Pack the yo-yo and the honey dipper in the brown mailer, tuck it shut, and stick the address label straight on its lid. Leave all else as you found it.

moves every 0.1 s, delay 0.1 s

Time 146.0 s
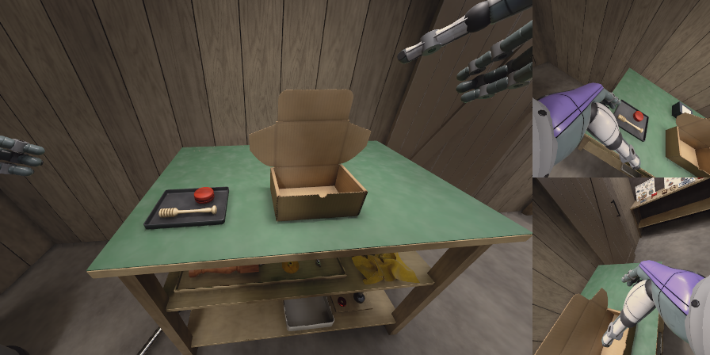C531 R552501319470557577595522522096t515488623i521606624m504606625r487607622e602483235 L419523301575557535558470424096t515512623i521394624m504394625r487393622e374543218

hold
R500498500 L500498500
R500493499e501494500 L500493499e501495501
R500487499e502487500 L500486499e502489501
R501481499e502481500 L500480499e502484501
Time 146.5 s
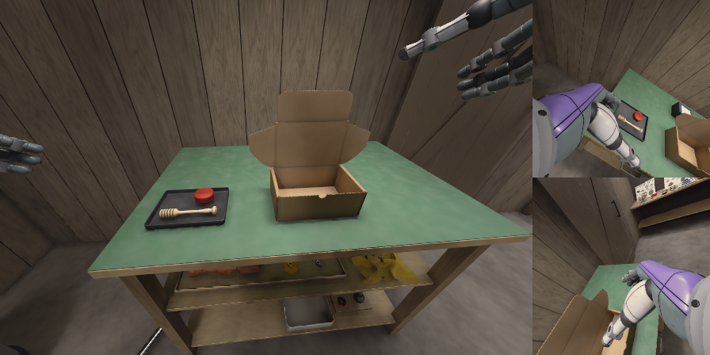C532 R552501319469556577595522522096t515488623i521606624m504606625r487607622e602484236 L419522301575557535558470424096t515512623i521394624m504394625r487393622e374544219

R501476499e500478499 L500476500e503481504
R500472500501500500500e499477498 L500473500e503479505
R500476500e499478499 L501476500501500500500e502480504
R500478500e500478499 L500478500e502481501
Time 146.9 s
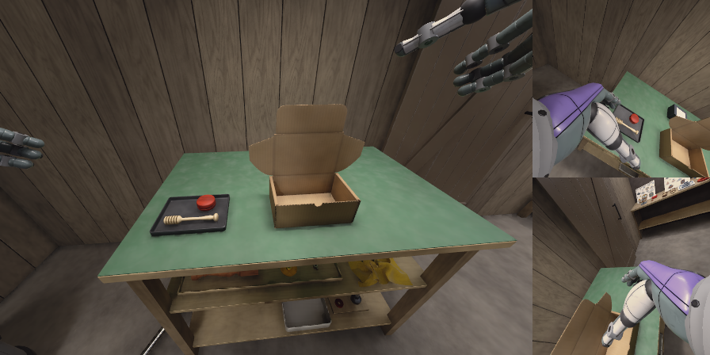C531 R551499321469556577595522522096t515488623i521606624m504606625r487607622e601484237 L418521303575557535558470424096t515512623i521394624m504394625r487393622e374545223

R500478500e499477499 L500478500e502479501
R500478500e499478498 L500477500e502479502
R500480500e499479499 L500479500e502480502
R500479500e500479499 L500479500e502480501
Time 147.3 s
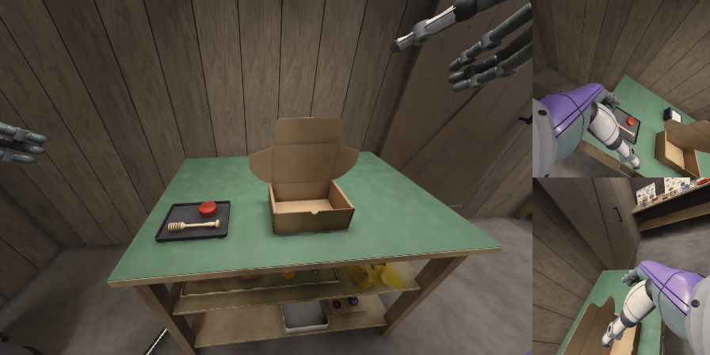C531 R551499323470556577595522522096t515488623i521606624m504606625r487607622e600482238 L418520305575556535558471424096t515512623i521394624m504394625r487393622e375544225

R500479500e500478499 L500480500e502480501
R500479500e499478498 L500479500e502480501
R500479500e499478498 L500479500e502480501
R500479500e499478499 L500479500e502479500
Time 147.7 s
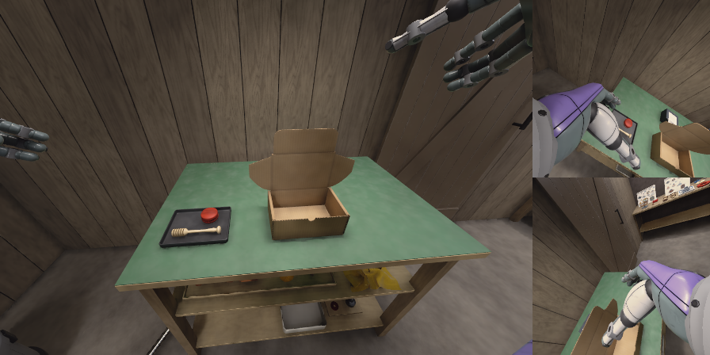C531 R550498325470556577595522522096t515488623i521606624m504606625r487607622e599483240 L417520307575556535558471424096t515512623i521394624m504394625r487393622e375546227

R500479500e499478499 L500480501e502480501
R500480501e499477499 L500480501e502480501
R499483501e500477499 L500484501e502482499
R499490501499500500500e500480501 L500490500499500500500e502486496
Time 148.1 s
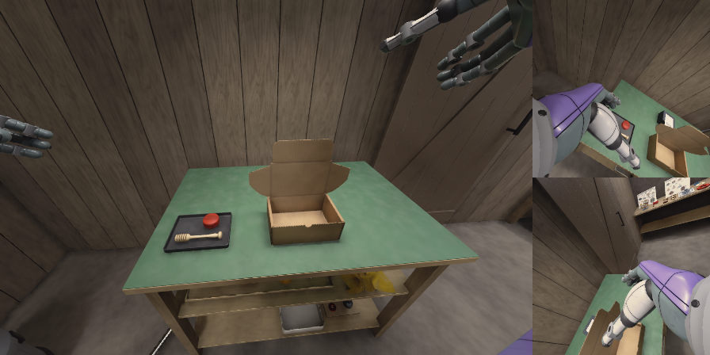C531 R550498327469556577595522522096t515488623i521606624m504606625r487607622e598482241 L416520309575556535558471424096t515512623i521394624m504394625r487393622e375546230

R500497501e500489501 L500497501
R500500501e500497501
hold
hold
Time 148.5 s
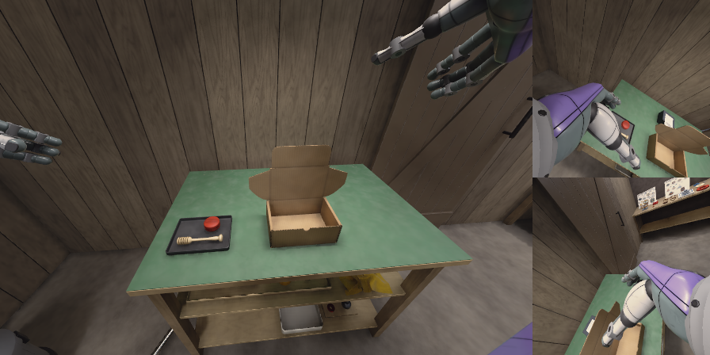C531 R549501329470557576595522522096t515488623i521606624m504606625r487607622e598481243 L416523311575557535558470424096t515512623i521394624m504394625r487393622e375547230

hold
hold
B502496491
B506488475
L501500501 B510479456
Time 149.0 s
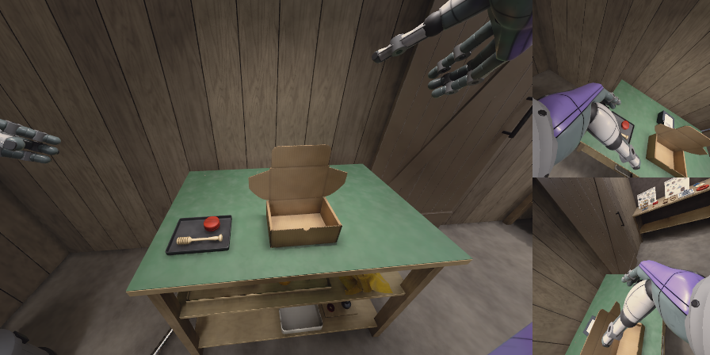C531 R549501329470557577595522522096t515488623i521606624m504606625r487607622e598481243 L416523311575557535558470424096t515512623i521394624m504394625r487393622e376547230

B513473444
B514470438
B514471441
B511476450
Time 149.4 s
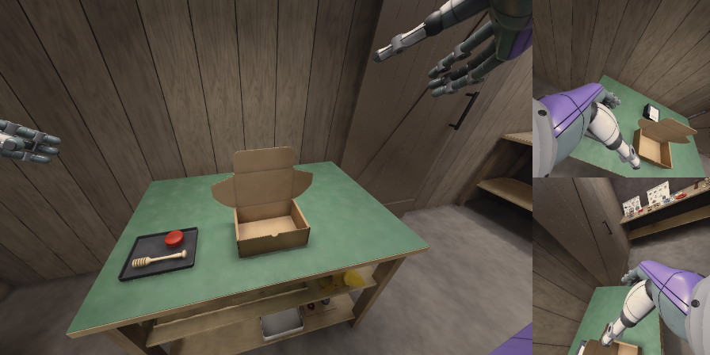C532 R549501329469557577595522522096t515488623i521606624m504606625r487607622e598481242 L416523311575557535558470424096t515512623i521394624m504394625r487393622e375547229

B508483464
B504492483
hold
hold
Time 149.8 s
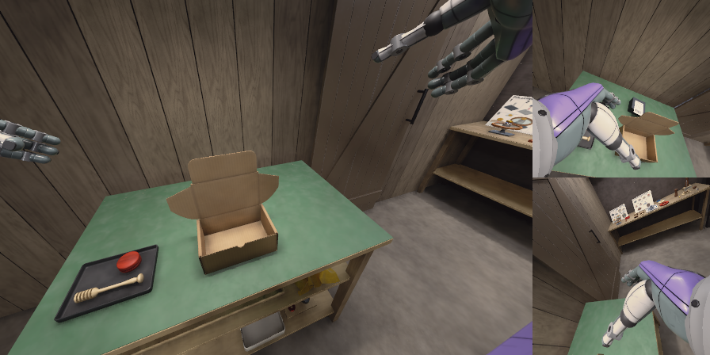C532 R549501329469557576595523522096t515488623i521606624m504606625r487607622e597481242 L416523310575557535558470424096t515512623i521394624m504394625r487393622e375546229

hold
hold
hold
hold
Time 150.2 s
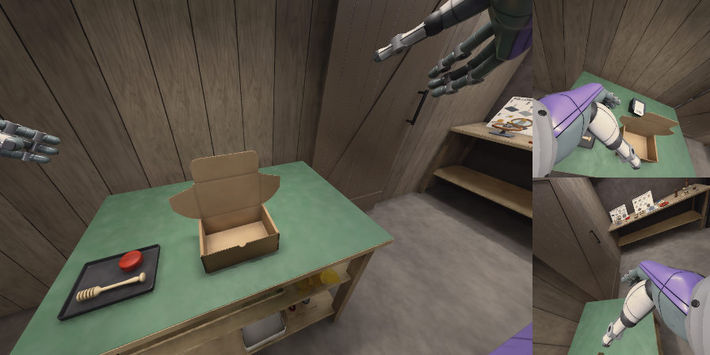C531 R549501329469557577595522522096t515488623i521606624m504606625r487607622e598481243 L416523311575557535558470424096t515512623i521394624m504394625r487393622e375547230

hold
hold
hold
R498505506489497508500t500502501i500498501m500498500r500498500 L494519499501500512500t500498501i500502501m500502500r500502500
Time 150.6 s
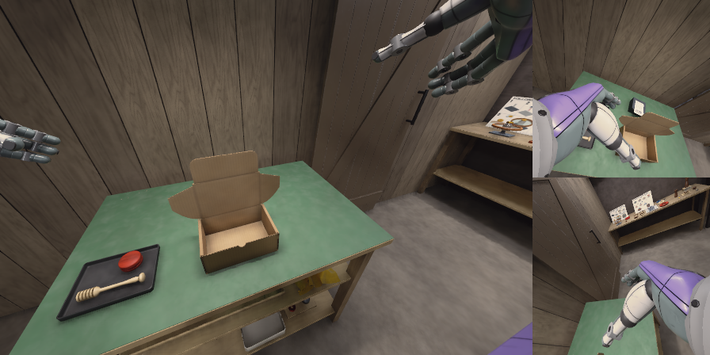C531 R549501329469557577595522522096t515488623i521606624m504606625r487607622e598481243 L416523311575557535558470424096t515512623i521394624m504394625r487393622e375547230

R496509511478495517500t500507501i500493501m500492500r500492500 L488539498502501523500t500493501i500507501m500508500r500508500
R495512514474492521500t500511501i500489501m500488500r500488500 L485549498501502528500t500489501i500511501m500512500r500512500
R495513514475491522500t500512501i500487500m500488500r500488500 L485548499500502526500t500488500i500513500m500512500r500512500
R494514513477490523500t500512500i500489500m500488500r500488500 L484548499498502524500t500488500i500511500m500512500r500512500
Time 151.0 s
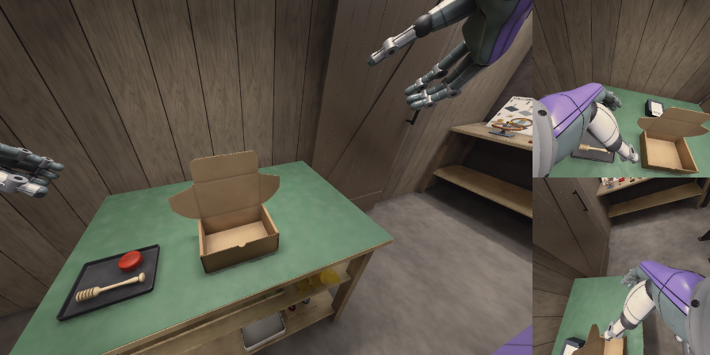C531 R547505332449566555585550519085t515497624i521596626m504597625r488597622e600483250 L410539310554576535563491423085t515503624i521404626m504403625r488403622e374549223

R493515512479490524500t500512500i500488500m500488500r500488500 L484549498497503523500t500488500i500512500m500512500r500512500
R493516512481490526500t500511500i500495500m500489500r500490500 L484549499496504522500t500486500i500512500m500512500r500512500
R493517513482490528500t500505500i500495500m500495500r500495500 L484550499495504522500t500487500i500512500m500512500r500512500
R493517513485491529500t500499500i500499500m500500499r500497500 L484550499495505520500t500489500i500510500m500511500r500511500
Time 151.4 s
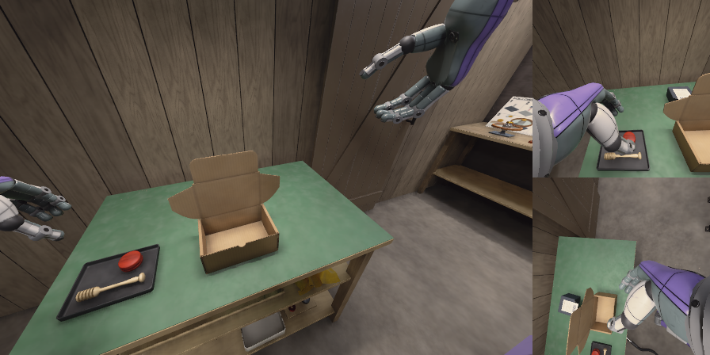C531 R543511336420554527558581509059t515510625i521584625m504583625r488584622e603492262 L402561309528591530559508420055t515488624i521419625m504418625r488417622e374551214

R492518512487492530500t500505500i500495500m500499500 L485549499494505519500i500504500m500502500r500506500
R491518510488493531500t500501500i500498500 L484549499494506518500t500502500i500502500m500501500r500501500
R491519511489495532500t500505500i500498500 L484551500493507518500t500499500i500501500m500502500r500501500
R490519511491498533500t501511499i500493500m500495500 L483552499493507518500t500491498i500507499m500505499e502508496
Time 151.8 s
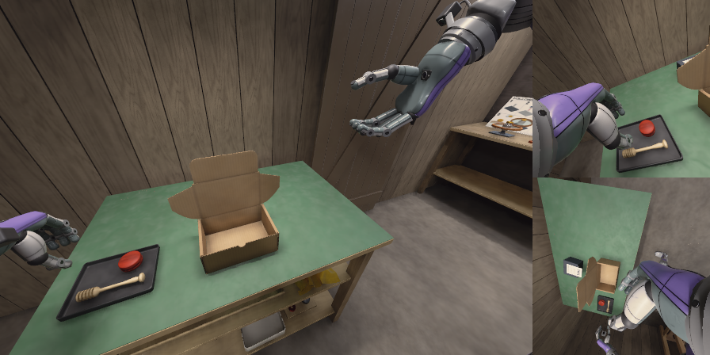C531 R538517341402516509516599496054t515513625i521581625m504582625r488582622e608506270 L394582309503598521548516414043t515482624i521425625m504423625r488425622e374555210

R490519510493501533500t500499500i500501500m500499500 L484550499493508517500t500499500i500501500m500502500
R489520509493504534500t500497500i500501500 L482551499493509516500t500494499i500504499m500502499
R489519510494507533500i500504500m500502500 L484547499494509514500t500503501i500497500m500500501
R489519510494510532500 L490529499496505509500
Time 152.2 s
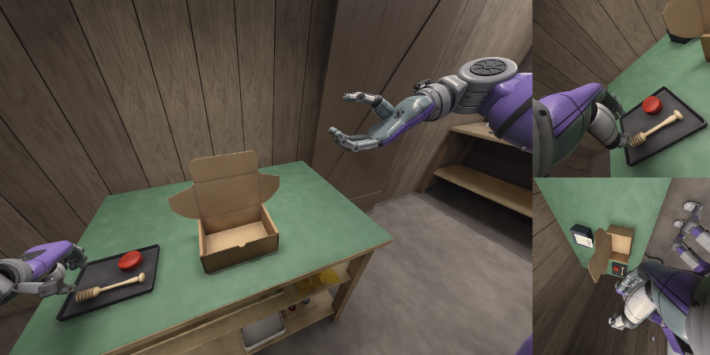C531 R534523345406470513468594487052t515514624i521580625m504580625r488582622e612525272 L386603308482598512533517407034t515477624i521429625m504427625r488426622e375559209

R488519509493512531500 Lt500503501
R488519509492515529500 L500501500
R488519509491518527500
R488520509489521525500 L500500500500500500500
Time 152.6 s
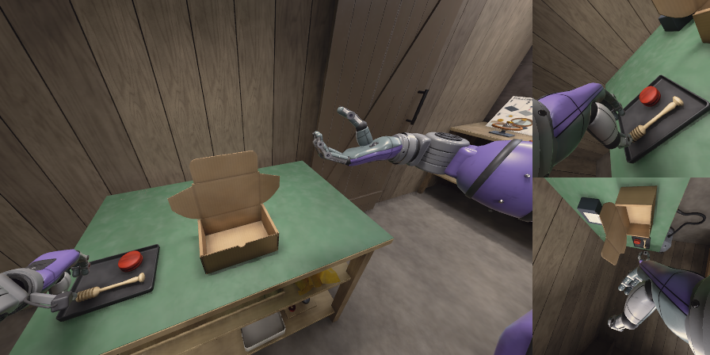C531 R530530350432435534429569489054t515512624i521581626m504581625r488582622e614541269 L385608308477597510529517406038t515480625i521427625m504427626r488426622e376562209

R487520509487522523500
R487519509485523520500 L500500500
R486518509483523518500
R487518508480522515500
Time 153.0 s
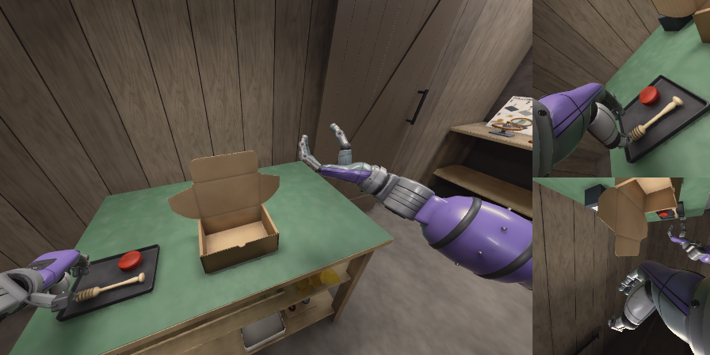C531 R528538356471428563410542506054t515512624i521581626m504581625r488582622e609566264 L385608308476597510529517406038t515480625i521427625m504427626r488426622e376562209

R487518509476522513500
R488518509473520510500e448550507
R488517509472517507500
R489517509470514505500
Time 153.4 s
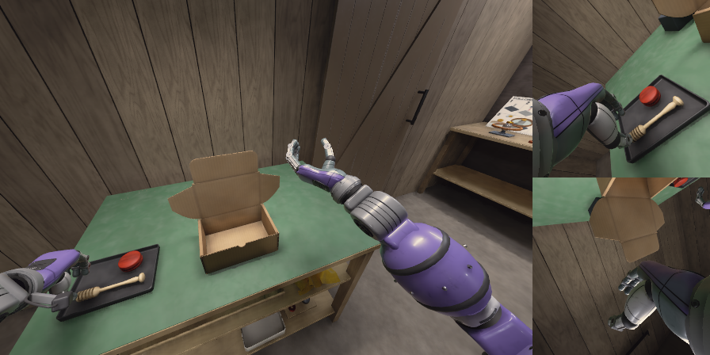C531 R524547361505453588407531521054t515512624i521581626m504581625r488582622e591591264 L385608308476597510529517406038t515480625i521427625m504427626r488426622e376562209

R490517509468511504500
R491518509466507503500e475491541
R491519509465502502500e481483542
R492518509465496501500e488477539
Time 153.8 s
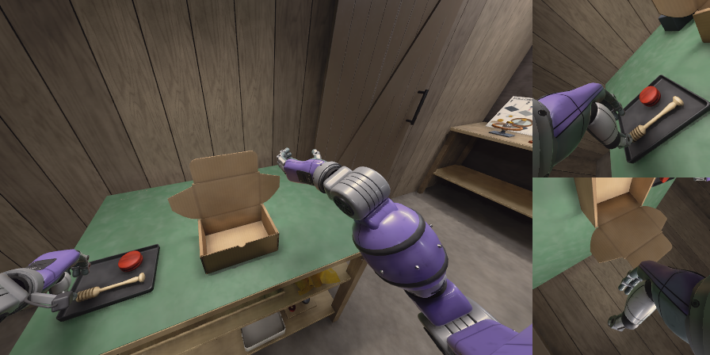C531 R521555365519491598409535521054t515512624i521581626m504581625r488582622e577594278 L385608308476597510529517406038t515480625i521427625m504427626r488426622e376562209

R493518509466492501500
R494517509468487502500
R494517508470483503500
R495516508473479505500
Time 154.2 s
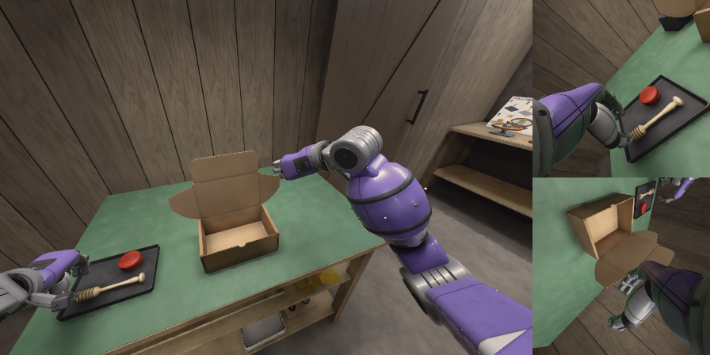C531 R517566369505543590407536488054t515512624i521581626m504581625r488582622e573585292 L385608308476597510529517406038t515480625i521427625m504427626r488426622e376562209

R495516508476476506500e489484518
R496516508479473507500e485486518
R496515507482471508500
R496515507486470510500
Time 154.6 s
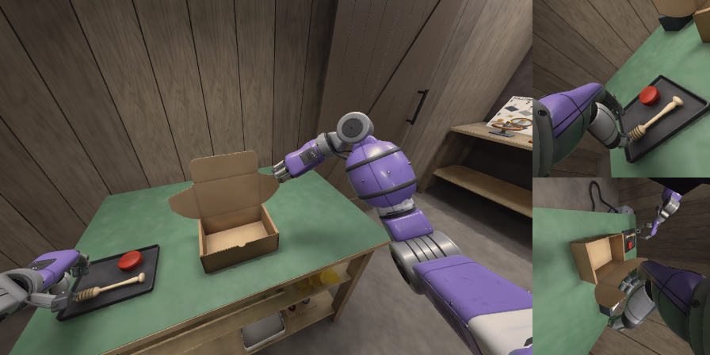C531 R514573371472569567417517447054t515512624i521581626m504581625r488582622e569577300 L385608308476597510529517406038t515480625i521427625m504427626r488426622e376561209

R497514507490471511500
R498510505494482507500
R499504502498494502500
hold
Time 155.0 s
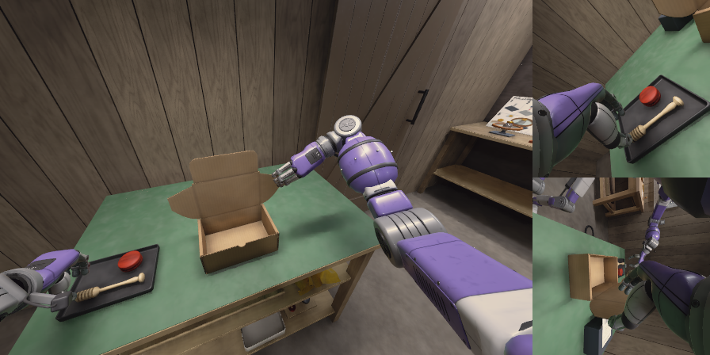C532 R511578372444570544438500421054t515512624i521581626m504581625r488582622e562569307 L385608308476597510529517406038t515480625i521427625m504427626r488426622e376561209

hold
hold
hold
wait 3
L496513502t500499500i500501501r500501500
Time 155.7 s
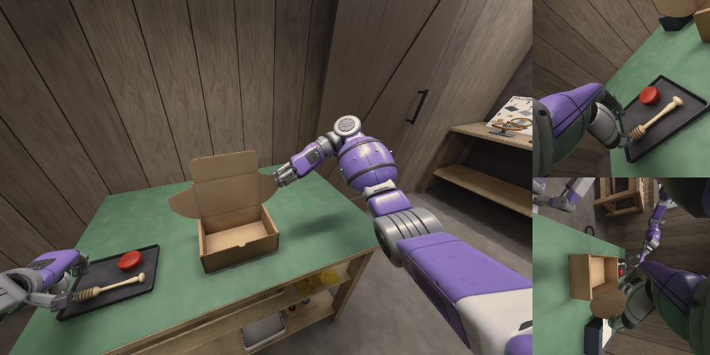C531 R511578372445571544438500422054t515512624i521581626m504581625r488582622e562569307 L385608308477597510529517406038t515480625i521427625m504427626r488426622e376561209

L493527504m500501500r500502500
L492532504i500502500
L493529504t500498500
L494524503t500499500m500501500
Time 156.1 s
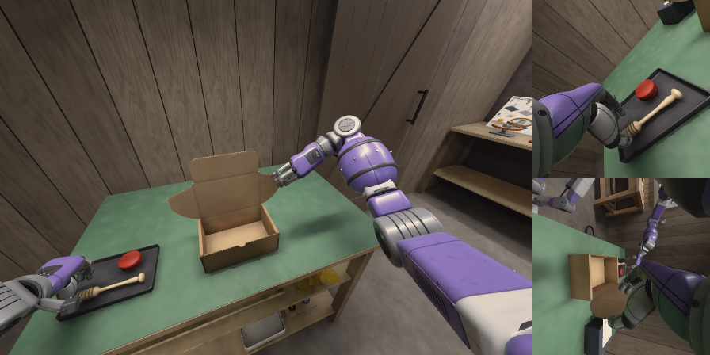C531 R512578372445571544438500422054t515512624i521581626m504581625r488582622e562569307 L383616309477597510529517406036t515479625i521428626m504428626r488427622e378565210

L495519502
L497512501
hold
Lt500494500i500505500m500506499r500506500
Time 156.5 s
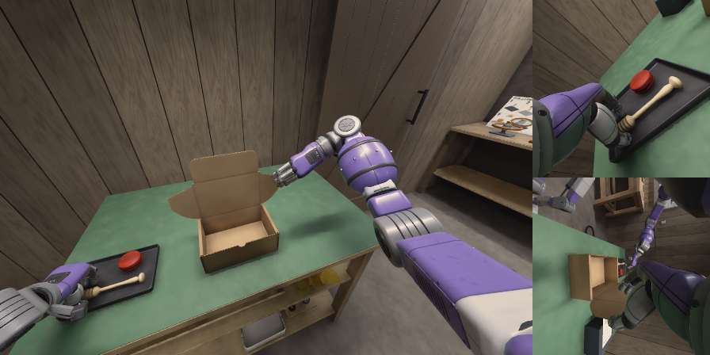C531 R511578372445571544438500422054t515512624i521581626m504581625r488582622e562569307 L380624311477597510529517406034t515478624i521429625m504428626r488428622e379568211

Lt501489500i500510500m500512499r500511500
Lt501488500i500511500m500512500r500512500
Lt501498500i500501500m500501500r500506500
Lt502494498i500501499m500500499r500502500
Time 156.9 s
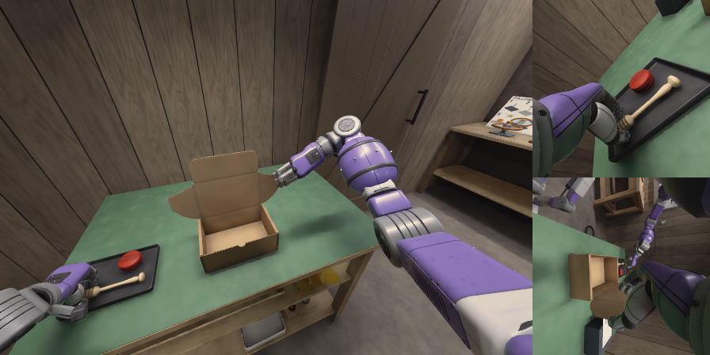C531 R511578372445571544438500422054t515512624i521581626m504581625r488582622e562569307 L380624311477597510529517406020t514471625i521436626m504437626r488437622e379568211

Lt502488496i500504498m500501498
Lt502487496i500507498m500504498
Lt502487497i500508498m500506498r500501500
Lt502488497
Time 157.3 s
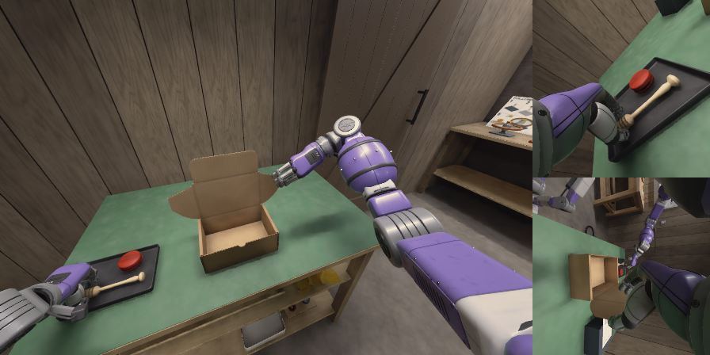C531 R511578372445571544438500422054t515512624i521581626m504581625r488582622e562569307 L380624310476597510529517406019t514469624i521435625m504435625r488439622e379568211

hold
Lr500501500
hold
hold
L501487499
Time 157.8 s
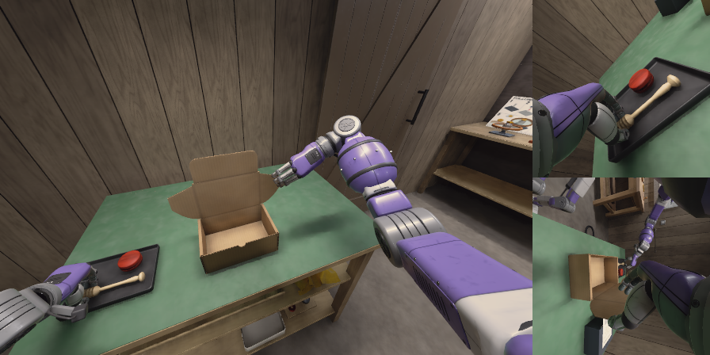C531 R511578372445571544438500422054t515512624i521581626m504581625r488582622e562569307 L380624311476597510529517406019t514469624i521436625m504436625r488441622e379569211

L504470498e494485498
L509454497e492479498
L515450496t501490497i499506498m500504498e493481500
L523454499t501491498m500504499e496490508
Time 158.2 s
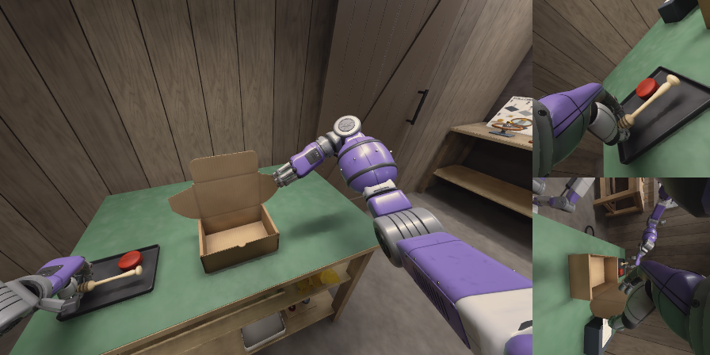C531 R512578373445571544438500422054t515512624i521581626m504581625r488582622e562569307 L382616310476597510529517406019t514470624i521436625m504436625r488441622e377564210

L532459506t501490497
L541471514500500500500t501488497i500507498
L546484520t501487496
L550494524i500508498m501505498
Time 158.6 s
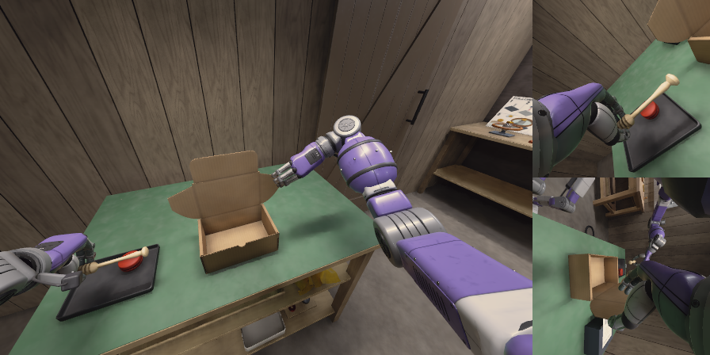C531 R511578372445571544438500422054t515512624i521581626m504581625r488582622e562569307 L395597312476597510530517406019t514470624i521436625m504436625r488441622e377563217

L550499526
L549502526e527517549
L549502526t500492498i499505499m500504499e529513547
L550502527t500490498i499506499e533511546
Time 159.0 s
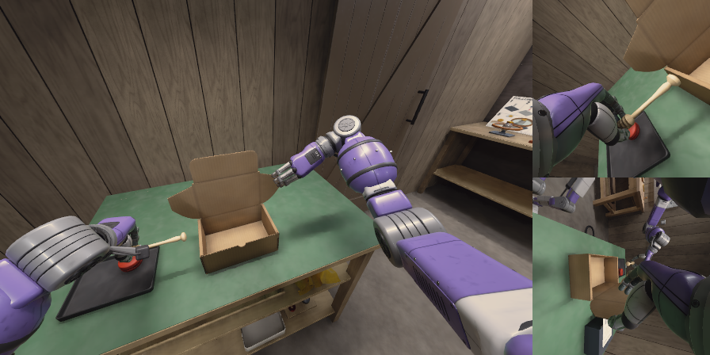C531 R511578372445571544438500422054t515512624i521581626m504581625r488582622e562569307 L415596322476597510530517406019t514470624i521436625m504436625r488441622e387573237

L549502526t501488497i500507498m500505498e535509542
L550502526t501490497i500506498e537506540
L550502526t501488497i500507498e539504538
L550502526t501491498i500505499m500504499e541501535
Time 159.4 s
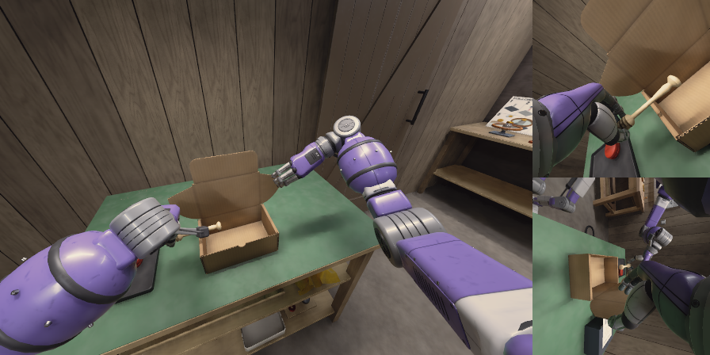C531 R511578373445571544438500422054t515512624i521581626m504581625r488582622e562569307 L436597332476597510530517406019t514470624i521436625m504437625r488441622e402577255

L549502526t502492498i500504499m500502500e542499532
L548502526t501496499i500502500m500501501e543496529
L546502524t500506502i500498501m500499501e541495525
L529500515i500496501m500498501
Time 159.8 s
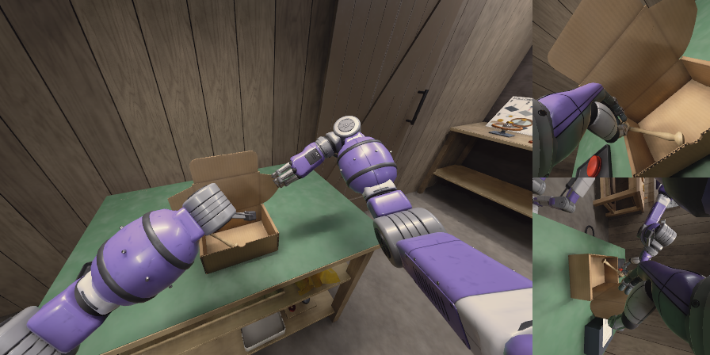C531 R511578373445571544438500422054t515512624i521581626m504581625r488582622e562569307 L457598343476597510530517406004t516460622i521442624m504440624r488441622e420576269

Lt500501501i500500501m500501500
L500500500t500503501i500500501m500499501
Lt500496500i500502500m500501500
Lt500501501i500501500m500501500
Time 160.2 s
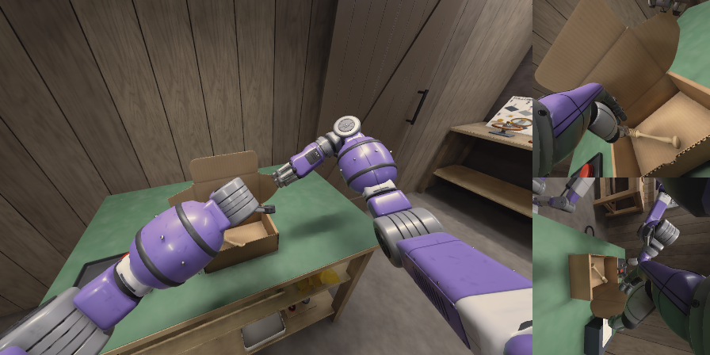C531 R511578373445571544438500422054t515512624i521581626m504581625r488582622e562569307 L465597347476597510530517406008t515463623i521440625m504440625r488441622e427575273

L498500499500501500500m500501500
L485499492500507501500t500502500i500499500m500499500r500499500
L471498484499514502500t500503500i500498500r500498500
L462498480499518502500t500509500i500492500m500492500r500492500
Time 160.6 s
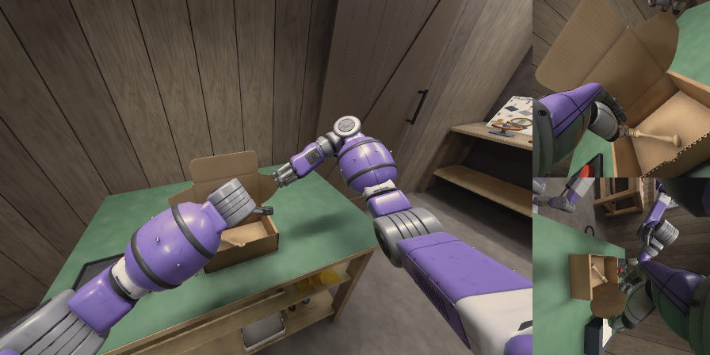C531 R511578372445571544438500422054t515512624i521581626m504581625r488582622e562569307 L463597346476596511526517405008t515464624i521441625m504441625r488441622e423576271

L462498479499518502500t500504500i500497500m500498500r500497500
L463498479499518502500t500508500i500493500m500494500r500493500e451493464
L463499480499519502500t500502500i500498500m500498500r500498500
L463499482499518502500t500508500i500493500m500492500r500492500
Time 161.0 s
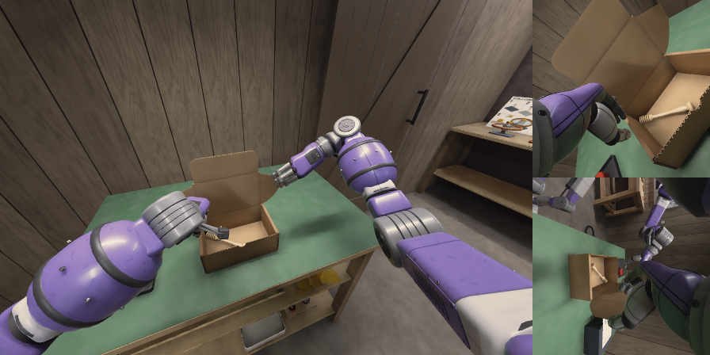C531 R511578373445571544438500422054t515512624i521581626m504581625r488582622e562569307 L447596338476596517500517401020t515470624i521436625m504436625r488435622e403575258

L463500483499518501500t500502500i500498500m500498500r500498500
L463502485499518501500t500507500i500493500m500494500r500493500
L463504487499518502500t500502500i500498500m500498500r500498500
L464506490499518502500t500508500i500493500m500493500r500493500
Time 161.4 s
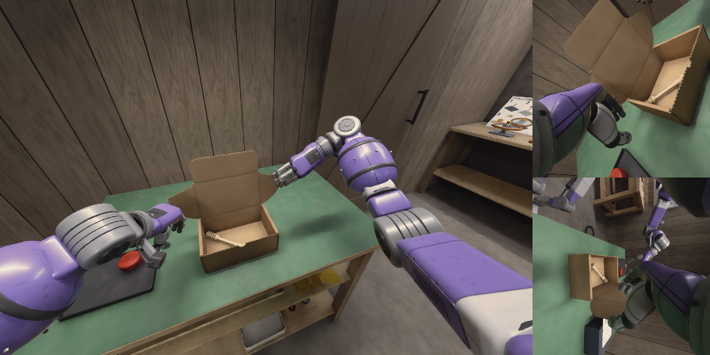C531 R511578372445571544438500422054t515512624i521581626m504581625r488582622e562569307 L432597331479595522473516405031t515476624i521430625m504430625r488430622e387570241

L463507492499518502500t500502500i500498500m500498500r500498500
L464508494499518502500t500507500i500493500m500493500r500494500
L464509495499518502500t500502500i500498500m500498500r500498500
L464510496499518502500t500507500i500493500m500493500r500493500
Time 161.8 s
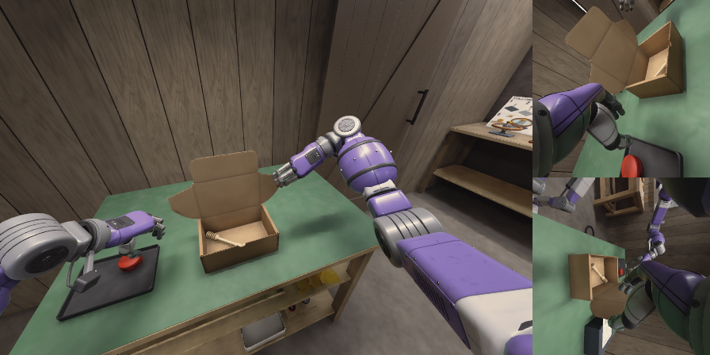C531 R511578373445571544438500422054t515512624i521581626m504581625r488582622e562569307 L417599327482595526449513415042t515481624i521425625m504425625r488424622e379563229

L464510497500518502500t500502500i500499500m500499500r500498500
L464510497500519502500t500507500i500493500m500493500r500493500
L467509497499517502500t500511500i500490500m500490500r500490500
L480506498500511501500t500514500i500486500m500486500r500486500
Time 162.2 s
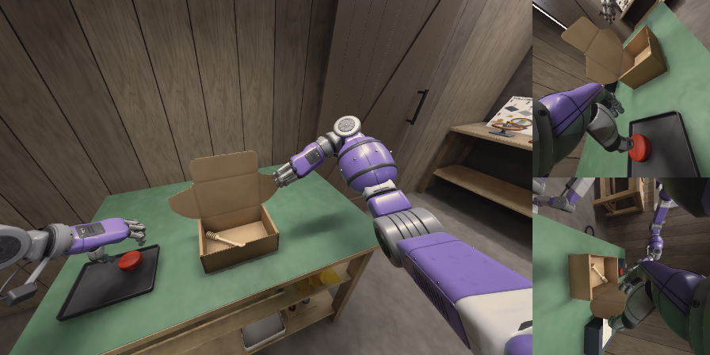C531 R511578372445571544438500422054t515512624i521581626m504581625r488582622e562569307 L402603326486595530428511432052t515487624i521420625m504420625r487419622e377559225

L493502499e499496501
Le499496501
hold
hold
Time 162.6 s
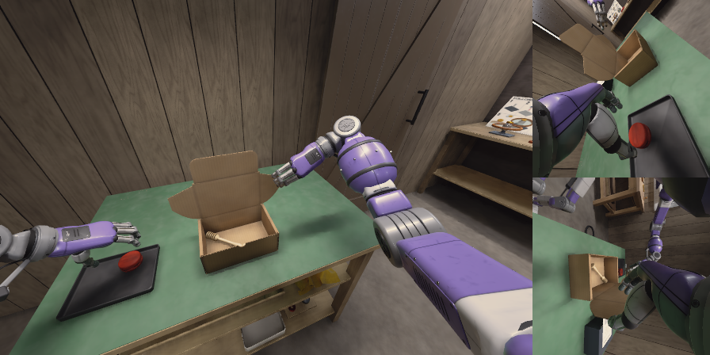C531 R511578373445571544438500422054t515512624i521581626m504581625r488582622e562569307 L396605326489594531421510439079t515500624i521406625m504406625r487405622e377559225

L498516505r500501500
L496531510t500499500r500502500
L496536511499500500500t500494501i500503501m500501500
L496531510t500497500i500502500m500502500
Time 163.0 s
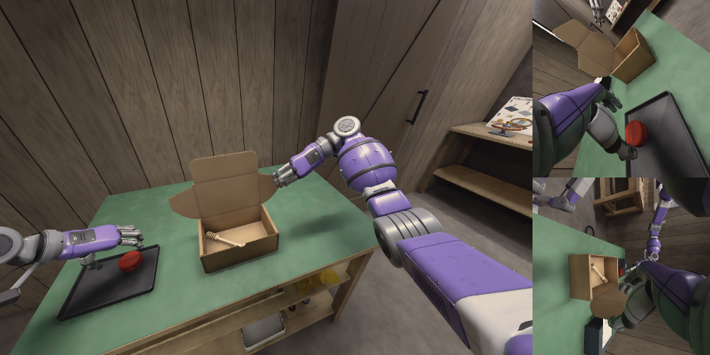C531 R511578373445571544438500422054t515512624i521581626m504581625r488582622e562569307 L396611328489595531421510439080t515501624i521406625m504406625r487406622e379562228

L497527508t500496500i500502500m500501500r500502500
L497521506t501490500i500505500m500503500
L498513504t500499500i500499500m500501500
Lt500502500i500501500m500502500
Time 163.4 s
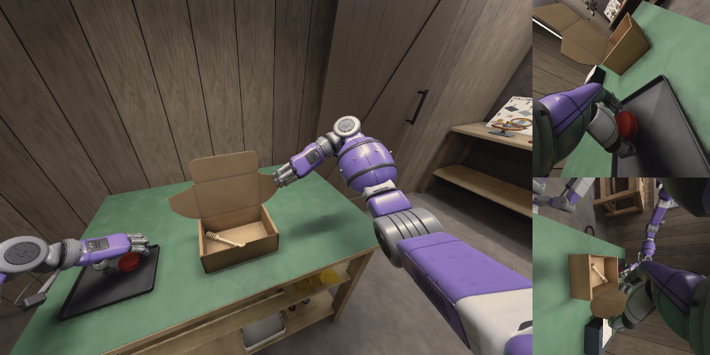C531 R511578373445571544438500422054t515512624i521581626m504581625r488582622e562569307 L394623331489595530421510439072t515495625i521409626m504407625r488408622e382567232

Li500499500
Lt500498500i500501500m500503500r500502500
Lt500491500i500507500m500508500r500508500
Lt500489500i500511500m500512500r500511500
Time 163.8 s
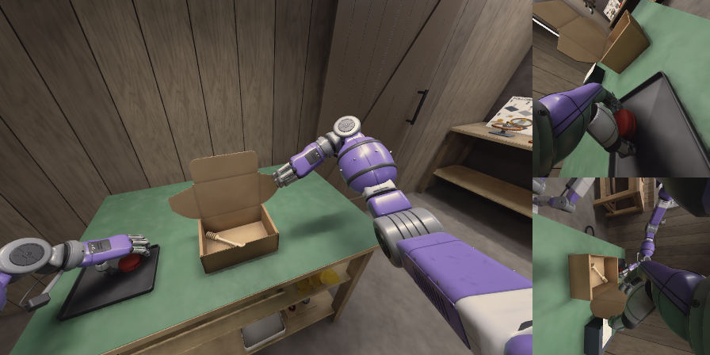C531 R511578373445571544438500422054t515512624i521581626m504581625r488582622e562569307 L394624332488595530421510439071t515496625i521409626m504409625r488409622e383568233

Lt500490500i500510500m500512500r500511500
Lt500491500i500511500m500511500r500511500
Lt500497500i500500499m500499500r500503500
Lt501488498i500503499m500500499
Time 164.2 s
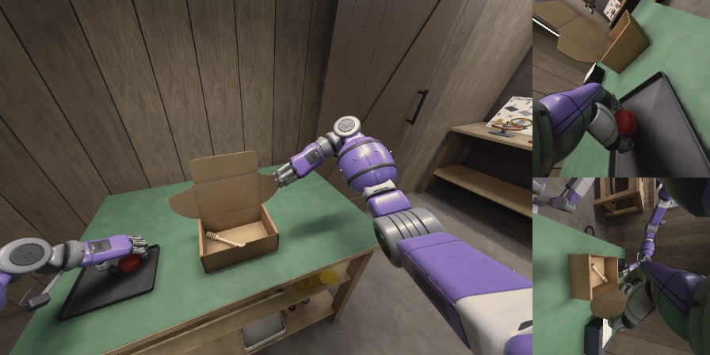C531 R511578373445571544438500422054t515512624i521581626m504581625r488582622e562569307 L394624332488595530421510439053t515487625i521419626m504420626r488421622e383568233

Lt501479496i500507499m500502498
Lt501480496i499510499m500505498
Lt501480496i499515498m500510498r500502500
Lt501481497m500511499r500504500
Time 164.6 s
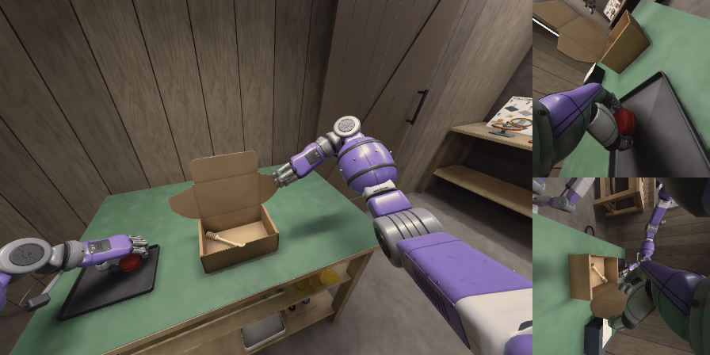C531 R511578373445571544438500422054t515512624i521581626m504581625r488582622e562569307 L394624332488595530421510439051t515483624i521417625m504418625r488422622e383568233

hold
Li500515499
L500497500
L501484498
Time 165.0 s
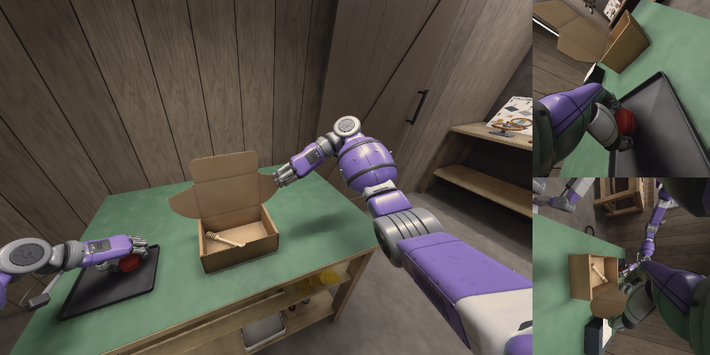C531 R511578373445571544438500422054t515512624i521581626m504581625r488582622e562569307 L394624332488595530421510439051t515485624i521419625m503420626r488425622e383568233

L502468494
L505455488e487478485
L510452484500501500500t501478496i499513498m501508498e486476483
L522454486499502499500e490479488
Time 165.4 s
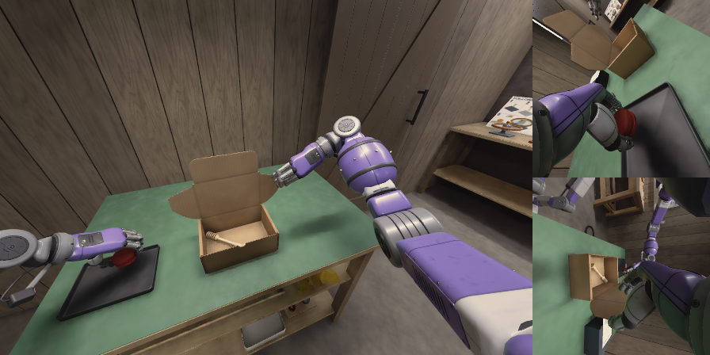C531 R511578373445571544438500422054t515512624i521581626m504581625r488582622e562569307 L395613329488595530421510439051t515485624i521419626m504420626r488426622e380563229

L535464491
L545476500499503499500
L552489506498504499500
L555496511498504499500
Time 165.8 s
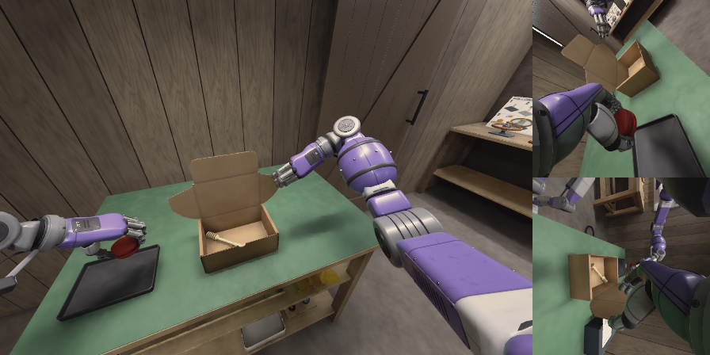C531 R511578373445571544438500422054t515512624i521581626m504581625r488582622e562569307 L408597325489595530420509441051t515485624i521419625m504420625r488426622e377557228

L556498512498503499500
L555499515499503499500e515506534
L555499518499503499500
L551500522499502499500
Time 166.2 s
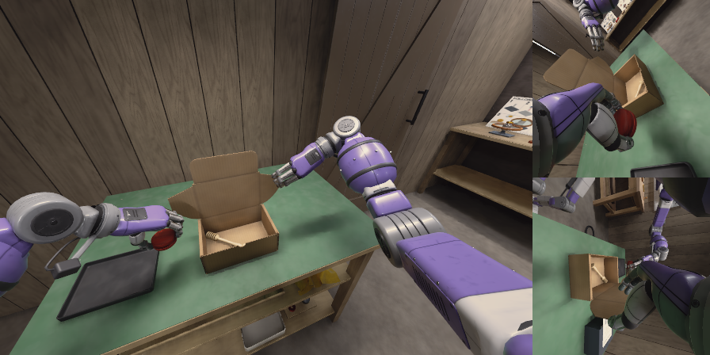C531 R511578373445571544438500422054t515512624i521581626m504581625r488582622e562569307 L432596330492596527417509445051t515485624i521419625m504420625r488426622e382560240

L551501525499502499500
L551502526499502500500
L551502526500502500500
L550502526500502500500
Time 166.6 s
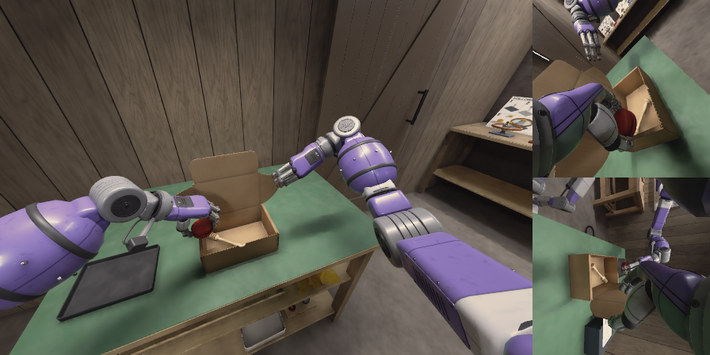C531 R511578373445571544438500422054t515512624i521581626m504581625r488582622e562569307 L453597340493596526416508447051t515485624i521419625m504420625r488426622e394563257

L550501527500502499500e538498535
L551501528e540495534
L547502525500501500500
L529502515500501500500
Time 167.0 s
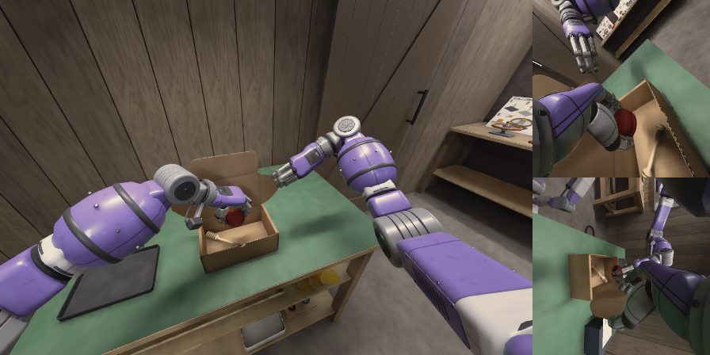C531 R511578373445571544438500422054t515512624i521581626m504581625r488582622e562569307 L475597351495597525414508449051t515485624i521419625m504420625r488426622e410562271

L511499506
hold
hold
hold
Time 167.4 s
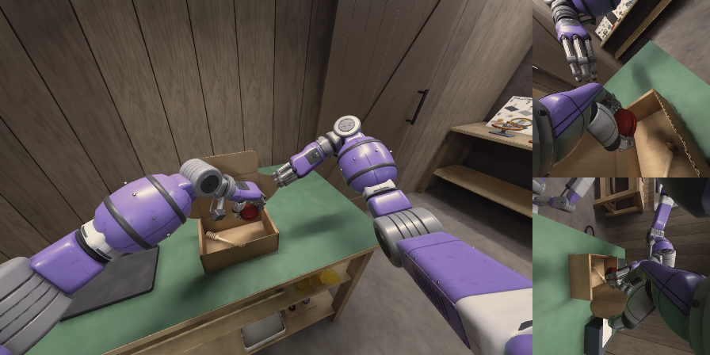C531 R512578373445571544438500422054t515512624i521581626m504581625r488582622e562569307 L483597355495597525414508450051t515485624i521419625m504420625r488426622e417561276

Lt500478496
L499509501
L498525504
L497536505
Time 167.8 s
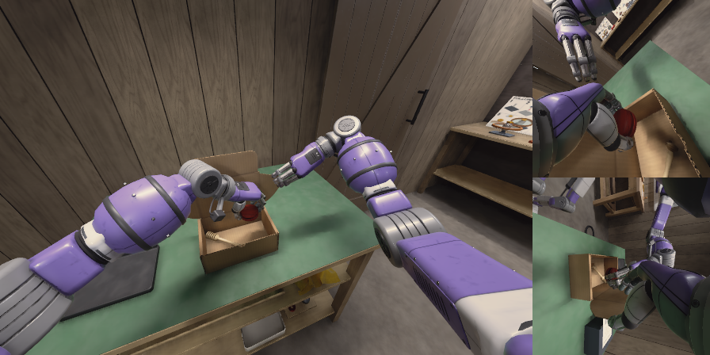C531 R511578372445571544438500422054t515512624i521581626m504581625r488582622e562569307 L482599355495597525414508450051t515485624i521419625m504420625r488426622e417562275

L497540506
L498537505501500500500
L498533503
L499527502
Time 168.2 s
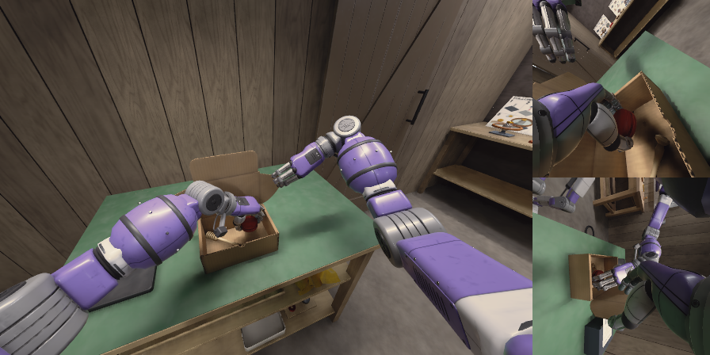C531 R511578372445571544438500422054t515512624i521581626m504581625r488582622e562569307 L481614357495597525414508450051t514485624i521419625m504420625r488426622e420569274

L500521501
L500514500t500489498i500506499m500504499
Lt501500500i500501500m500501500
Lt500501500i500499500m500499500r500499500
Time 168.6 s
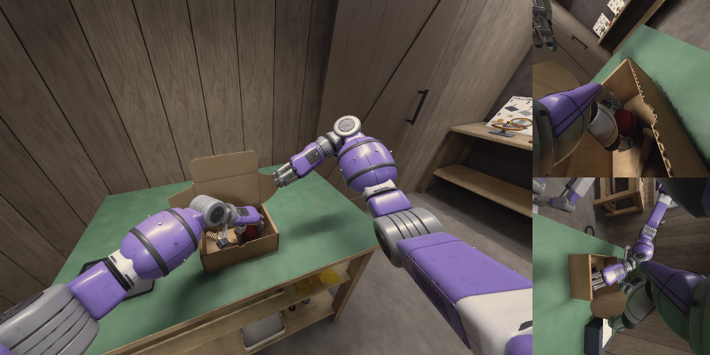C531 R511578372445571544438500422054t515512624i521581626m504581625r488582622e562569307 L481623357495597525414509450051t514485624i521419625m504419625r488426622e423573273

Lt500501500i500498500m500498500r500498500
Lt500501500i500498500m500497500r500497500
Lt500502500i500497500m500497500r500496500
Lt500508500i500494500m500495500r500489500
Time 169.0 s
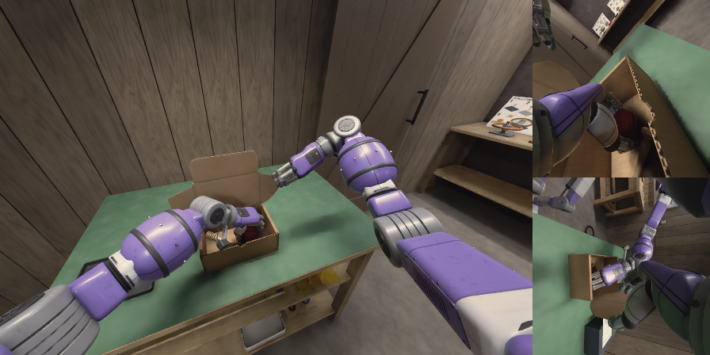C531 R511578372445571544438500422054t515512624i521581626m504581625r488582622e562569307 L481624357495597525414509450056t515488624i521417625m504417625r488424622e423573273

Lt500506500i500495500r500489500
Li500498500
hold
hold
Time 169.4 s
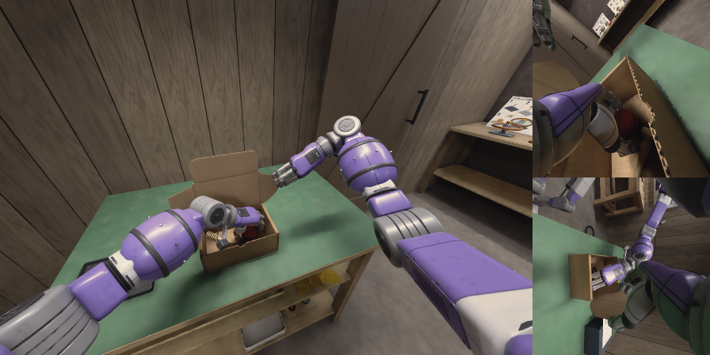C531 R511578372445571544438500422054t515512624i521581626m504581625r488582622e562569307 L481624357495597525414509450067t514494624i521412625m504413625r487413622e423573273

hold
L501481498
L502461496e488482504
L501451495
L500453494500501500500t500499500i500501500m500501500r500501500
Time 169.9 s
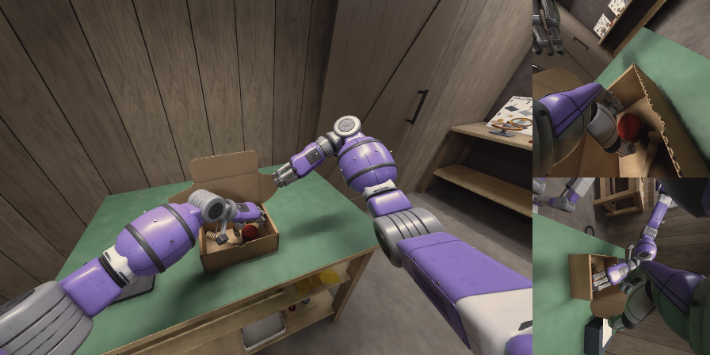C531 R511578372445571544438500422054t515512624i521581626m504581625r488582622e562569307 L481616357495597526414509450067t515494624i521412625m504412625r487412622e420570273

L491457493502504501500
L480461492506508502500m500500499r500502500
L469473491508511503500i500501500m500501500
L464481491510514503500
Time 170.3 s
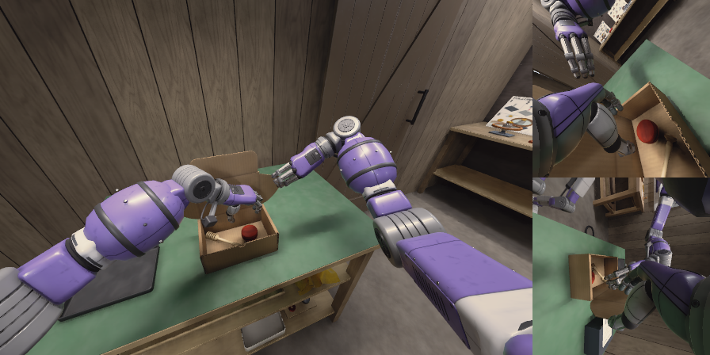C531 R511578373445571544438500422054t515512624i521581626m504581625r488582622e562569307 L478598354495595530411509455065t515493624i521413625m504413625r488413622e413563273

L462486491511515503500t501495500i500503500m500502500
L462489491510515504500t500498500m500502500r500502500
L462488491510514504500t501496500
L461487491510514504500t500492500i500505500m500503500r500502500
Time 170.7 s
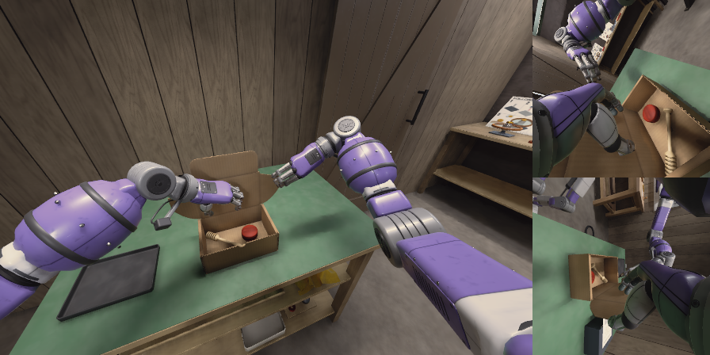C531 R511578373445571544438500422054t515512624i521581626m504581625r488582622e562569307 L462591351498589545403510476060t515490624i521415625m504415625r488414622e401562265

L461488491511514504500t500499500i500501500m500501500e479495479
L462488492511514503500t500495500i500504500m500502500r500502500
L461488492510515503500t500503500i500499500
L461489491510515504500t500501500i500501500m500502500r500502500
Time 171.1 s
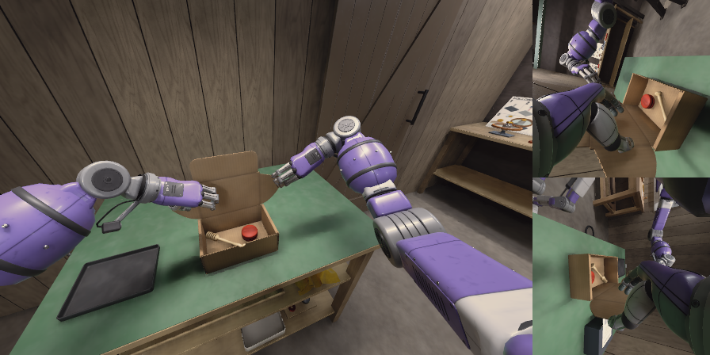C531 R511578373445571544438500422054t515512624i521581626m504581625r488582622e562569307 L446585348505581559400507498054t515487624i521418625m504417625r488416622e392560256

L460488491511514504500
L463488492510513504500
L478493495506509502500
L492497499
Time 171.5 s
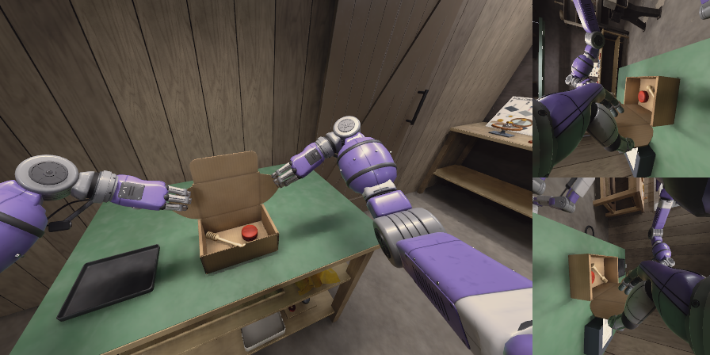C531 R511578373445571544438500422054t515512624i521581626m504581625r488582622e562569307 L431580345514572568402501519054t515487624i521419625m504418625r488418622e388560250

hold
hold
R492508505 L502508508
R484516511 L504516516
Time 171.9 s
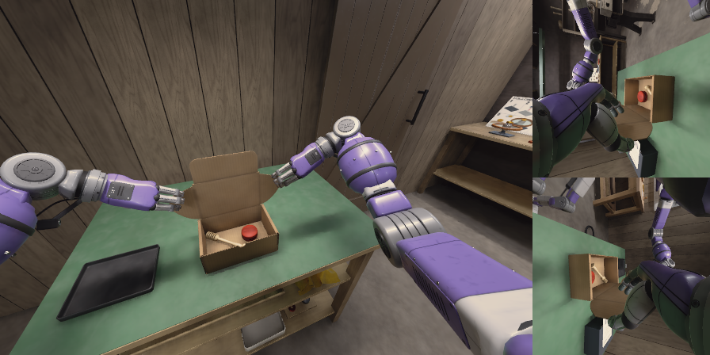C531 R511578373445571544438500422054t515512624i521581626m504581625r488582622e562569307 L429579344516571569402500522054t515487624i521419625m504418625r488418622e387560249

R479521514 L505521521
R480519513500501500500t500501500r500499500 L506518519500498501500r500502500
R484512505500507500500t500506500i500497500m500499500 L508511512500493501500t500495500i500503500m500501500
R489504496500513500500t500502500i500498500m500498500r500498500 L510504504500487501500t500498500i500502500m500502500e495500494
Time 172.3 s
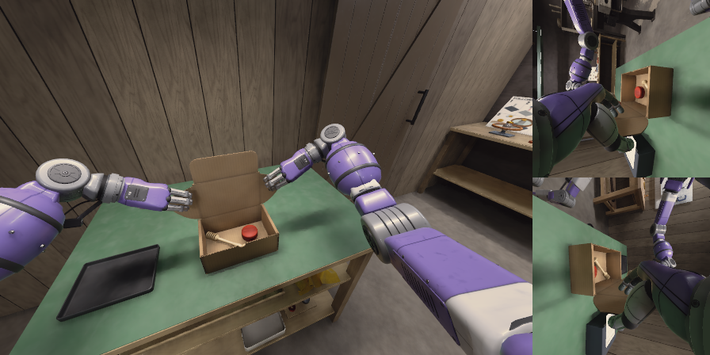C532 R504586377445571544438500422054t515512624i521581626m504581625r488582622e556568309 L431586352515571569402500521054t515487624i521419625m504419625r488418622e392562255

R494500492500517500500t500504500i500498500r500499500 L509500498500483501500t500497500i500502500m500501500
R497499491500519500500t500508499i500496500m500498500r500499500 L507498496500481500500t501492500i500504500m500502500r500501500
R499500492500520500500t500511499m500498500r500499500 L506499495500480499500t501486498i500507499m500503499r500502499
R499500492500519501500t500513498i500494499m500497499 L506500495501480500500t501480497i500509499m500505499r500503499
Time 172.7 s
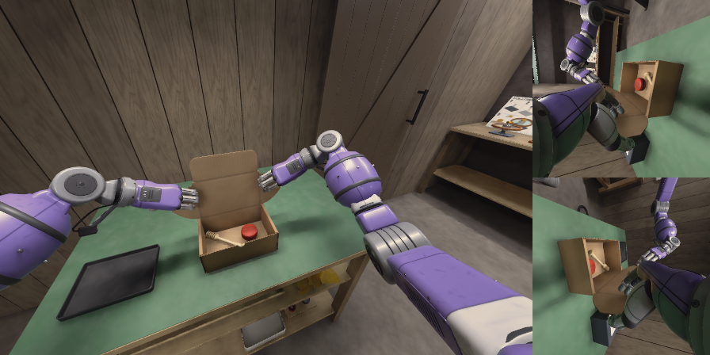C531 R501587376457571555421500438049t515514625i521579626m504579625r488580622e559578303 L433587352498571570400499499050t515486625i521422625m504420625r488419622e389562252

R498500493500519501500t500513498i500494499m500495499 L507500495501481500500t501482496i500507499
R497500493500519500500t501513498i500494499m500495499 L508500496500481500500t501484497i500507499m500506500
R496500492500520500500t501512498i500494499m500495500 L508500497500480499500t500492499m500506500
R495500491500519500500t501511498i500495499m500496500 L510500496500481499500i500504500
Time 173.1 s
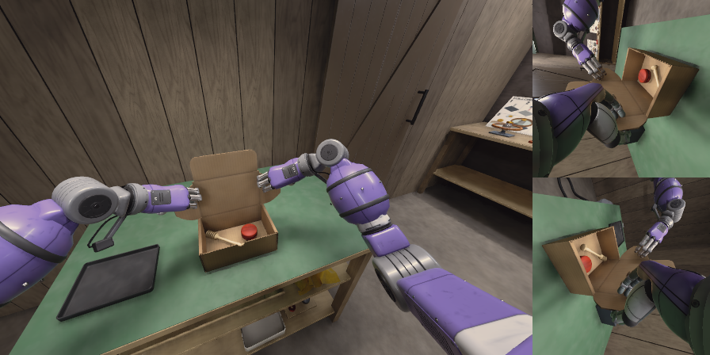C531 R501586373473571565407500462033t515525623i521571625m504575624r488581622e562585296 L435587350479571567404499471027t516470622i521431624m504425624r488421621e388562249

R494500488499516500500t500509498i500496499m500497500r500497500 L513499494498484499500t500492498i500505499m500504499r500502500
R493499484496512499500t500510497i500494499m500495499 L515498492496487498500t501491497m500503499r500503500
R493497483493506499500t501510497i500494499m500495499r500497500 L516497492494493497500t501490497i500504499m500503499
R493496484490501498500t501506499i500496500 L516496492492499495500i500504500m500505500r500502500
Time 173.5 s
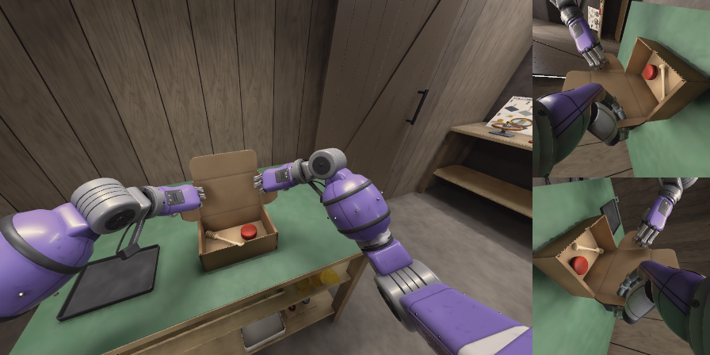C531 R500586369490572568401500485019t516534622i521565623m504570624r488579622e562590292 L440586347465573559414500450015t516464621i521437623m504431624r488423621e391565251

R491496487490497498500t501508498i500497500m500497500r500497499 L516496495491503495500t501493498i500504500r500502500
R490496489490496498500t500504499i500499500m500499500 L515496498491504495500t500496499i500502500
R490496492492496499500t500506498i500498499m500499500r500497500 L513497501492504496500t500495499i500502500r500502500
R491497494494496499500t500506498i500498499m500499500r500498500 L510496502494503497500t500494498i500502499r500502500
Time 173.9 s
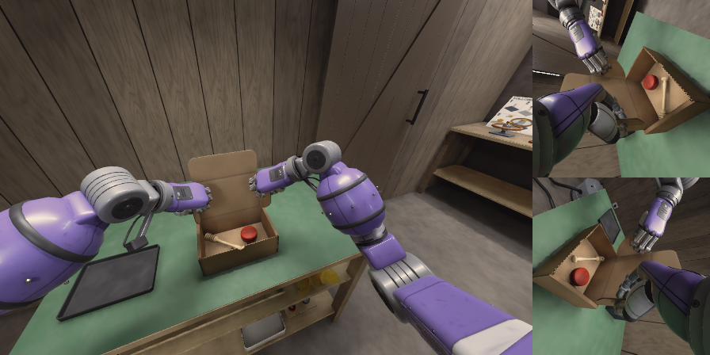C531 R496585362491581557401500484009t517539621i521561623m504566624r488575621e559588295 L446586345471581550413499451006t517460620i521441623m504436624r488425621e393563255

Rt501510497i500495499m500495499r500498500 L506498502497502498500t501490497i499506499m500505499r500502500
R498499499498499500500r500497500 Lr500502500
Rt500508498i500496500m500496500 Lr500502500
R500499500500500500500t500507498i500495499m500497500 Lt500491497i500507498m500503500r500502500
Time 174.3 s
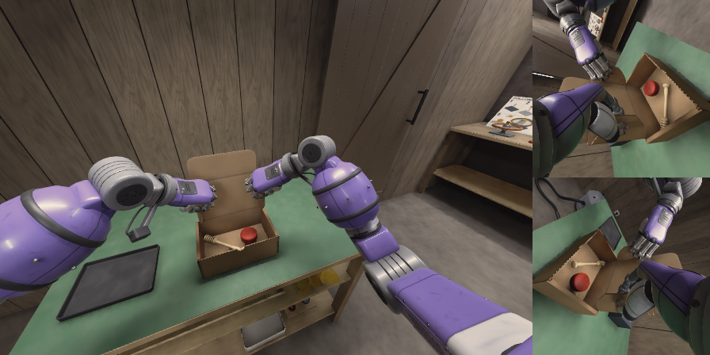C531 R494585361489585552402500480002t517543620i521558623m504562623r488573621e557586297 L449585345475585547411500454001t517457620i520443623m504440623r488428621e395562258

R500500500t500508497i499494498m500497500r500498500 Lt500490496m500503500r500502500
Rt500509497i499493498m500497500r500498500 Li500508497r500502500
Rm500497500r500498500 Lt501489496m500502500r500502500
R500501499t501510496i500493498r500498500 L500501498i500509497r500502500
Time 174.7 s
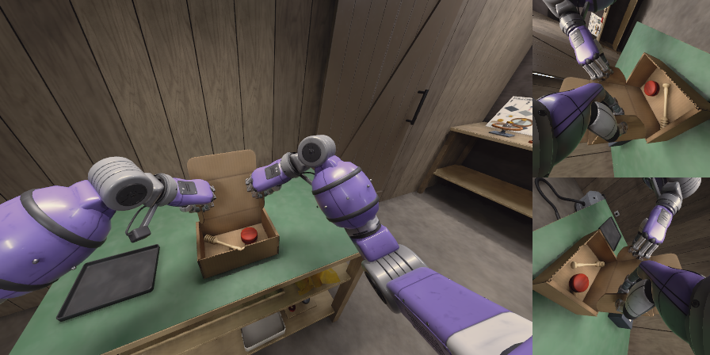C531 R494585361489585552402500480000t517543621i520557623m504559623r488570621e557586298 L449585345475585547411500454000t516457621i521443624m504443623r488430621e395562258

R502505492504500501500t501511495i500492497m500497499r500498500e503511489 L501505492504500502500m500502500r500502500
R503510485508500503500t501512495m500497499r500498500 L502510485508500503500t501488495
R504514481510500504500r500498500 L503514481510500504500i499510497m500503499r500502500
R504516482510500504500r500498500 L502515481510500504500t501487495
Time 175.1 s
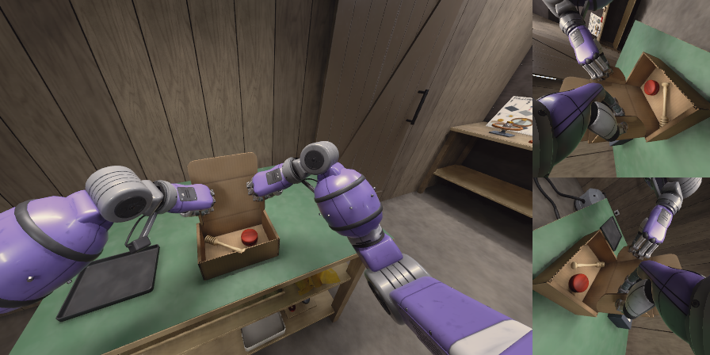C532 R494587358488582557402499480000t516544621i521557623m504558624r488568621e559590293 L449587342474582551411500454000t516457621i521444624m504443623r488432621e393565254

R504518484510500503500i500491497r500498500 L503518484509500504500r500502500
R504520486510500503500r500498500 L503519486509500503500t501486494
R504521488509500503500r500498500 L503521488510500504500i500510496r500502500
R503523490509500504500t501512495 L503523490510500504500
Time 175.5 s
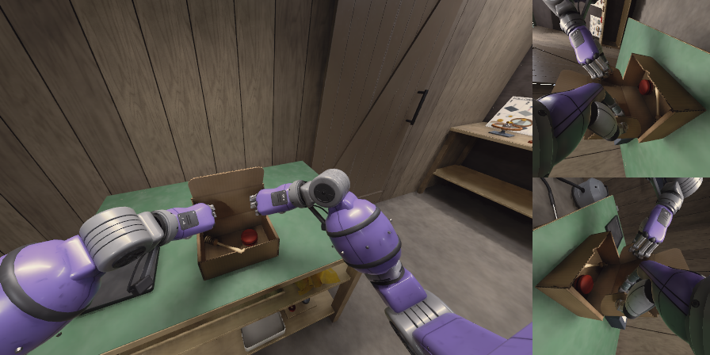C531 R496593351484571569402497480000t516544621i521557624m504557623r488565621e565598280 L451593336470572563411503454000t516457622i520444624m504444623r488434621e391572246

R502524492510500504500m500498500r500498500 L503524492510500504500
R502524494510500503500 L502523494509500504500
R504520496508500502500 L499519495507500503500t502485494r500502500
R505515499505500502500t502513495i499490497r500498500e504505482 L497515496505500502500
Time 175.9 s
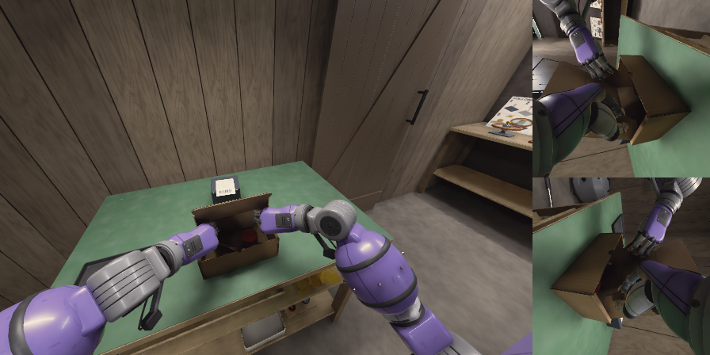C531 R497601348480560578402495479000t516543621i521557624m504557624r488563621e570604266 L452601332466560573411505455000t516457622i521444624m504444623r488436621e392580237

R503509501502500501500e501503490 L497508498503499501500
R501504501e499501497
Rt502515494i500489496m500496499r500498499 Li499511496m501504500r500502500
hold
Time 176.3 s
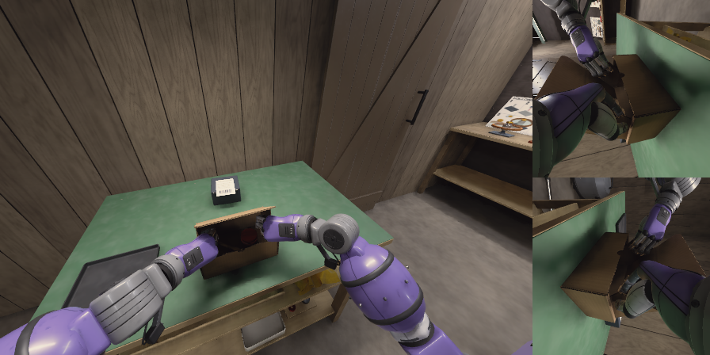C531 R499604348479555581402494479000t516543622i520556624m504558624r488561621e571605261 L451604331465555576411506455000t516457622i521444624m504443623r488437621e393583233

Rt502511495i500492497m500497499r500499500
Rt501504499i499497499m500499500r500501501 Lt502484493m500505498r500502500
Rt500499500i499501500m500501500r500502501
Rt500499500i500502500m500502500r500503500
Rt500499500i500502500m500502500r500503500
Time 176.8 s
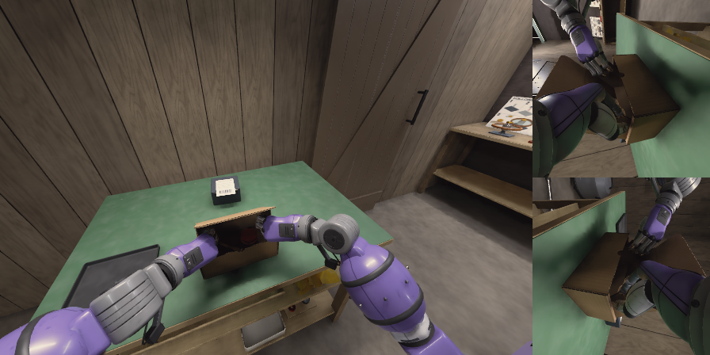C531 R499605347479555581402494479000t516542622i520557625m504558625r488561621e571605261 L451605331465555576411506455000t516457622i521445625m504443624r488440621e393583233

Rt500498500i500503500m500503500r500503500 Lt503484493i499511495r500502500
Rt500497500i500503500m500503500r500503500
Rt501497499r500501500
Rr500499500
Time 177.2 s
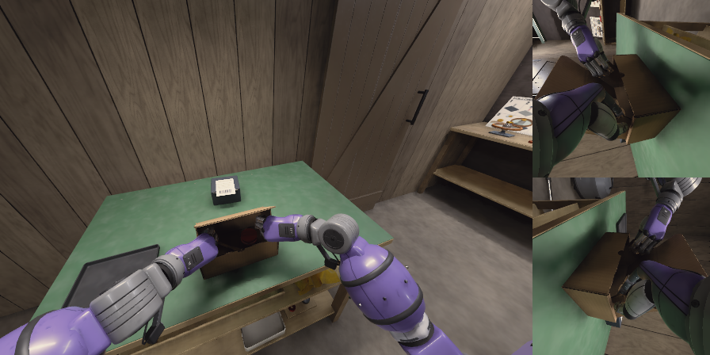C531 R499605348479556581402494479007t515539623i520560625m504561624r488565621e571605261 L451604331465555576411506455000t516457622i521445624m504443624r488441621e393583233

Ri500501500
R501499497
R506494484
R513489469t500498500i500502500m500501500r500501500
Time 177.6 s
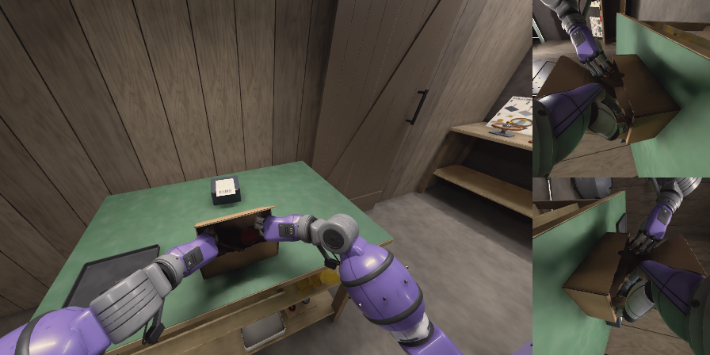C531 R499605347479556581402494479010t516536622i520561625m504562624r488564621e571605261 L451604331465555576411506455000t516457622i521445624m504443624r488441621e393583233

R521487461499501500500t500495501m500502500e522497468 L500501500500500500500
R527487465497503502500t499491502i500505501m500504501r500504500e521495467 Lt504483493
R531488486493507504500t499492502i501505501m500505501r500504500e516495481
R533489507490511506500t499493502i501505501r500504500e509495498
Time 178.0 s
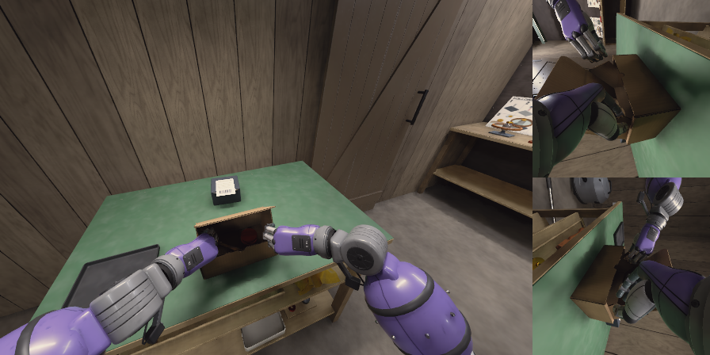C531 R505600335480556580402493480015t516534622i520563625m504564625r488565621e579604249 L451604331465555576411506455000t516458622i521445624m504443624r488441621e393583233

R530488519488512507500t500494501i500505500m500505500r500505500e503497511
R525485521487513507500t500497501i500502500m500502500r500502500
R516481519487514507500t500494500i500506500m500506500r500505500
R507477517488514507500t500498500i500502500m500502500r500501500
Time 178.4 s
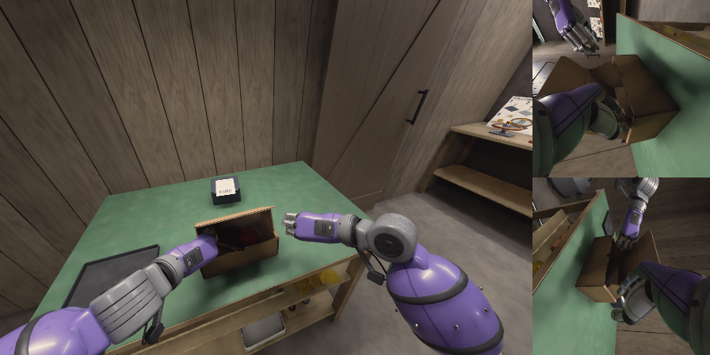C531 R519594338487568573402482499030t515524624i521570625m503570625r488571621e581602251 L451604331465555576411506455000t516457622i521445624m504443624r488441621e392583233

R498473515488513506500t500493500i500507500m501507500r500506500
R492470515488513507500t500499500i500501500m501501500r500501500
R487468515488513507500t500493500i500506500m500506500r500507500e479491545
R485467514488513507500t500499500i500501500m500501500r500501500e476488546
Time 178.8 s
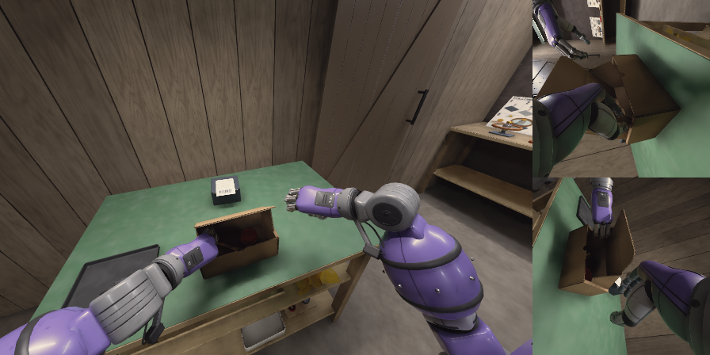C531 R520584344492578562406474522041t515519625i521575626m504575625r488575621e577600266 L451604331465555576411506455000t516457622i521445624m504443624r488441621e393583233

R485466514488513507500t500493500i500507500m500507500r500507500e475483547 Lt505483492i499512495
R485468513488513507500t500499500i500501500m500501500r500501500e475481543
R484468513488513507500t500493500i500506500m500506500r500507500e473478540
R480469512488513507500t500498500i500501500m500501500r500501500e470476538
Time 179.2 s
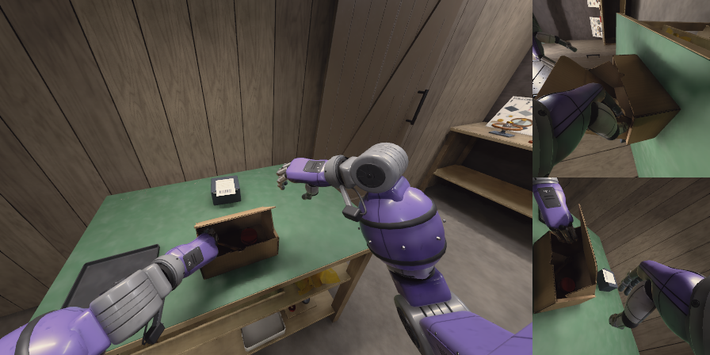C531 R514571349494587548415470544050t515515625i521580626m504580625r488580621e567594285 L451604331465555576411506455000t516457622i521445624m504443624r488441621e393583233

R474476508488512507500t500493500i500507500m500507500r500507500
R466482503488512507500t500499500i500502500m500502500r500501500
R457491497490511506500t500493500i500507500m500507500r500507500
R450501491491510505500t501498500i500502500m500502500r500502500
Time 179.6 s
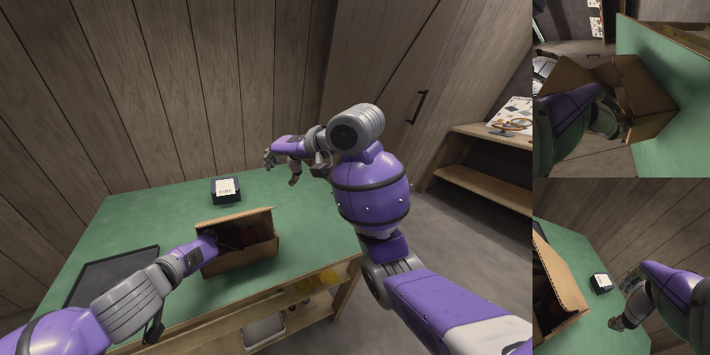C531 R503561352492594533428472564060t514510625i521584626m504584626r488585621e554585299 L451605331465555576411506455000t516457622i521445625m504443624r488441621e393583233

R448507488493508505500t501492500i500507500m500507500r500507500
R449509487494507505500t500497500i500503500m500503500r500503500e471498501 Lr499500500
R454512486494507504500t500494500i500506500m500506500r500506500e481497501
R461515486494506503500e489498501
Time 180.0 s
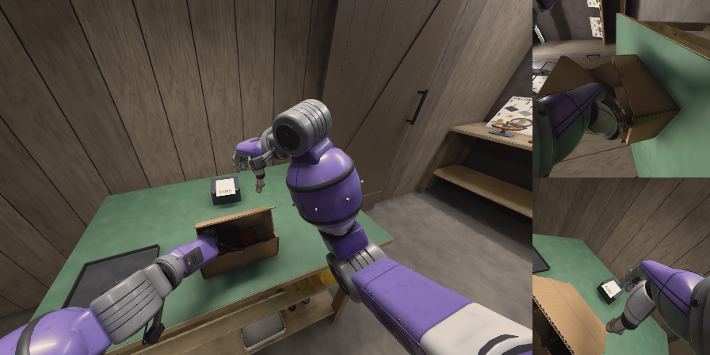C531 R485562349489597524438475574069t515505625i521589626m504589626r488589622e539583301 L451605331465555576411506455000t516457622i521445625m504443624r488441621e393583233

R479519486e500506495
R495520488499501501500e508513490
R503514492500500501500e508511491
R502505497e504505497
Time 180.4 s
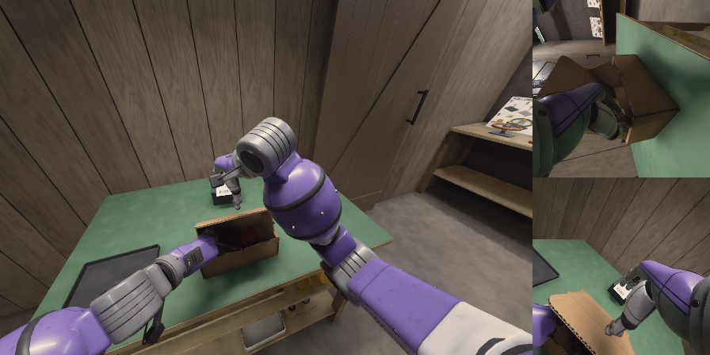C531 R472570342488598518444478580078t515501625i521593626m504593626r488594621e537585300 L451605331465555576411506455000t516457622i521445625m504443624r487441622e393583233

hold
hold
hold
hold
Lt502491496i500506497m500503499
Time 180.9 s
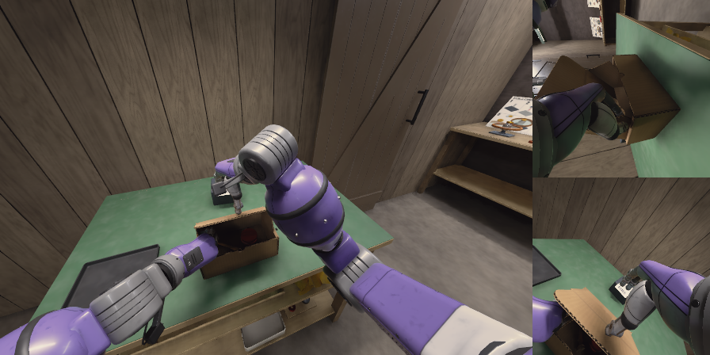C531 R472571341487597518444477580078t515500625i521593626m504593626r488594621e538586299 L451604331465555576411506455000t516457622i521445625m504443624r487441622e393583233

Lt500499500i500501500m500501500
Lt500501500i500499500m500499500r500499500
Lt500501500i500498500m500498500r500498500
Lt501501500i500497500m500497500r500497500
Lt501502500i500497500m500497500r500496500
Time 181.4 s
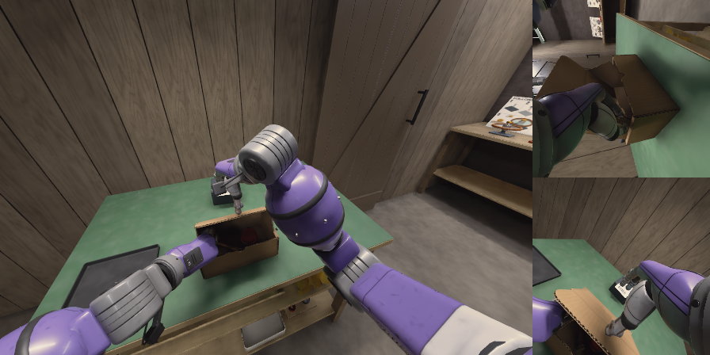C531 R472571341487597518444478580078t515500625i521593626m504593626r488594621e538586299 L451605331465555576411506455002t516460623i521443625m504442624r487440622e393583233

Lt500508500i500495500m500495500r500496500
Lt500511501i500495501
Lt499510501m500497501
Lt499505501
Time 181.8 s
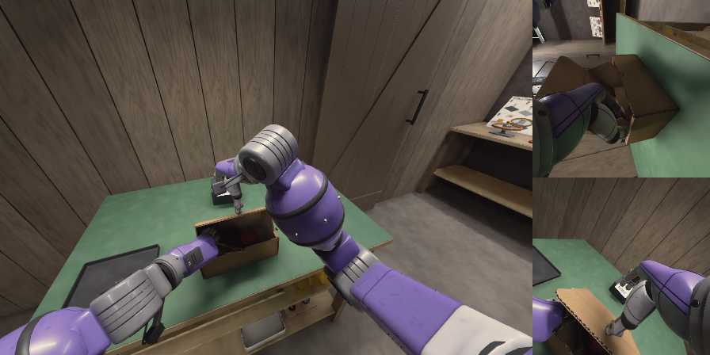C531 R472571341487597518444478580078t515501625i521593626m504593626r488594621e538586299 L451605331465555576411506455014t516466623i521438625m504437624r487435622e393583233

L503497491t499501501i500499500
Rt500499499 L509492475r501500500
L510488461499500500500t500499500e492497483
L506487454498501499500
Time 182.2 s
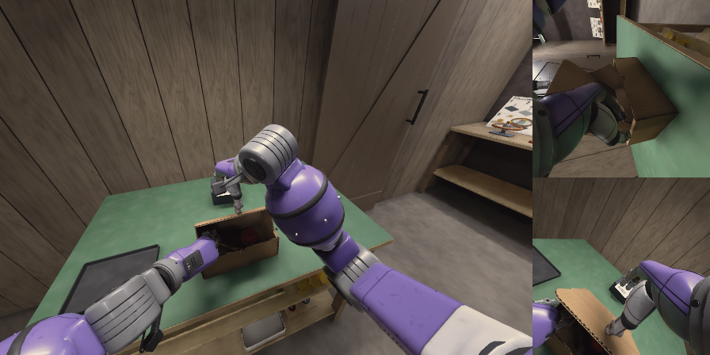C531 R472571341487597518444478580078t515501625i521593626m504593626r488594621e538586299 L452603326465555576411506455020t515471624i521436625m504436625r487435622e392583231

L489490460496502496500t500499500i500501500m500501500r500501500
L466495476493503493500t500499500
L453497494490503490500t500498500r500502500
L454497514489504488500t501494498i500504499m500502499
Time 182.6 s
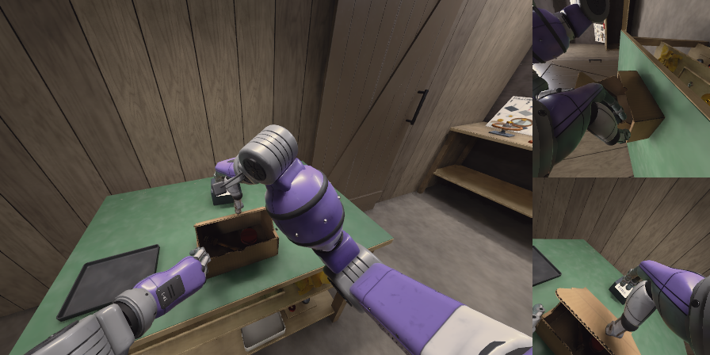C531 R472571341487597518444477580078t515501624i521593626m504593626r488594621e538586299 L448599311470561573410508457019t515470624i521437625m504436625r488436622e383575219

L461496530488504487500t500498500i500501500m500501500
L470495545489503487500t500500501
L478496553489503487500t500502500
Rt500499501 L482497555489504487500t500501500
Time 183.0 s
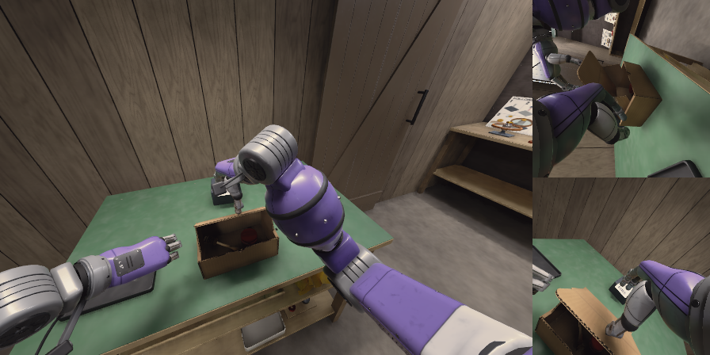C531 R472571341487597518444478580078t515501624i521593626m504593626r488594621e538586299 L432599321485576563410516460015t515467624i521438625m504438625r488437622e376559221

L484496554490504488500m500501500r500501500
L485496555490504488500
R501507497499500499500t500499500 L492499554489504487500i500501500
R503521491496500497500 L505504550489504487500t500495499i500503499m500502499
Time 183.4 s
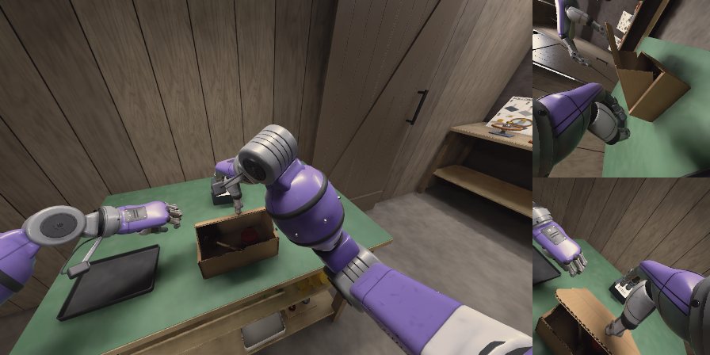C531 R472571341487597518444478580078t515500625i521593626m504593626r488594621e538586299 L426598344503586550411526462015t515468624i521438625m504438625r488438622e383560242

R505533485493500495500 L519507544489503488500t500499500i500501500m500501500
R505537484491500494500 L534511532490503490500
R505539484491500494500 L544514524492502491500m500499501
R505539487491500494500 L547515519493502492500m500499500
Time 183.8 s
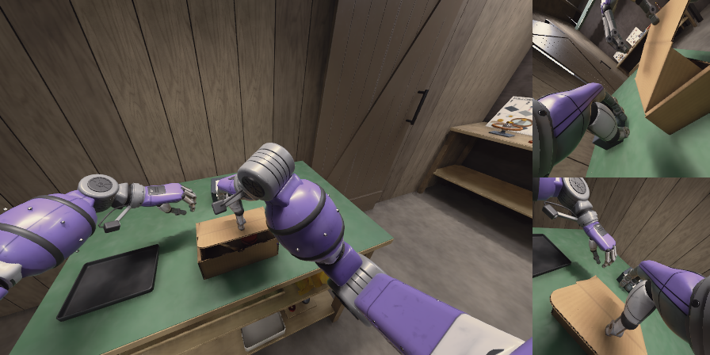C531 R474582336493599510443488581078t515500625i521593626m504593626r488594621e540591295 L435600361522591535415536462012t515467624i521439625m504439625r488438621e401562265

R504539490493500495500 L546517515493502494500
R504537494 L542520510495501496500
R505532496501500501500 L534522504e520507508
R504524497506500505500t499499499 L525517498
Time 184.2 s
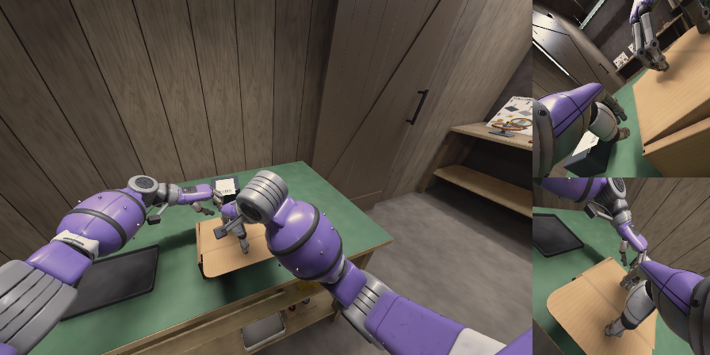C531 R476599331500600500443500582078t515500625i521593626m504593626r488594621e544597288 L454607367532591526417540461014t515467624i521439625m504438625r488438621e419563276

R502518497511500508500 L518511495
R502512498513500509500 L509505497
R502510498514500510500t500503501r500499500 L503502499500500499500
R501510500515500511500t500503501i500499500m500499500
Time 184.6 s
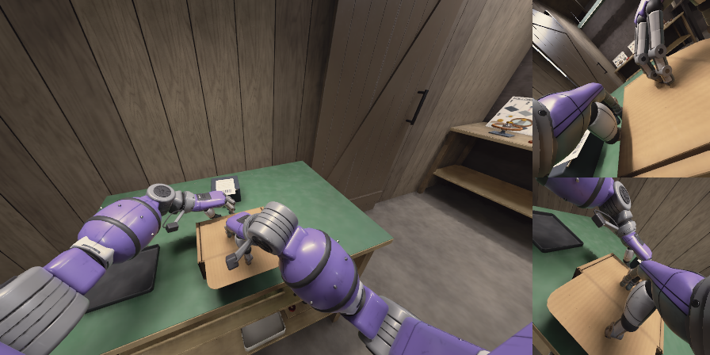C531 R477606330491599513444484581080t515498624i521593626m504594626r488594621e553602279 L462612366532591526417540461014t515467624i521439625m504438625r488438621e420566275

R500511501515500511500t500504501i500501500m500500499
R499511502516500511500t501508501i500498500m500499500
R499511503516500511500t502513501i500496501m500498500 Lt501501501
R499512504516500511500t502517500i500493500m500496500
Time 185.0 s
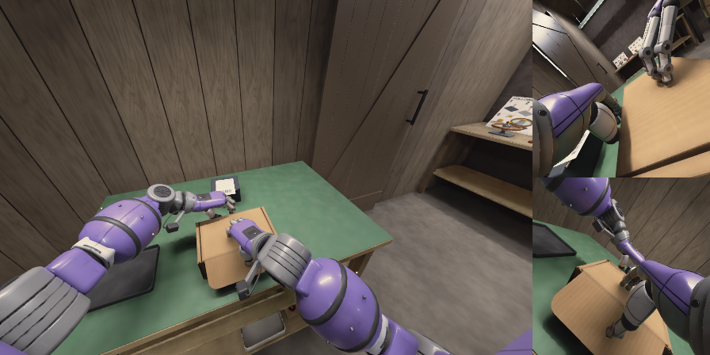C531 R476609331477592533448460575079t513499624i521593626m504593625r488593621e561606267 L462612366532591526417541461014t515467624i521439625m504438625r488438621e420566276

R500511500512500509500t503515501i500495500m500497500
R502504490502500502500t503507501i500501500m500501500r500502500e507502486
R504497483495500497500t504497501i500506500m500504500e503499500
R504487481492500495500t503484500i500512500m500511500r500509500 Lt504499500
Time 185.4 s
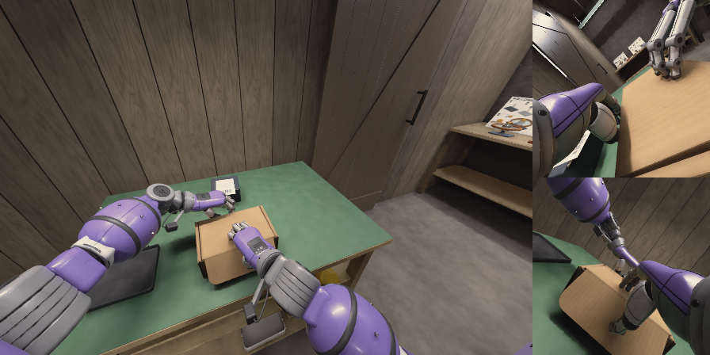C531 R477610329470585544451447569067t512508625i521589626m504590625r488593621e566608258 L462612366533591526417541461015t513469625i521439625m504438625r488438621e421566276

R504478483491500494500t502491499i500504499m500503500r500501500 Lt503499500
R501472491492500494500t501489498i500505499m500506500r500505500
R499474499494500496500t500492498i500506499m500506500r500506500 Lt501498499
R499485501497500498500t500493499
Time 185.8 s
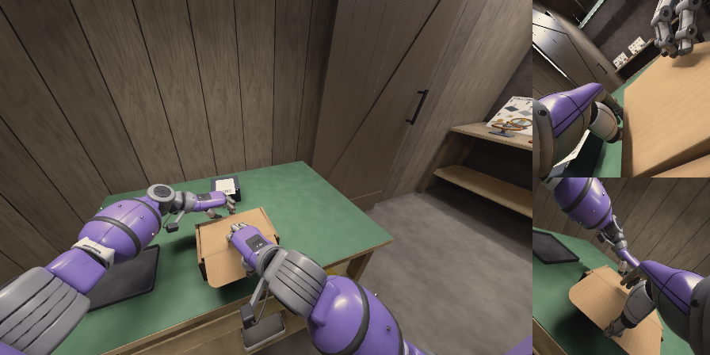C531 R479602322477591533448460575085t515497625i521596626m504597625r488598622e562607264 L462612366533591526417541461015t516468625i521439625m504438625r488438621e420566275

R500495500 Lt500499499
Lt499501500
Rm500501500
Lt499501501
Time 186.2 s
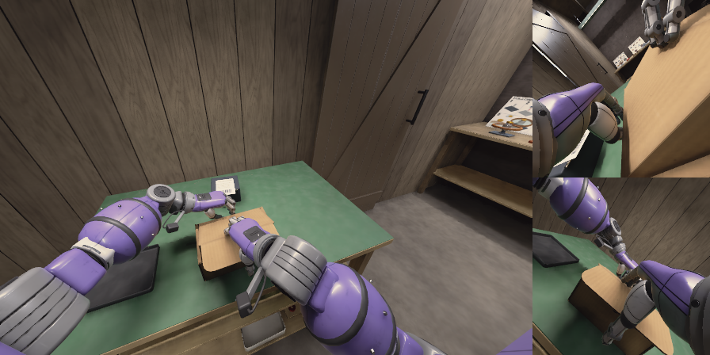C531 R478598322478593531447462576096t515490624i521604625m504604625r488605622e559607267 L462612366533591526417541461014t516467624i521439625m504438625r488438621e420566275

hold
R499499501 Lt499500500
hold
hold
hold
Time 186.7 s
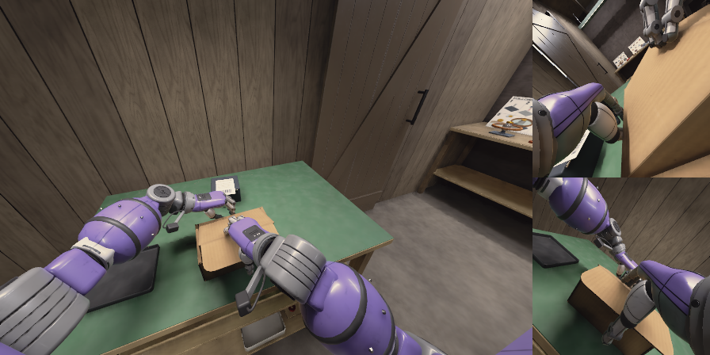C531 R478598322478593531447462576096t515490624i521604625m504604625r488605622e559606268 L462612366533591526418541461014t515468624i521439625m504438625r488438621e420566275

R501489502498499498500
R500480505496498497500
R496484512
R493497520500499500500
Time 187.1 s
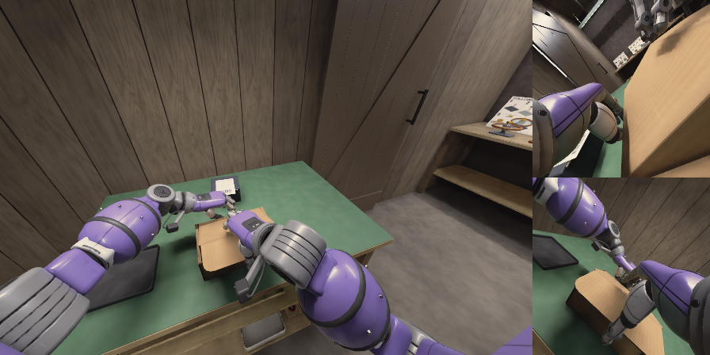C531 R478593324480594527445466576096t515490624i521604625m504604625r488605622e556605273 L462612366532591526418541461014t515468624i521439625m504438625r488438621e420566275

R492505524
R491509524502500501500t499503501 Lt501500500
R490512523501500501500t499506502 Lt502500500i500499500
R490514523500500500500t498508503
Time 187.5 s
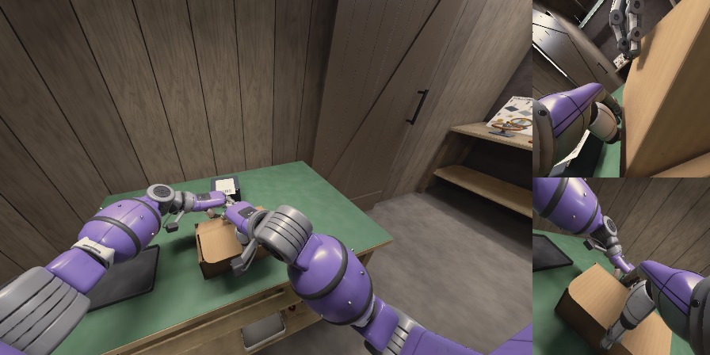C531 R475595333480594528445465576096t516483621i521604625m504604625r488605622e554603277 L462612366532591526418541461014t514468624i521439625m504438625r488438621e420566275

R491512522497500498500t498510503
R492509520496500497500t499510503 Lt502500500
R494505513497500498500t499509503 Lt502500500
Rt500508503 Lt502500500
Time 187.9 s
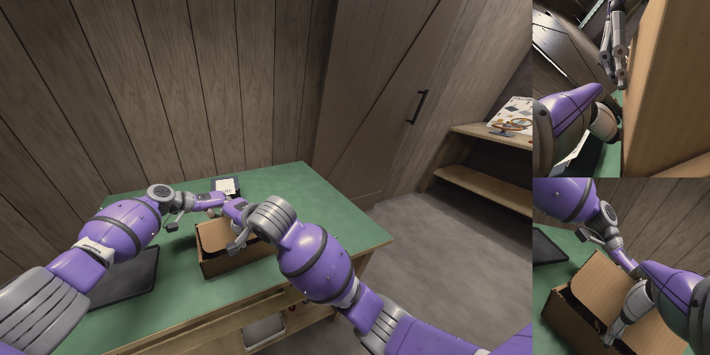C531 R472600341483596524444471577096t515488623i521604625m504604625r488605622e550602281 L462612366533591526418541461014t514468624i521439625m504438625r488438621e420566275

Rt500507502 Lt502500500i501499500
hold
hold
Rt501503501 Lt502500501
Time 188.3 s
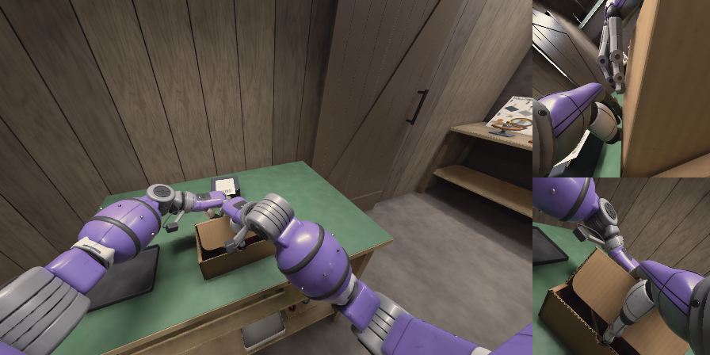C531 R471600342483596523444471577096t514492624i521604625m504604625r488605622e549601282 L462612366533591526418541461014t515468624i521439625m504438625r488438621e420566275

R500501501499500499500
R498503504494499495500t501502501 Li500499501
R497504506489499491500
R497504506488499491500t500502501
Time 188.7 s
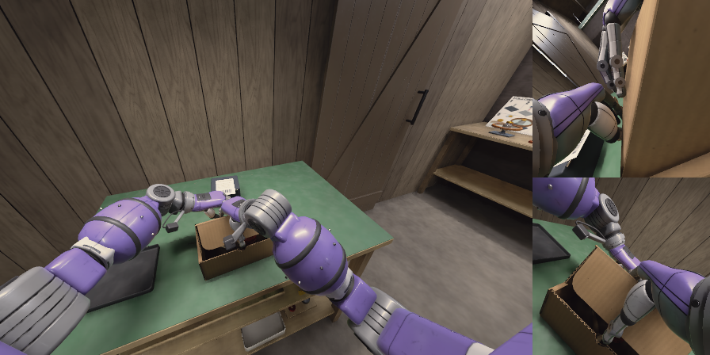C531 R471601342485597520442475578096t515491624i521604625m504604625r488605622e548600283 L462612366532591526417541461015t515469625i522438625m504438625r488438621e420566275

R498503503490499492500 Lt502499499i499501500
R499503501t499503501i500497501 Lt501499499
Ri500496502m500499500 Lt501499499
R500504500498500499500i500495502
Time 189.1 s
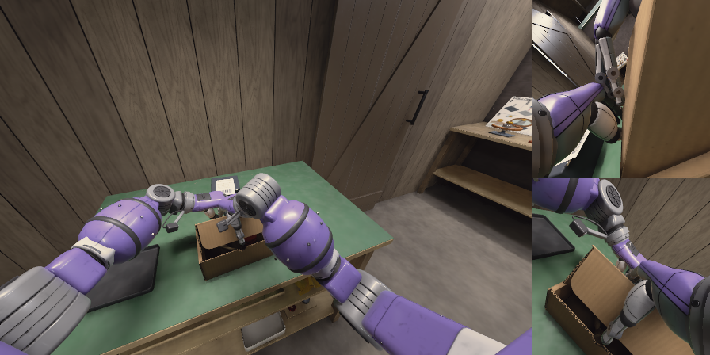C531 R470601343495600507440491579096t516490624i521607623m504605625r488605622e542596290 L462612366533591526418541461014t516467624i521438626m504438625r488438621e420566275

Ri500494502
Ri501494502m501499500
Rt499505501i501495501m501498500r500498500
R501504499t499509502i500494502m500497501r500495500
R502504498499500499500
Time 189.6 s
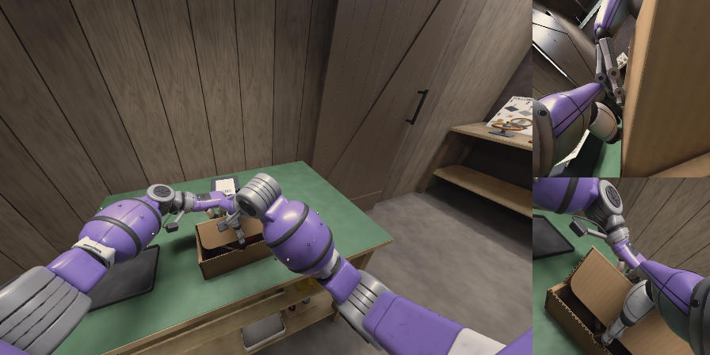C531 R470601343494600507440491580096t516490624i521607624m504605625r488605622e542596290 L462612366533591525418541461014t516467624i521439626m504438625r488438621e421566276

Rt500507502
R502503498500500500500t500504501m500496500 Lt500501501
R503503497501500500500
R504503496501500501500
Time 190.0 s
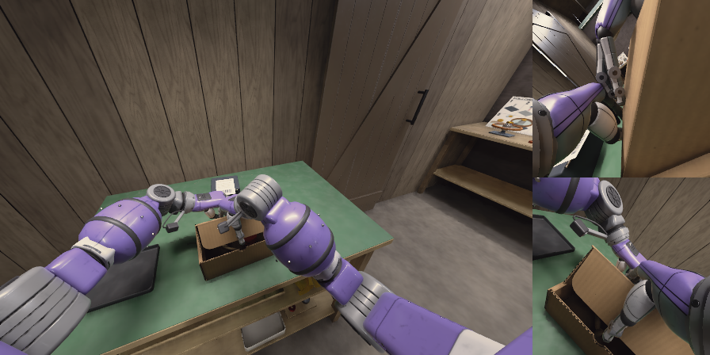C531 R471601343494599508440490580096t515493625i521607624m504605625r488600622e543596289 L462612366533591525418541461014t516467624i521439626m504438625r488438621e420566275

hold
Ri500494502m500497501
hold
hold
R501501498t500502500i500497501m500499500
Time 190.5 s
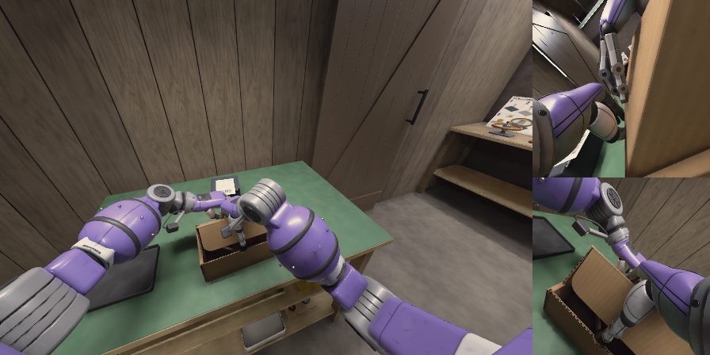C531 R472602342492599510440487579096t516493624i521606624m504604625r488600622e545597287 L462612366533591526417541461015t516468625i521439626m504438625r488438621e420566275

R501502497499500498500t500501500i500501500m500500499
R501503498497500497500t500499500m500501500r500501500
R500504499495500496500
R500505500495500496500t499500500i501500500m500500501r500502500
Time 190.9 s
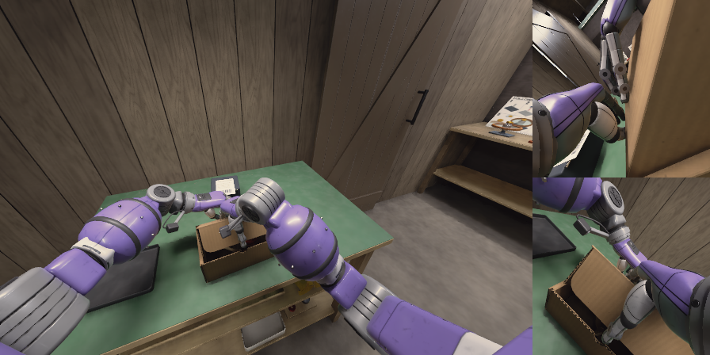C531 R472602341494600508440490580096t516490624i521609623m504607624r488601622e544597288 L462612366533591526417541461015t516468625i521439626m504438625r488438621e420566275

R500507500495500496500t499501500i501500500
hold
Rt499503501i500495502m500497501r500499500
Rt499506502i500494502r500498500
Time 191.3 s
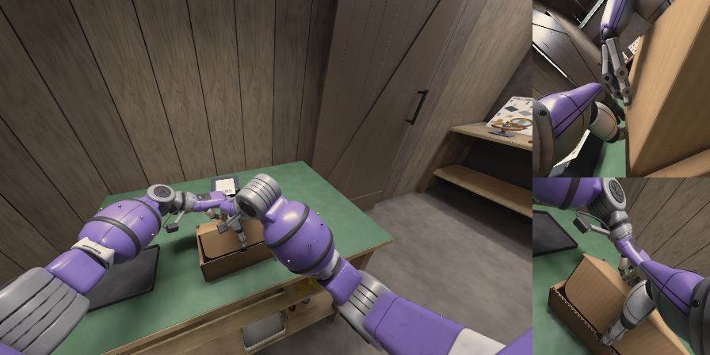C531 R472602341497600504440495580096t516487623i521609623m504608625r487602622e542596290 L462612366532591526418541461015t516468625i521439626m504438625r488438621e420566275

Rt499505502i500495502
Rt500507502i500495502
R500506500t500508503i500493503m501496501
R501507500
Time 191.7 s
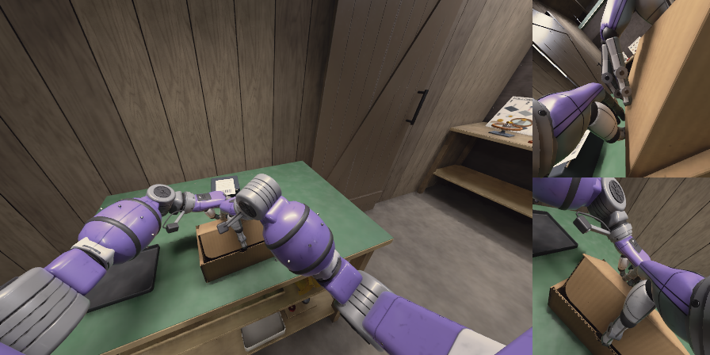C531 R472602341497600504440495580096t516489623i521609623m503607625r488601622e542596290 L462612366533591526418541461015t516468625i521439626m504438625r488438621e420566275

R501508499497500497500
R501509499495500496500m500495501r500498500
R501509498t500506502
R501509497494500496500t501506502r500497501
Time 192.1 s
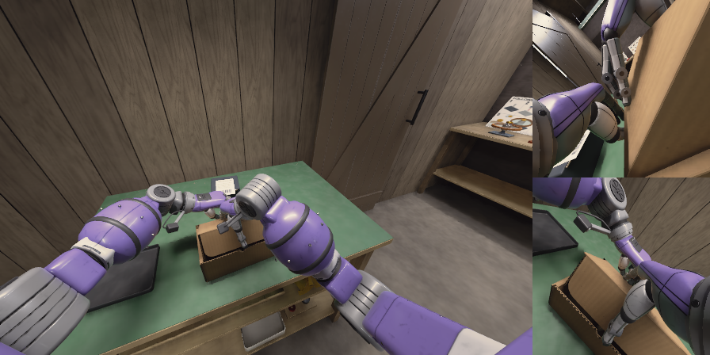C531 R472602341498600504440496580096t515489623i521612622m504610624r487603621e542596290 L462612366532591526417541461015t516468625i521439626m504438625r488438621e420566276

R501509497
Rt500504501i500490504
Rt499503501
Rt498501500i500491503m501494502r500499500
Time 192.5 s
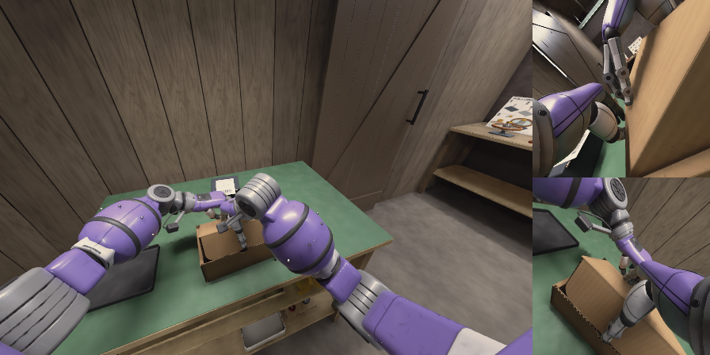C531 R472603341499600503440497580096t517491624i521611622m503610624r487602621e542596290 L462612366533591526418541461015t516468625i521439626m504438625r488438621e420566275

R501508499497500498500m501493502r500498500 L500501500
R502505498502500502500t498506502i500490504m501492502 L501501497
R502501498507500506500t499509503 L502501494
R503499498508500506500i500493503m500494501r500498501 L502500495
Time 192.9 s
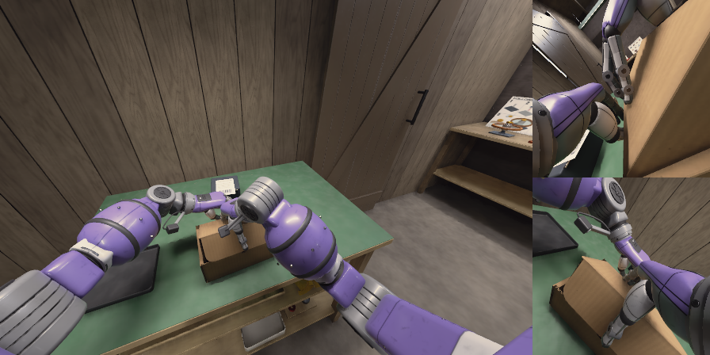C531 R472602340496600506440493580096t515487623i520609623m504609625r487601621e544597288 L462613365533591526417541461015t516468625i521439626m504438625r488438621e419567275

R503498499507499505500t500508502m500497500 L501500497
R502500500504499503500t500509502i500499500 Lt500499499
R502501499503500502500 Li501500499
R502501498
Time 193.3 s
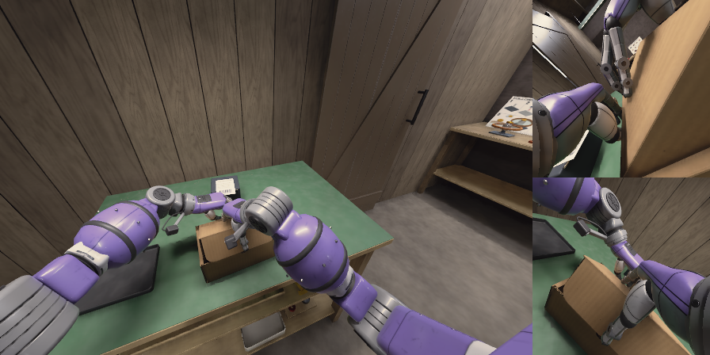C531 R473601340489598515441481578096t516489624i520601626m504603625r487600622e548599284 L463612364532591526417541461014t514468624i520439626m504438625r488438621e417568273

R502502498501500501500 Lt501500500
R502502498
R502502497 Lt501501500
Rt499509502i501498501m500496500 Lt501501500
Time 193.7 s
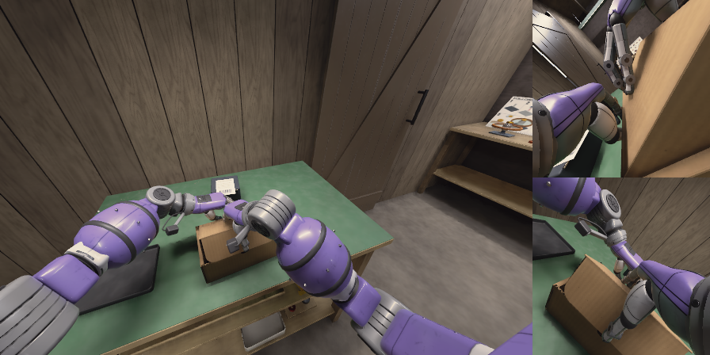C531 R474601339488598516441480578095t516492624i520602625m504603625r487600622e549600283 L463612364533591526418541461013t515467624i521439625m504438625r488438621e418568273

R501502499i501497501 Li500499501
Rt499507502
Lt501498500m500501500
Ri500495501 Lt501496499i500501499
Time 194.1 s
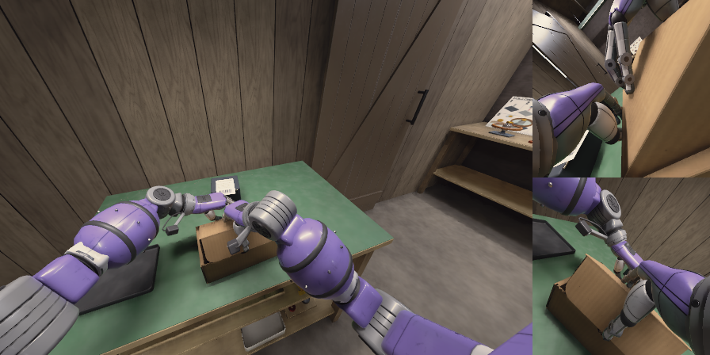C531 R474601338488598516441480578092t516494625i521603625m504601625r487600622e550600283 L463612364533591526418541461014t515468624i521439626m504438625r488438621e417568273

R499500499502499502500 Li500502499
R499497498503498503500i500496501
R499496498503498503500
R499495500503499502500m500499500e506499500 Lt500499500
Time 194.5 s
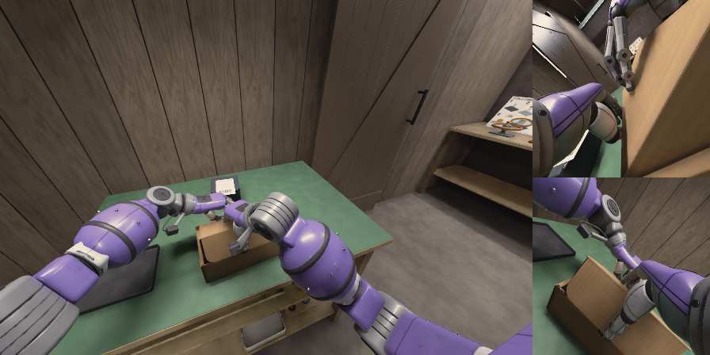C531 R474601338486597518441477577090t515495625i521601626m504599625r487600622e550601282 L463612364533591526418541461010t515464623i521440625m504439625r488438621e417568273

R499497502i500497501
R498499503500500500500
Rr500501500
R499500501499500500500
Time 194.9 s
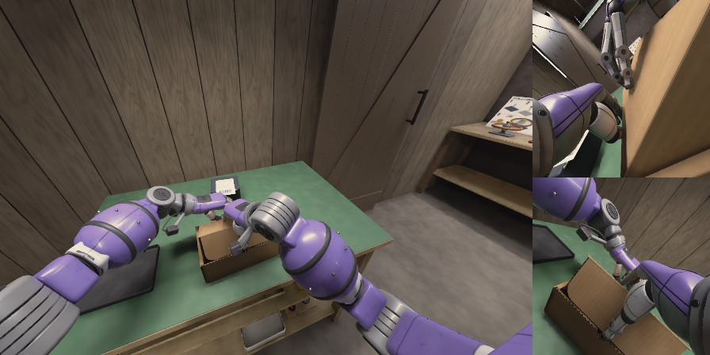C531 R473600338485597520441475576087t515496625i521597627m504599625r487600622e551600282 L463613364533591526418541461009t515464623i521440625m504439625r488438621e418568273

Lt500501501
Li500499501
R499500501 Lt500502501
R498501502499500499500
R497502503498500498500
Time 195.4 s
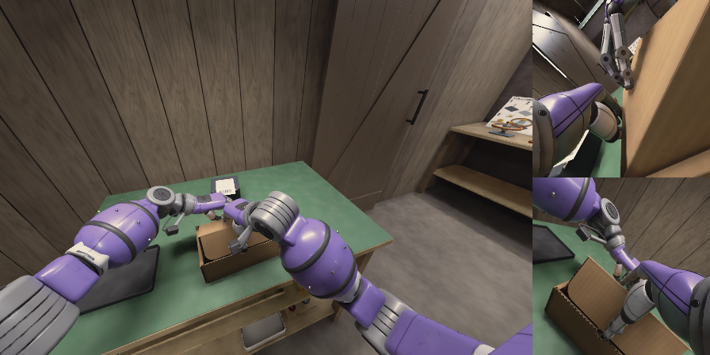C531 R473600338485597519441476577087t515496625i521597627m504599625r487600622e551600283 L463613364533591526418541461011t515465624i521439626m504439625r488438621e418568273

R498504502
R499506501500500500500
R500508500
R500508500
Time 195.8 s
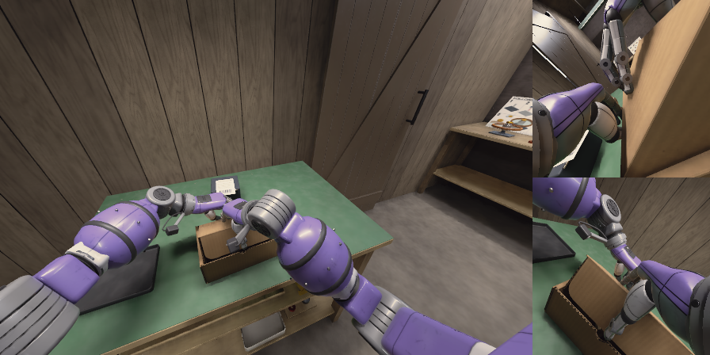C531 R473600339486598517440478577087t514496625i521598627m504599625r487600622e550600283 L463613364533591526418541461012t515466624i521439626m504439625r488438621e418568273

R500506500 Lt501501500
Rt501504501
Ri500497501
R500503500
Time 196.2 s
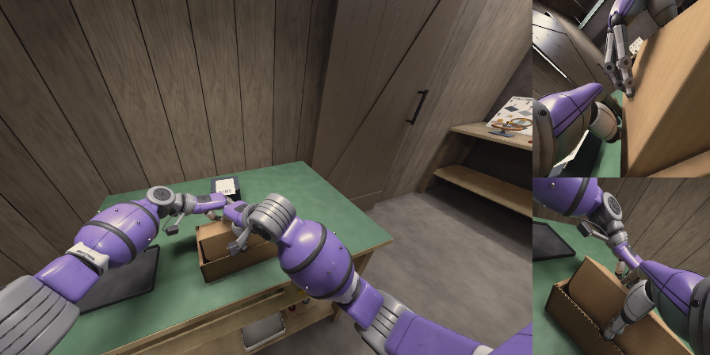C531 R473602339486597518440477577088t514496625i521600626m504599625r487600622e551601282 L463613364533591526418541461012t515466624i521439626m504439625r488438621e418568273

Ri500496501
R500504499497501497500
R500504498495501495500
R501505496493500494500
R502506495491500493500t499503500
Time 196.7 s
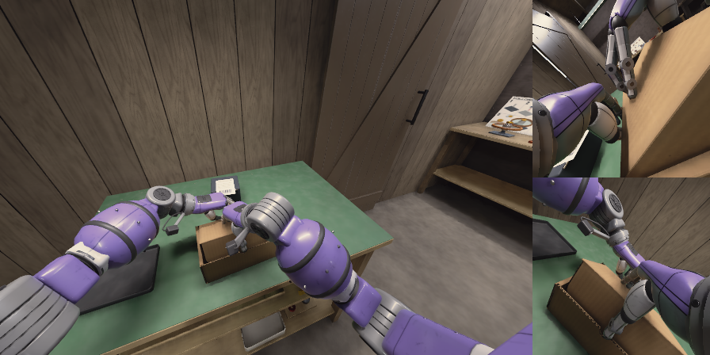C531 R473603339488598516441479578088t515496625i520600626m504599625r487600622e549600283 L463612364533591526417541461012t515467624i521439626m504439625r488438621e418568273

R502507494491500493500
R502506495492500494500t499504501
R502508495493500495500t500505501m500497501
R502508496494500496500t500506501i500494501m500496501 Lt500501500m500499500
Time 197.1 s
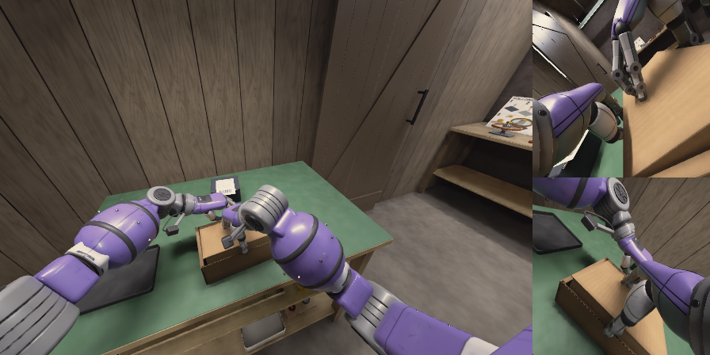C531 R474604336496600505440493579086t515499626i520600626m504601625r487600622e547598286 L463613364533591526417541461013t515467624i521439626m504439625r488438621e418568273

R502507497496499497500t500507501m500494501
Rt500506500i500495501
hold
Rt500501500i500499500
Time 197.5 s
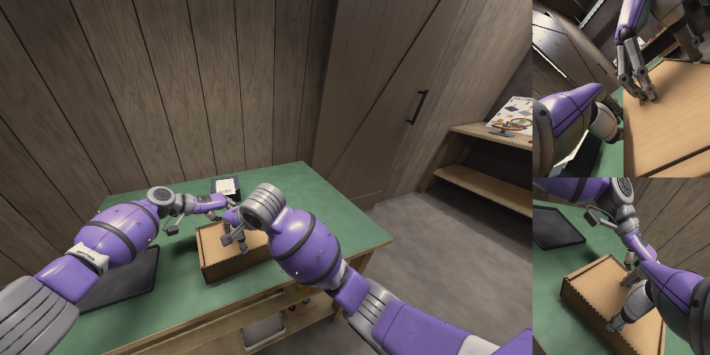C531 R474606335499600501439498579076t515507627i520595627m503601625r487600622e546598287 L463613364533591526418541461014t515468624i521439626m504438625r488438621e417568273

R501503499t500483497i501510497m501502500r500503499 L499496500500499500500t500501500i500499500
R502501498t500481497i501513497m501504501r500505499 L492479501500492500500
R504498496500499500500t500486498m501503501r500503500 L485462501500485500500t500501500i500498500m500499500r500498500
R506487496504498503500t500494499i500503500m500502501 L485462502500482500500t500501500e464480485
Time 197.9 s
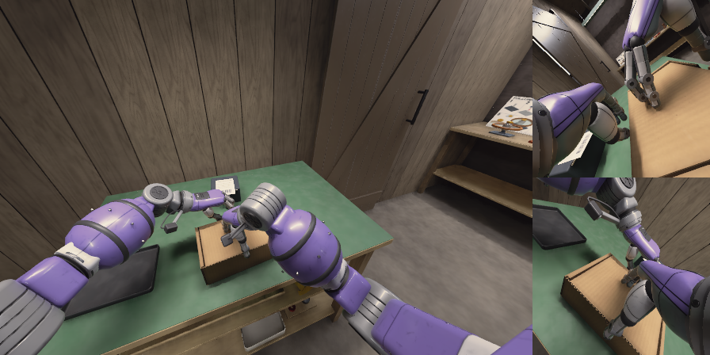C531 R475606334499600501439499579096t515493624i521604624m504604625r487604621e546598286 L461607364530591528421540454015t515468624i521439626m504438625r488438621e414567272

R510476498509497507500t500504500i500493501m500498500r500496500 L491474505499481499500t500502500i500498500m500498500r500498500e475479491
R521477507508492508500i500491502m500496500r500496500 L496485508499481498500m500498500e485481496
R532482515506487507500t500506500i500494500m500494499r500494500 L499489510500480498500t500502500i500498500m500497500r500498500
R537486521504485505500t500506500i500495499m500490500r500495500 L500494511500481498500i500498500m500498500
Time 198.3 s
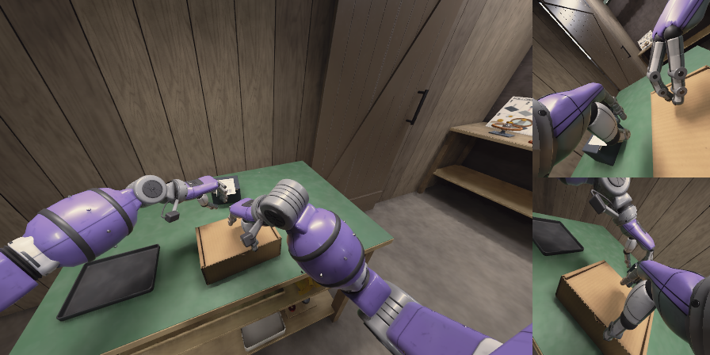C531 R481597336490599511433485573089t515495624i521596627m504602626r487601622e553598285 L457597367522591535437541434019t515470624i521437626m504436625r488436622e403559268

R538488523502484504500t500508500i500496498m500489500r500493500 L501497512499481498500t500502500i500497500m500498500r500497500
R539489525502483504500i500491499m500488500r500490500 L501498512499480498500t500502500
R539490524502484504500t500508500i500490500m500494500r500488500 L502498512500481499500t500502500i500498500m500498500r500498500
R540490524502484504500t500511500i500489500m500492500r500488500 L501499513500480499500t500502500
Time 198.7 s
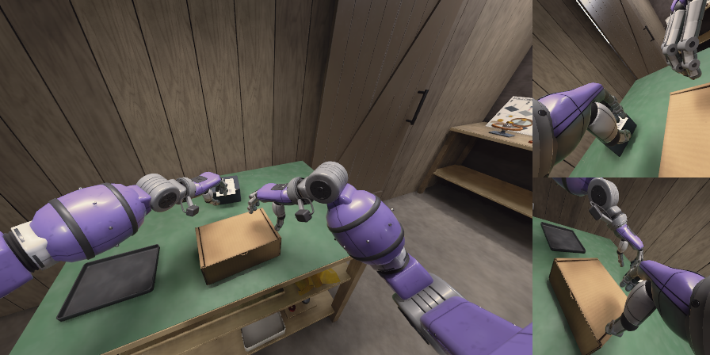C531 R497592345481598511419478554071t516503624i521589625m504589625r487591622e569592286 L457595372514591539458541419024t515472624i521434626m504434625r488433622e402553269

R539489524502484504500t500508500i500494500m500493500r500489500 L501500514501480498500t500502500i500498500m500498500r500498500
R539489524502483503500t500510500i500491500m500488500r500490500e511484510 L501501514502480498500t500502500m500498500
R536490522502484503500t500504500i500495500m500495500r500495500 L500501514503480499500t500502500i500498500m500498500r500498500
R522494514502490502500t500504500i500495500m500495500r500496500 L500502514505480499500t500503500i500498500m500498500r500498500
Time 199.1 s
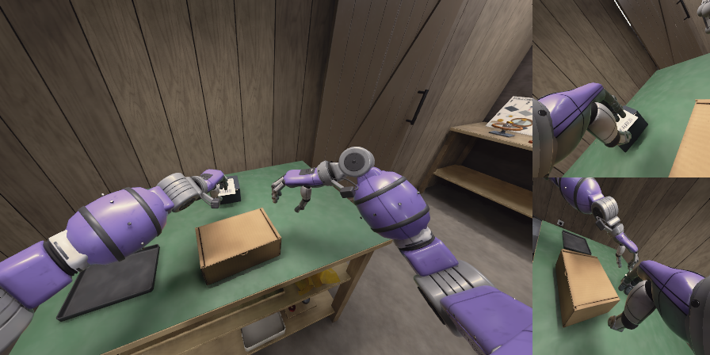C531 R513588355474596509410472533050t515513624i521579625m504579625r487577622e578585288 L457595378505590543483543412028t515474624i521432626m504432625r488431622e409560271

R508498505t500503500i500497500m500497500 L501504513508481499500i500498500m500498500r500498500
Rt500504500 L501507512511483500500t500503500i500497500m500497500r500497500
R500500500500500500500t500501500i500499500m500499500 L501508511513485500500
R500500500t500505499i500496499m500498499 L501509511514486501500t500503500i500497500m500497500r500497500
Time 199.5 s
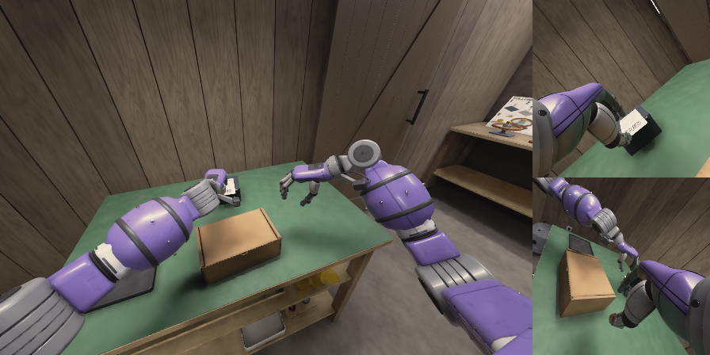C531 R517586357472596509408471527042t515517624i521575625m504575625r487575622e579582290 L457596383494584554505554416033t515477624i521429626m504429625r488428622e419569273

Rt500501500i500499500m500499500 L501509510514488501500
Rt500503500i500498500 L501506506509492501500
Rt499500500i500502500
hold
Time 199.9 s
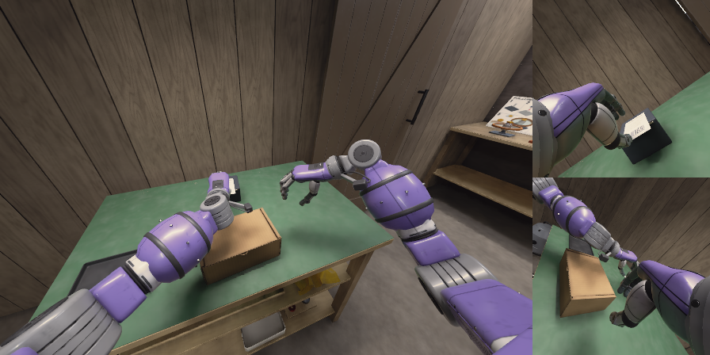C531 R517586357472596509408470527038t515520624i521573625m504574625r487575622e578582290 L458598387486575565516566427038t515479624i521427626m504427625r488426622e429577273

Rt500499500
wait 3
R500501500
hold
hold
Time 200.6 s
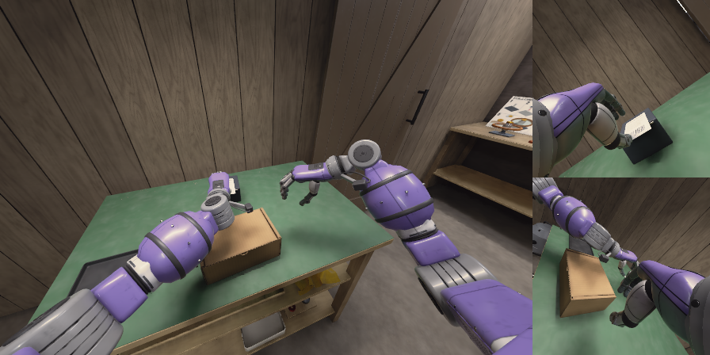C531 R517587357472596509408470527040t515519624i521574625m504574625r487575622e578582290 L458598387485575565516567427038t514480624i521427626m504426625r488426622e429577273

hold
L498509508r500501500
L496518515
L496521517e519493509
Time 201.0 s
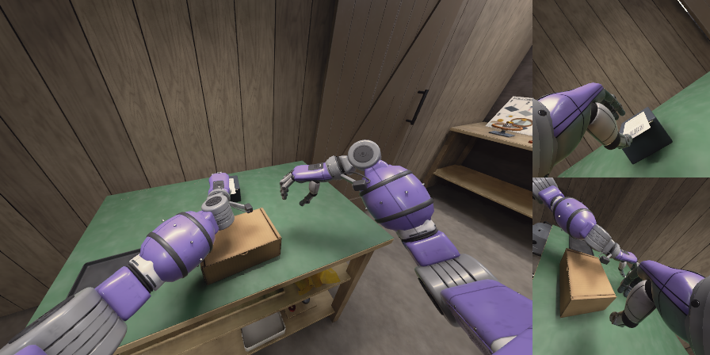C531 R517587357472596509408470527040t515519624i521574625m504574625r487575622e579582290 L457601389485575565516566427038t514480624i521427626m504426625r488426622e431577273

L497518515501500500500e518489510
L497515513e518488511
L498512510e517490509
L499506507e511493506
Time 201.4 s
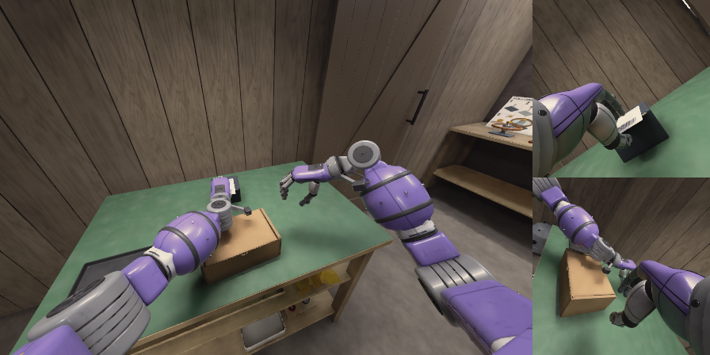C531 R517587357472596509408470527040t515519624i521574625m504574625r487575622e578583290 L456608395485574565516567428038t515480624i521427626m504426625r488427622e439573277

hold
L499500500
Lt500497500i500504500m500503500r500503500
Lt500495500i500506500m500505500r500505500
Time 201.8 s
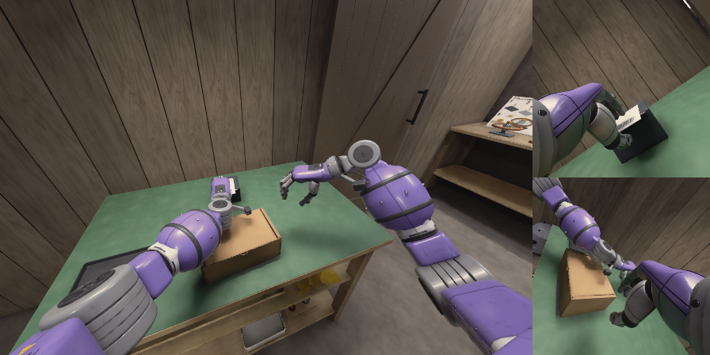C531 R517587357472596509408470527040t515519624i521574625m504574625r487575622e578582290 L455609397485574565516567428038t515480624i521427626m504426625r488427622e441571279

Li500506500m500505500r500505500
Lt500496500i500506500m500505500r500505500
Lt500496500i500506500m500505500r500505500
Lt500496500i500506500m500505500r500505500
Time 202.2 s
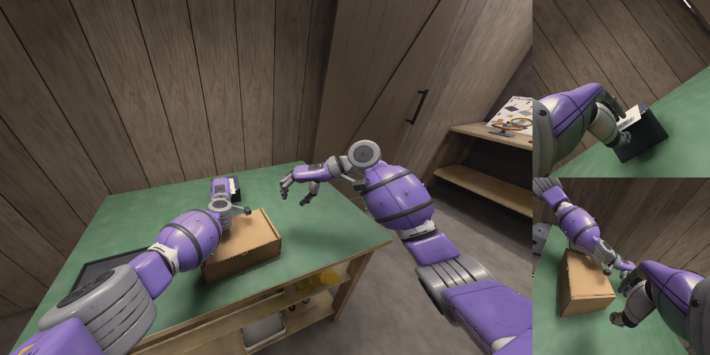C531 R517587357472596509408470527040t515519624i521574625m504574625r487575622e578582290 L455609397485574565516567428026t515475624i521434626m504433625r488433622e441571279

Lt500496500i500506500m500505500r500505500
Lt500496500i500506500m500505500r500505500
Lt500496500i500507500m500505500r500505500
Lt500496500i500507500m500505500r500505500
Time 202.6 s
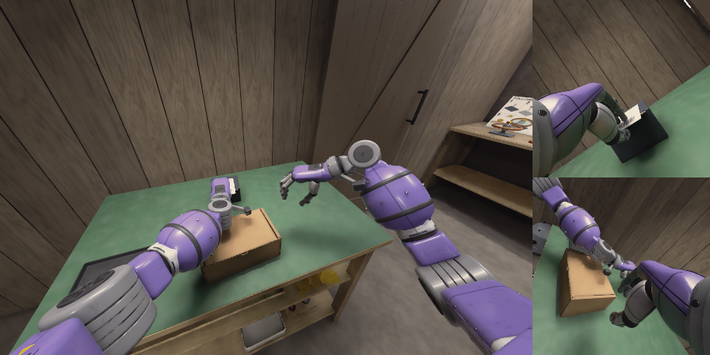C531 R517587357472596509408470527040t515519624i521574625m504574625r487575622e578582290 L455609396485574565516567428015t515470624i521441626m504439625r488439622e441571279

Lt500496500i500507499m500505500r500505500
Lt500497500i500502499m500505500r500505500
Lt500501500m500505500r500505500
Lt500496499i500504499m500501499r500507500
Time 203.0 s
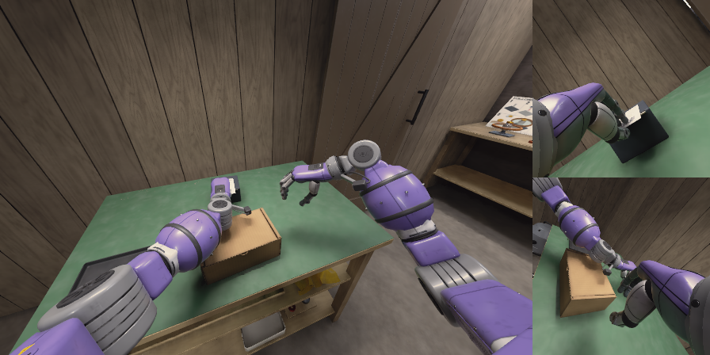C531 R517587357472596509408470527040t515519624i521574625m504574625r487575622e578582290 L455609397485574566516567428009t515468625i521445626m504444626r488445622e441571279

R500500500 Lt501491497i499507498m500502498
hold
Lr500502499
Lt501492498r500503498
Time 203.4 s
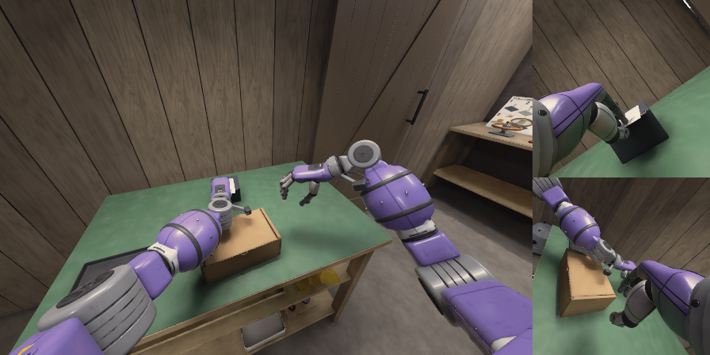C531 R517587357472595509408470527040t515519624i521574625m504574625r487575622e578582291 L455609397485574566516567428006t515467624i521447626m504445624r487449622e441571279

Li500506498
Lt501492498i500507498m500501500
Lt501491498r501503499
L500499500t501490497i499508497
L500486497t501488497m500502500e486495500
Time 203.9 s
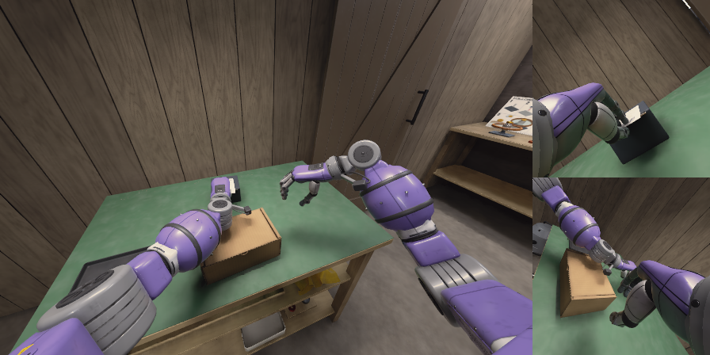C531 R517587357472596509408470527040t515519624i521574625m504574625r487575622e578582290 L455609397485574566516567428005t515466624i521448626m504446624r487449622e441571279

L501471494499500499500i499510496m500502499e474490500
L503459491496500498500t501491497i499510496m500502499e470484501
L503452489493500497500i499509497m500503499e472479503
L504450487488499495500t501492498e477472504
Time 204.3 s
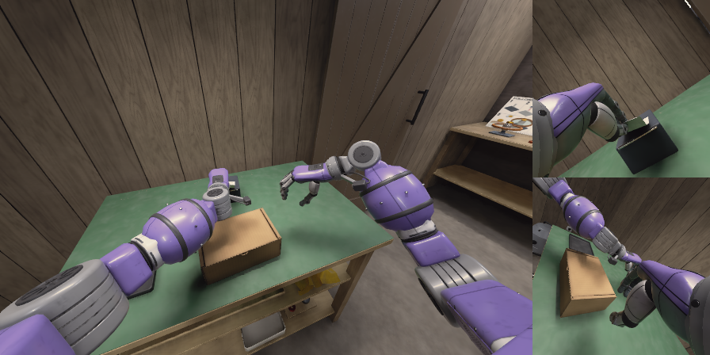C531 R517587357472595509408470527040t515519624i521574625m504574625r487575622e579583290 L456596394486576563517565426000t515461623i521450625m504447624r488452621e432568279

L506452482485499493500e481470505
L511464470485498494500i500509496m501503498e484479502
L516477458487496496500t501490497i500510496m501504498e486490498
L519487451490495498500e489498496
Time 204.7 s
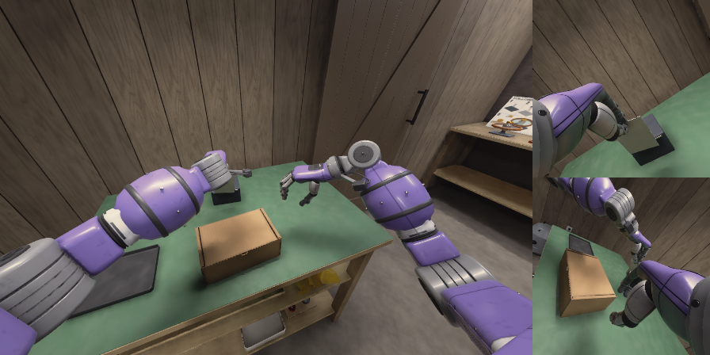C531 R517587357472595508408470527040t515519624i521574625m504574625r487575622e579582290 L459580383491588547524548415000t515461623i520451625m504447624r488452621e423558280

L520492449493494499500e492502496
L520498448498494501500e495507496
L520503448503493504500e498512495
L519506451509493506500e503515495
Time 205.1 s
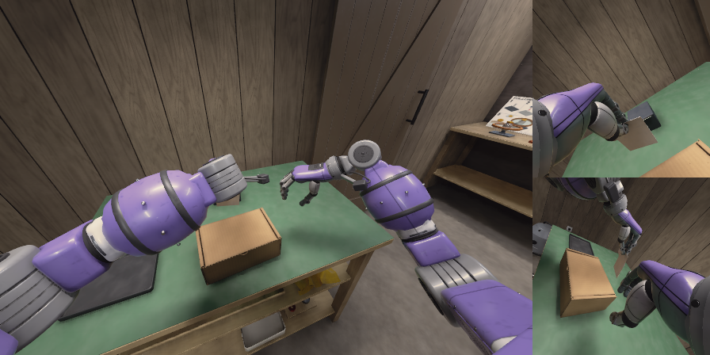C531 R517587357472595508408470527040t515519624i521574625m504574625r487575622e579582290 L467577361488590541531543415000t515461624i521451625m505448624r488452621e419558278

L518508456512494507500e506516496
L512506472509496505500e505511498
L505503490
hold
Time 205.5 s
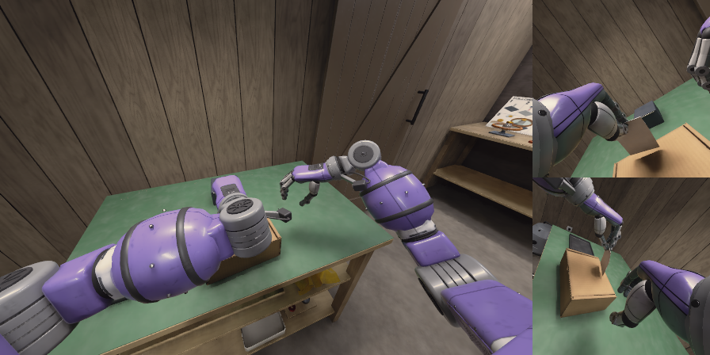C531 R517587357472595509408470527040t515519624i521574625m504574625r487575622e578583290 L472579347478583551533556424000t515461624i521451625m505448624r488452621e420564276

L500500501500500500500
hold
L498500505501496498500
L497500509502493495500
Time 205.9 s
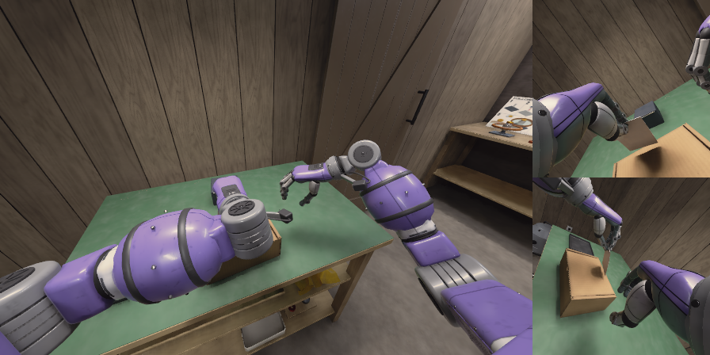C531 R517587357472596509408470527040t515519624i521574625m504574625r487575622e579582290 L472579347478583551533556424000t515461624i521451625m505448624r488452621e421564276

L497501511503491494500
L497501510503491494500
L498500506502495496500
hold
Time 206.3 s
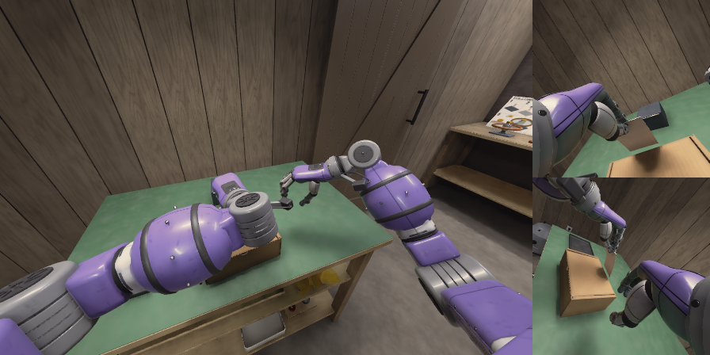C531 R517587357472596509408470527040t515519624i521574625m504574625r487575622e578582290 L471580351479583552547555431000t515461624i521451625m505448624r488452621e425566277

hold
hold
L501505495
L502510491501499499500
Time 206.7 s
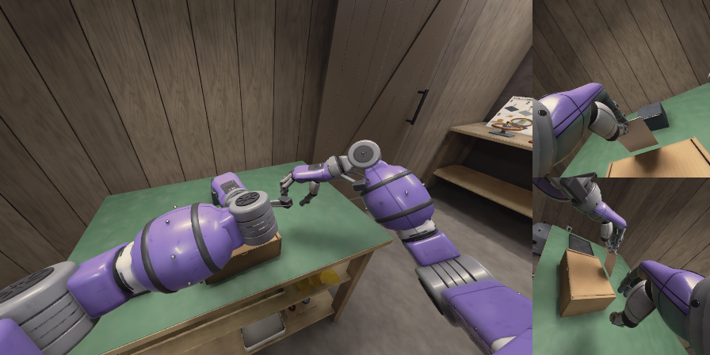C531 R517587357472596509408470527040t515519624i521574625m504574625r487575622e579582290 L471580351479583552547555431000t515461624i521451625m505448624r488452621e425566277

L501513493
L501512496
L503512493501500500500e500504498
R497501500500499499500 L506512487502500501500i499508496m500504498
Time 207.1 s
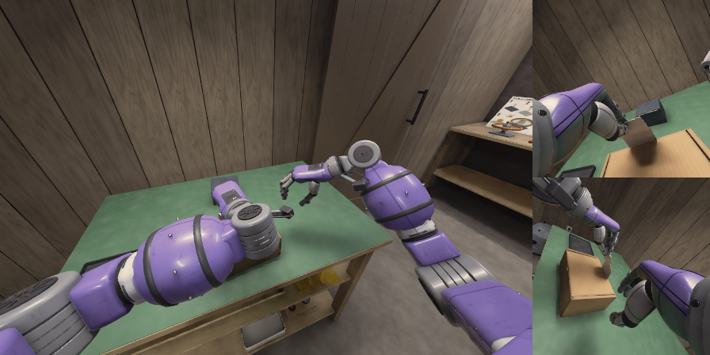C531 R517587357472596509408470527040t515519624i521574625m504574625r487575622e579582290 L472585348480583553548555432000t515462624i521452625m505448624r488452621e425569276

R484503499499494496500 L508513483502500501500
R469505499498488492500 L507515483502500501500i499508497
R460507499497485491500 L506516486503500501500
R459507499497485491500 L505517487503500501500
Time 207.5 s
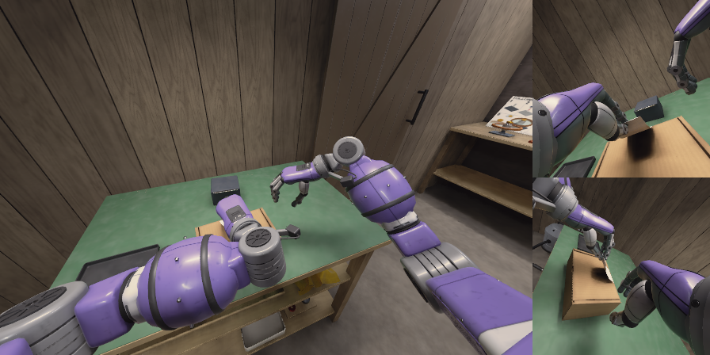C531 R509588357478598504404478517040t515519624i521574625m504574625r487575622e574581295 L474590342478580556548558434000t515462624i521452625m504448624r488452621e425573274

R459507498498485490500 L506517489503500501500
R460507498498485491500 L505517490502500501500e503507496
R458508497498484491500 L504518492502500502500
R458509496498485491500 L502517495502500501500
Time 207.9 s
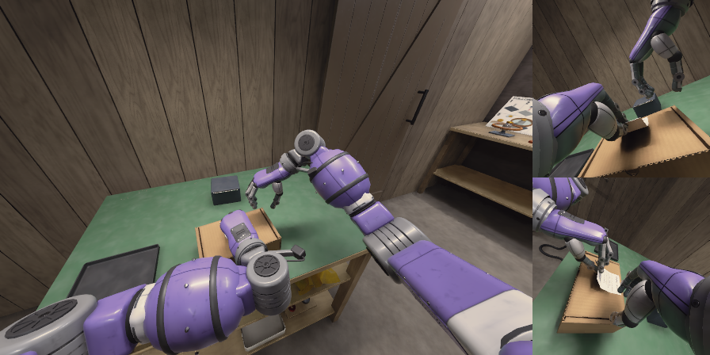C531 R492592356492600496400491495040t515519624i521574625m504574625r487575622e558575305 L476597337477578559547562437000t515462624i521452625m504448624r488452621e426577272

R461512493499489493500 L501510497
R463516489499493495500
R469520487 L500502500
R476521487500499500500 Lt501492498i499506498
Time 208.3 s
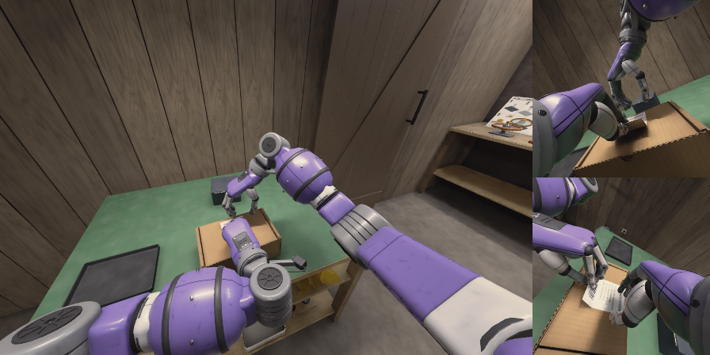C531 R476598353502600493402501481040t515519624i521574625m504574625r487575622e542571310 L477601336477577560546563438000t515462624i521452625m504448624r488451621e427579270

R487520492 Lt500497499i500502499m500501499
R495518497 Lt500501500i500499500m500499500r500499500
R500511500 Lt500501500i500498501m500498500r500498500
Lt500501499i500497501m500497500r500497500
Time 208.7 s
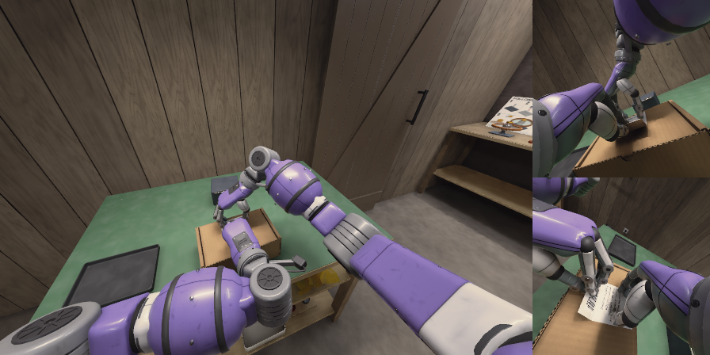C531 R471605350502600493402500480040t515519624i521574625m504574625r487575622e539575307 L477601336477577560546563437000t514463624i522453624m504448624r488451621e427580270

Rm499502501 Lt500501499i500496501m500497500r500497500
Lt500505500i500491501m500494501r500493500
Lt501506500i500486501m500494501r500492500
Rm499503501 Lt501506500m500495501r500491500
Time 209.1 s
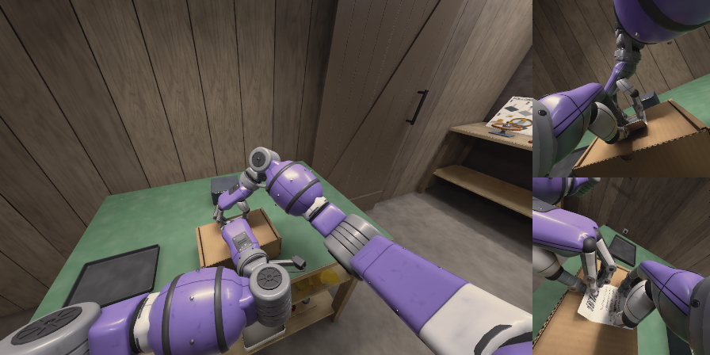C531 R471605350501600493402500480039t515519624i521574625m504573624r487575622e539575307 L477601336477577560546563437006t514468624i521451625m504443624r488445621e427580270

Lt502505500i500493499m500497501
Rm500503502 Li500496499
hold
Rm500504502 L501499500t502500500
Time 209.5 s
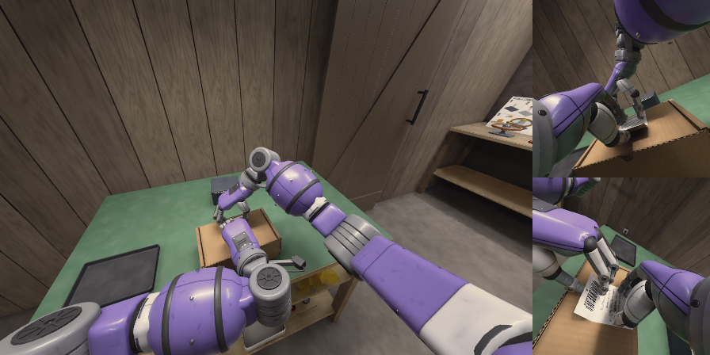C531 R471605350501600493402500480039t515519624i521574625m504573624r487575622e539575307 L477601336477577560546563437019t514473624i521440625m504439625r488438621e427580270

Rm499504502
Lt503499500
Lt503498500
Rm499505502
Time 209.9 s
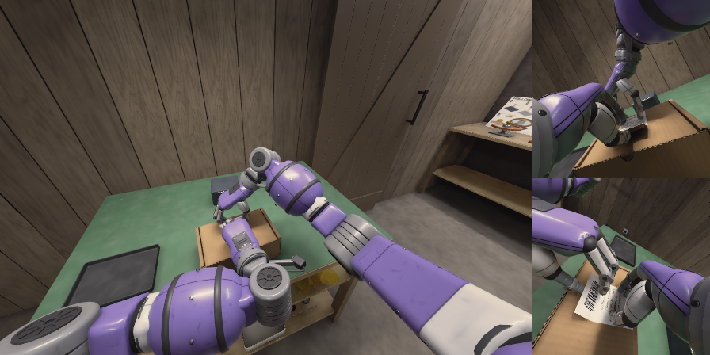C531 R471605350501600493402500480039t515519624i521574625m504573625r487575622e539575307 L477601336477577560546563437019t514473624i521439625m504439625r488438621e427580270

L501500499
Rm500505503 L502500496t502499500
L504499493
L506498490t502499500
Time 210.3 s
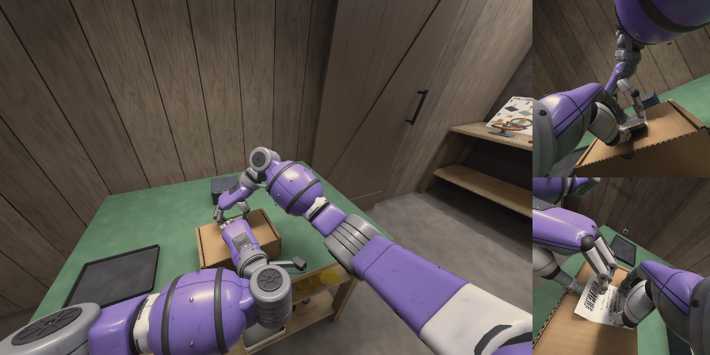C531 R471605350501600493402499480040t515519624i521574625m504573625r487575622e539575307 L477601335477577560546563437018t516472624i521439625m504439625r488438621e427580270

Rm499506502 L506498489t501499500
L506498489e504509495
L504500490t499499500e505511493
Rm499506502 L504501491t498498500e505510493
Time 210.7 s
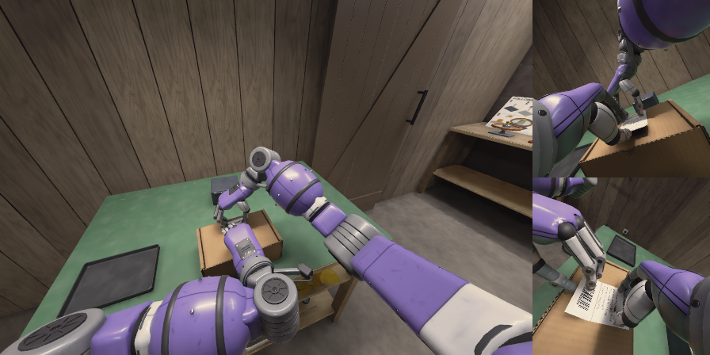C531 R471605350501600494402499480040t515519624i521574625m504574625r487575622e539575307 L479601331477577560546563437017t517471624i521439625m504439625r488438621e428582269

L504500492t498497500e504508495
Rm499507502 L502500494e503506497
hold
hold
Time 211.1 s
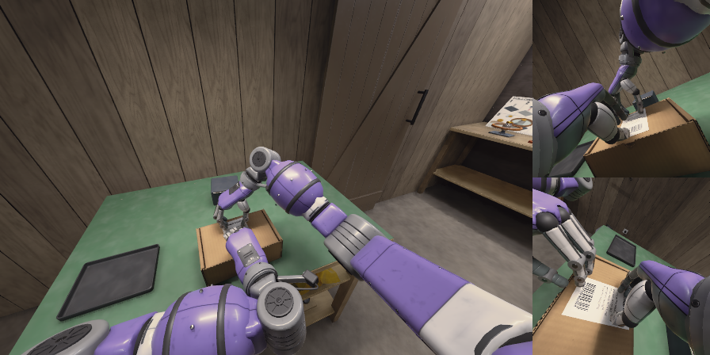C531 R471605350501600494402499480040t515519624i521574625m504574625r487575622e539575307 L481600328477577560546563437014t515468624i521439625m504439625r488438621e430585267

hold
L500501501
L498499500500501500500t500502500i500498500m500497500r500498500
Rm500507502 L487490494498504501500e483503490
R501503500 L473481488497508501500t500503500i500497500m500497500r500497500e468505479
R503497494500501499500m500507502 L462480487496510501500t500504500i500497500m500497500r500497500e456505469
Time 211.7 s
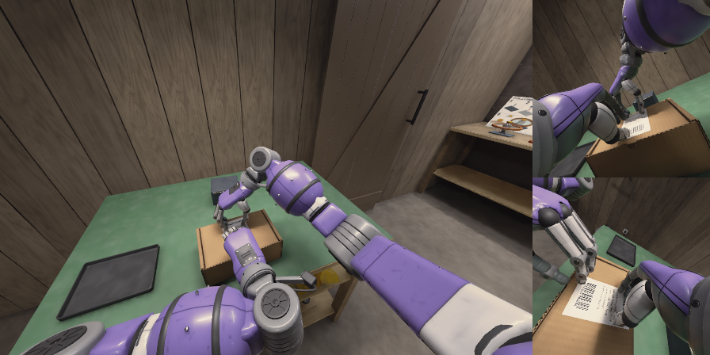C531 R471605350501600493402499480040t515519624i521574625m504574625r487575622e539575307 L479599327478577560544562436017t515469624i521437625m504437625r488437621e427586265

R506492487 L455482491495512501500e448495468
R510493481499501499500m500502500 L450485495495513502500t500505500i500495500m500495500r500495500e439482466
R511498478m500495498 L449488497495513502500t500502500i500498500m500498500r500498500e438470463
R508507483m500494498 L447490499494513501500t500505500i500495500m500495500r500495500e440463457
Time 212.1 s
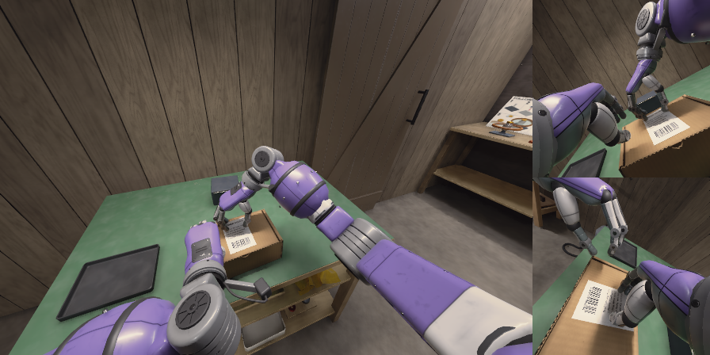C531 R473602345501600493402500481043t515519624i521574625m504581627r487575622e543578306 L461591323486581557531558425024t515473624i521434625m504434625r488433621e406584253

R504514491500500500500 L447490499494514501500t500502500i500498500m500498500r500498500e445458453
R501512498 L448491498494513501500t500506500i500494500m500494500r500494500e454456451
R501504499 L451491498495512501500e465457453
R503496496 L468493500497508500500
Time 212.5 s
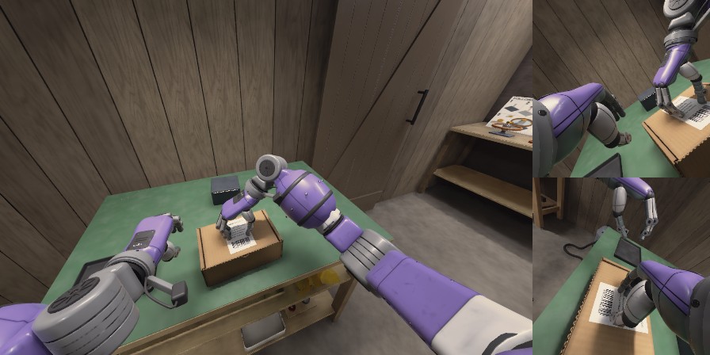C531 R475605340501600494402500482040t515519624i521574625m504575624r487575622e547581303 L440587322495585552514552416033t515477624i521429625m504429625r488429621e383567234

R505489491 L489498501
R508491485
R509499481
R507509485
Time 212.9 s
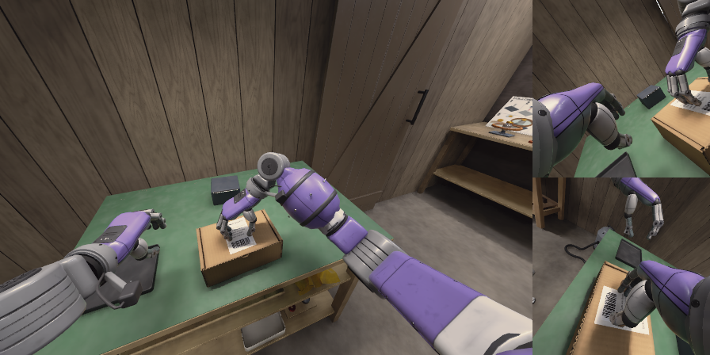C531 R477603337501600494402500482040t515519624i521574625m504575625r487575622e549582302 L432586322498587550508550414040t514480624i521426625m504426625r488425621e378560226

R503514493
R501511498
R500505500
hold
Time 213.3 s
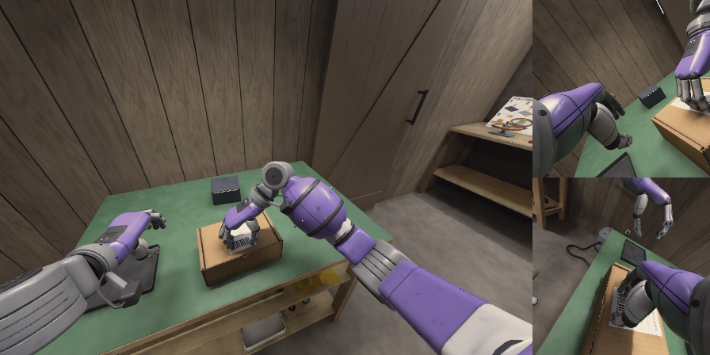C531 R479606333501600494402500482040t515519624i521574625m504574624r487575622e553585299 L432586322498587550508550414040t514480624i521426625m504426625r488425621e378560226

Rm500502501
Rt500505500i500498500m500501501
Rt500509499i500496500m500500501
R501501501t500510499i500495500m500499501
R505487502499501500500t500507499m500498501 L499500500
R511472505500503501500t500493501i500503500m500500501
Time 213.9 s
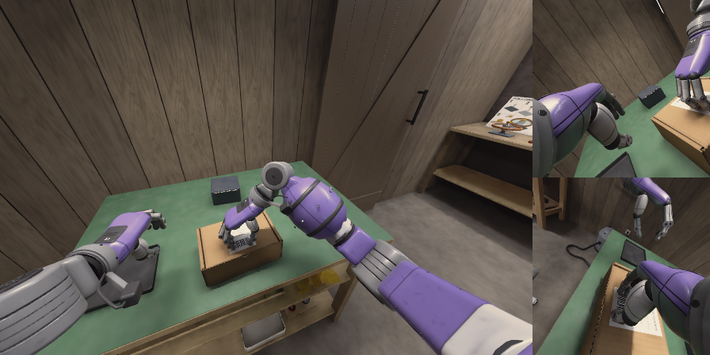C531 R479606333501600494402500482032t515526624i521571625m504574624r487575622e553585299 L432586322498587550508550414040t514480624i521426625m504426625r488425621e378560226

R524469513501507504500
R531479517502510506500
R521490512501508504500
hold
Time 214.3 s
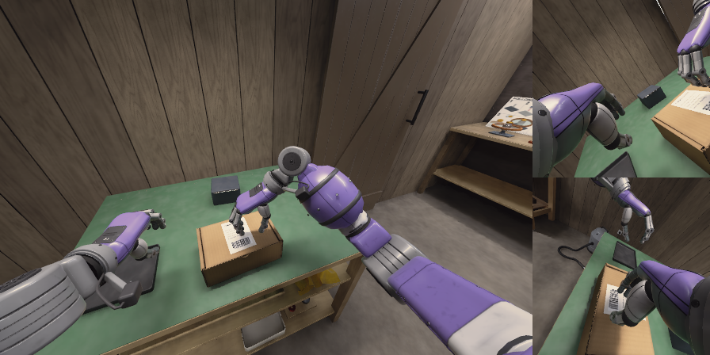C531 R487595337495600495401495491039t515520624i521574625m504574625r487575622e559582300 L432586322498587550508550414040t514480624i521426625m504426625r488425621e378560226

hold
hold
L501500500
hold
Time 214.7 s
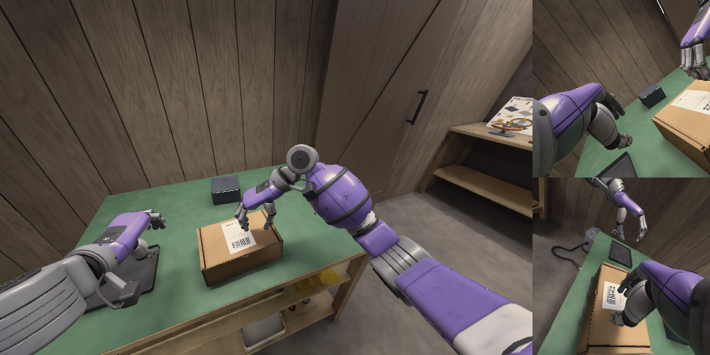C531 R489595338494600495400494494040t515519624i521574625m504574625r487575622e561582299 L432586322498587550508550414040t514480624i521426625m504426625r488425621e378560226

hold
hold
R515496508501505503500
R530492516502511506500
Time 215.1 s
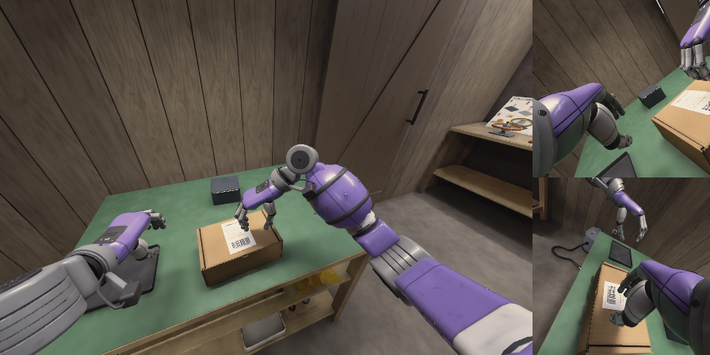C531 R489594338494600495400494494040t515519624i521574625m504574625r487575622e561582299 L432586322498587550508550414040t514480624i521426625m504426625r488425621e378560226

R537491520502513508500
R536491520502513508500
R536491521502513508500
R535491520503512508500
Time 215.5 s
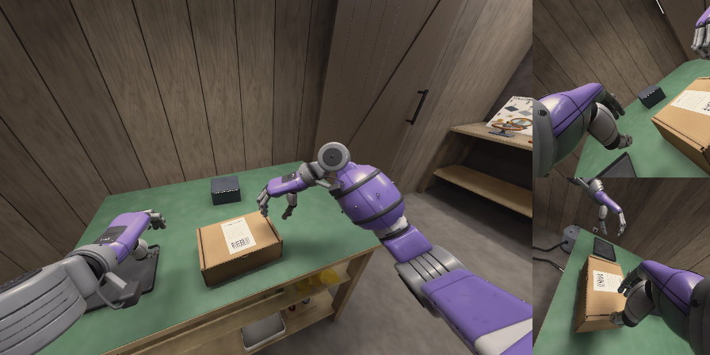C531 R504590347482598501402482512040t515519624i521574625m504574625r487575622e571583295 L432586322498587550508550414040t514480624i521426625m504426625r488425621e378560226

R536491520503513508500
R533491518502512507500
R521494511501508504500
hold
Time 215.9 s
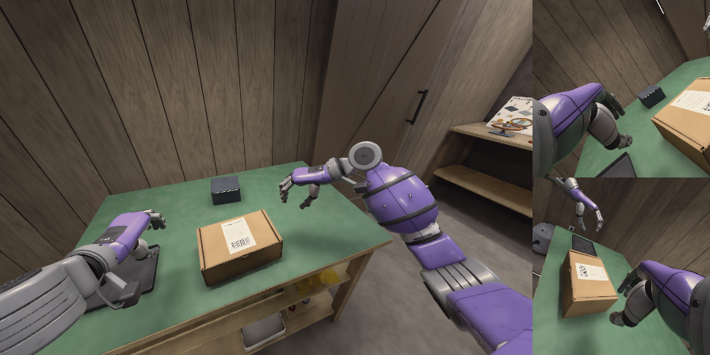C531 R518587355473596508408471528040t515519624i521574625m504574625r487575622e580583289 L432586322498587550508550414040t514480624i521426625m504426625r488425621e377560226

hold
hold
hold
hold
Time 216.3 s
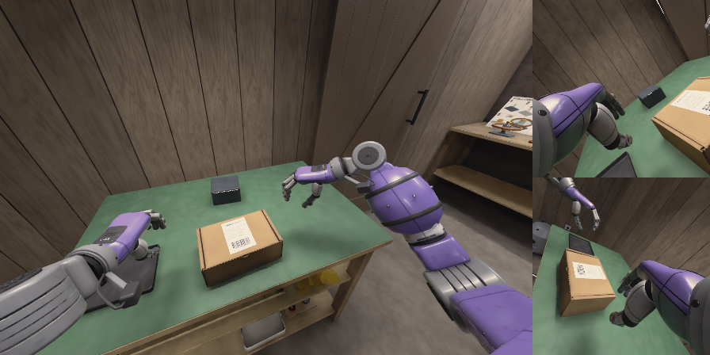C531 R518586355472596509409471529040t515519624i521574625m504574625r487575622e581583288 L432586322498587550508550414040t514480624i521426625m504426625r488425621e378560226

hold
hold
hold
hold
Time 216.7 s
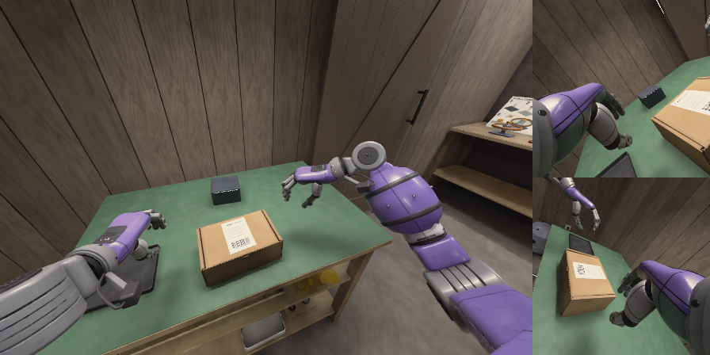C531 R518586355472596509409471529040t515519624i521574625m504574625r487575622e581582288 L432586322498587550508550414040t514480624i521426625m504426625r488425621e378560226

hold
hold
hold
hold
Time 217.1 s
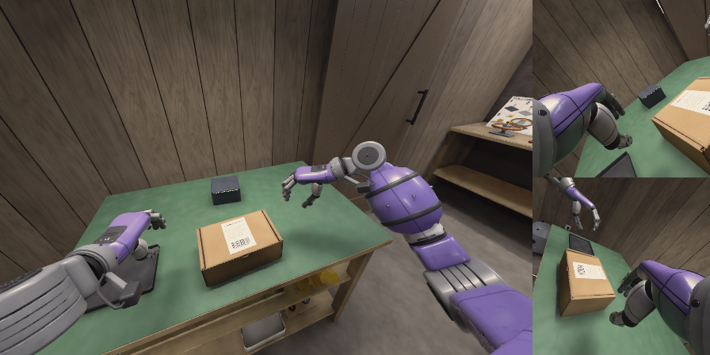C531 R518586355472596509409471529040t515519624i521574625m504574625r487575622e581582288 L432586322498587550508550414040t514480624i521426625m504426625r488425621e378560226

done
